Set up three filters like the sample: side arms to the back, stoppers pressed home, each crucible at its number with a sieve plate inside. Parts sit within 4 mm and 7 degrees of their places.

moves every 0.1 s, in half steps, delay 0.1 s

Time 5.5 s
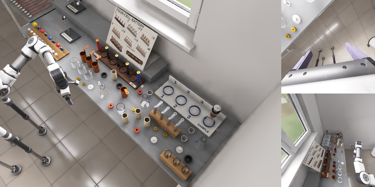C558 R386798430500600500534500406110e332753500

hold
E510505
E535517
E570535
E602551
E621560
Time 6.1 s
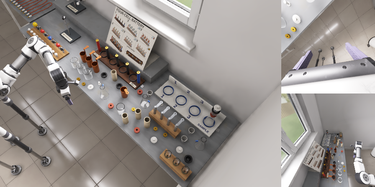C558 R386798430500600500534500406110e332753500

E620560
E600549
E565532
hold
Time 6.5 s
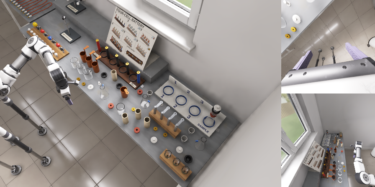C558 R386798430500600500534500406110e332753500

hold
hold
hold
hold
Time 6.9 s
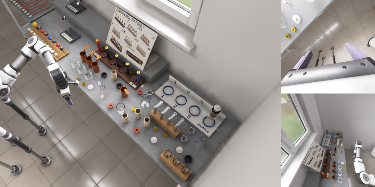C558 R386798430500600500534500406110e332753500

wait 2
R500492500e500492500
R500478500e500478500
R500460500e500462500
R500448500e500452500
R500442500e499448499
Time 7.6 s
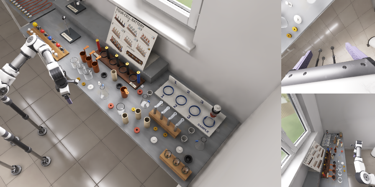C558 R386794430500600500534500406110e332750500

R500448500e499452499
R500458500e500458500
R500460500e500458500
R500460500e500458500
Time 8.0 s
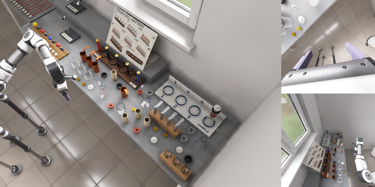C558 R386783430500600500534500406110e332740500

R500458500e500458500
R500458500e500458500
R500458500e500458500
R500468500e501462501
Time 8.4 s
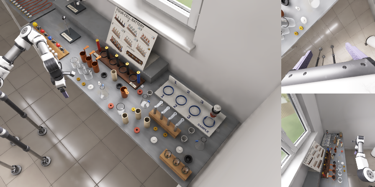C558 R386775430500600500534500406110e332731500

R500482500e501474501
hold
hold
hold
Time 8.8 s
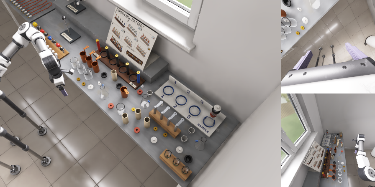C558 R386771430500600500534500406110e332726500

hold
hold
hold
B501498500
B503495501
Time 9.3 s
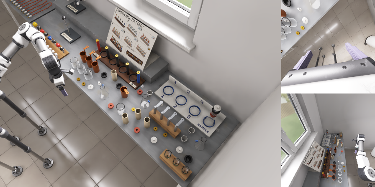C558 R386771430500600500534500406110e332726500

B505492502
B507490503
B508487503
B510484504
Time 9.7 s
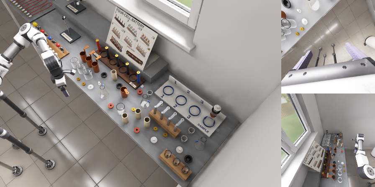C558 R389771428500600500535500406110e334726499

B512481504
B514478505
B515475506
B517473507
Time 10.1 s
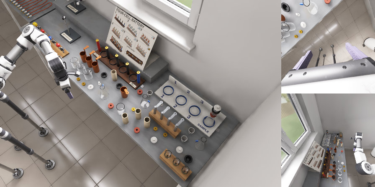C558 R396771425500600500536500407110e340726495

B518471507
B520469507
B521466508
B523464508
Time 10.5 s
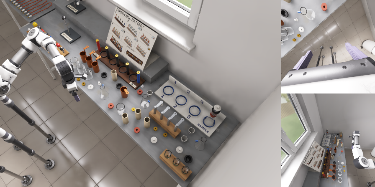C558 R407771420500600500538500407110e349726489

B524462509
B525461509
B526459510
B527457510
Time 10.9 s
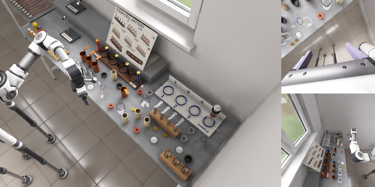C558 R419771414500600500540500408110e361726481

B528456510
B529454510
B529453511
B530452512
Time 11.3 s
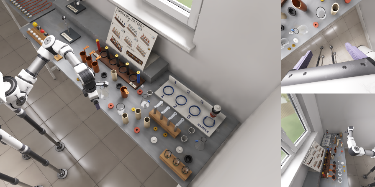C558 R437771406500600500543500410110e376726472

B530452512
B531451511
B531451511
B532451511
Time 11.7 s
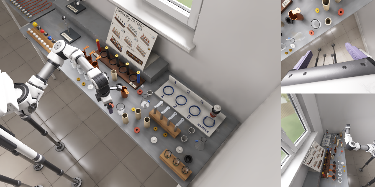C558 R456771399500600500546500411110e392726463

B532451512
B532450512
B531450512
B531451511
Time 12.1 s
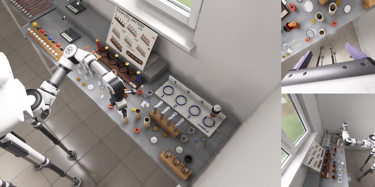C558 R475771393500600500548500413110e409726455

B531452511
B530452511
B530453511
B529454511
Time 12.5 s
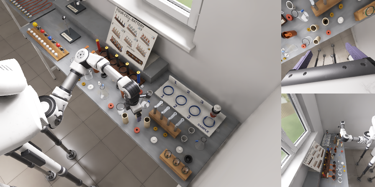C558 R491771387500600500551500414110e426726447

R500500500 B528456511
B527457511
B526458510
B525460509
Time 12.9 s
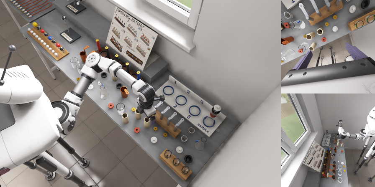C558 R511771382500600500554500416110e441726440

B524462508
B523464508
B522466508
B520468508
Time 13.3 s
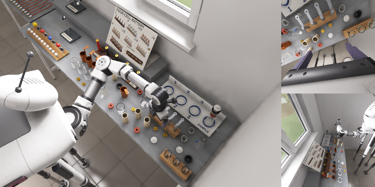C558 R526771378500600500556500417110e455726434

B519470507
B517473507
B515475506
B514478505
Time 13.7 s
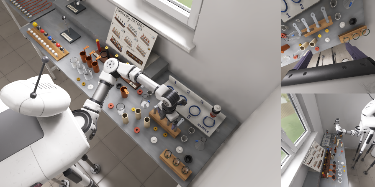C558 R537771376500600500557500418110e466726430

B512480504
B511484504
B509486503
B507489503
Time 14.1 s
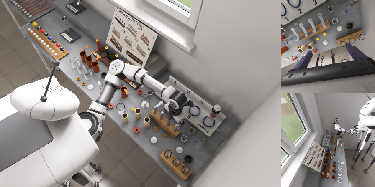C558 R545771374500600500558500419110e473726427

B505492502
B503495501
hold
hold
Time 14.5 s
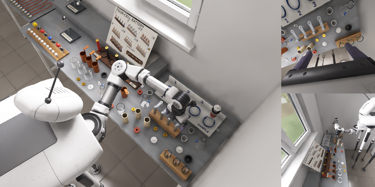C558 R548771373500600500559500419110e477726426

hold
R512506497500500500460
R527514495500500500460
R549530489500500500460
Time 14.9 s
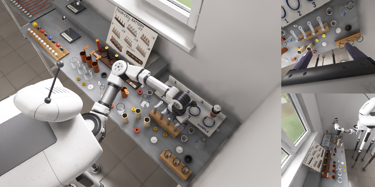C558 R549771373500600500559500419110e477726426

R566544486
R580558482
R586564481499500498460
R589566482501500497467
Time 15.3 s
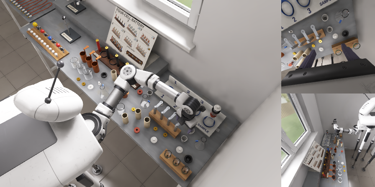C558 R562781370499600500559501419077e488730422

R589566482
R589566482
R588566480
R585566482
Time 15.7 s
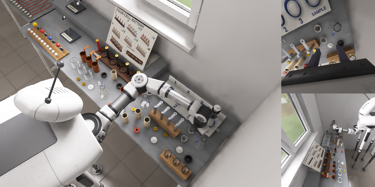C558 R580794366499600500559501419051e501737413

R579562483
R563552488
R543538491
R523526496
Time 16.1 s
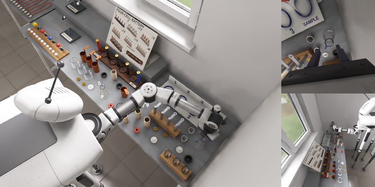C558 R594806363499600500559501419051e512745403

R509516499
R501510502
R500506500
hold
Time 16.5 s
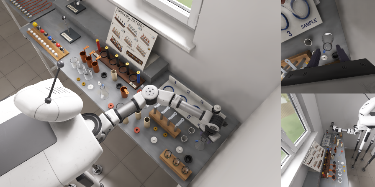C558 R596809363500600500559500419051e514747401

hold
hold
R498512501
R496524500
R496536500
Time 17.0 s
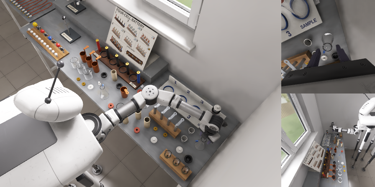C558 R596810363500600500559500419051e514747401

R498536501
R500528500
R500518500
hold
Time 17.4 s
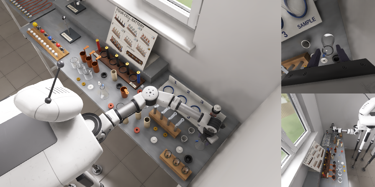C558 R595817363500600500559500419051e514751401

hold
hold
R500500500500500500480
hold
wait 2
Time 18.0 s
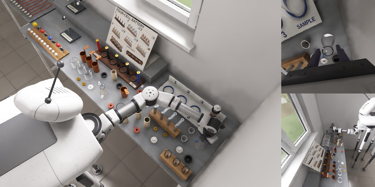C558 R595817363500600500559500419051e514751401

hold
hold
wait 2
R500484500
R500466500
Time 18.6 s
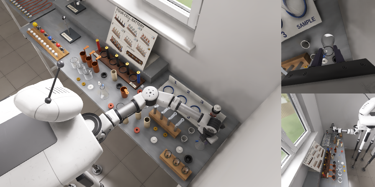C558 R595817363500600500559500419034e514751401

R502434503500494500500
R500414507500484500500
R500408519500460500500
R497420530498438501500
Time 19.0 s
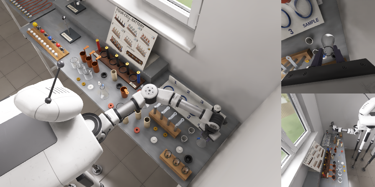C558 R595804364500600500564500424034e514745401

R498440536498424501500
R499456538500420500500
R499466538500418500500
R499470538500418500500
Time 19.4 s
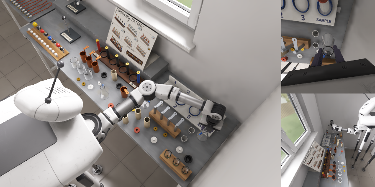C558 R595792371500600500594500466034e511738403

R499474540500418500500
R498478543500418500500
R499480545500418500500
R499482545500418500500
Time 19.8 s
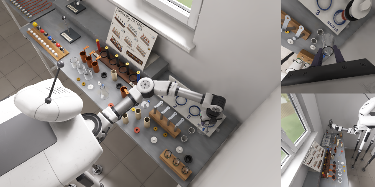C558 R595787379500600500598500522034e509735404

R499484545499418498500
R498486548499418498500
R498488548500418500500
R500490547500420500500
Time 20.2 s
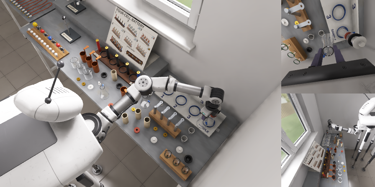C558 R594784388500600500571500571034e506732406

R500492547500420500500
R499492549500418500500
R498494548500418500500
R498496548500418500500
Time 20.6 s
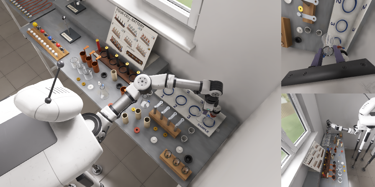C558 R594783398500600500522500598034e505731407

R498500548500418500500
R498502548500418500500
R498506548500418500500
R498510548500418500500
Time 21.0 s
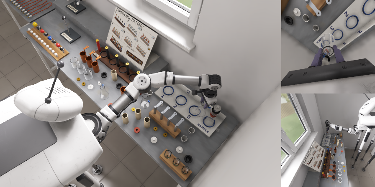C558 R594783407500600500466500594034e504730408

R499516545499418498500
R498522543499420498500
R499530540500420500500
R499538540500420500500
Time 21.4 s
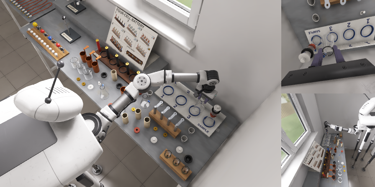C558 R594787416500600500421500561034e504732409

R500558535500426500500
R499574533500436500500
R499576522500460500500
R500562512
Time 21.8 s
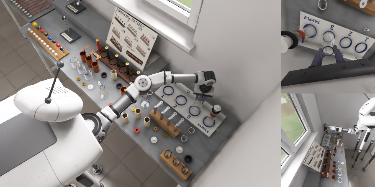C558 R594799423500600500402500518034e504737410

R500540504
R500524500
R500510500
R500506500
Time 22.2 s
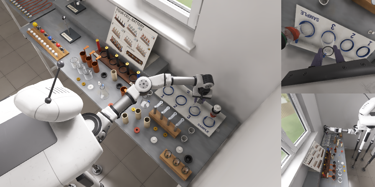C558 R594807424500600500401500515034e504741411

hold
hold
hold
R497508499500498500500
R496518498
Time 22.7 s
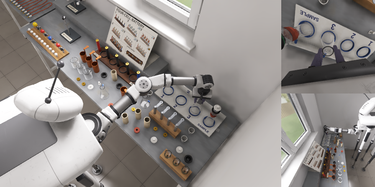C558 R594808424500600500401500515034e504742411

R496528498
R499530498
R500526500
R500516500
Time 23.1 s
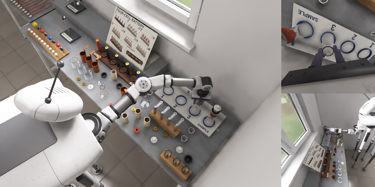C558 R593812424500600500401500514034e504744412

R500506500
R500506500
hold
hold
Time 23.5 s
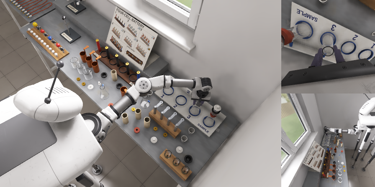C558 R593814424500600500401500514034e504745412

hold
R500502500
R500500500500500500511
hold
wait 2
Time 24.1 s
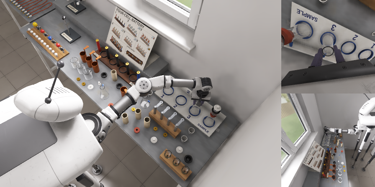C558 R593814424500600500401500514041e504745412

hold
hold
R500484500
R497470499500500500506
R487456501
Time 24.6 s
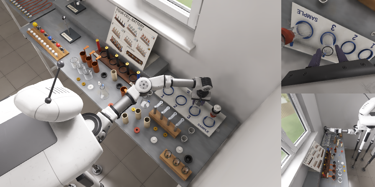C558 R593812424500600500401500514045e504744412

R468456505500502500500
R439464511500512500500
R411476516498526501500
R392488518498542501500
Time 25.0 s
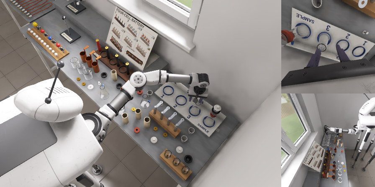C558 R585804425500600501402500519051e497738417

R385494518498554501500
R383500519500562500500
R383502519501566502500
R383500519501566502500
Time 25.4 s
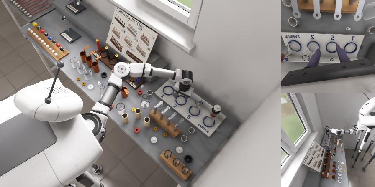C558 R563803429501600500415501553051e476733429

R384500520499566503500
R384500520498566501500
R383502519498566501500
R385502518500564500500
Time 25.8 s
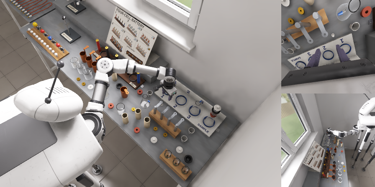C558 R540803433501600500447500585051e453731435

R386502519501562502500
R387506518499552503500
R394512517499540503500
R418520514498524501500
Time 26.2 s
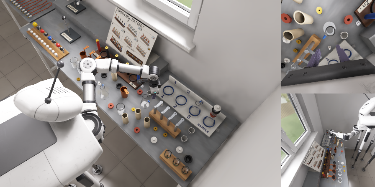C558 R517804436500600500484500599051e430731435

R445524509
R473524505
R489520502
R498512501
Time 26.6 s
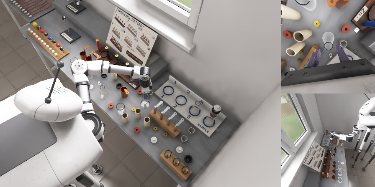C558 R507808438500600500491500600051e418733433

R500508500
hold
hold
hold
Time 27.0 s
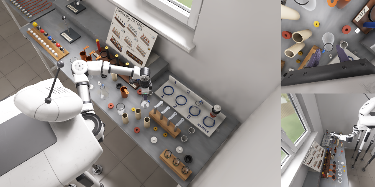C558 R507809438500600500491500600051e418734433

R503510501
R504522502
R504534502
R501534502
R500526500
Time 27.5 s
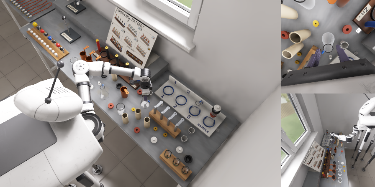C558 R507813438500600500491500600051e419735434

R500516500
R500508500
hold
hold
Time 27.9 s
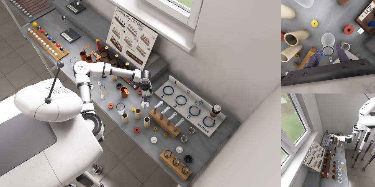C558 R507817438500600500491500600051e420737435

R500500500500500500480
hold
hold
hold
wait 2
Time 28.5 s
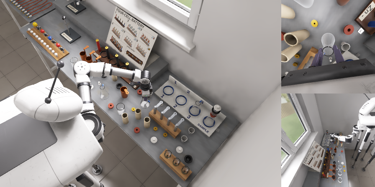C558 R507817438500600500491500600034e420737435

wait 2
R500484500
R500464500
R502432499502498499500
R504408500500494500500
R514390501500478500500
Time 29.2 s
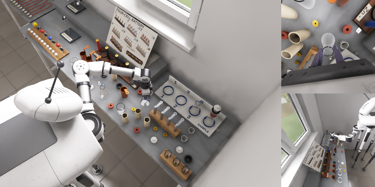C558 R508811438500600500491500600034e419734434

R528386504500462500500
R551394504500446500500e545470501
R571408506500434500500e568486508
R594436509500428500500e591506516
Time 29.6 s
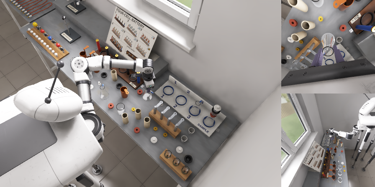C558 R513789439500600500468500595034e423724432

R609460512500426500500e609504512
R618486511500426500500
R618504511500426500500
R617520512502426499500
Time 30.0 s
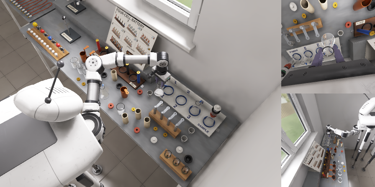C558 R533779441500600500426500567034e444725434

R617530512502428499500
R612544512502428499500
R605558512501432497500
R588576510501446497500
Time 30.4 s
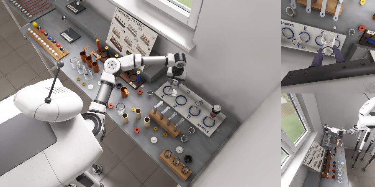C558 R556785443499600500403499524034e467727430

R569588510502462499500
R544586507502480499500
R522570506502492499500
R505546504
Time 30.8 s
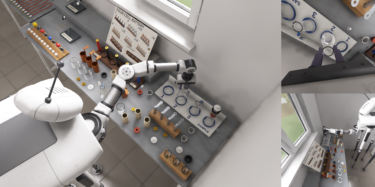C558 R571800444500600500400500494034e483736426

R501528502500500500500
R500514500
R500508500
hold
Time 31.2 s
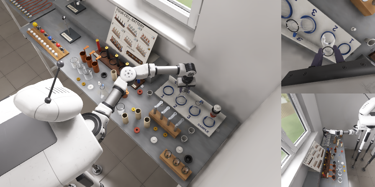C558 R572807445500600500400500494034e484740427

hold
hold
R500510500
R502520499
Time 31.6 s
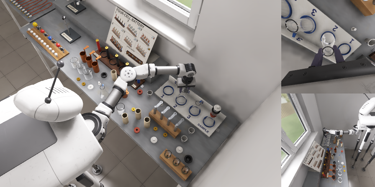C558 R572808445500600500400500494034e484740427

R502528499
R500526500
R498522501
R500516500
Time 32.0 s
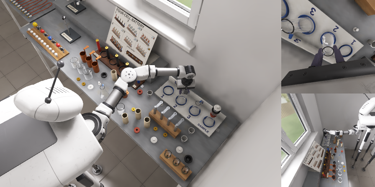C558 R572813445500600500400500494034e484743427

hold
hold
R500502500
R500500500500498500511
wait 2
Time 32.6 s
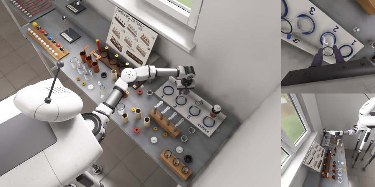C558 R572814445500600500400500493034e484743427

hold
hold
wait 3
R500484500
R497468499500500500506
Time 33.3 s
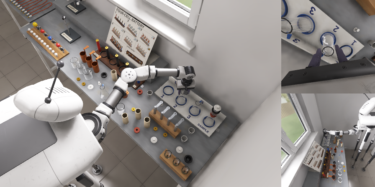C558 R572814445500600500400500493045e484743427

R487450501
R469446502
R436450506
R405464508
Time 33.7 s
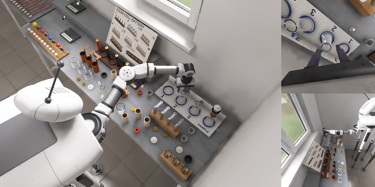C558 R569806445500600500400500493051e481738428

R385478510
R381488511
R380496509
R380498509
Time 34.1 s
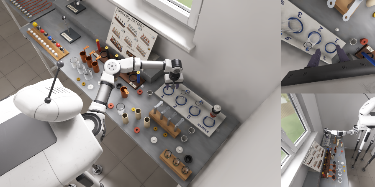C558 R549800447500600501400500493051e460731434

R378502510
R379504512
R381504511
R380504509e388498483
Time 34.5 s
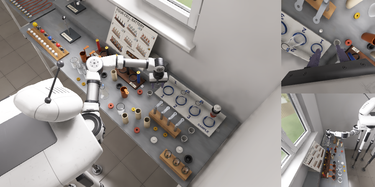C558 R525800449500600501400500493051e437727434

R380504509
R381504511
R381504511
R380504509
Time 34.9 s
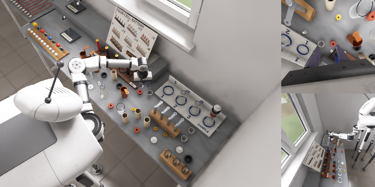C558 R501801451500600501400500493051e414727430

R380504509
R381502511
R381502511
R382504510
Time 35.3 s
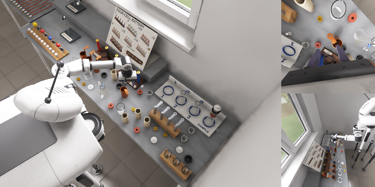C558 R477801453501600500400501493051e394726420

R381506511
R381508511
R382512510
R389516508
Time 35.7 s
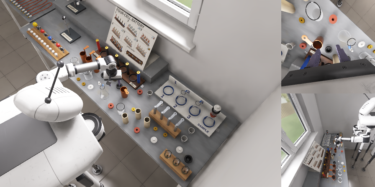C558 R453802455501600500400501493051e378727407

R409520508
R434522507
R465522504
R487518501
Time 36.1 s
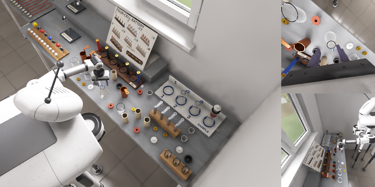C558 R434806456501600500400501493051e369729397

R499512498
R502508499
hold
hold
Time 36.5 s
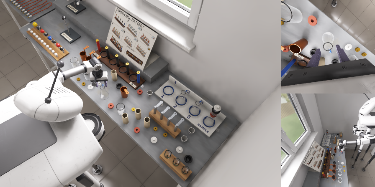C558 R433809456500600500400500493051e368730396

hold
R500512500
R502524499
R502536499
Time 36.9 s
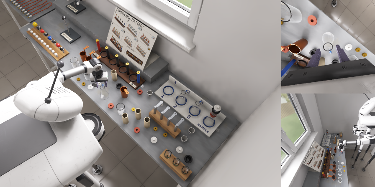C558 R433810456500600500400500493051e368731397

R500536500
R500528500
R500518500
hold
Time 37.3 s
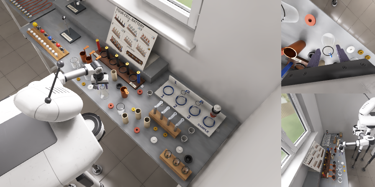C558 R433817456500600500400500493051e368734398

hold
hold
R500500500500500500481
hold
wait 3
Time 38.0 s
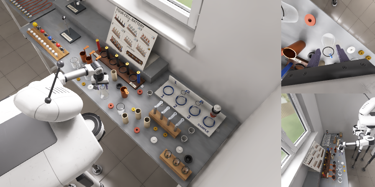C558 R433817456500600500400500493051e368735398

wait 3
R500500500500500500496
hold
hold
R500484500e498498497
R500464500e498490492
R503430501500502500500
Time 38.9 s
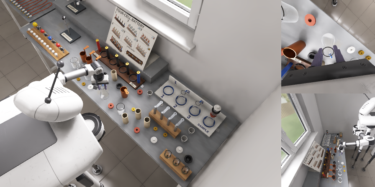C558 R433817456500600500400500493034e368735398

R509406499
R524390502500506500500
R544392504500510500500e521472515
R567404507500516500500e530492538
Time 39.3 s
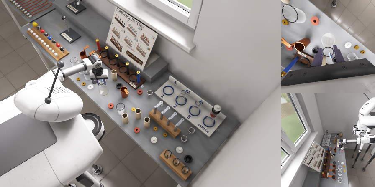C558 R435800456500600500400500495034e369727396

R586420507500520500500e543492553
R600436508500524500500
R610450509500526500500
R616464510500528500500
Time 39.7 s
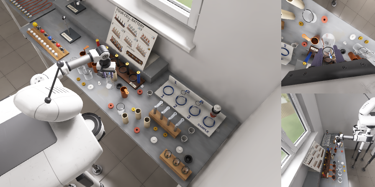C558 R451783458500600500400500508034e377724405

R620476510500528500500
R622484509500528500500
R622490509502526499500
R620496510502526499500
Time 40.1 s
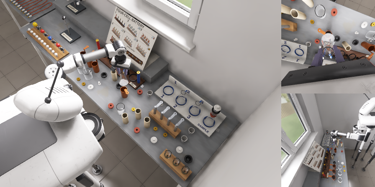C558 R474777460500600499404500527034e394721418

R620500510502526499500
R622506509500528500500
R623510511500528500500
R621514512502528499500
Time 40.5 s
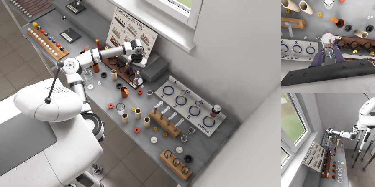C558 R498777461500600500410500544034e415722429

R620518510502526499500
R617524509502526499500
R617532509501526497500
R611544511501524497500
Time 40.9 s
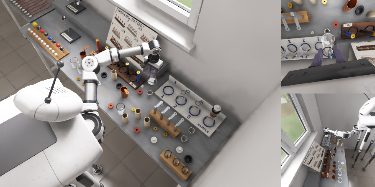C558 R523781463499600500420500560034e438726434

R606556509500520500500
R591574508500516500500
R574586507502510499500
R545584508502506499500
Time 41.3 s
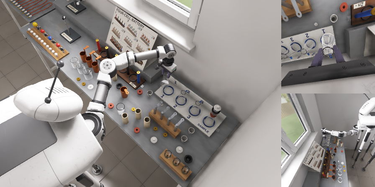C558 R544792464499600499430500571034e459734435

R522568506
R507546503
R502528499
R498514501
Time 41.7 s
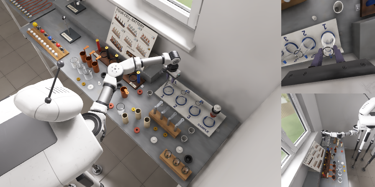C558 R550806465500600500432500573034e466742434

R498508501
hold
R500500500
hold
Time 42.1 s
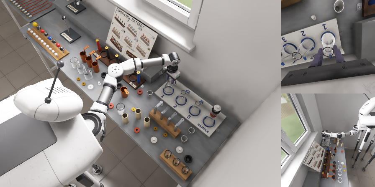C558 R550808465500600500432500573034e466743435

hold
R500508500
R500518500
R500528500
R502528499
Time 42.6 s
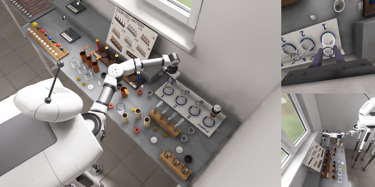C558 R550810465500600500432500573034e466744435

R502522499
R500514500
R498506501
hold
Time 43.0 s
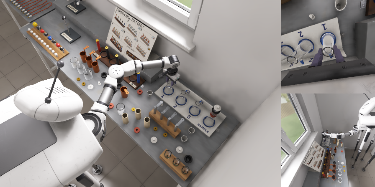C558 R550814465500600500432500573034e466746435

hold
R500502500500500500511
hold
hold
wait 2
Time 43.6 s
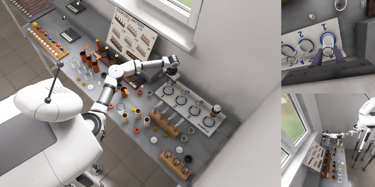C558 R550814465500600500432500573043e466746435

hold
R500500500
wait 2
R500484500
R497466499
R490442499500502500500
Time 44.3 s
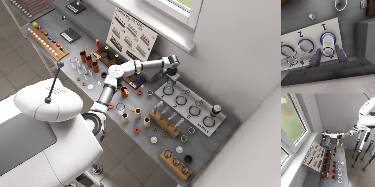C558 R550814465500600500432500573045e466746435

R477432497500506500511
R451442496500518500500
R425466496500532500500
R401496494500548500500
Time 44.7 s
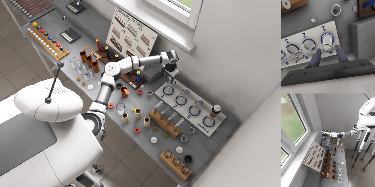C558 R546802465500600500436500576054e460740435

R390518491501556502500
R385536491499562503500
R388544492498562501500
R393554492498562501500
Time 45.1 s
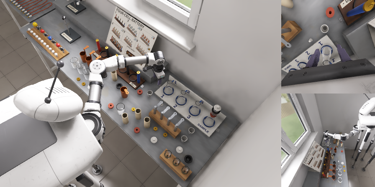C558 R525804463500600501467499594056e439739437

R397562492500560500500
R410574493500552500500
R424580494498540501500e435548488
R450576495499524503500e457544491
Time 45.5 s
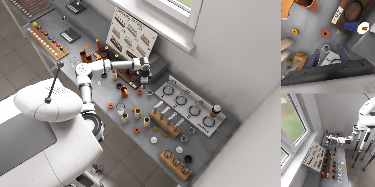C558 R505816462501600500507500600056e419744435

R473564498e482536497
R491544501e495520503
R497526502e497510499
R500516500e500506500
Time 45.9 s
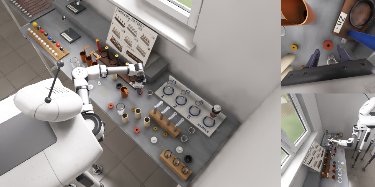C558 R498829461500600500518500598056e414752434

hold
R500500500
hold
hold
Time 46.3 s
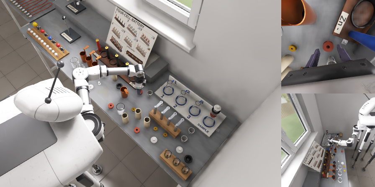C558 R497831461500600500518500598056e414752435

hold
hold
R503510501
R503522501
R502530499
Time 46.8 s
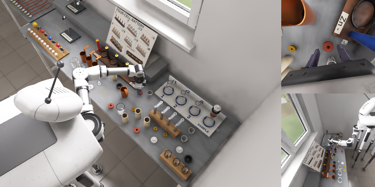C558 R497831462500600500518500598056e414753435

R500530500
R500524500
R500516500
hold
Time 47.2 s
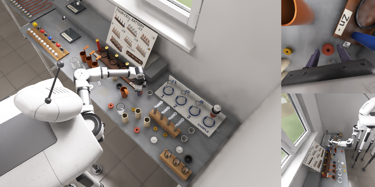C558 R498837461499600500518500598056e415756435

R500502500
hold
R500500500499500498480
hold
R500500500500500500500
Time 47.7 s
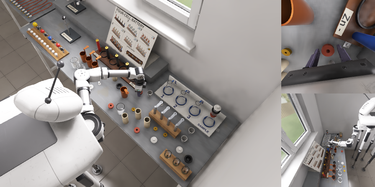C558 R498838461500600500518500598056e415756435

hold
hold
hold
R500494500
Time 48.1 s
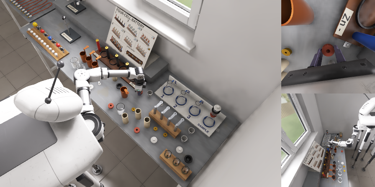C558 R498838461500600500518500598037e415756435

R500484500
R500464500
R500446500
R500440500
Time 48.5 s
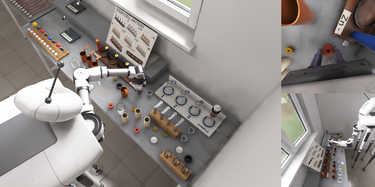C558 R498833462500600500518500598037e414755435

R500448500
R500466500
R500484500
hold
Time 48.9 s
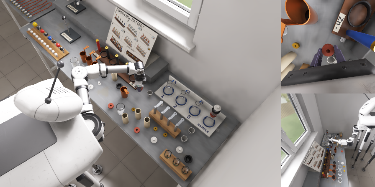C558 R498824461500600500518500598037e414749434

hold
hold
R500486500
R504466500
R515438502
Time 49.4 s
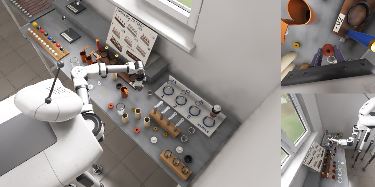C558 R498822461500600500518500598037e413748434

R532418502
R556412504
R579422504
R598440509
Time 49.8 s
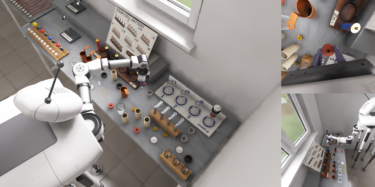C558 R506807462500600500518500598037e418741435

R608456510
R615470509
R617480509
R616490510
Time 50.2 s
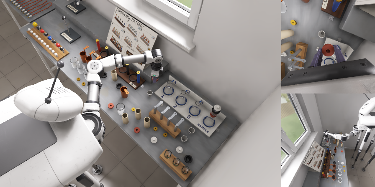C558 R527798464500600499518501598037e438738437

R610496509
R588508508
R564516506
R533520504
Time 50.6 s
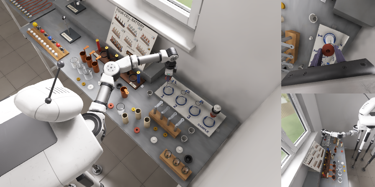C558 R547798465499600499518501598037e461739435

R513516502
R501512502
R498508501
hold
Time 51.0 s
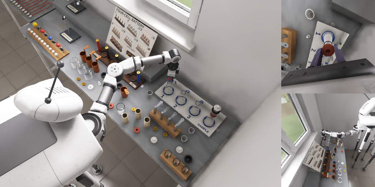C558 R550801465500600500518500598037e466742434

hold
R500500500
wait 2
R502508499
R502516499
R502524499
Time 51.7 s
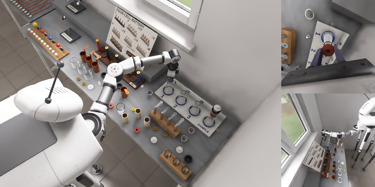C558 R550802465500600500518500598037e466742434

R500526500
R500526500
R501524502
R501518502
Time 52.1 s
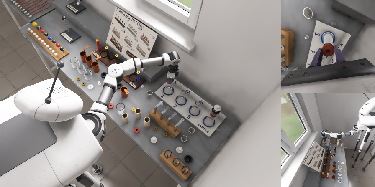C558 R550807465500600500518500598038e466744435

R500512500500500500510
hold
hold
hold
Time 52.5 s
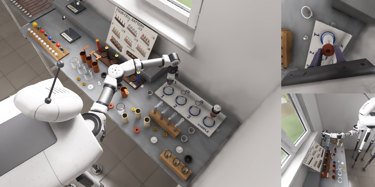C558 R550809465500600500518500598038e466746435

hold
hold
R500490500
R501482502
R501476502
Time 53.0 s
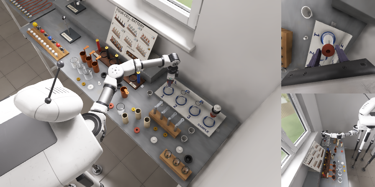C558 R550809465500600500518500598048e466746435

R502480499
R502488499
R500496500
hold
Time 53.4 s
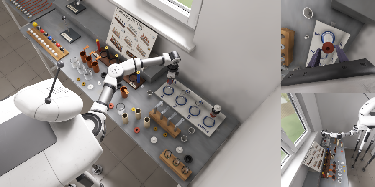C558 R550806465500600500518500598048e466744434

R500500500500500500466
hold
R500500500
hold
hold
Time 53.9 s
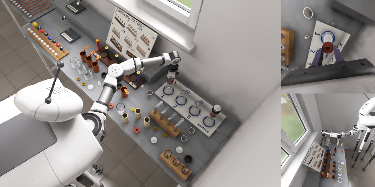C558 R550805466500600500518500598026e466744434

hold
hold
R500506500
R500512500
hold
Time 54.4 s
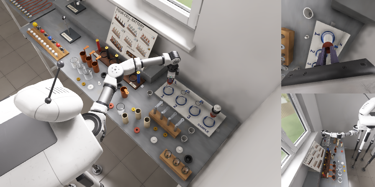C558 R550806466500600500518500598014e466744434

hold
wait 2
R500514500
R500522500
R500528500
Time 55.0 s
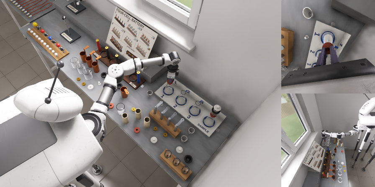C558 R550807466500600500518500598014e466744435

R500534500500500500500
hold
hold
R500542500
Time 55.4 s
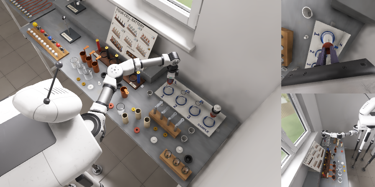C558 R550807465501600501517499598014e466745435

R500548500
hold
hold
R500526500
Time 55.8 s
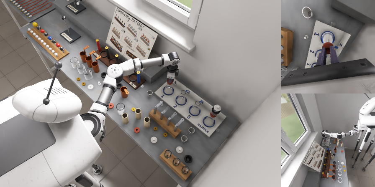C558 R550807466501600500517500598014e466745435

R500508500
R500504500
hold
hold
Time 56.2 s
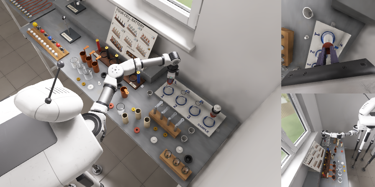C558 R550807466500600500517500598014e466744435

R500488500
R495474499500500500540
R471460490500500500540
R439460480500500500540
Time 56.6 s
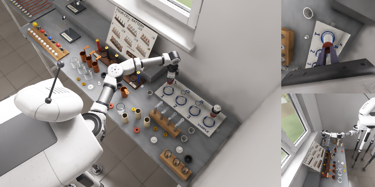C558 R550805465500600500518500598014e465743435

R409470473500500500540
R393482466500500500526
R385492464
R384496462
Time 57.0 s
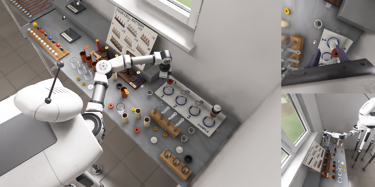C558 R534798461500600501518499598054e447738437

R384500462e382498489
R383502460e381496480
R381506461e383496472
R382508463e385496464
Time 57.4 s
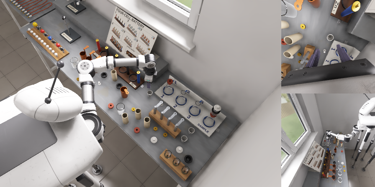C558 R512798453501600501518499598056e423736435

R382510463
R384512462
R384516462
R385522464
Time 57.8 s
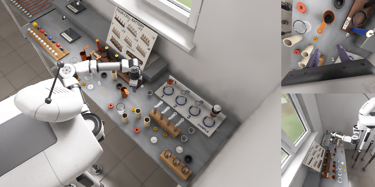C558 R489799446501600501518499598056e400735427

R388530464
R390538463
R395550465498500501500
R402562468
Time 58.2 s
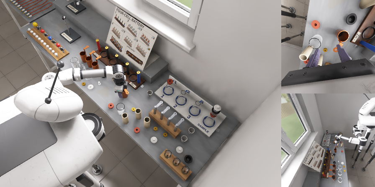C558 R466805439501600501518499598056e380738413

R417578475
R435588481
R460582487
R480568493
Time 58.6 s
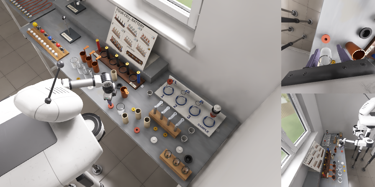C558 R449820433501600500518500598056e367744399

R493546497e498526501
R497528499e498518501
R500512500e501514502
R500506500e500508500
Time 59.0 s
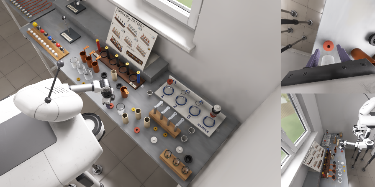C558 R446830432500600500518500598056e365750398

R501502502
hold
hold
hold
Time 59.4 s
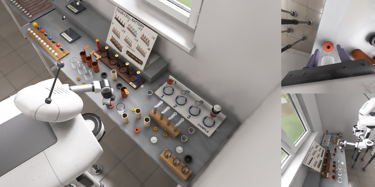C558 R446831432500600500518500598056e366751398

R503510501
R503522501
R503530501
R500530500
R500522500
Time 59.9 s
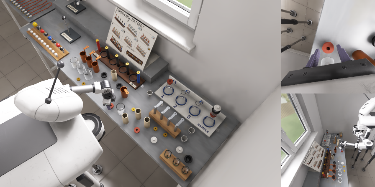C558 R447834432500600500518500598056e366753399

R500514500
R500506500
hold
hold
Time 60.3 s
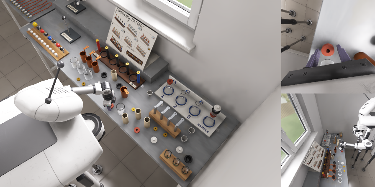C558 R447838433500600500518500598056e366755400

R500500500500500500481
hold
hold
hold
hold
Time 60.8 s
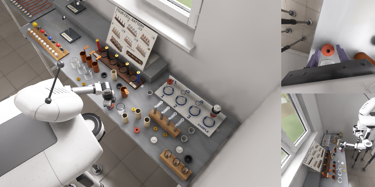C558 R447838433500600500518500598046e366755400

hold
R500498500
R500488500500500500497
R500476500500500500496
R500456500500500500509
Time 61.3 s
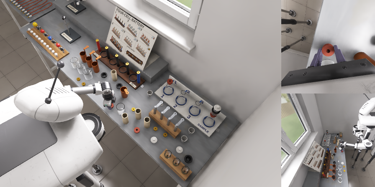C558 R447837433500600500518500598037e366754399

R500442500
R500442500
R500456500
R500476500
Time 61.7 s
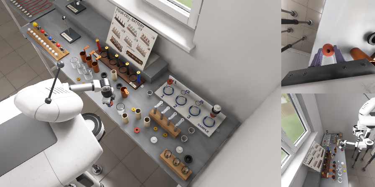C558 R447827433500600500518500598036e366748398

hold
hold
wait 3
R503486501
R505468501
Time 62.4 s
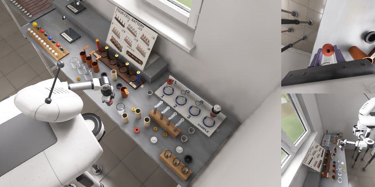C558 R447824433500600500518500598037e366746398

R520440502
R537422504e522468524
R562418507
R584430508
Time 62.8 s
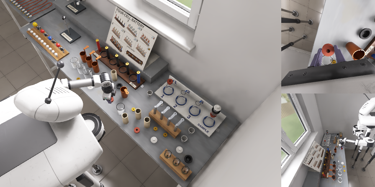C558 R450814433500600500517500598037e368741400

R601446510
R608458510
R612468512
R615476513
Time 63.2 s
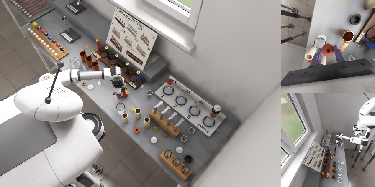C558 R469802435500600500518500598037e382735414

R617484512
R617490512
R617494512
R617498512
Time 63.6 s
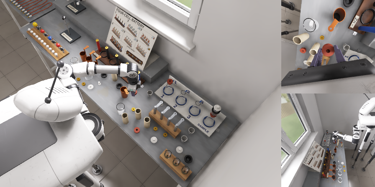C558 R492798437500600500517500598037e403733427

R618500511
R617502512
R617502512
R617502512
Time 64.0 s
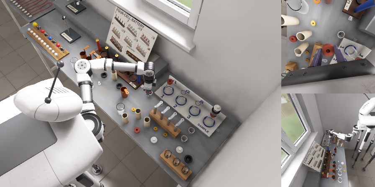C558 R516798439500600500518500598037e426733435

R618502511
R618502514
R618504514
R618504514
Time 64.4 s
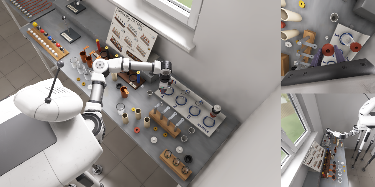C558 R539798441499600500517501598037e450735436

R615504513
R609504514
R591506511
R565508508
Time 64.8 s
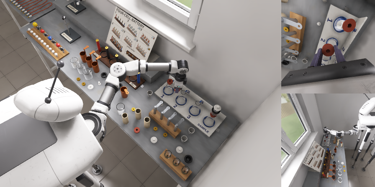C558 R562799443499600499517501598037e473738431

R536510506
R516510504
R505510504
hold
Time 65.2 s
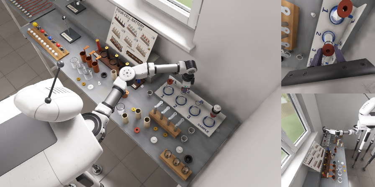C558 R571801444499600500517500598037e483741427

hold
hold
R500508500
R500518500
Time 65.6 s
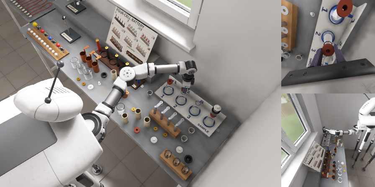C558 R572802444500600500517500598037e483741427

R502526499
R503526501
R503524501
R500524500
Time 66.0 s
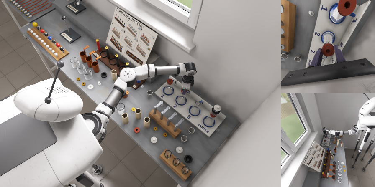C558 R572807445500600500517500598038e484743427

R500520500
R498514501500500500510
R500506500
hold
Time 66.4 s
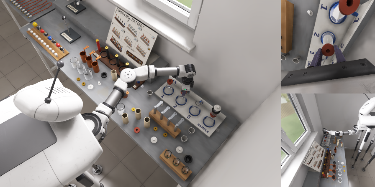C558 R572810444500600500518500598038e484745427

hold
hold
hold
hold
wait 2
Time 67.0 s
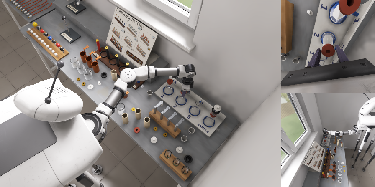C558 R572810444500600500518500598048e484745427

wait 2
R500490500
R498482501
R498476501
R498478501
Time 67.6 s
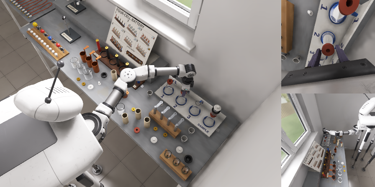C558 R572808445500600500518500598048e483745427

R500486500
R500494500
hold
R500500500500500500466
hold
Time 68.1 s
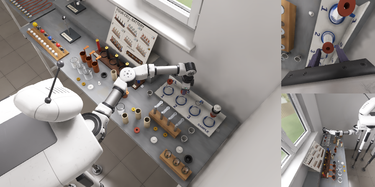C558 R572805445500600500518500598048e483743427

hold
hold
hold
hold
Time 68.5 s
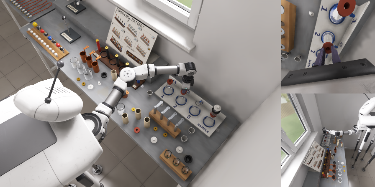C558 R572805445500600500517500598015e483743427

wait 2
R500504500
R500510500
R500512500
hold
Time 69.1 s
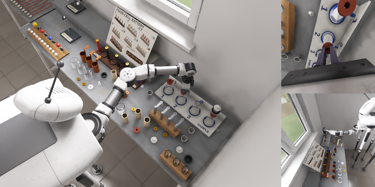C558 R572807445500600500518500598014e483743427

hold
R500514500
R500524500
R500532500
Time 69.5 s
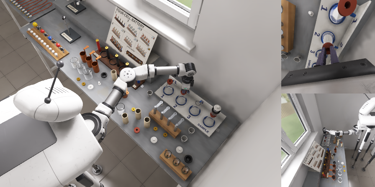C558 R572807445500600500517500598014e483744427

R500542500
R500546500
R500548500
hold
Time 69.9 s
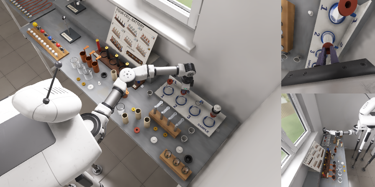C558 R572807444501600500517500598014e483744427

hold
R501532502
R498514501
R496484498
R488452491500500500540
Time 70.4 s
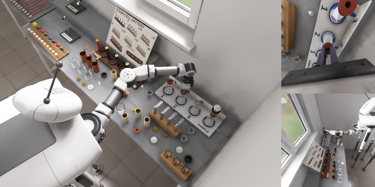C558 R572807444500600500517500598014e484744427

R463432473502498499540
R436440455500496500540
R416464438499496503540
R408482432500494504540
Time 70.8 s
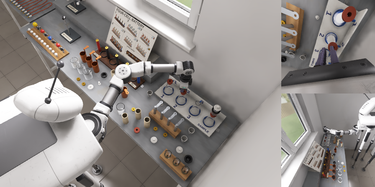C558 R565797440500600500516500599014e476737430

R403494427501492506531
R400500427500490507500
R402506426497490507500
R402512426499490505500
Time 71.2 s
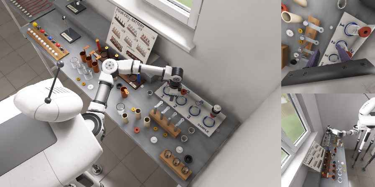C558 R546794426497600501511499599056e459731434

R402516426500490507500e433492505
R400518427500492507500
R403524427498492508500
R404530429497490507500
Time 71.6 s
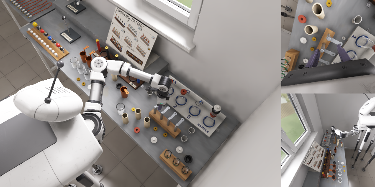C558 R527797412493600501505499600056e445729435

R407536430497490507500
R409544433499490505500
R414558437500492507500
R421570442499492505500
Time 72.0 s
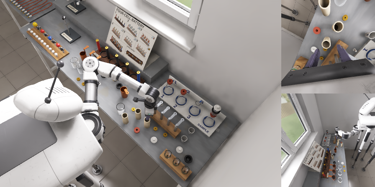C558 R509804398490599500499500600056e434728435

R436584452499494505500
R451592461
R471584475499498503500
R486568488
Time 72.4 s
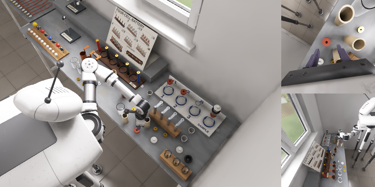C558 R495820388486599500495500600056e432733436

R496544498
R498526501
R500512500
R500506500
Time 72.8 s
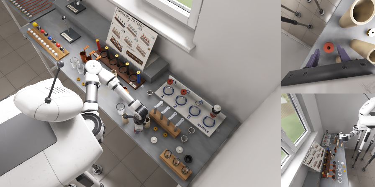C558 R493830387486599499494500600056e434739437

hold
hold
R500500500
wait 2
R503510501
R503522501
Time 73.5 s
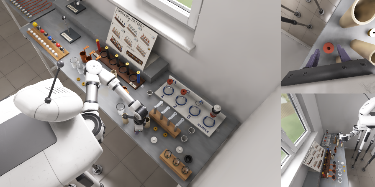C558 R493831387486599499494500600056e434739437

R503530501
R503532501
R501524502
R500516500
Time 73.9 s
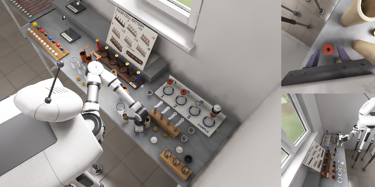C558 R494836387486599499494500600056e436743438

hold
R500502500
hold
R500500500500500500480
hold
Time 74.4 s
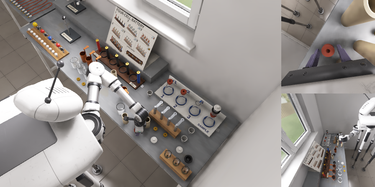C558 R494838387486599499494500600056e437744438

hold
hold
hold
hold
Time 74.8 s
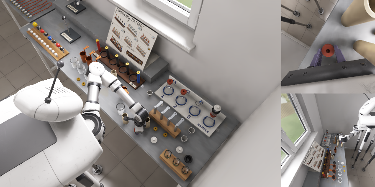C558 R494838387486599499494500600038e437744438

R500494500
R500482500
R500464500
R500446500e479472496
R500442500e478470494
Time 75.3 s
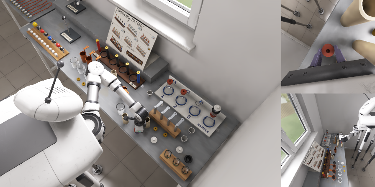C558 R494835387486599499494500600037e436742438

R500450500e481472495
R500466500500500500500
hold
hold
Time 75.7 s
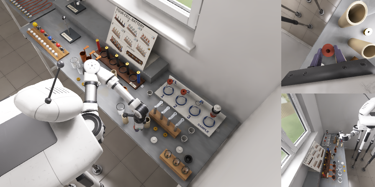C558 R494825387486599499494500600037e433736436

hold
hold
R501484502
R504466502500502500500
R513436506500506500500
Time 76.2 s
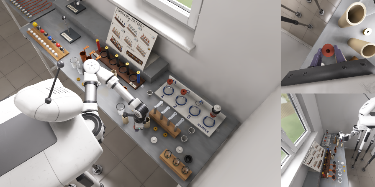C558 R494823387486599499494500600037e432736436

R527418510500512500500
R548410518500520500500
R566418526500530500500
R584434531500538500500
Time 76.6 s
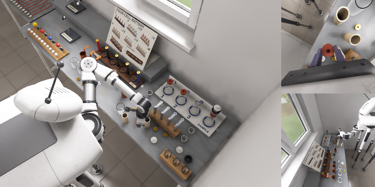C558 R499809389486599500502500600037e433728434

R593452535500540500500
R599468537500540500500
R601480540500540500500
R602488539502542499500
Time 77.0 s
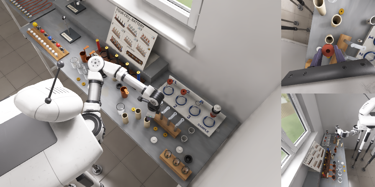C558 R517798395487599503528500596038e445726434

R602494539502542499500
R604496538502542499500
R603498541502540499500
R605500540502540499500
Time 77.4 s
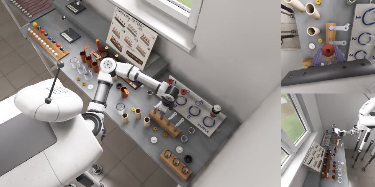C558 R537796403488599507554501584038e461729433

R603500541502540499500
R605500540502542499500
R605500540501542497500
R608502540501540497500
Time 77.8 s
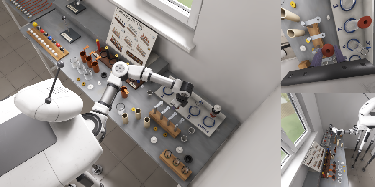C558 R558796411490599510575501566037e477733428

R609506542502536499500
R611508541502528499500
R607512539502518499500
R588514534
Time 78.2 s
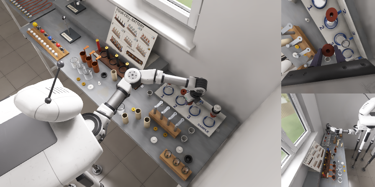C558 R579797419493599512589501546037e494737420

R564518525501504497500
R535518516
R514518508
R504514502
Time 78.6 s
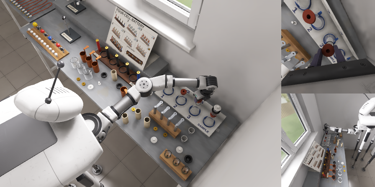C558 R592800423494599512591501542038e506742409

hold
hold
R500500500
hold
hold
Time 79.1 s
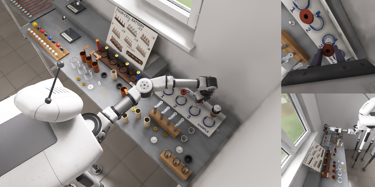C558 R593802424494599512591500542038e507743409

R500508500
R500516500
R501524502
R501526502
R502526499
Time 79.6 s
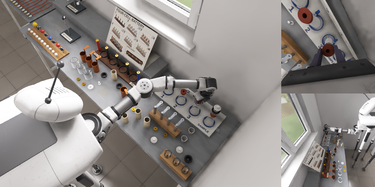C558 R593805424494599512591500542038e507744409

R502524499
R500518500
R498512501500500500510
R498506501
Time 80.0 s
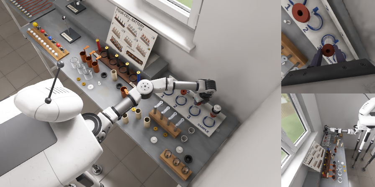C558 R593809424494599512591500542038e507747409

hold
hold
hold
hold
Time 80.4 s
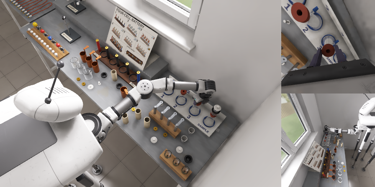C558 R593810424494599512591500542048e507747410

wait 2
R502486499
R502476499
R502476499499500498500
R500488500493500497500
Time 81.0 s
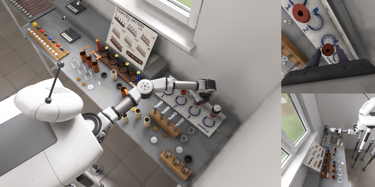C558 R593808424494599512591500542048e507746409

R500494500487500494500
R500494500483500491500
R502494499484500493500
R502496499490500494500
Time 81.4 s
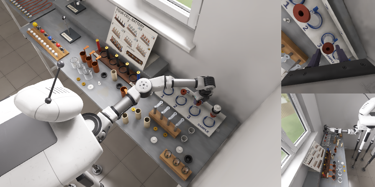C558 R594806424498600505591500542048e505746411

R501498497495500499500
hold
hold
R500500500500500500466
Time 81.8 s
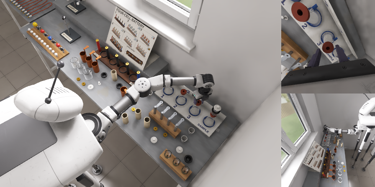C558 R594805424500600500591500542048e504746412

hold
hold
hold
hold
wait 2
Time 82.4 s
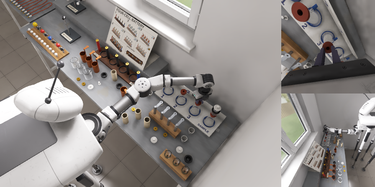C558 R594805424500600500591500542015e504747412

hold
R500502500
R500508500
R500514500
R500512500
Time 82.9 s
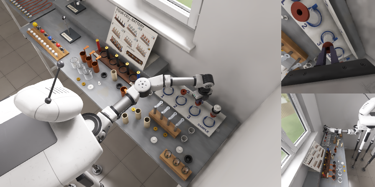C558 R594806424500600500591500542014e504747412

R500506500
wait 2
R500514500
R500524500
R500534500
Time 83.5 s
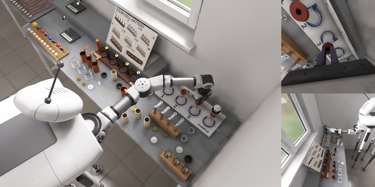C558 R594807424500600500591500542014e504747412

R500542500
R501546502
R500548500
hold
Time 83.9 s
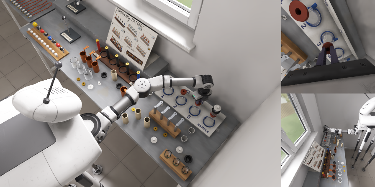C558 R594807424501600500591499542014e504748412

hold
R501528502
R500510500
R501506502
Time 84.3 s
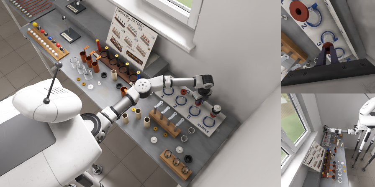C558 R594807424499600500591500542014e505748412

R500504500
hold
hold
hold
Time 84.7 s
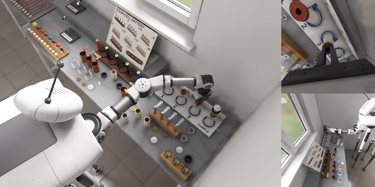C558 R594807424500600500591500542014e504748412

R500492500
R499478494500500500540
R488468472500500500540
R475468447500500500540
R465478421500500500540
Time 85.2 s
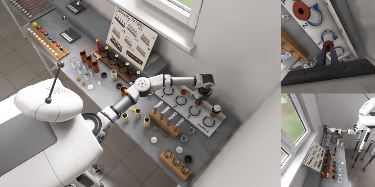C558 R593804422500600500591500542014e503745413

R457488405500500500540
R454498395500500500531
R454500395
R454502392498500501500
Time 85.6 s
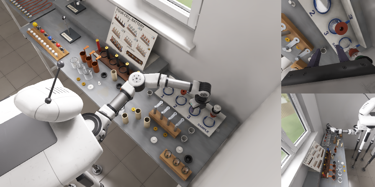C558 R585800404500600501591499542057e496741419

R454502392
R453502393
R454502395
R454502395
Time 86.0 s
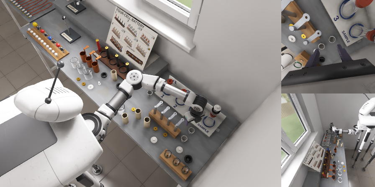C558 R576801383500600501591499542059e494739420

R454504392
R453506393498500501500
R453508393
R454510395
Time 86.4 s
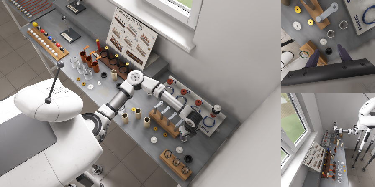C558 R566801362500600501591499542059e496737418

R455514397e535506472
R457522400
R459528408
R470534430
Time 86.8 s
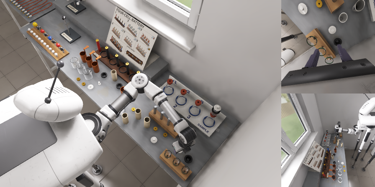C558 R557804341500600501591499542059e502737412

R481536456
R490530480
R497520495
R500512500
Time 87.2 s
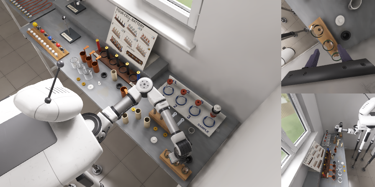C558 R553811331500600501591500542059e507740408

hold
hold
hold
R503514498
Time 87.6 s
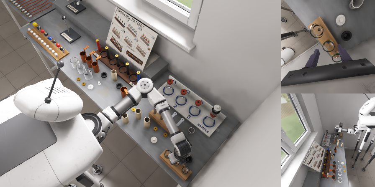C558 R553812331500600500591500542059e508741408

R505528497
R503540498
R501542502
R500532500
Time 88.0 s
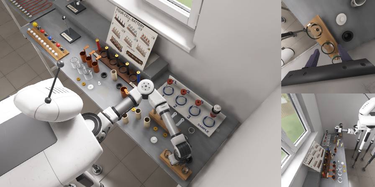C558 R553818331500600500591500542059e508743407

R500522500
hold
hold
hold
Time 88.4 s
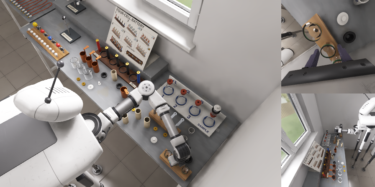C558 R553822331500600500591500542059e509746407

R501500502500500500481
hold
R500500500
hold
hold
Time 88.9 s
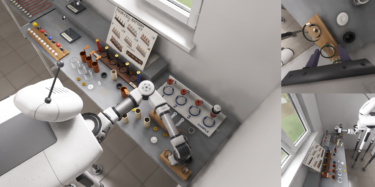C558 R553822331500600500591500542049e509746407

hold
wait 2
R500484500
R500466500
R500434500
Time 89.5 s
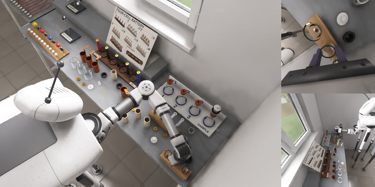C558 R553820331500600500591500542043e509745407

R501412502
R505400513
R512406528
R524420556
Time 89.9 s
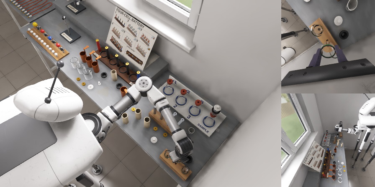C558 R554803332500600500591500542043e507737408

R535434579
R541448596
R543460603
R545470606
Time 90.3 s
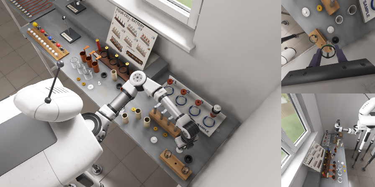C558 R561790348500600500591500542043e500732413

R547476607
R547480607
R546484608
R547486610
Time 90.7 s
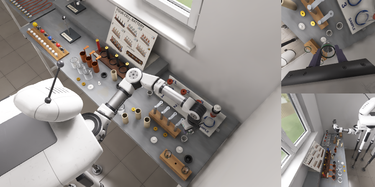C558 R570785369500600500591500542043e495732417

R547486610
R547486610
R546486608
R548486609
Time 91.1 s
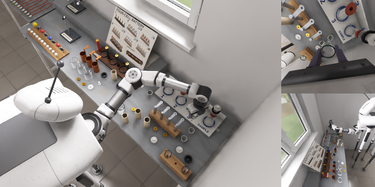C558 R579782391499600499591501542043e494733418

R548488609
R547492607
R544498602
R536504583
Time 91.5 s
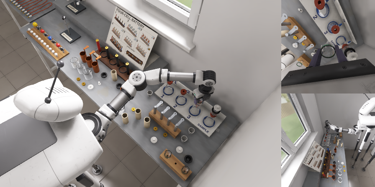C558 R588781413499600499591501542043e498734415

R527510561503500498500
R517514532
R509516511502500499500
R504512502
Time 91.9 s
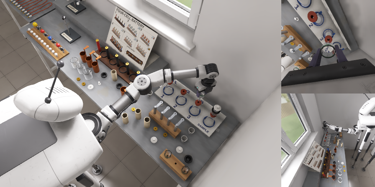C558 R593783423500600500591500542043e505736410

R501506502
R500502500
hold
hold
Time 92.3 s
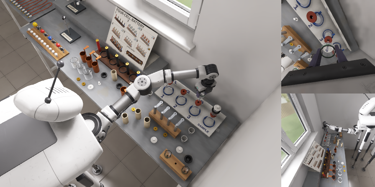C558 R593784424500600500591500542043e505737410

hold
R502506499
R502514499
R502522499
R500524500
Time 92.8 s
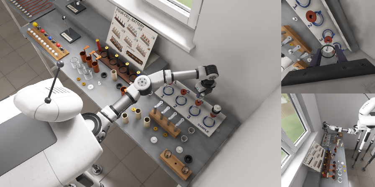C558 R593786423500600500591500542043e505737410

R500522500
R500518500
R500510500
R500504500
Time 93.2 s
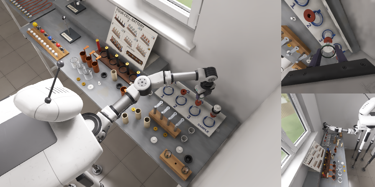C558 R594790423500600500591500542043e505740411

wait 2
R500516500
R500532500
R500548500
R500550500
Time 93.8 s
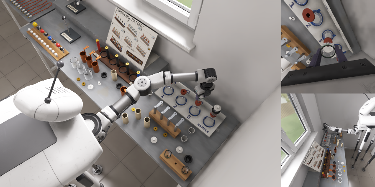C558 R594793423500600500591500542043e504741411

R500540500
R500524500500500500511
R500510500
hold
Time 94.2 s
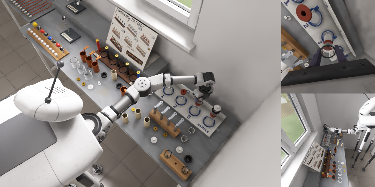C558 R594801423500600500591500542043e504745412

hold
hold
hold
hold
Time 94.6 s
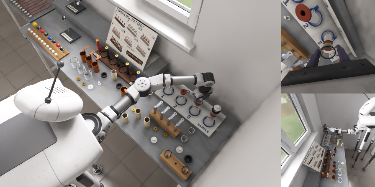C558 R593802423500600500591500542054e504745412

R500484500
R499466498
R498444492
R494436482500500500506
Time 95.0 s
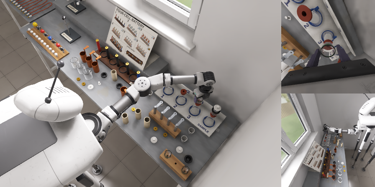C558 R594798423500600500591500542054e504744412

R488442453500504500500
R478458424497506499500
R473480400497512499500
R469496390495516499500
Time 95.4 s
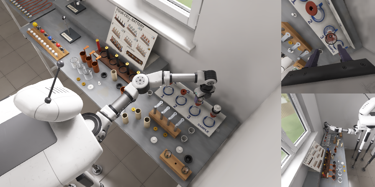C558 R591787415500600500592500540060e501738413

R468508384495520499500
R469514386495520499500
R467520387495520499500
R468524384493520500500
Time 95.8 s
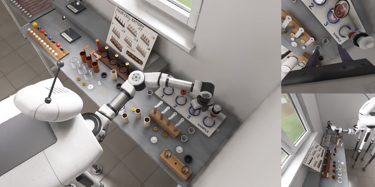C558 R585788393502600497596499529060e497737417

R469526386493522500500
R469526386493522500500
R467526387494520501500
R467528387494520501500e525524483
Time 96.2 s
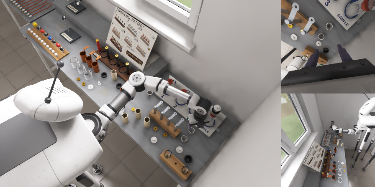C558 R579793370502600493599499514060e498739416

R470528387494520501500
R470528387493522500500
R468528388493520500500
R467530389496518500500
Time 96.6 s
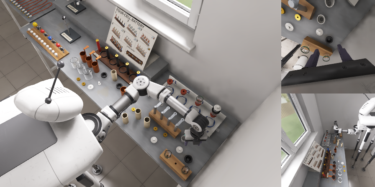C558 R573798348500599489600500500060e504743412

R469532393496514500500
R473536400497510499500
R479540422
R484538446
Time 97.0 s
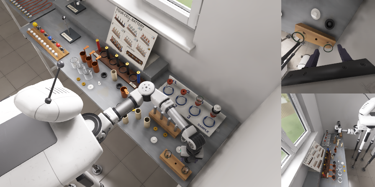C558 R566804326499599486599500490060e511747405

R494530474
R497520490
R500512500
hold
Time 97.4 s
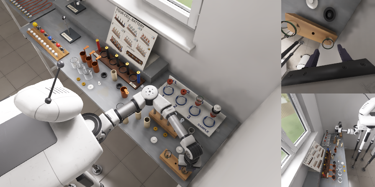C558 R564811319499599486599500490060e514749401

R501502502
hold
hold
R502514499
R503528501
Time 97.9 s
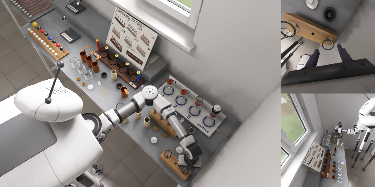C558 R564812319499599486599500490060e514750401

R503540501
R503542501
R500534500
R500522500
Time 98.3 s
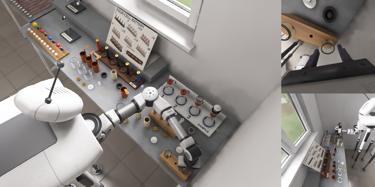C558 R565818319499599486599500489060e514753401

hold
hold
R500500500
R500500500500500500480
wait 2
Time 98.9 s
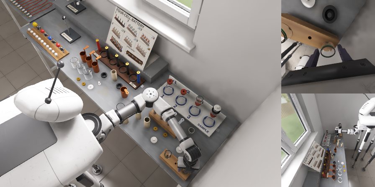C558 R565821319499599486599500489060e514755401

hold
hold
hold
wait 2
R500484500
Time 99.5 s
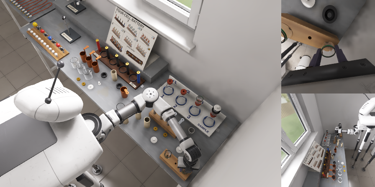C558 R565821319499599486599500489043e514755401

R500464500
R500434500
R499412503
R501398513
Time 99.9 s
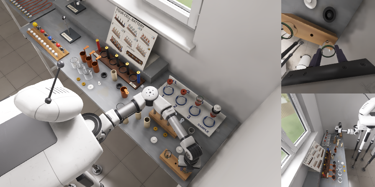C558 R565812319499599486599499490043e514751401

R500400531
R503414559
R504428584
R505446602
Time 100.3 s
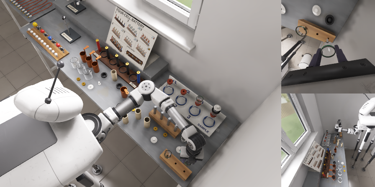C558 R565794327499599486599499489043e511742404

R506458611
R506470615
R506476615
R506482615
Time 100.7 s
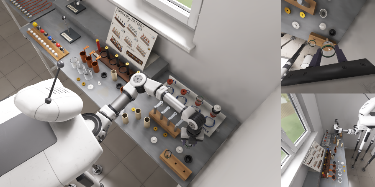C558 R566785349499599486599500489043e500739414

R507488617
R508490619
R506492620
R505494618
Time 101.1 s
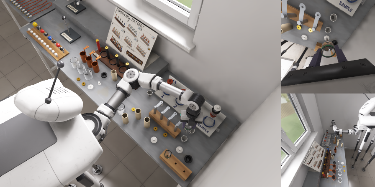C558 R568783373499599486599500489043e491739422

R505496618
R505498618
R506498620
R506498620
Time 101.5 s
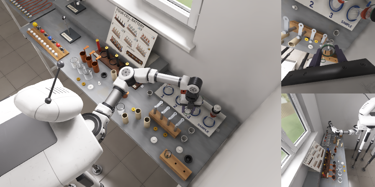C558 R569782396499599485599500489043e484740426

R507496617
R505496618
R505496618
R507498617
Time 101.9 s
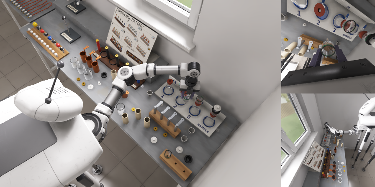C558 R570781420498599485599500489043e482740427

R506500611
R506502592
R504504570
R505508539
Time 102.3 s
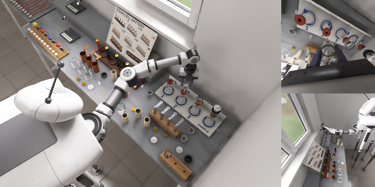C558 R571782441498599485599500489043e486740425

R503510517
R502510503
R500506500503500501500
hold
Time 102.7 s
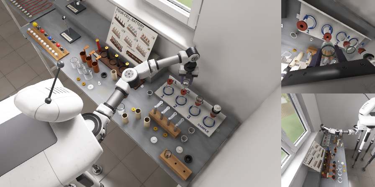C558 R571783444498599485599500489043e488741424

R500500500502500499500
hold
hold
hold
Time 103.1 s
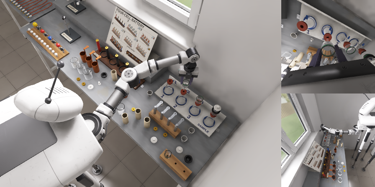C558 R571784444499599486599500489043e487741424

R502506499
R502514499
R502520499
R503522501
R502522499
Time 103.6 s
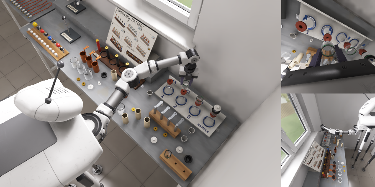C558 R571786444499599486599500489043e487742425

R502520499
R500512500
hold
hold
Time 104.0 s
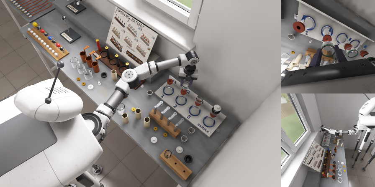C558 R572790444499599486599500489043e487744425

R500514500
R500532500
R500548500
R500550500
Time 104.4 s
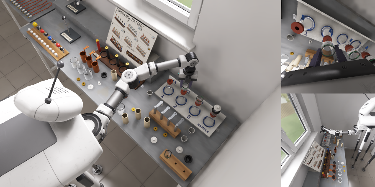C558 R572794444499599486599500489043e487745425

R500540500
R500524500500500500511
R500512500
hold
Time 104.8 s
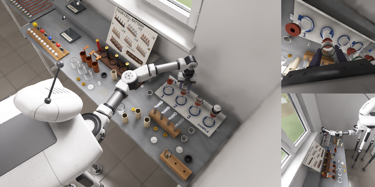C558 R572799444499599487599500490043e486749426

hold
hold
hold
hold
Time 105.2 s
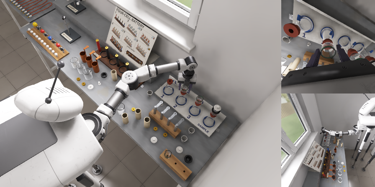C558 R572801444499599486599500489054e486749426

hold
hold
R500484500
R499468498
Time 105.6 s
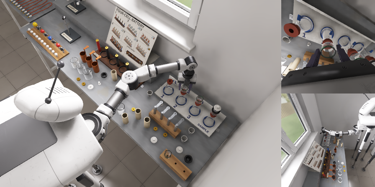C558 R572801444499599486599500489054e486749426

R498452492
R495448480500500500506
R486456453
R475474424
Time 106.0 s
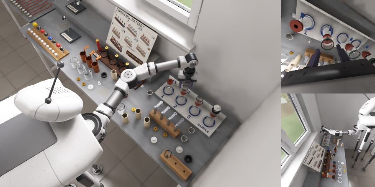C558 R571791441499599487599500490054e486745426

R469492402503500501500
R468502391
R467512387503500501500
R466516388503500501500e477514512
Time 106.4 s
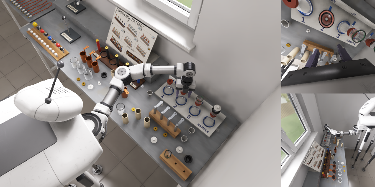C558 R565790422499599489599500489060e478744430

R466518388504500500500e482512509
R467520389504500500500
R468522388504500500500
R468524388503500501500
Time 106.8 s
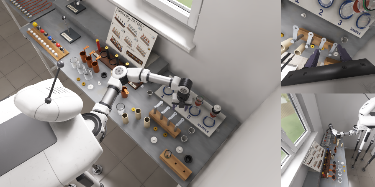C558 R558793400499600493599500490060e474745432

R467524389503500501500
R467524389503500501500
R467522389504500500500
R467522389504500500500
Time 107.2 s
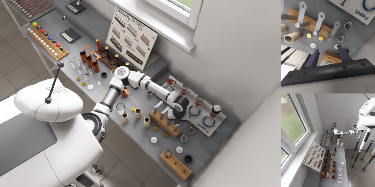C558 R552798378500600496599500490060e477745431

R468524391504500500500
R468526391504500500500
R469528393
R469532402
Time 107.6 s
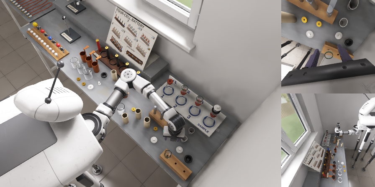C558 R545803356500600500599500490060e486744426

R477536423
R484534449
R492528475500500500500
R497520490
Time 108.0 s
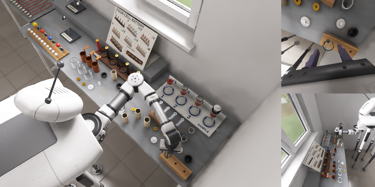C558 R541809342500600500599500490060e495746420

R502512499
R501506502
R500502500
hold
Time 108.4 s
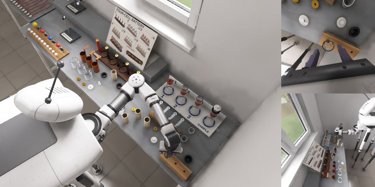C558 R541812342500600500599500490060e496747420

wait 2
R503514501
R504528502
R503540501
R501540502
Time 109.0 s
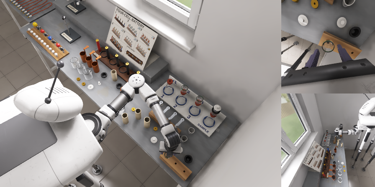C558 R541814342500600500599500490060e496749420

R500532500e502522499
R500520500e502518499
R500510500
hold
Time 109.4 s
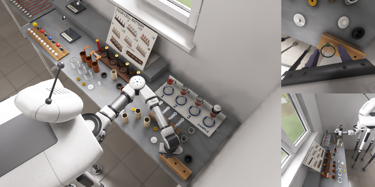C558 R541821342500600500599500490060e496753420

hold
R500500500500500500481
hold
hold
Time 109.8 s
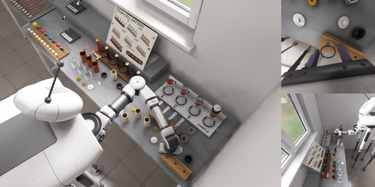C558 R541821342500600500599500490060e496753420

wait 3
R500500500500500500497
hold
hold
R500484500
R500464500
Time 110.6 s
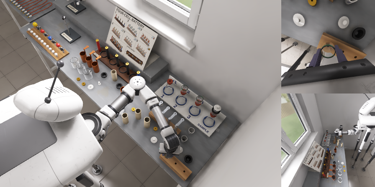C558 R541821342500600500599500490043e496753420

R500434500
R501410502
R502392511
R501390525
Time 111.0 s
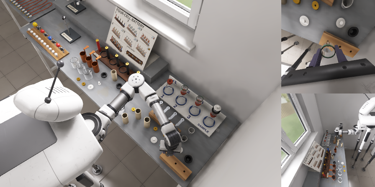C558 R541807342500600500599500490043e496747420

R502400550
R505414574
R507434594
R507450605
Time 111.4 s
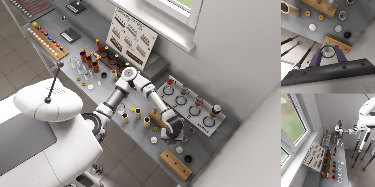C558 R542788353500600500599499490043e488738423

R507466613e435504532
R509474616e439512530
R510482618e443510525
R508488619e443488518
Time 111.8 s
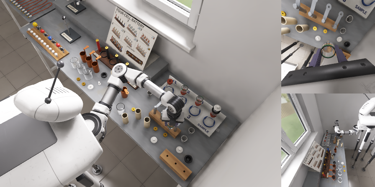C558 R544781376500600499599500490043e475738430

R508494619e443476513
R508496619e452482510
R508498619
R508502619
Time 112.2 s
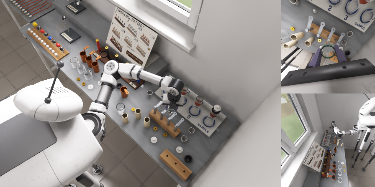C558 R545780399500600499599500490043e464735433

R509502620
R509502620502500499500
R508502619
R508504619
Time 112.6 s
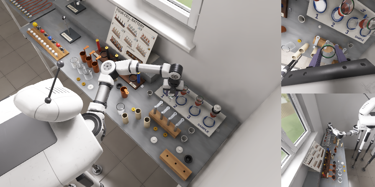C558 R547780423500600499599500489043e459737435

R508504619
R508504619
R509502616
R508504611
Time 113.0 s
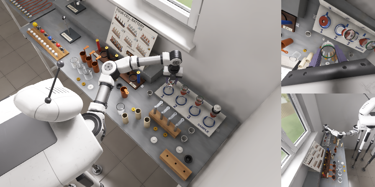C558 R548781447500600499599500490043e460738435

R509506593
R507508570
R505508539
R503510517
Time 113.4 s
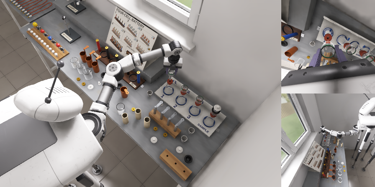C558 R549782464500600499599500490043e466739434

R502508503
R501506502503500501500
hold
hold
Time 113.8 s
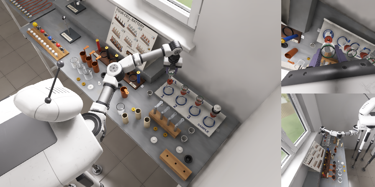C558 R550784466500600500599500490043e467740434

hold
R502508499
R503516498
R503522501
R503522501
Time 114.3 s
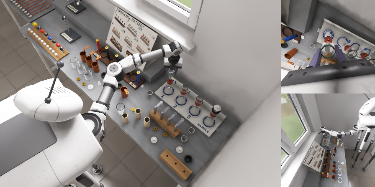C558 R550785465500600500599500490043e467740434

R501522502
R500520500
R500512500
hold
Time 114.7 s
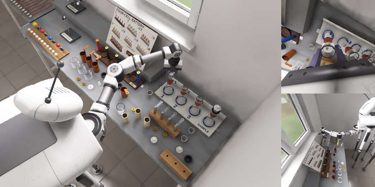C558 R550790465500600500599500489043e467743434

R500500500
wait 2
R500516500
R500532500
R500548500
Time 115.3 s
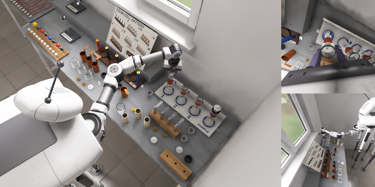C558 R550791465500600500599500490043e466743434

R500548500
R500540500
R500524500499500498511
R500510500
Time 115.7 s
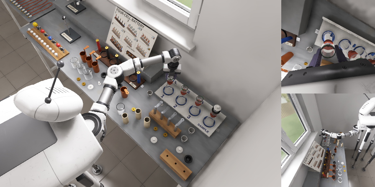C558 R550800465500600500599500490043e466748435

hold
hold
hold
hold
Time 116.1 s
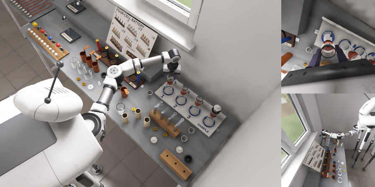C558 R550801465500600500599500490053e465748435

hold
hold
hold
R500484500
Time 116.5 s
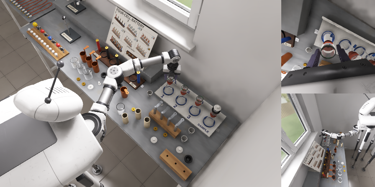C558 R550801465500600500599500490054e465748435

R500466500
R494446501
R482438506500500500512
R453444514
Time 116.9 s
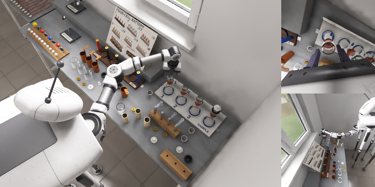C558 R549794466500600500599500490054e465746435

R423462523
R398486528500498500500
R390502531
R387514533499496503500
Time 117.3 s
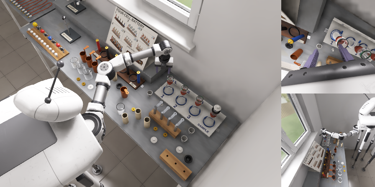C558 R534788470501600500600499490066e453742437

R387518533499496503500
R387518533
R386518531500496500500
R386516531
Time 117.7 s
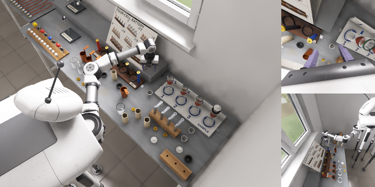C558 R511791477500600500600500492066e433743438

R385518534500496500500e414520484
R387518533498496501500
R387518533498496501500
R387516533500496500500
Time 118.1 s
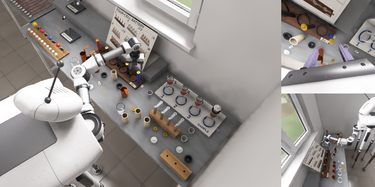C558 R488794483500600500600500495066e415747435

R385518534500496500500
R387518533500496500500
R387518533501496502500
R387516533501496502500
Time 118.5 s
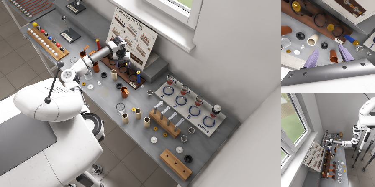C558 R466798490501600500600499498066e401749429

R387518533501496502500
R388526532500496500500
R392538530500496500500
R404560527
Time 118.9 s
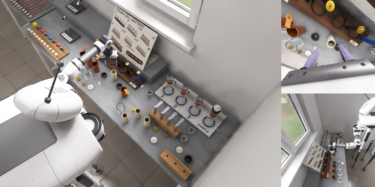C558 R443802496500600500600500500066e391751424

R421578524500498500500
R443596518501498502500
R462602511501498502500
R480592505
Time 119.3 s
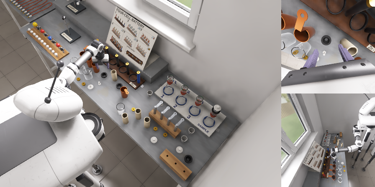C558 R429819500500600500600500502066e387757421

R490570503
R498544501
R500526500
R500512500
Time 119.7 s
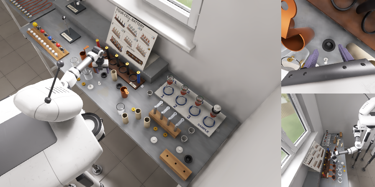C558 R427831501500600500600500502066e387765420

R500506500
hold
hold
hold
R503510501
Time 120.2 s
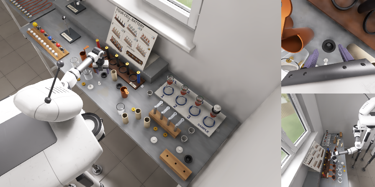C558 R427833501500600500600500502066e387765420

R504520500
R504530500
R503530501
R501524502e504520500
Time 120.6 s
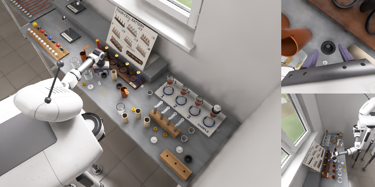C558 R427837501500600500600500502066e388767420

R500514500
hold
hold
hold
R500500500500500500480
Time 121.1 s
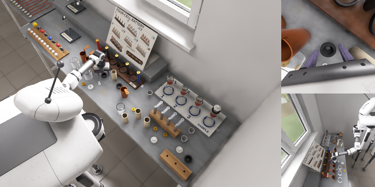C558 R427839501500600500600500502066e388770420

hold
hold
hold
hold
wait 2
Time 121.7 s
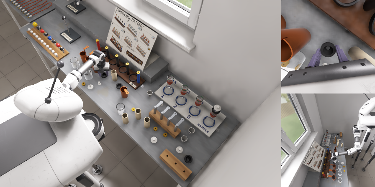C558 R427839501500600500600500502046e388770420

hold
R500494500
R500484500
R500466500
R500446500
R500440500
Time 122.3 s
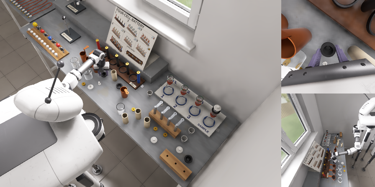C558 R427836501500600500600500502046e388768420

R500448500
R500468500
R500484500
R500496500
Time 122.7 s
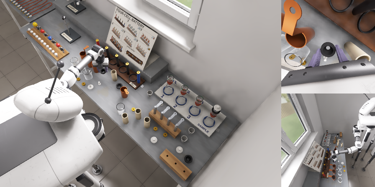C558 R428826501500600500600500502046e387763420

hold
hold
hold
R502486499
R506466499
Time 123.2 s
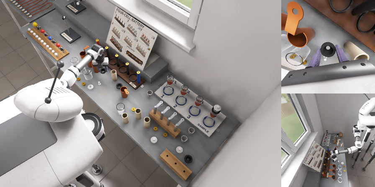C558 R428826501500600500600500502046e387763420

R520438495
R538420489
R563416481
R583424476
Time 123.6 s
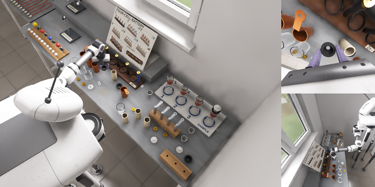C558 R432813499500600501600500502046e387757421

R599438471
R605452470
R609462468
R613468467
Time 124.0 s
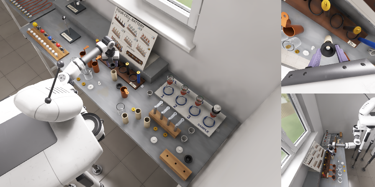C558 R452801494500600501600500502046e393750425

R613474467
R615478466499500498500e560496530
R613480467
R615480466
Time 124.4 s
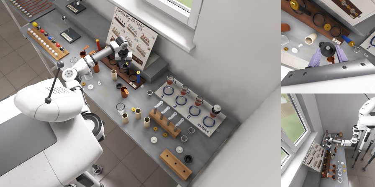C558 R475796487500600500600500503046e403748430

R613480467
R613480467
R614480469
R615480466
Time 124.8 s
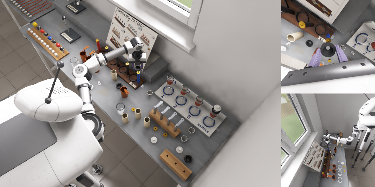C558 R497792480500600500600500503046e418745435

R615480466
R615482466
R616484468
R616486468
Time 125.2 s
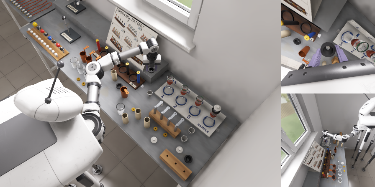C558 R520788474500600500600500502046e436742438

R613488467
R609490468
R591498473
R568506481
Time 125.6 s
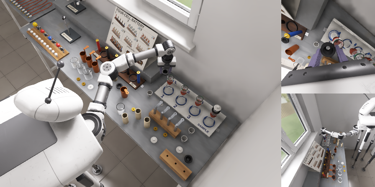C558 R543786467500600500600500502046e457741436

R537512492
R515514498
R503510501
R500508500
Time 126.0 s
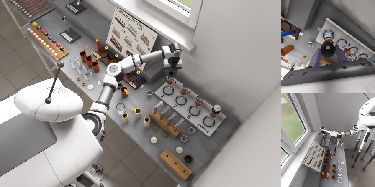C558 R550788465500600500600500502046e466741434

hold
hold
hold
R502510499
R503522498
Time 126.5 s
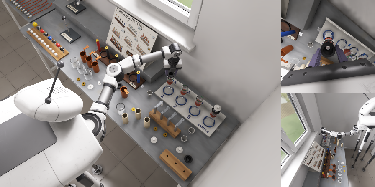C558 R550789465500600500600500502046e466742434

R503532498
R503532501
R501526502
R500518500500500500514
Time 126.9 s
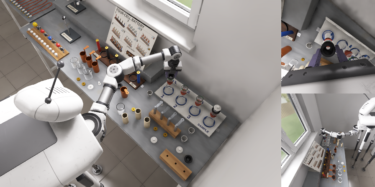C558 R550794465500600500600500502046e466744435

hold
hold
hold
hold
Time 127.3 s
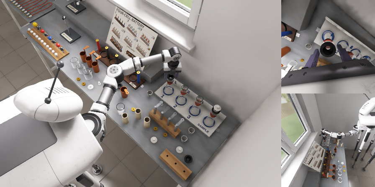C558 R550796465500600500600500502060e466746435

hold
hold
R500484500
R497466499500500500506
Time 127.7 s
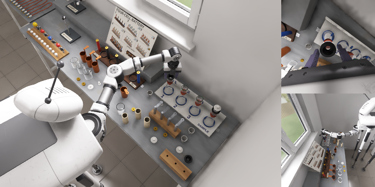C558 R550796465500600500600500502060e466746435

R485448502
R465446504
R432462508
R404488511
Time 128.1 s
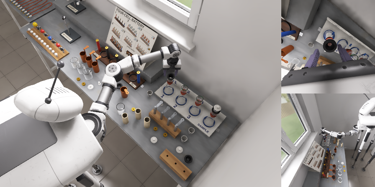C558 R547788466500600500600500502060e463741435

R386512512
R383526511
R383536511e388530504
R386542512e393530496
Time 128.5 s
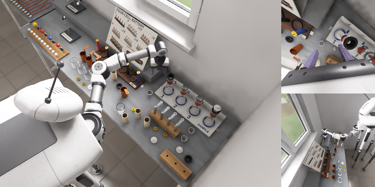C558 R527788468500600501600500503066e442742438

R386546512e396530490
R386548512
R388550511
R391552512
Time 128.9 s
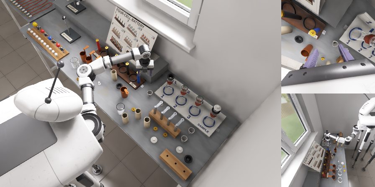C558 R504797470501600501600499502066e421748436

R391552512
R393556512
R395560511
R399566511
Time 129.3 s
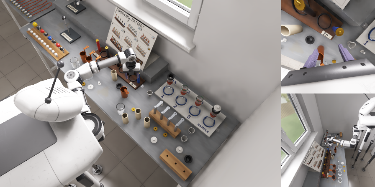C558 R482808473500600500600500502066e402754430

R406574510
R415580509
R439574506
R465564504
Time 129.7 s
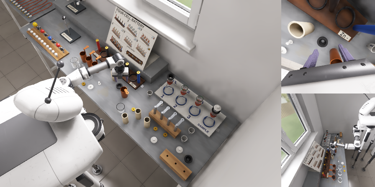C558 R463822475500600500600500502066e389760422

R487544501
R496528500
R498512501
R500506500e503510501
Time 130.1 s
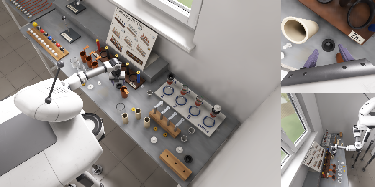C558 R458832475500600500600500502066e387765420

R500502500
hold
hold
R501510502
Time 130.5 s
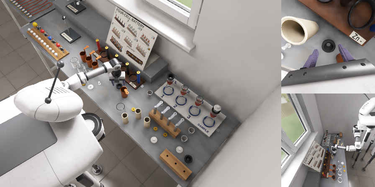C558 R458833475500600500600500502066e387766420

R503522501
R503530501
R502528499
R500522500
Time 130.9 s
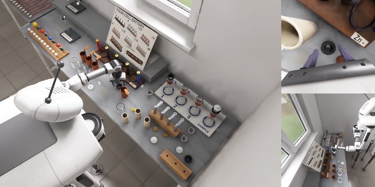C558 R459837475500600500600500502066e388768420

R500514500
hold
hold
R500500500500500500480
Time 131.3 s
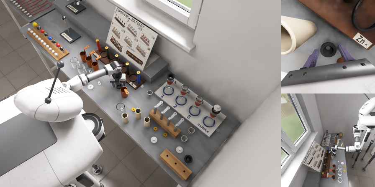C558 R459839475500600500600500502066e388769420

hold
hold
hold
hold
hold
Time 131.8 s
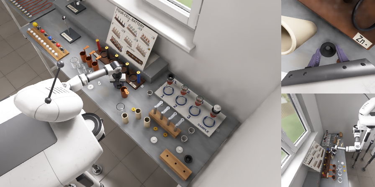C558 R459839475500600500600500502047e388769420

R500500500500500500497
hold
R500498500
R500490500
R500476500
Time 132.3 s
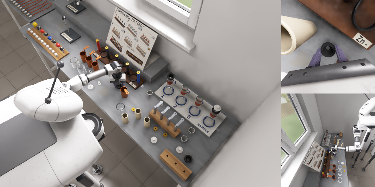C558 R459839475500600500600500502044e388769420

R500454500
R500440500500500500503
R500442500
R500456500
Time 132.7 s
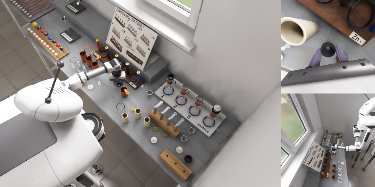C558 R459831475500600500600500502044e387765420

R500476500
R500492500500500500503
hold
hold
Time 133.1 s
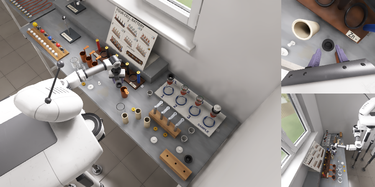C558 R459826475500600500600500502047e387762421

hold
hold
R499510503
R498522504
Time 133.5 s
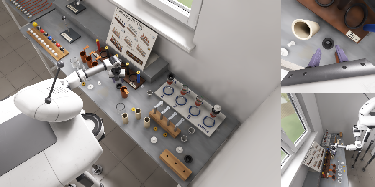C558 R459826475500600500600500502047e387762421

R498530504
R498530501500500500519e505522501
R500522500
R500514500
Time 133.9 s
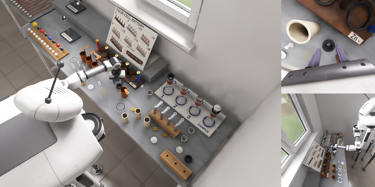C558 R458831476500600500600500502047e387765420

R498508501
hold
hold
hold
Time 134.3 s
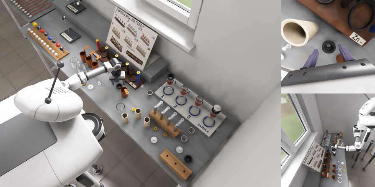C558 R458833476500600500600500502066e387766420

R502510496
R504520495
R504528495
R501528497
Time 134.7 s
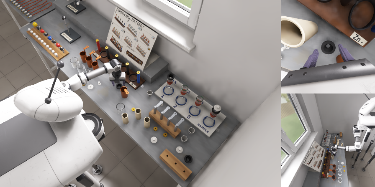C558 R459835475500600500600500502066e388767420

R499524498
R500514500
hold
R500502500
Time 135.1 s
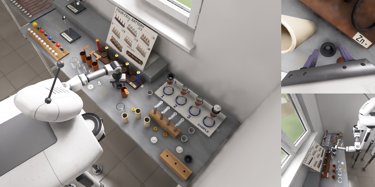C558 R459839475500600500600500502066e388769420

R500502500500500500480
hold
hold
hold
hold
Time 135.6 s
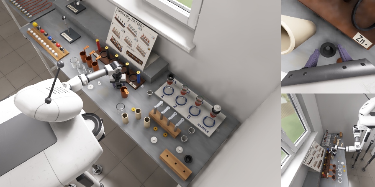C558 R459840475500600500600500502053e388769420

hold
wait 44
R500498500
R500488500
R500474500
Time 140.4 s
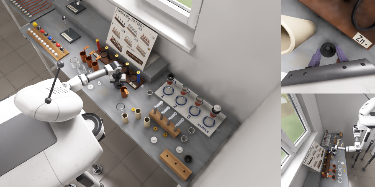C558 R459839475500600500600500502046e388769420

R500454500
R500440500
R500442500
R500456500
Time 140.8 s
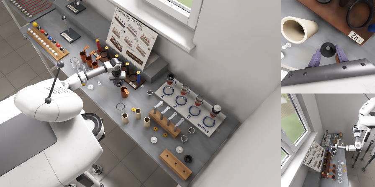C558 R459830475500600500600500502046e387765420

R500478500
R500492500
hold
hold
R502484499
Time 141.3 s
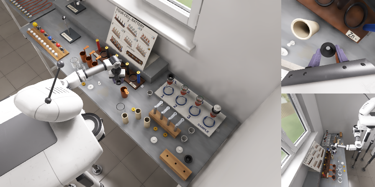C558 R459826475500600500600500502046e387762420

R508466498
R526438494e514476512
R546424487
R570418481
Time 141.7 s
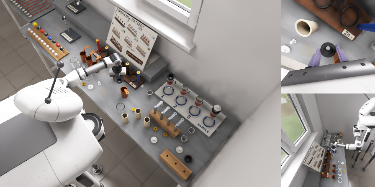C558 R462817474500600500600500502046e388759421

R586426477
R602436472498500501500
R606446471
R609452472
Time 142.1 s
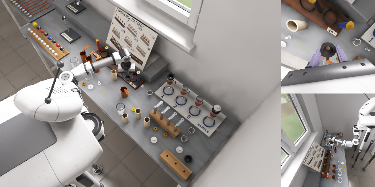C558 R480803469500600500600500502046e398752428

R610458469
R613462470
R614466469
R614468469
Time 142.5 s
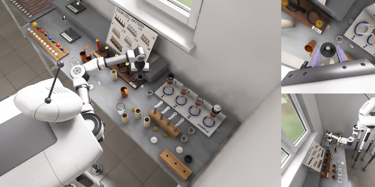C558 R502795463500600500600500503046e415746434

R616472468
R616474468
R616474468
R614476469
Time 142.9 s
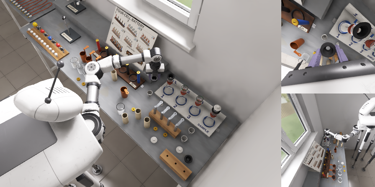C558 R525789457499600500600501503046e435742438

R614478469
R617480470
R619482469
R619488469501500497500
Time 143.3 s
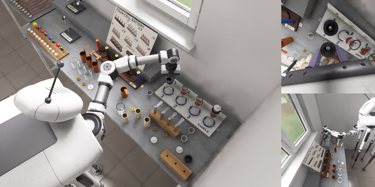C558 R548785451499600500600501503046e458739436

R613496470
R591510476
R564522483
R535526493
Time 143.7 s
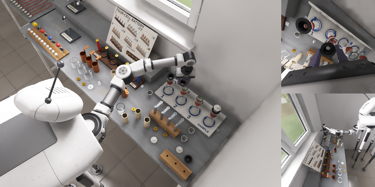C558 R568785445500600500600500503046e479739428

R515520498
R501514502
hold
hold
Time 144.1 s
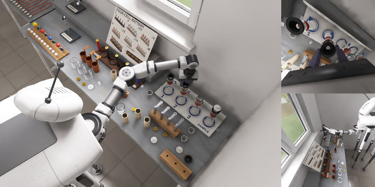C558 R571789444500600500600500503046e484741427

R500500500
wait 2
R502512499
R504524500
R504532500
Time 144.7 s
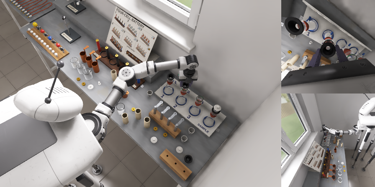C558 R571790444500600500600500503046e483741427

R503532501
R500526500
R498518501500500500514
R500510500
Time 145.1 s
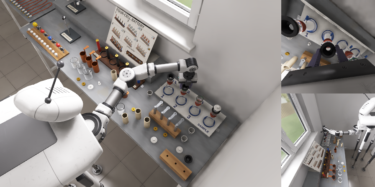C558 R572795444500600500600500503046e484744427

hold
hold
hold
hold
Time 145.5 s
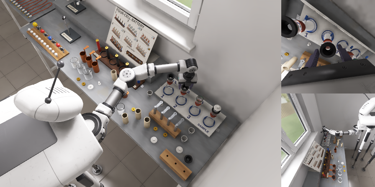C558 R572797444500600500600500503060e484745427

hold
hold
hold
R500484500
R499466498500500500506
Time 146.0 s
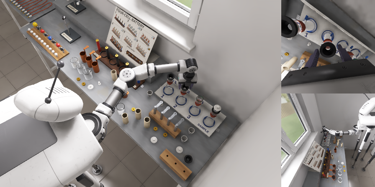C558 R572797444500600500600500503060e484745427

R500452484
R501454462
R502470429
R502490401
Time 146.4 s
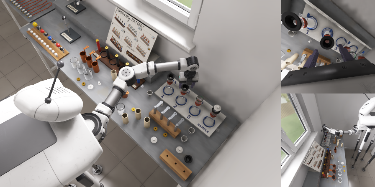C558 R572788440500600500600500503066e483741427

R501512385e499510503
R502522382
R504530381
R504530381
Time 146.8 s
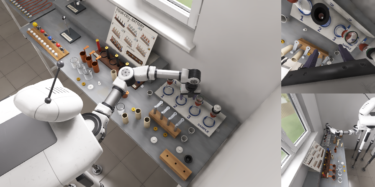C558 R572790417500600501600500503066e483741427

R502530382
R502530382
R502532382
R502534382498500501500
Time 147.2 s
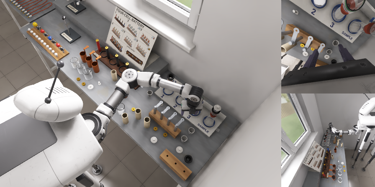C558 R573796394500600501600500503066e487743425

R503536384
R503538384
R502542387
R502548390
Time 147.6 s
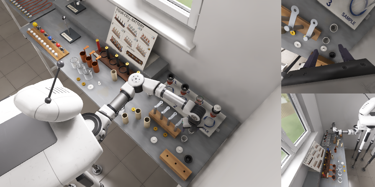C558 R573803370500600500600500503066e496746419

R502556394
R502564398
R504576409
R503582424
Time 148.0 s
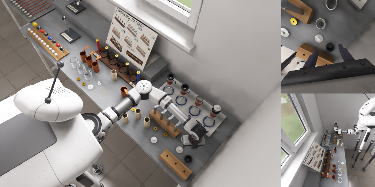C558 R573815349500600501600500503066e506751411

R503578450
R501566474
R499546491
R500526496e501522497
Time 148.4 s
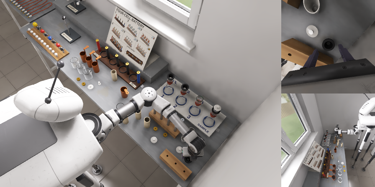C558 R574830340500600501600500503066e512758404

R500514500
hold
hold
R500500500
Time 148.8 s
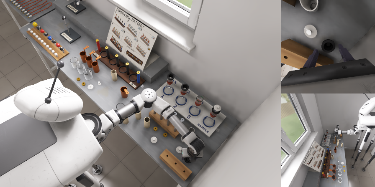C558 R574832340500600500600500503066e512761404

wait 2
R500510500
R503520501
R503528501
R503528501
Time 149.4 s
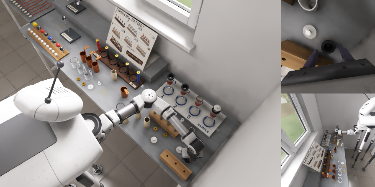C558 R574835340500600500600500503066e512762404

R500522500
R500514500
hold
R500502500
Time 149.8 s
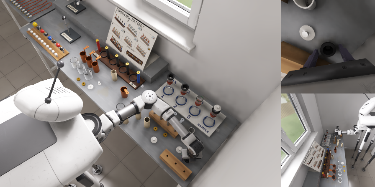C558 R574839340500600500600500503066e512764403

R500500500500500500480
hold
hold
hold
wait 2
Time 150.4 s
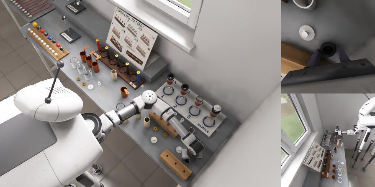C558 R574839340500600500600500503048e512764403

R500498500500500500497
R500488500
R500476500
R500454500
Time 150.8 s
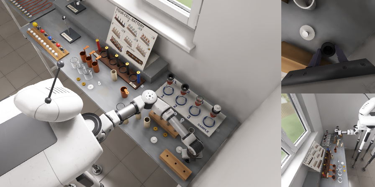C558 R574838340500600500600500503045e512764403

R500440500
R500442500
R498458501
R500476500
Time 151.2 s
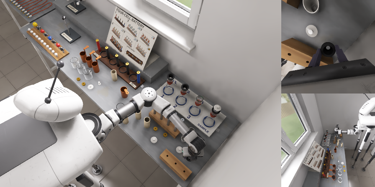C558 R574827340500600500600500503045e512759404

hold
hold
hold
R501486502
R501468506
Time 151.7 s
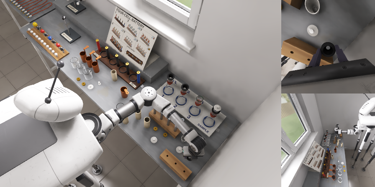C558 R574825340500600500600500503045e512757404

R504440519
R507422535
R513416557
R517422576
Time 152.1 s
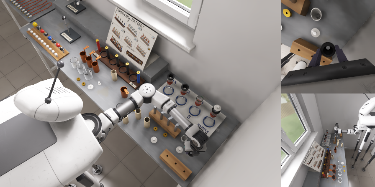C558 R575813345500600500600500503045e510752406

R519432591
R522442599
R522450603
R524458607
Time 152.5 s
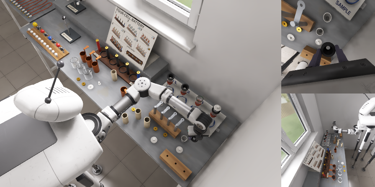C558 R579800363500600500600500503045e505745412

R525464608
R526468610
R524470611
R524472611
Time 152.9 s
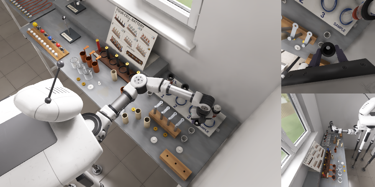C558 R584792385500600500600500503045e500742415

R524474611
R524476611502500499500
R526480610
R525484604
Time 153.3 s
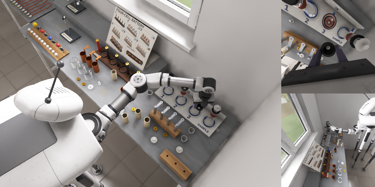C558 R589787407500600500600500503045e500740415

R519496586
R514504562
R508512533
R504514511
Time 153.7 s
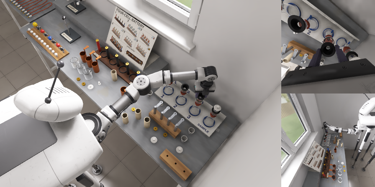C558 R593787423500600500600500503045e504740412

R501512502
R500508500
hold
hold
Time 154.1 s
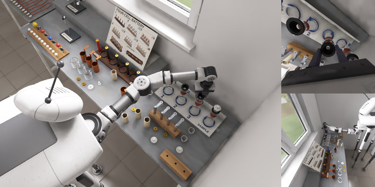C558 R593789423500600500600500503045e504741411

hold
R503510501
R505520501
R504530500
R502530499
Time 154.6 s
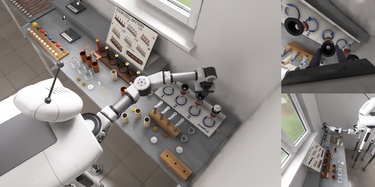C558 R593791424500600500600500503045e505742411

R498526501
R498518501500500500515
R500510500
hold
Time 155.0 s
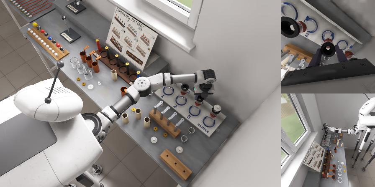C558 R593796424500600500600500503045e504744412

hold
hold
hold
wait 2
R500484500
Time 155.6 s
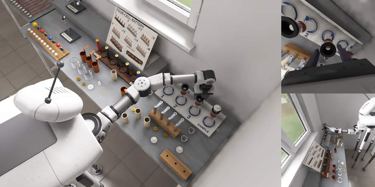C558 R593796424500600500600500503060e504745412

R499466498
R498448489502502499500
R494446478503506501495
R487466459505514501500
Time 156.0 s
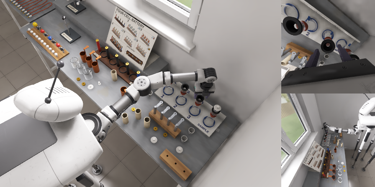C558 R593789422500600501600500502060e504742412

R481496441509522499500
R479526433513528499500
R479542433515532498500
R480552435515534498500e485520518
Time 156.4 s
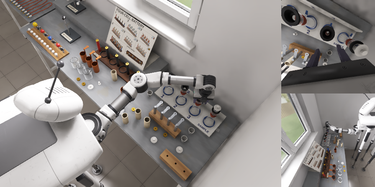C558 R590789411501600508599500486055e500739415

R481556437514536496500
R483558440514536496500
R484560442514536496500
R486564445515534494500
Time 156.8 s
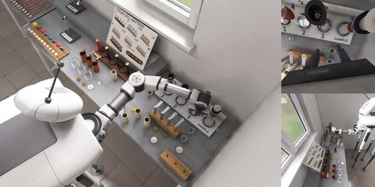C558 R586800399507598517593500462055e497743418

R488568449514534492500
R487578452512532493500
R491586457509526495500
R493582469505516497500
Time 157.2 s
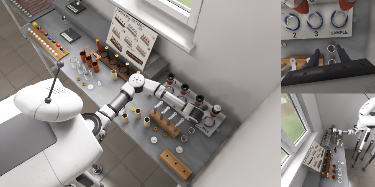C558 R583815389517596524582500442055e496747419

R496566481
R498544492
R499526498
R501512502
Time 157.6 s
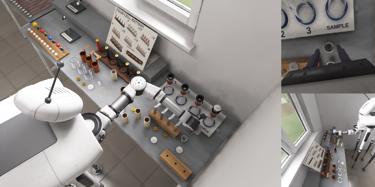C558 R583827385519595525579500438055e497753419

R500506500
hold
hold
hold
R501510502
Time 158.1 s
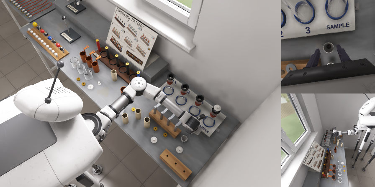C558 R583828385519595524579500439055e498754419

R504522502
R504530502
R503530501
R500522500
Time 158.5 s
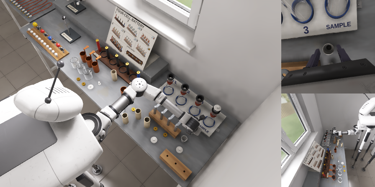C558 R583832386519595524579500439055e498755418

R500514500
R500506500
hold
hold
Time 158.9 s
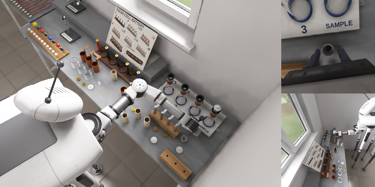C558 R583835386519595524579500439055e498757418

R500500500500500500481
hold
hold
hold
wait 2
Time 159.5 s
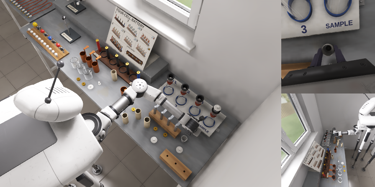C558 R583835386519595524579500439037e498757418

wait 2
R500484500
R500464500
R501432502
R500408504500496500500e493458504
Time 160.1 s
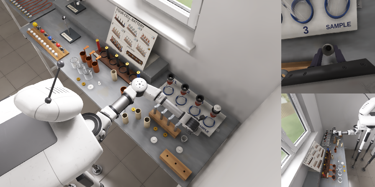C558 R583830386519595524579500439037e498755418

R502388508500492500500e494450501
R503384512500488500500e495446499
R506382522500488500500e493446500
R507384531500486500500e493446497
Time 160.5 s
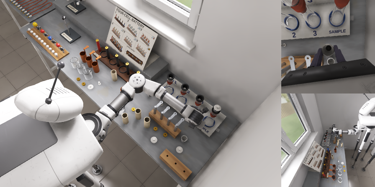C558 R584808387518595525582500443037e497746419

R511392545500486500500
R514400559500486500500
R521416578500486500500
R524434595500486500500
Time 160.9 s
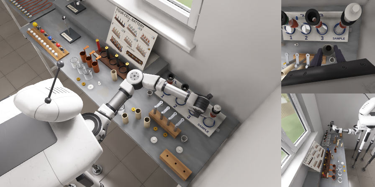C558 R586787397515595527587500451037e495736418

R528456605502488499500
R528472605502492499500
R523490589
R516506565
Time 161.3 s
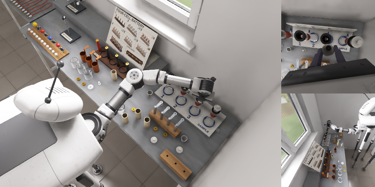C558 R591779417513595528591500458037e495732417

R510516536
R505516513
R501512502
hold
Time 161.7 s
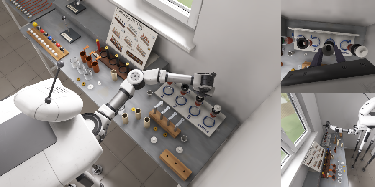C558 R593781424513595528591500458037e496734417

R500504500
hold
hold
hold
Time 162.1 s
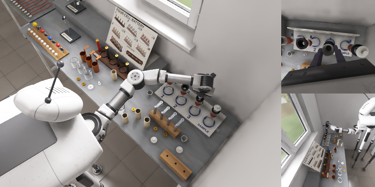C558 R593782424513595528591500458037e496734417

R500508500500498500500
R503516501
R503526501500498500500
R503528501500498500500
R500528500
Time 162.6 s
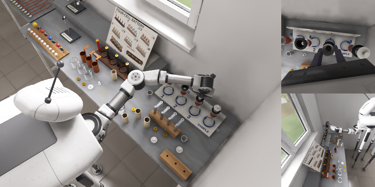C558 R593785424513595528591500459037e496736417

R502526499
R500520500
R500514500500500500512
hold
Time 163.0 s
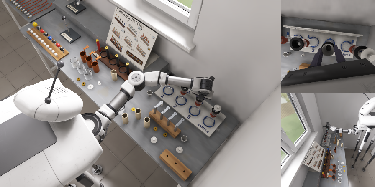C558 R594790424513595528591500459037e497738418

R500504500
hold
hold
hold
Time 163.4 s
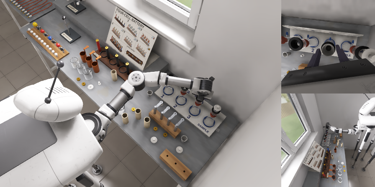C558 R594791424513595528591500459049e497739418

hold
hold
R500486500
R499470498500500500506
R495456487
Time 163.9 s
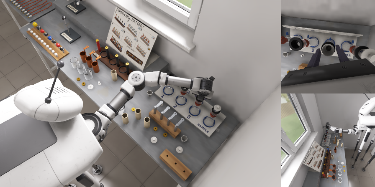C558 R594789424513595528591500459049e497738418

R488458472500496500500
R475478447500490500500
R464504424498482501500
R456530407498474501500
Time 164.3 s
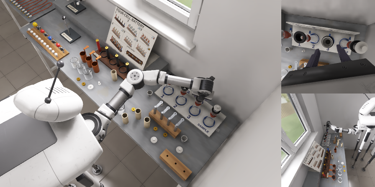C558 R590783417512595529593500463055e496734417

R456542403498466501500e508514498
R455552401500464500500
R456554403500462500500
R456560407498462501500
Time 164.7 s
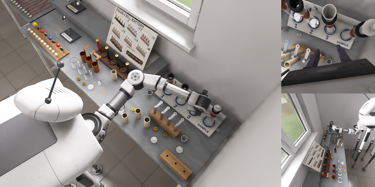C558 R581792397505595531599499485055e496736417

R458564411498462501500
R461576416498462501500
R466584423498464501500
R473594439498470501500
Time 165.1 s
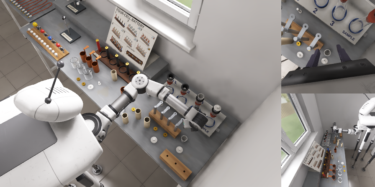C558 R573805380497595531599499511055e501741414

R480596454498480501500
R486584473500488500500
R494566485
R498542497
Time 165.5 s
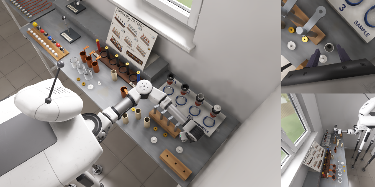C558 R570823372493595530597500524055e506750411

R500524500
R500510500e499514503
R500506500
hold
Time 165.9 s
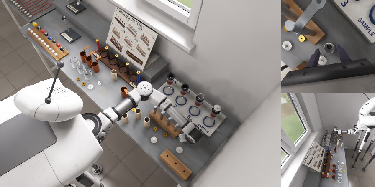C558 R569827371493595530597500524055e506753411

hold
hold
R500502500500484500500
R500506500500466500500
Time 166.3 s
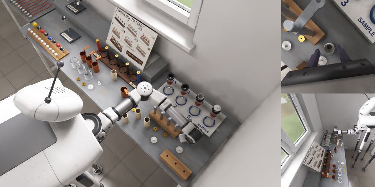C558 R569828372493595530597500524055e506754411

R501508502498454501500
R501506502498448501500
R501504502500446500500
R500502500500446500500
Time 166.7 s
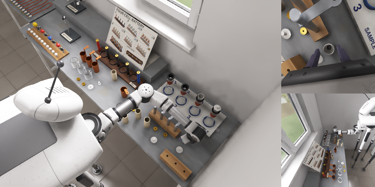C558 R569829372483595526584500554055e507757409

R500502500500446500500
R502504499500444500500
R502506499500446500500
R502508499500448500500
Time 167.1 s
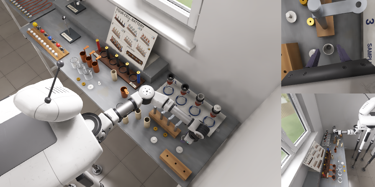C558 R570830372475595518558500581055e509759408

R502514499500460500500
R500522500500476500500
R500524500500490500500
R500518500500496500480
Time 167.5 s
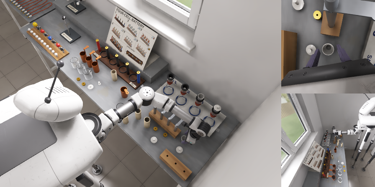C558 R570833372471595511537500593055e509762407

hold
R500502500
hold
hold
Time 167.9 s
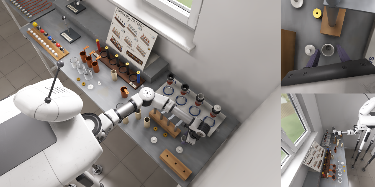C558 R570835372471595511536500593055e509763407

hold
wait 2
R500484500
R500464500
R500434504
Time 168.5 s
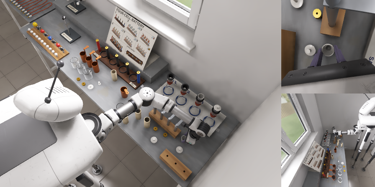C558 R570834372471595511536500593038e509763407

R499410510
R500394523
R500390535e486396508
R500394551e479388508
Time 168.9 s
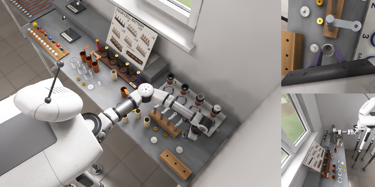C558 R570818374471595511536500593038e507754409

R501398564e475398505
R501414579500498500500e471432510
R501426592
R500438602
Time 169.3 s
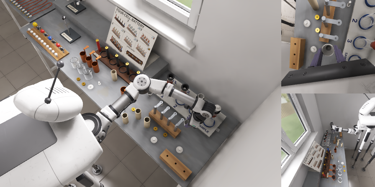C558 R570798386471595511536500593038e503735411

R502446608
R502456613
R502464613501498502500
R501468616
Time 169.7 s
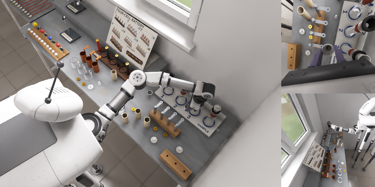C558 R570786407471595510535500594038e498730414

R501468616
R501470616
R501478611502500499500
R503494591
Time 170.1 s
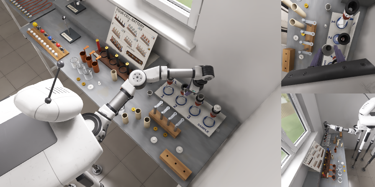C558 R571780430471595510534501594038e498730413

R502508566
R503516536
R502516515
R502512503
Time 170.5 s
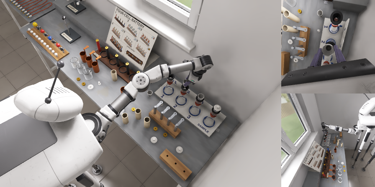C558 R571780444471595510534501594038e502733411

hold
R500504500
hold
hold
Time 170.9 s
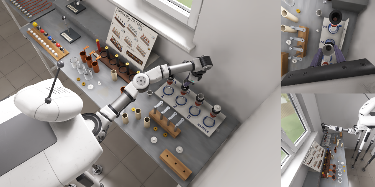C558 R571782445471595510534500594038e502733411

hold
R502508499
R502516499
R503526501
R503528501500498500500
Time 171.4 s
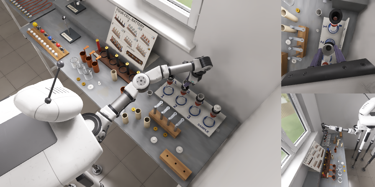C558 R571784444471595511534500594038e502734411

R502528499
R500526500
R498520501
R500514500500500500511
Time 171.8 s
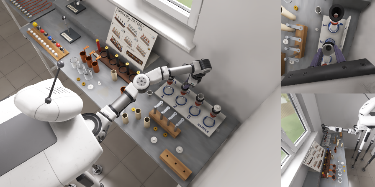C558 R572789444471595510533500594038e502737412

hold
R502506499
hold
R500504500
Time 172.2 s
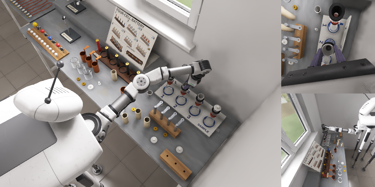C558 R571790445471595511533500594038e502737412

hold
hold
hold
hold
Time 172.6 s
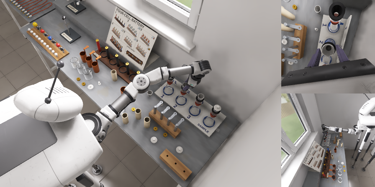C558 R571791444471595510533500594049e502738413

R500484500
R498468501
R489448502500502500500
R475444505500506500506
R449456512500512500500
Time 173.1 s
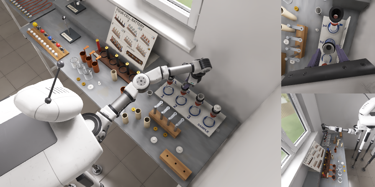C558 R571786445471595510534500594049e502735412

R426482516500522500500
R412506520500530500500
R409518519498536501500
R411524518498540501500
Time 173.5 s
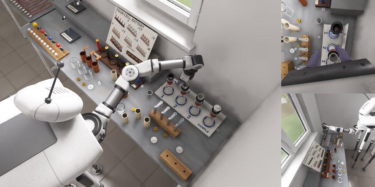C558 R558780448473595515546499589055e485728422

R412524520498540501500
R414524519500540500500
R416530520501540502500
R420540518501540502500
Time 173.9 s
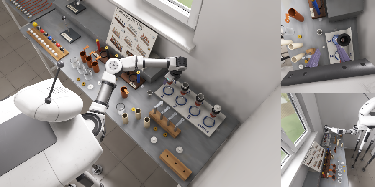C558 R541785452478595521569500573055e464725431

R424548517498540501500
R432558515498540501500
R441568514498540501500
R451578511500540500500
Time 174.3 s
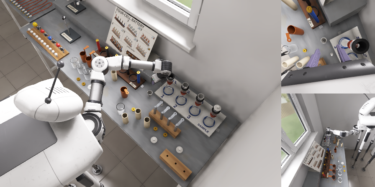C558 R525794455485595527586500550055e445727434

R460588510500538500500
R469596507500532500500
R480602505500524500500
R488590503500514500500
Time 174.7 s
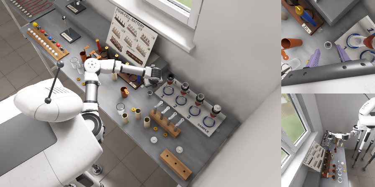C558 R517811457492595530596500527055e434734436

R494570501500506500500
R498542501
R500524500
R500512500
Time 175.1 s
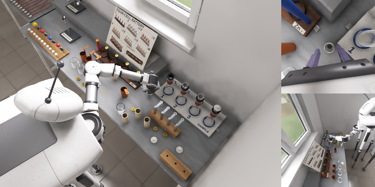C558 R515826458494595530598500520055e433741437

R500506500
R500502500
hold
hold
R503510501
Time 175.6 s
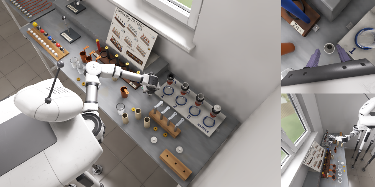C558 R515828458494595530598500520055e434742438

R505520501
R505530501
R503530501
R500524500
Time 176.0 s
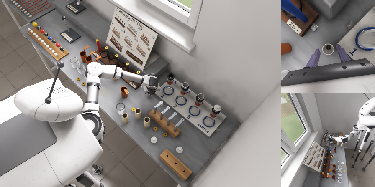C558 R516832458494595530598500520055e435744438

R498514501
hold
R500502500
hold
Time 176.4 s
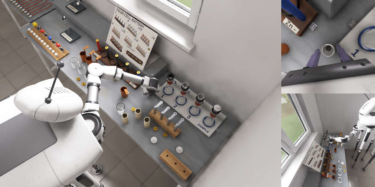C558 R516835458494595530598500520055e435746438

R500500500500500500481
hold
hold
hold
hold
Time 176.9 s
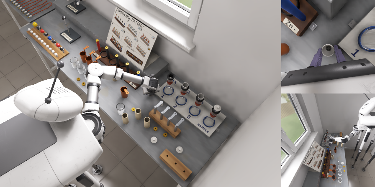C558 R516835458494595530598500520038e435746438

hold
R500500500500500500497
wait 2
R500486500
R500466500
R503434501500504500500
R504410500500508500500
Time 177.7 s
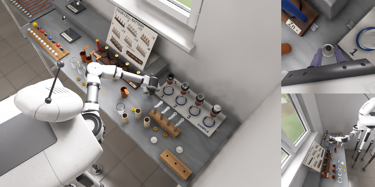C558 R516830458494595530598500520038e435744438

R507394500500516500500
R511388503500524500500
R519384505500528500500e487450487
R526386505500530500500
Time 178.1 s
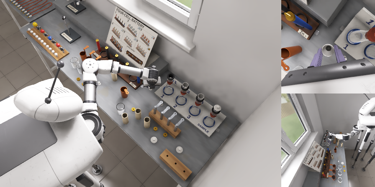C558 R518809458498595531600500507038e432733436

R538390510500530500500
R552396513501530502500
R573412517500530500500
R588430519500528500500
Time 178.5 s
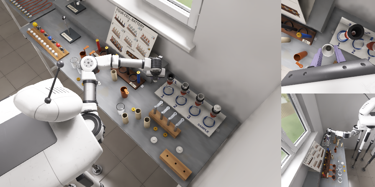C558 R526787460504595531599500487038e433725433

R598452523500522500500
R598466523502516499500
R577490519
R552508513502504499500
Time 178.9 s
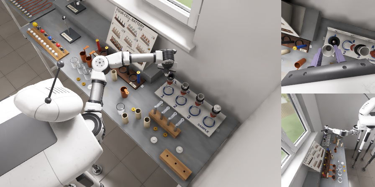C558 R545778465509595529596500473038e449724433

R526520508
R509518504
R501512502
R498506501
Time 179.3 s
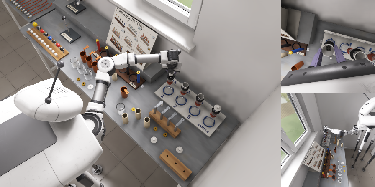C558 R550781466509595530596500472038e456726433

hold
hold
hold
R502510499500502500500
R503518501500506500500
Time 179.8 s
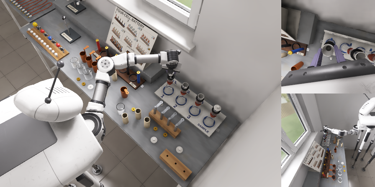C558 R550782466509595530596500472038e456727433

R503526501
R503528501
R500528500
R500526500
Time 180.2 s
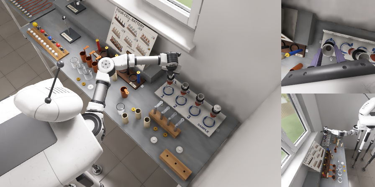C558 R550787466510595530595500469038e456729434

R500520500
R500514500500502500511
hold
R500506500
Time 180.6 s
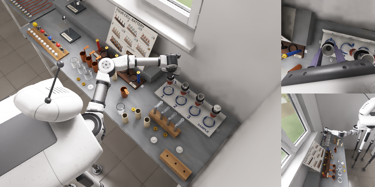C558 R550790466510595530595500469038e456731434

hold
hold
hold
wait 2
R500484500
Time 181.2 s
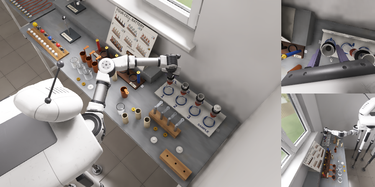C558 R550791466510595530595500468049e456731434

R497464499500498500473
R488438503
R473428509498498501500
R441438519498494501500
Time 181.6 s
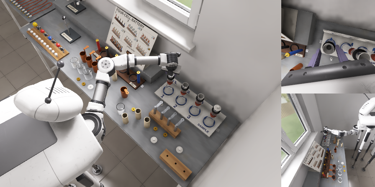C558 R550785466510595530595500469040e455728434

R416462527496490500500
R393490531494484501500
R387508533492480502500
R382522533490474503500
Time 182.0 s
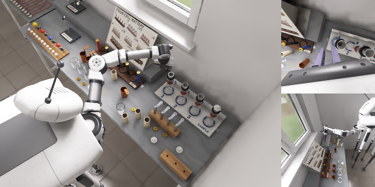C558 R534776471508596528597499475022e443723433

R383526535489472502500
R382528536487470501500
R382528533487468501500
R382526533488468500500
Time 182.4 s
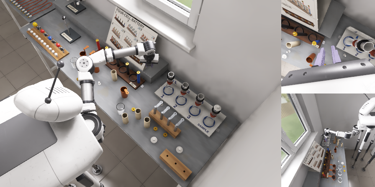C558 R511781478502598522600499494022e426725432

R384526532488470500500
R383526535488470500500
R385528534488468500500
R385526534489468497500
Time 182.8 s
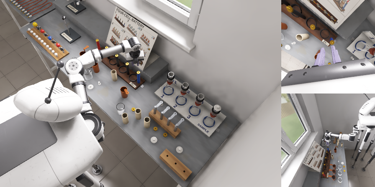C558 R488786484498599514599500515022e412728430

R385526534489470497500
R385526534489470497500
R387526533489470497500
R387526533491468496500
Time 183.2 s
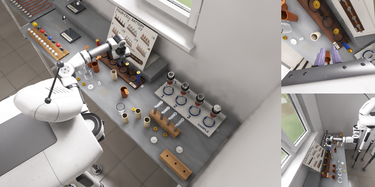C558 R465791491498600505593500536022e400732426

R385526534490468494500
R385526534490468494500
R386526535491470493500
R388526534492470495500
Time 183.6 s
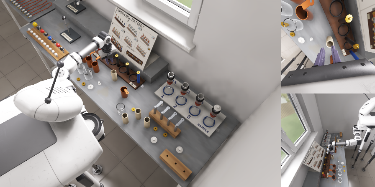C558 R442796498502600498583500556022e393737423

R388526534492472495500
R388526534494476494500
R389530536494480494500
R392540534498484497500
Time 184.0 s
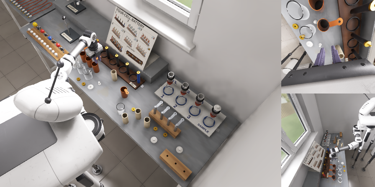C558 R420802504507600493571500570022e390742422

R403548532499490498500
R426554523500494500500
R454554516
R479544508
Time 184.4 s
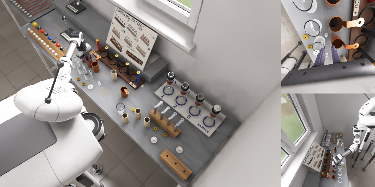C558 R400811510510599492565500576022e393749425

R493528504
R501512502
R500506500
R500504500
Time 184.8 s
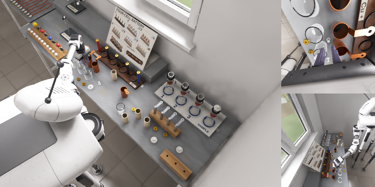C558 R398817511510599492565500576022e395753426

hold
hold
hold
R504512500
R507526500
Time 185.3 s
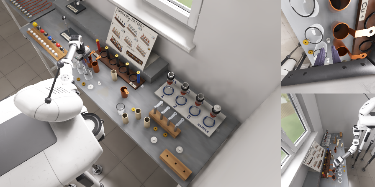C558 R398818511509599492565500576022e395753426

R507540500
R503544501
R500546500
R498544501
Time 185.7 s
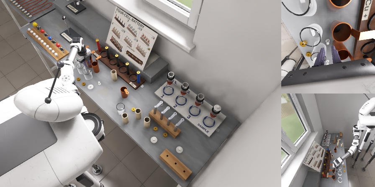C558 R399824511510599492565500576022e395756426

R498534501
R500524500
R500514500
hold
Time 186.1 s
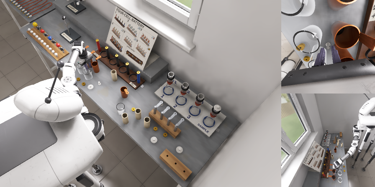C558 R398831511510599492565500576022e397760427

R500502500
hold
hold
R500512500
R500524500
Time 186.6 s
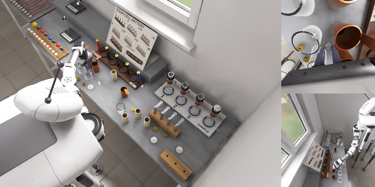C558 R399832511509599492565500576022e397761427

R499526498
R500518500
R500508500
hold
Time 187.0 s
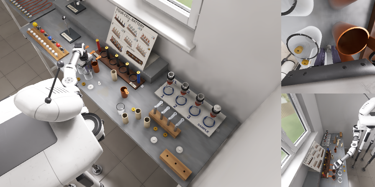C558 R398836511510599492565500576022e397763427

hold
R500500500500500500488
hold
R500500500
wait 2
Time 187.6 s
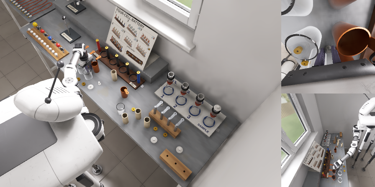C558 R399837511510599492565500576015e398763427

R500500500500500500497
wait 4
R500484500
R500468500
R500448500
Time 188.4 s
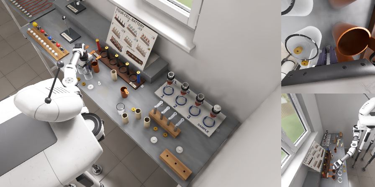C558 R399836511510599492565500576010e397763427

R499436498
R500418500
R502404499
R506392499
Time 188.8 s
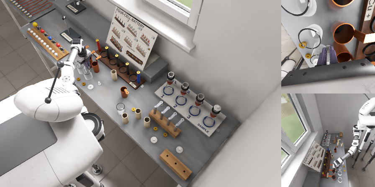C558 R398824511509599492565500576011e395756426

R513386495500500500507
R532394490
R551410484
R577440477
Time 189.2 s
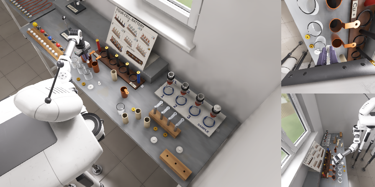C558 R401802511509599493565500576011e394745425

R596464470
R611478467
R612482466499500498500
R615482466
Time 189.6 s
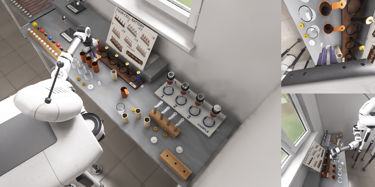C558 R419793505509599492565500576011e391739422

R615482466
R615482466
R615482466
R615482466
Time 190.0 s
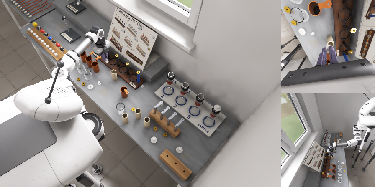C558 R442789498509599492565500576011e394735423

R615482466
R615482466
R615482466
R614482465e556480520
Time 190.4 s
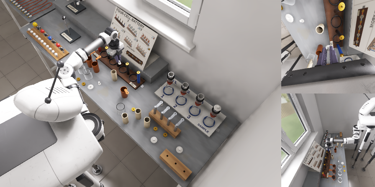C558 R465785492509599492565500576011e402733427

R614482465
R615482466
R615482466499500498500
R615484466
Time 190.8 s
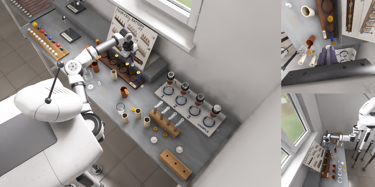C558 R487782485509599492565500576011e414729431

R613484467
R615484466
R615484466
R615486466
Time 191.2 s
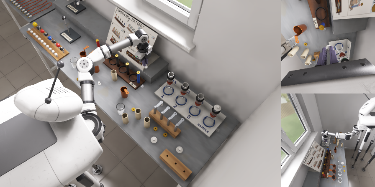C558 R510778478509599492565500576011e429728434

R615488466
R613490467
R609494468
R591500473
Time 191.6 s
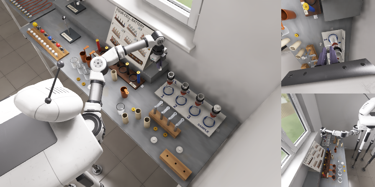C558 R533776471509599492565500576011e448727434

R569506480
R538510489
R516514495
R502512499
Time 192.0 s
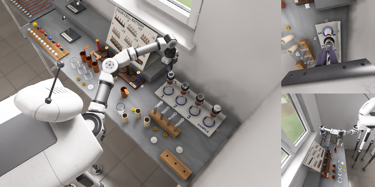C558 R548777467509599492565500576011e462729432

R500508500
hold
hold
hold
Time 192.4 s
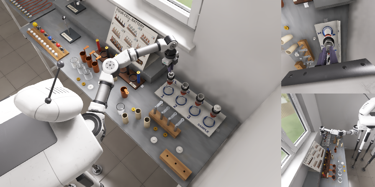C558 R548778467509599492565500576011e462729433

R503508501
R504516502
R503524501
R503526501
R500528500
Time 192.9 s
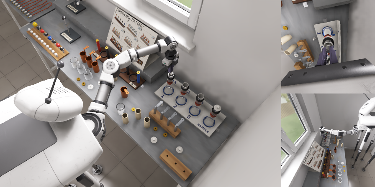C558 R549781467509599492565500576011e462731433

R500526500
R500522500
R500514500500500500510
R500506500500500500504
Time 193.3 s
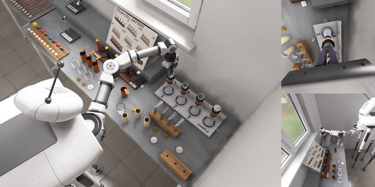C558 R549786467509599492565500576011e462733434

R500502500
hold
hold
hold
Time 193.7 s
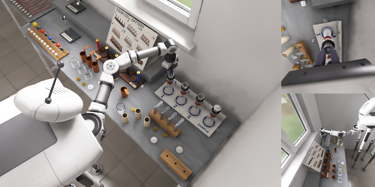C558 R549787467509599492565500576015e461734434

hold
hold
R498484501
R493472500500500500513
R472466503
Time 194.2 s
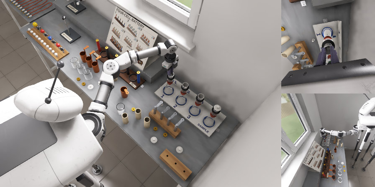C558 R549786467509599492565500576015e461733434

R441476507
R411488511
R391502512501500502500e396484506
R384514513e391488500
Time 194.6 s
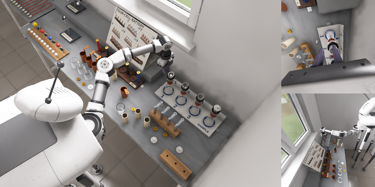C558 R539781468510599492565500576028e451730435

R383520514502500503500
R383522514
R383524514502500503500
R382526512500500504500
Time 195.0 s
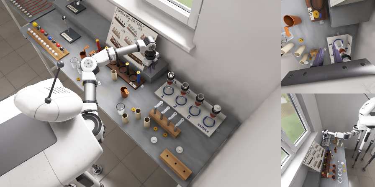C558 R515785471508599494565499576028e430728434

R384528513500500504500
R384528513502500503500
R384530513502500503500
R384530513502500503500
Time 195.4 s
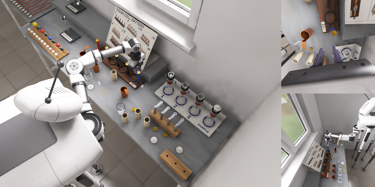C558 R492790473506600495565500576028e411729430

R385532515502500503500
R385534515502500503500
R385536515502500503500
R387538514502500503500
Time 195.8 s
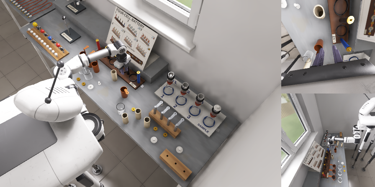C558 R469796476504600497565500576028e395732423

R389542513502500503500
R391546512503500505500
R392550511
R395556511502500503500
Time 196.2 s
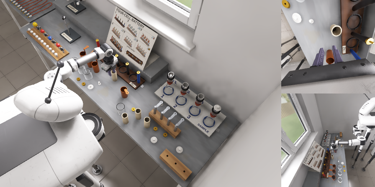C558 R447804479502600499565500576028e383736415

R401562513
R411572511502500503500
R425580510
R448576506
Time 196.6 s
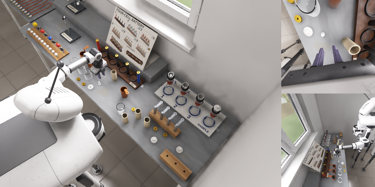C558 R427817481501600500565500576028e375742409

R472562503
R491542501
R498524501
R500512500
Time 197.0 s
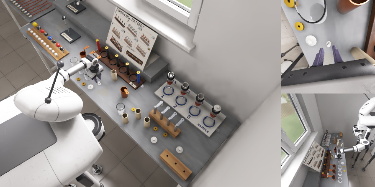C558 R420830482500600500565500576028e373748408

R500506500
hold
hold
R500500500
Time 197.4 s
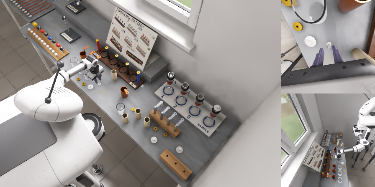C558 R420831482500600500565500576028e373749408

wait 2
R501508502
R504516502
R504522502
R501520502
R500516500
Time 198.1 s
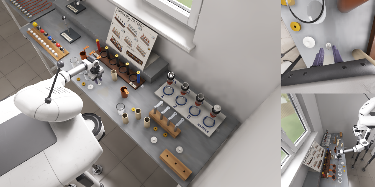C558 R420834482500600500565500576028e374751409

R502512499
hold
hold
hold
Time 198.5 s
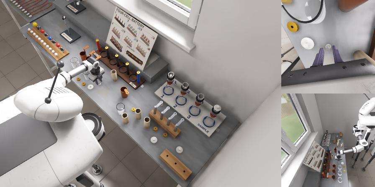C558 R420837482500600500565500576028e374752409

R500500500500500500481
hold
hold
hold
hold
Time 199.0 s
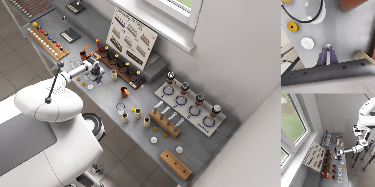C558 R420837482500600500565500576011e374752409

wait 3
R500484500
R503464501
R512434497
R526416494
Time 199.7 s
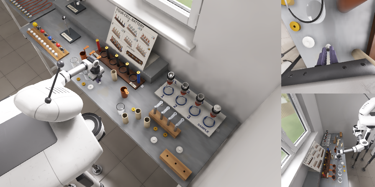C558 R421832482500600500565500576011e374750409

R550406486
R570410481
R587422478
R596432478
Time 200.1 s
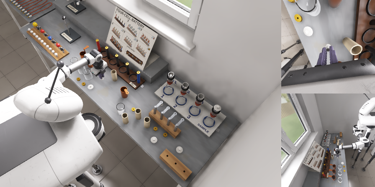C558 R431814479500600500565500576011e376741409

R601442475
R606446474
R607452473
R607456473
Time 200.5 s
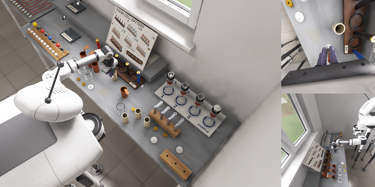C558 R452802474500600500565500576011e383733415

R609462472499500498500
R611464471
R614466472
R614468472
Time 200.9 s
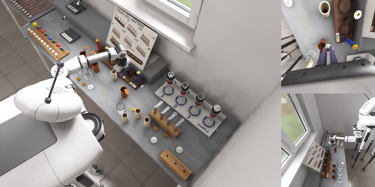C558 R473795469500600500565500576011e395729422

R614472472
R612472473
R614472472
R614474472
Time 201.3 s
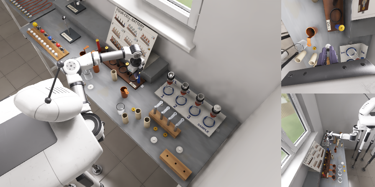C558 R496789463500600500565500576011e411725428

R615476471e593510526
R614476472e596518524
R614476472
R614476472
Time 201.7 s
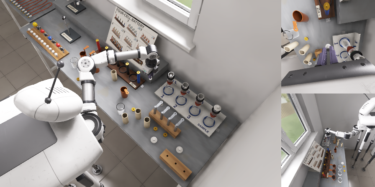C558 R519784457500600500565500576011e430726433

R615476471
R615478471
R616478473
R615480474
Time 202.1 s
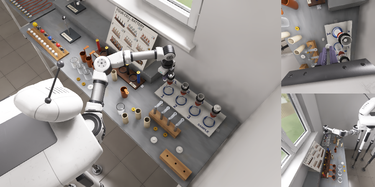C558 R542779452500600500565501576011e451726433

R614482472
R609486472
R592492478
R570500484
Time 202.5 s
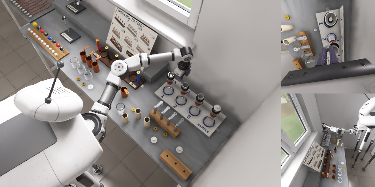C558 R564776446499600499565501576011e474726427

R537510492
R516514495
R503512501
hold
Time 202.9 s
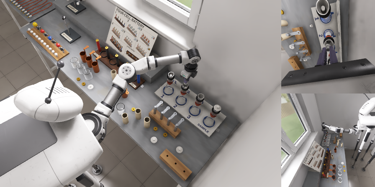C558 R571778444499600500565500576011e484728423

hold
R500500500
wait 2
R501510502
R504518502
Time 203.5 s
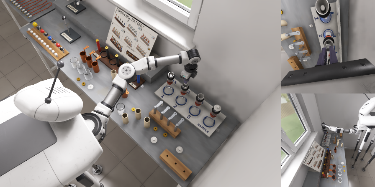C558 R571778444500600500565500576011e484729423

R504526502
R503528501
R500530500
R500530500
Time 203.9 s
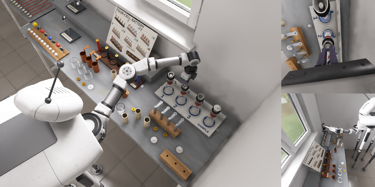C558 R572783444500600500565500576011e484731424

R500522500
R500516500500500500504
hold
hold
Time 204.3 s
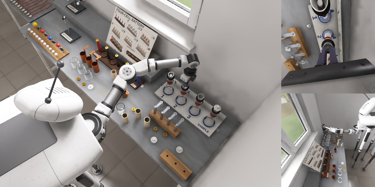C558 R572787445500600500565500576011e484733425

hold
hold
hold
hold
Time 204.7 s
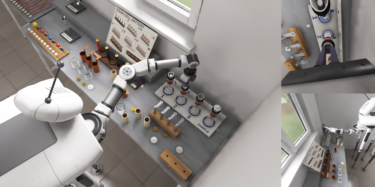C558 R572787445500600500565500576015e484733425

R500484500
R496470500500502500513
R481458495500506500500
R460460491500514500500
R432474487500536500500
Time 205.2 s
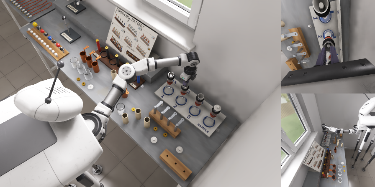C558 R570783444500600500566500575019e483731425

R411498483500558500500
R404522483500572500500
R410538482500580500500
R423558483498584501500
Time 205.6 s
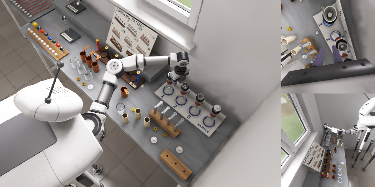C558 R555781441500600500587499549028e465728431

R436576487499584503500
R452588489499582503500
R463594492500582500500
R474598495500582500500
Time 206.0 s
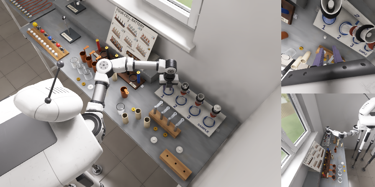C558 R542794439500600500600500494028e452735436

R479600496500580500500
R486604497500570500500
R490606499500554500500
R495592499500530500500
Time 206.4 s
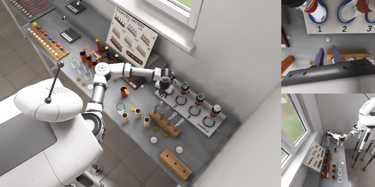C558 R537814438500600500582500443028e447747438

R497570499500512500500
R500542500
R500524500
R501512502
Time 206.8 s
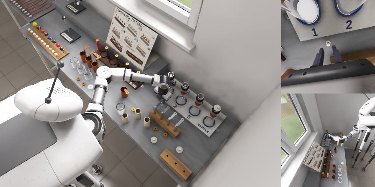C558 R536830438500600499574500432028e448755438

R500506500
R500502500
hold
hold
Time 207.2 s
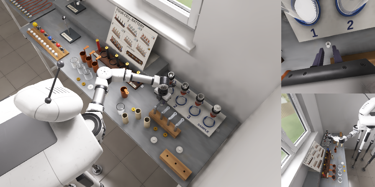C558 R536831438500600500574500433028e448755438

R501508502
R504516502
R504522500
R503522501
R500518500
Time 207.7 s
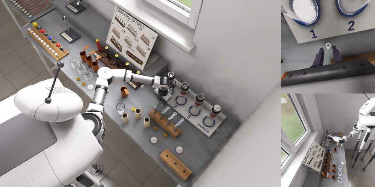C558 R537834438500600500574500433028e448757438

R501512502
hold
hold
hold
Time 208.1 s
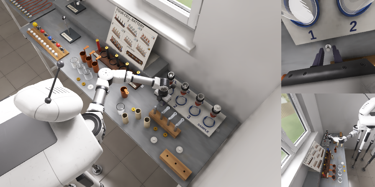C558 R537837438500600500574500433028e449758438

R500500500500500500482
hold
hold
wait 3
R500498500500500500497
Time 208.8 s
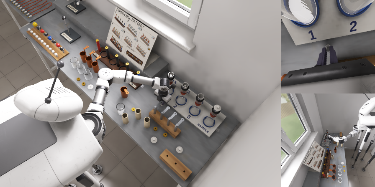C558 R537837438500600500574500433011e449758438

hold
hold
hold
R500484500
R502464499
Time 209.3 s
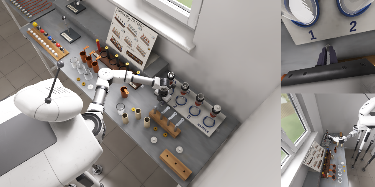C558 R537836438500600500574500433010e449758438

R508432498
R518410494
R534394491
R548394487
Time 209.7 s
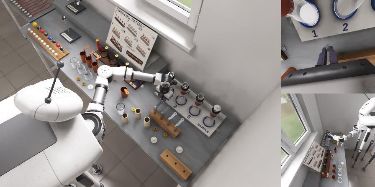C558 R539822437500600500574499433010e449752438

R562398484
R572402480
R580408478
R585414479
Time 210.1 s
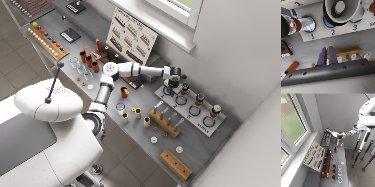C558 R552801434500600499574500433010e460742436

R591420476
R593422477
R595426476
R595428476502500499500
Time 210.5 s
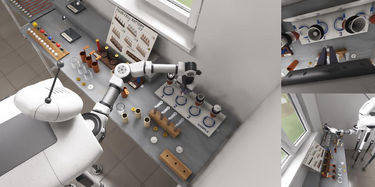C558 R570785429500600499574500433010e478735428

R595438476
R589450477
R571480483
R549506489
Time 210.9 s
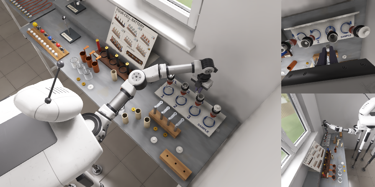C558 R588774424500600499574500433010e498731414

R526522496
R509522499
R501514502
R499508503
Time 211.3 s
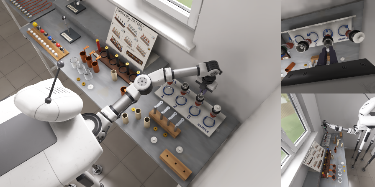C558 R593777423500600500574500433010e505733408

hold
R500502500
hold
hold
R503508501
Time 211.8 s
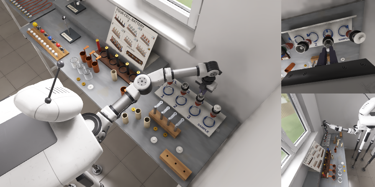C558 R593778423500600500574500433010e505734408

R504518500
R503528501
R501530502
R501530502
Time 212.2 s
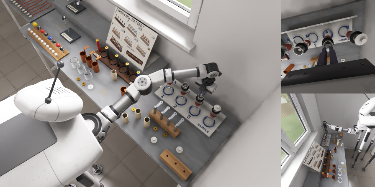C558 R593782424500600500574500433010e505735409

R500530500
R500524500
R500516500500500500505
hold
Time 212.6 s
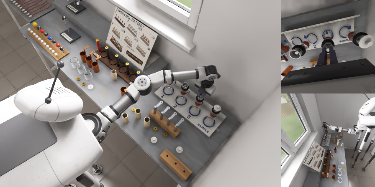C558 R594787424500600500574500433010e505738410

hold
hold
hold
hold
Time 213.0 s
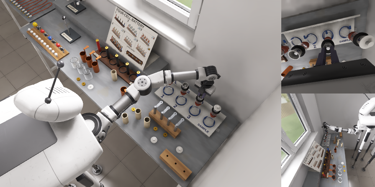C558 R594788424500600500574500433015e505738410

hold
hold
hold
R500486500
R498470497500500500514
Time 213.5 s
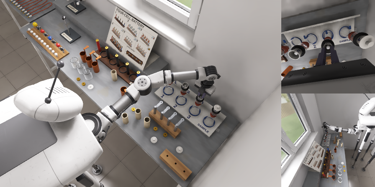C558 R594787424500600500574500433015e505738410

R492460484
R482464466
R471488440
R462516420
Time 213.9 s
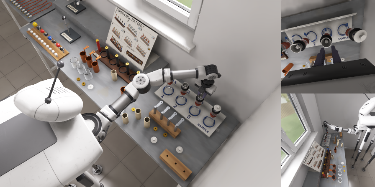C558 R591781419500600500574500433029e503735411

R459542408
R456554407
R458564406
R457568409
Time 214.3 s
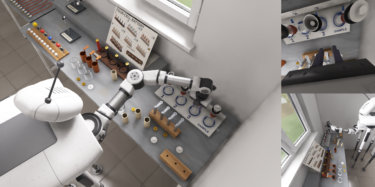C558 R583788402500600501574500433029e495735418

R457572409
R459570412498500501500
R459572412
R460572414
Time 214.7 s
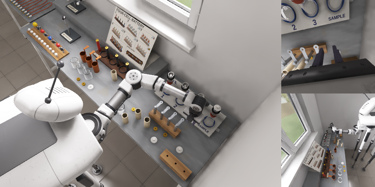C558 R575802384500600500574500433029e493739421

R460574414
R460574414
R462574418
R464574424
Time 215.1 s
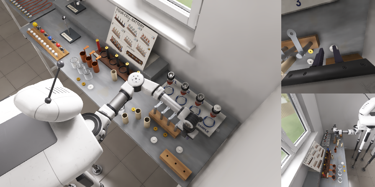C558 R567817367500600501574500433029e495745420

R471566440
R480552458
R490536480
R497524490
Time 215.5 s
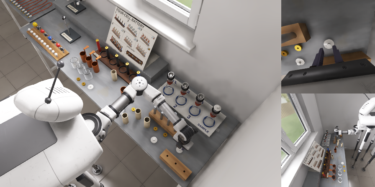C558 R562829356500600501574500433029e499751418

R499512498
R501506502
R501502502
hold
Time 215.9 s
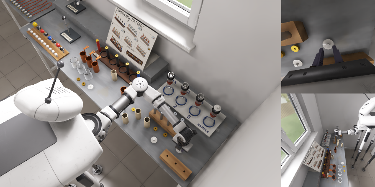C558 R562832355500600500574500433029e499753417

hold
R503508501
R504520502
R504528502
R501528502
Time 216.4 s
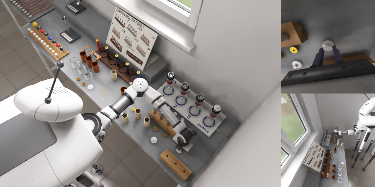C558 R562834356500600500574500433029e500754417

R500522500
R500514500
hold
hold
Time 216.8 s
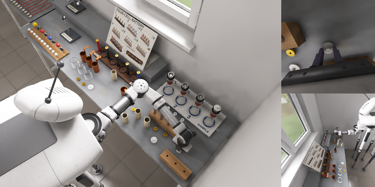C558 R562838356500600500574500433029e500756417

R500500500500500500480
hold
hold
hold
hold
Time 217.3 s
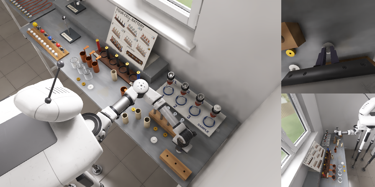C558 R562838356500600500574500433014e500756417

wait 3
R501484502
R504468507
R513444530
R525430553
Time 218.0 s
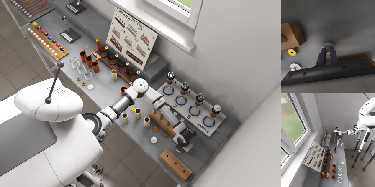C558 R562835356500600500574500433013e500755417

R531420572
R534416577
R537416581
R538416580
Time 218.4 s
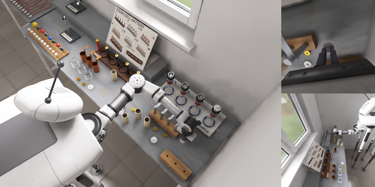C558 R568820369500600500574500433013e495747420

R538416582
R538416582
R538416582
R537416581
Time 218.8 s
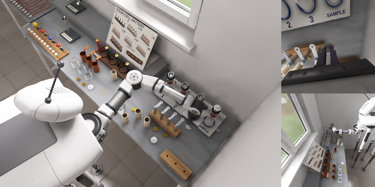C558 R575804385500600500574500433013e493740421

R538418582
R539420584
R541422588
R541428588
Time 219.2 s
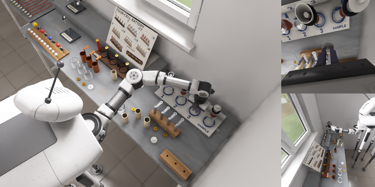C558 R583787401500600499574500433013e495734418

R540442586
R535460579
R527492561
R519520540
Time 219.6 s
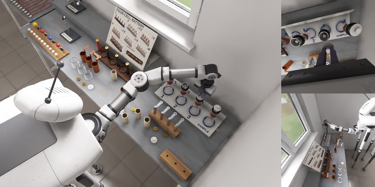C558 R591775418500600499574499433013e502731410

R510530520
R504524507502500499500
R501514502
R500508500
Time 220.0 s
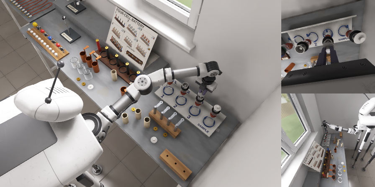C558 R593779423500600500574500433013e505734408

R500504500
hold
hold
hold
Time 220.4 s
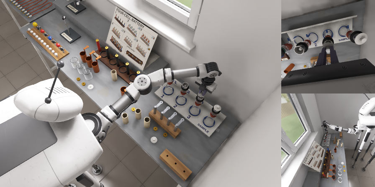C558 R593780424500600500574500433013e505734409

R503508501
R503518501
R503526501
R501526502
R501520502
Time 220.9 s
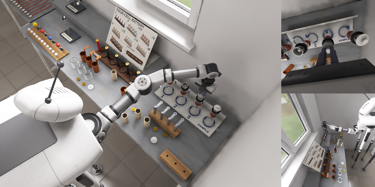C558 R593783424500600500574500433013e505736409

R500514500500500500510
hold
R500504500
hold
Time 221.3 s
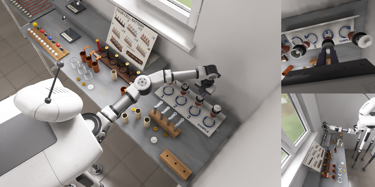C558 R593786424500600500574500433013e505737410

hold
hold
R500482500
R498466497500500500506
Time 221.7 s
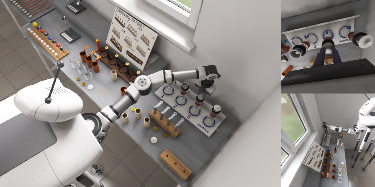C558 R594786424500600500574500433023e505737410

R486456488
R470460476
R442480462
R422504444
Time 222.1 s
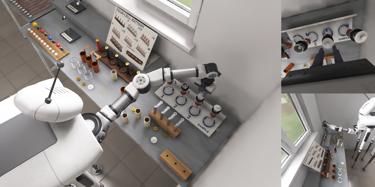C558 R591779422500600500574500433029e502733411

R407530434
R405540431
R405546431
R407548430
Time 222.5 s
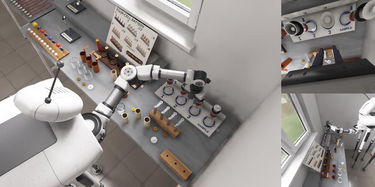C558 R574782410501600501574500433029e485731424

R407550430
R407550430
R408552432
R409554433
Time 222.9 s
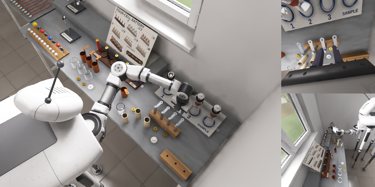C558 R556792396501600501574500433029e472733430

R412560434497500502500
R413564436
R417572440
R422576444
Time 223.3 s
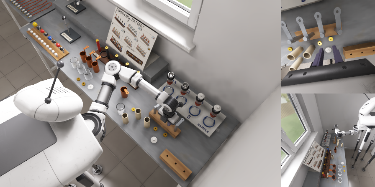C558 R538803383500600500574500433029e464736434

R433586449
R442592458
R462588471
R479572485
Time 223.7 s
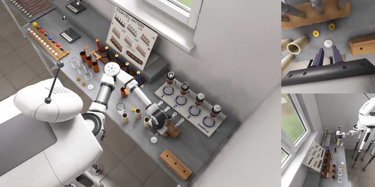C558 R524820373500600500574500433029e461743435

R492548495
R497528499
R500514500
hold
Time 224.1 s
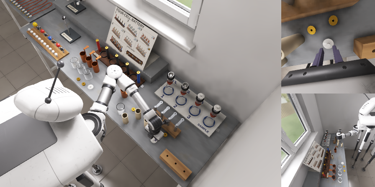C558 R521831371500600500574500433029e463748436

R502502499
hold
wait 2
R503510501
R505520501
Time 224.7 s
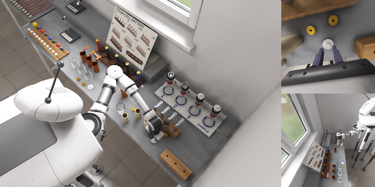C558 R522832371500600500574500433029e463749436

R505528501
R501526502
R501520502
R500514500
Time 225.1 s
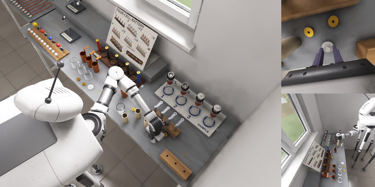C558 R522836371500600500574500433029e464751436

hold
R500502500
hold
R500500500500500500481
R500500500
hold
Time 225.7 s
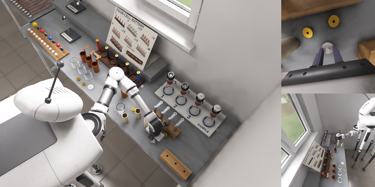C558 R522838372500600500574500433029e465752435

hold
hold
hold
hold
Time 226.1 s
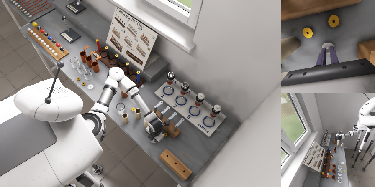C558 R522838372500600500574500433013e465752435

hold
R500500500500500500496
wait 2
R500484500
R501464502
R503432505
R506408510e483452499
R515392521e475448501
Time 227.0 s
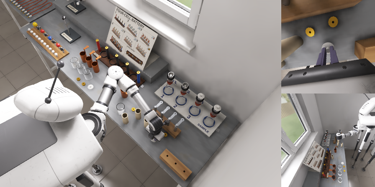C558 R523832372500600500574500433013e463748436

R522390533
R532394550
R540404560
R549414571
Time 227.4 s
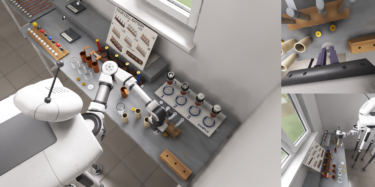C558 R527810378500600500574500433013e458738435

R554424579
R558436586502500499500
R561444590
R563452593
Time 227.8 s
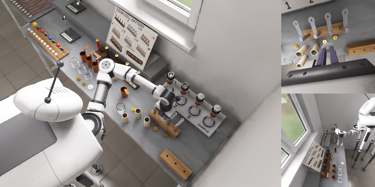C558 R537794393500600499574499433013e457732435

R565458597
R566462598
R566464598
R566466598
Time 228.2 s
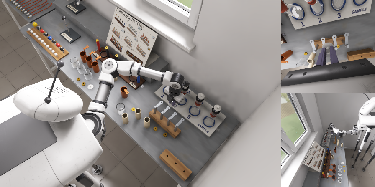C558 R550785412500600499574500432013e462731433

R566466598
R566470598
R565476597
R555492581
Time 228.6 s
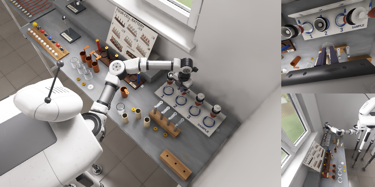C558 R563778432500600499574499432013e473731429

R542504559
R522516533
R509518515
R502514503
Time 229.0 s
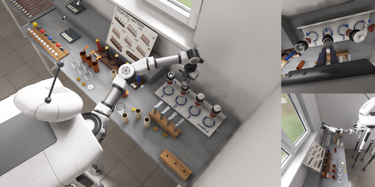C558 R571778444500600499574500432013e484732425

R500508500
hold
hold
hold
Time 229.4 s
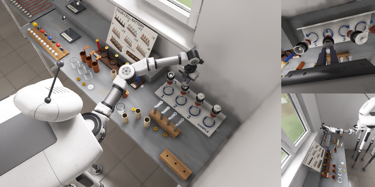C558 R571780444500600500574500433013e484733425

R503508501
R505518501
R504526500
R503526501
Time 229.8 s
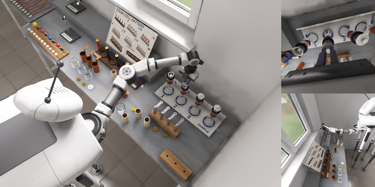C558 R572782445500600500574500433013e484734425

R500520500
R498514501500500500510
hold
hold
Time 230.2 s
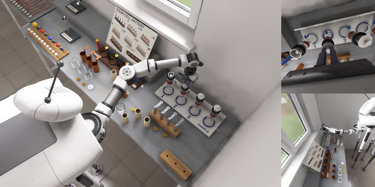C558 R572786445500600500574500433013e484736426

hold
hold
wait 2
R500484500
R500472500
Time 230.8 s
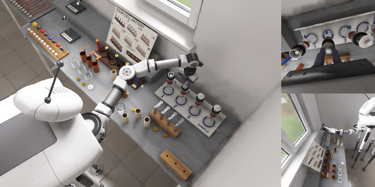C558 R572786445500600500574500433023e484736426

R502474499e502478492
Re499476491
R500498500500500500506e498472492
R488484503e488478500
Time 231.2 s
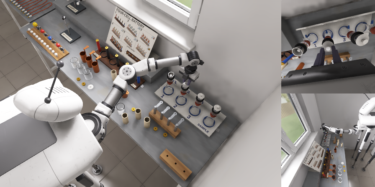C558 R572782444500600500574500433023e485733424

R471462506e472478507
R442462512500498500500
R413474515500496500500
R392496518500494500500
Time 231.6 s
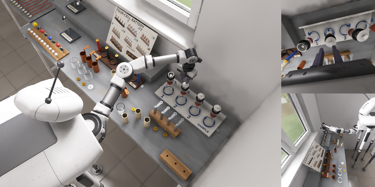C558 R567777446500600500574500433029e479728426

R386510519500494500500
R384518520498492501500
R384520520498490501500
R384522520498488501500
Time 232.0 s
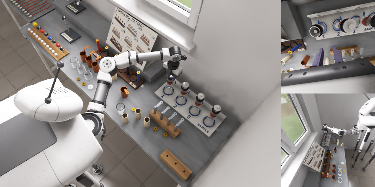C558 R545778449501600500577500436029e456725433

R384522520498488501500
R386520519500486500500
R384520520501486502500
R384522520499488503500
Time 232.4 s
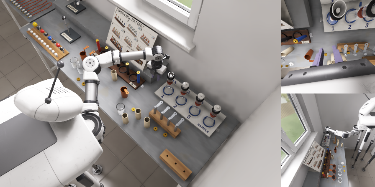C558 R522782454501600500582499443029e433726434

R384522520498488501500
R386522519498488501500
R384520520500488500500e405502466
R386520519500488500500
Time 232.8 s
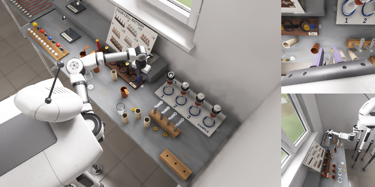C558 R498786458500600500587500450029e413727430

R384522520500486500500
R386524519498486501500
R384524520499488503500
R387526521501488502500
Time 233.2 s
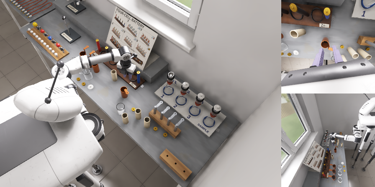C558 R475790462501600500591499458029e395729421

R386528519500488500500
R386532519500486500500
R387532521500486500500
R390536519500488500500
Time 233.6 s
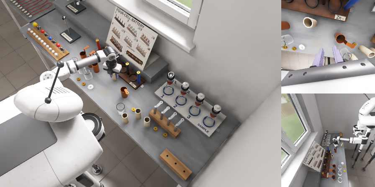C558 R453796466501600500594500466029e380732412

R390538519498488501500
R390544519499488503500
R393548520501488502500
R396556518501490502500
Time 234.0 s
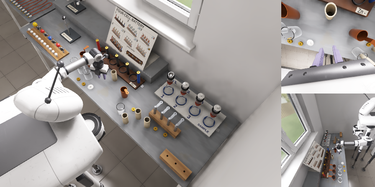C558 R431804469500600499597499475029e371737403

R401562517500492500500
R413574515500494500500e486510480
R427584514e495498491
R448578510e500500500
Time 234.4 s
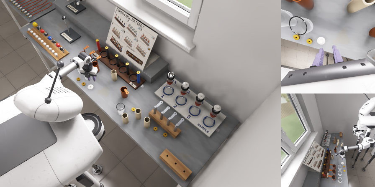C558 R411816473501600499598499480029e365742397

R471566506e499518503
R488548503e498530504
R496530500e497532502
R498514501e497520499
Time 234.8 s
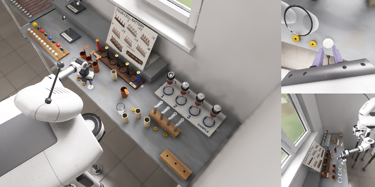C558 R404830474500600500598500481029e365745397

R500508500e498510497
R501502502
hold
R500500500
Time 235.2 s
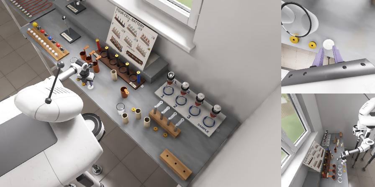C558 R404832474500600500598500481029e365748397

hold
hold
R503510501
R505520501
R504528502
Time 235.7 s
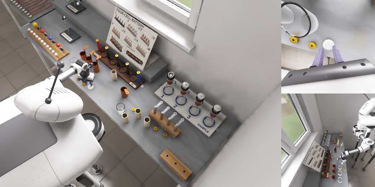C558 R404833474500600500598500481029e365748397

R501528502
R500520500
R502512499
hold
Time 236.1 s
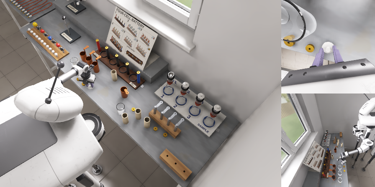C558 R404838475500600500598500481029e366751398

R500502500
hold
R500500500500500500481
hold
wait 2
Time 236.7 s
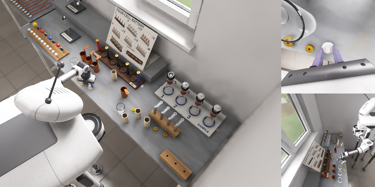C558 R404838475500600500598500481029e366751398

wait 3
R500500500500500500496
hold
hold
R500484500
R503464501
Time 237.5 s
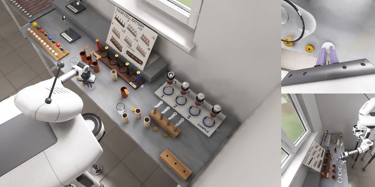C558 R404838474500600500598500481013e366751398

R513434499
R527414498
R552404497
R571408495
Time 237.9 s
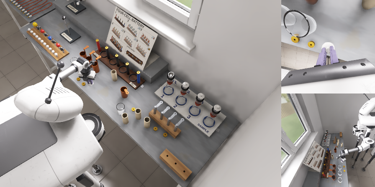C558 R408825474500600500598500481013e366745398

R589420493
R599430494
R606438495
R610444493
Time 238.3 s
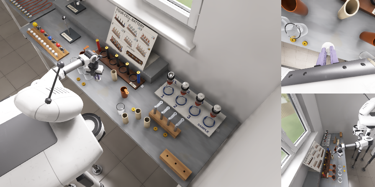C558 R426809473500600500598500481013e371736402

R611452492
R613456493
R615460494
R617462493
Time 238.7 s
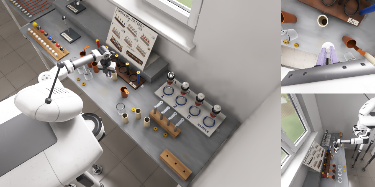C558 R448799472500600500598500481013e380730410

R617466493
R617468493
R617470493
R619470492
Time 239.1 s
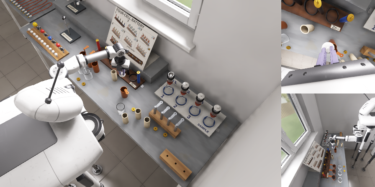C558 R471792470500600500598500481013e394726420

R619472492
R619472492
R620472494e594506537
R620470494e596518536
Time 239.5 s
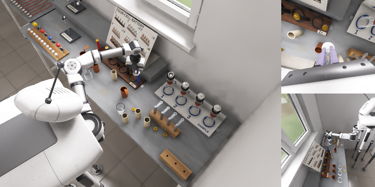C558 R495787469500600500598500481013e412724428

R617472493
R617474493
R619474492
R621476493
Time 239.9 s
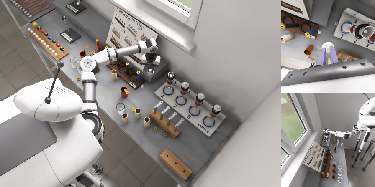C558 R519781467499600500598500481013e432726434

R620478494
R615484494
R596494494
R572504496
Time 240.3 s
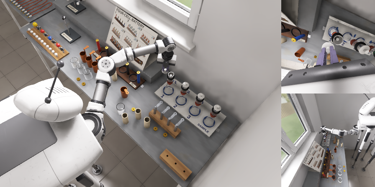C558 R542777466499600499598501481013e456727433

R539512500
R516514500
R503512501
R500508500
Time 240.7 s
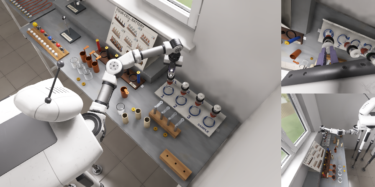C558 R550779465500600500598500481013e467729431

hold
hold
hold
R501508502
R503516501
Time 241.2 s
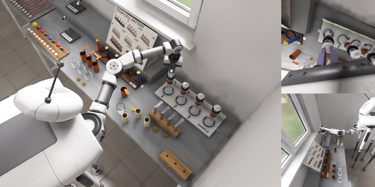C558 R550780465500600500598500481013e467729431

R503524501
R502526499
R500522500
R500514500500500500510
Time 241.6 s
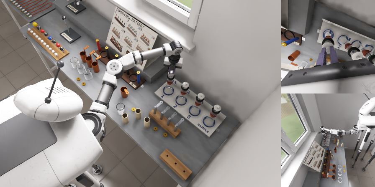C558 R550784465500600500598500481013e467731432

hold
R500504500
hold
hold
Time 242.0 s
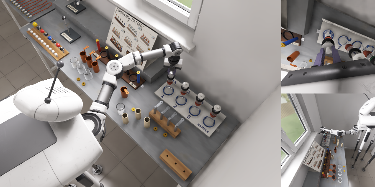C558 R550786465500600500598500481023e467732432

hold
R500486500
R500470500500500500537
R498444497
R493428492
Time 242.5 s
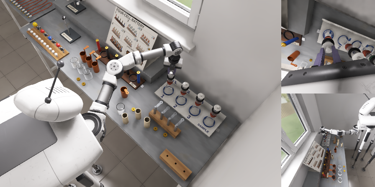C558 R550784465499600500598500481023e467731432

R477426477
R459436459
R441452440
R434466428
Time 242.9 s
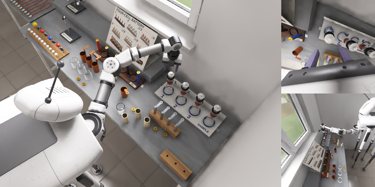C558 R546770461500600500598500481060e462724431

R434482428
R440492435e429500505
R455498452e448510506
R470502469e465510504
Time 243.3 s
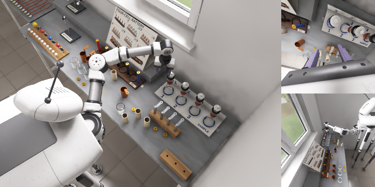C558 R533765448500600501598500481060e445719431

R486500485
hold
hold
hold
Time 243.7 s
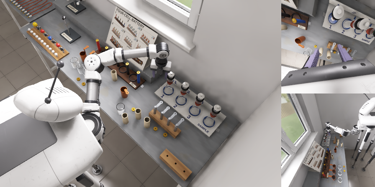C558 R529765444500600500598500481060e441720432

hold
hold
hold
hold
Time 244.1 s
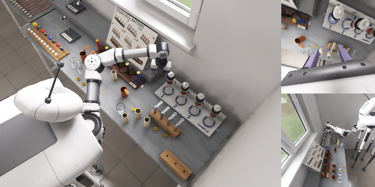C558 R529765444500600500598500481060e441720432

hold
hold
hold
hold
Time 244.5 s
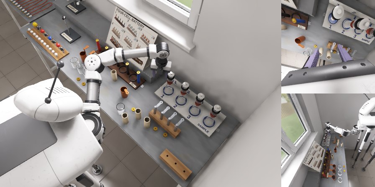C558 R529765444500600500598500481060e441720432

done
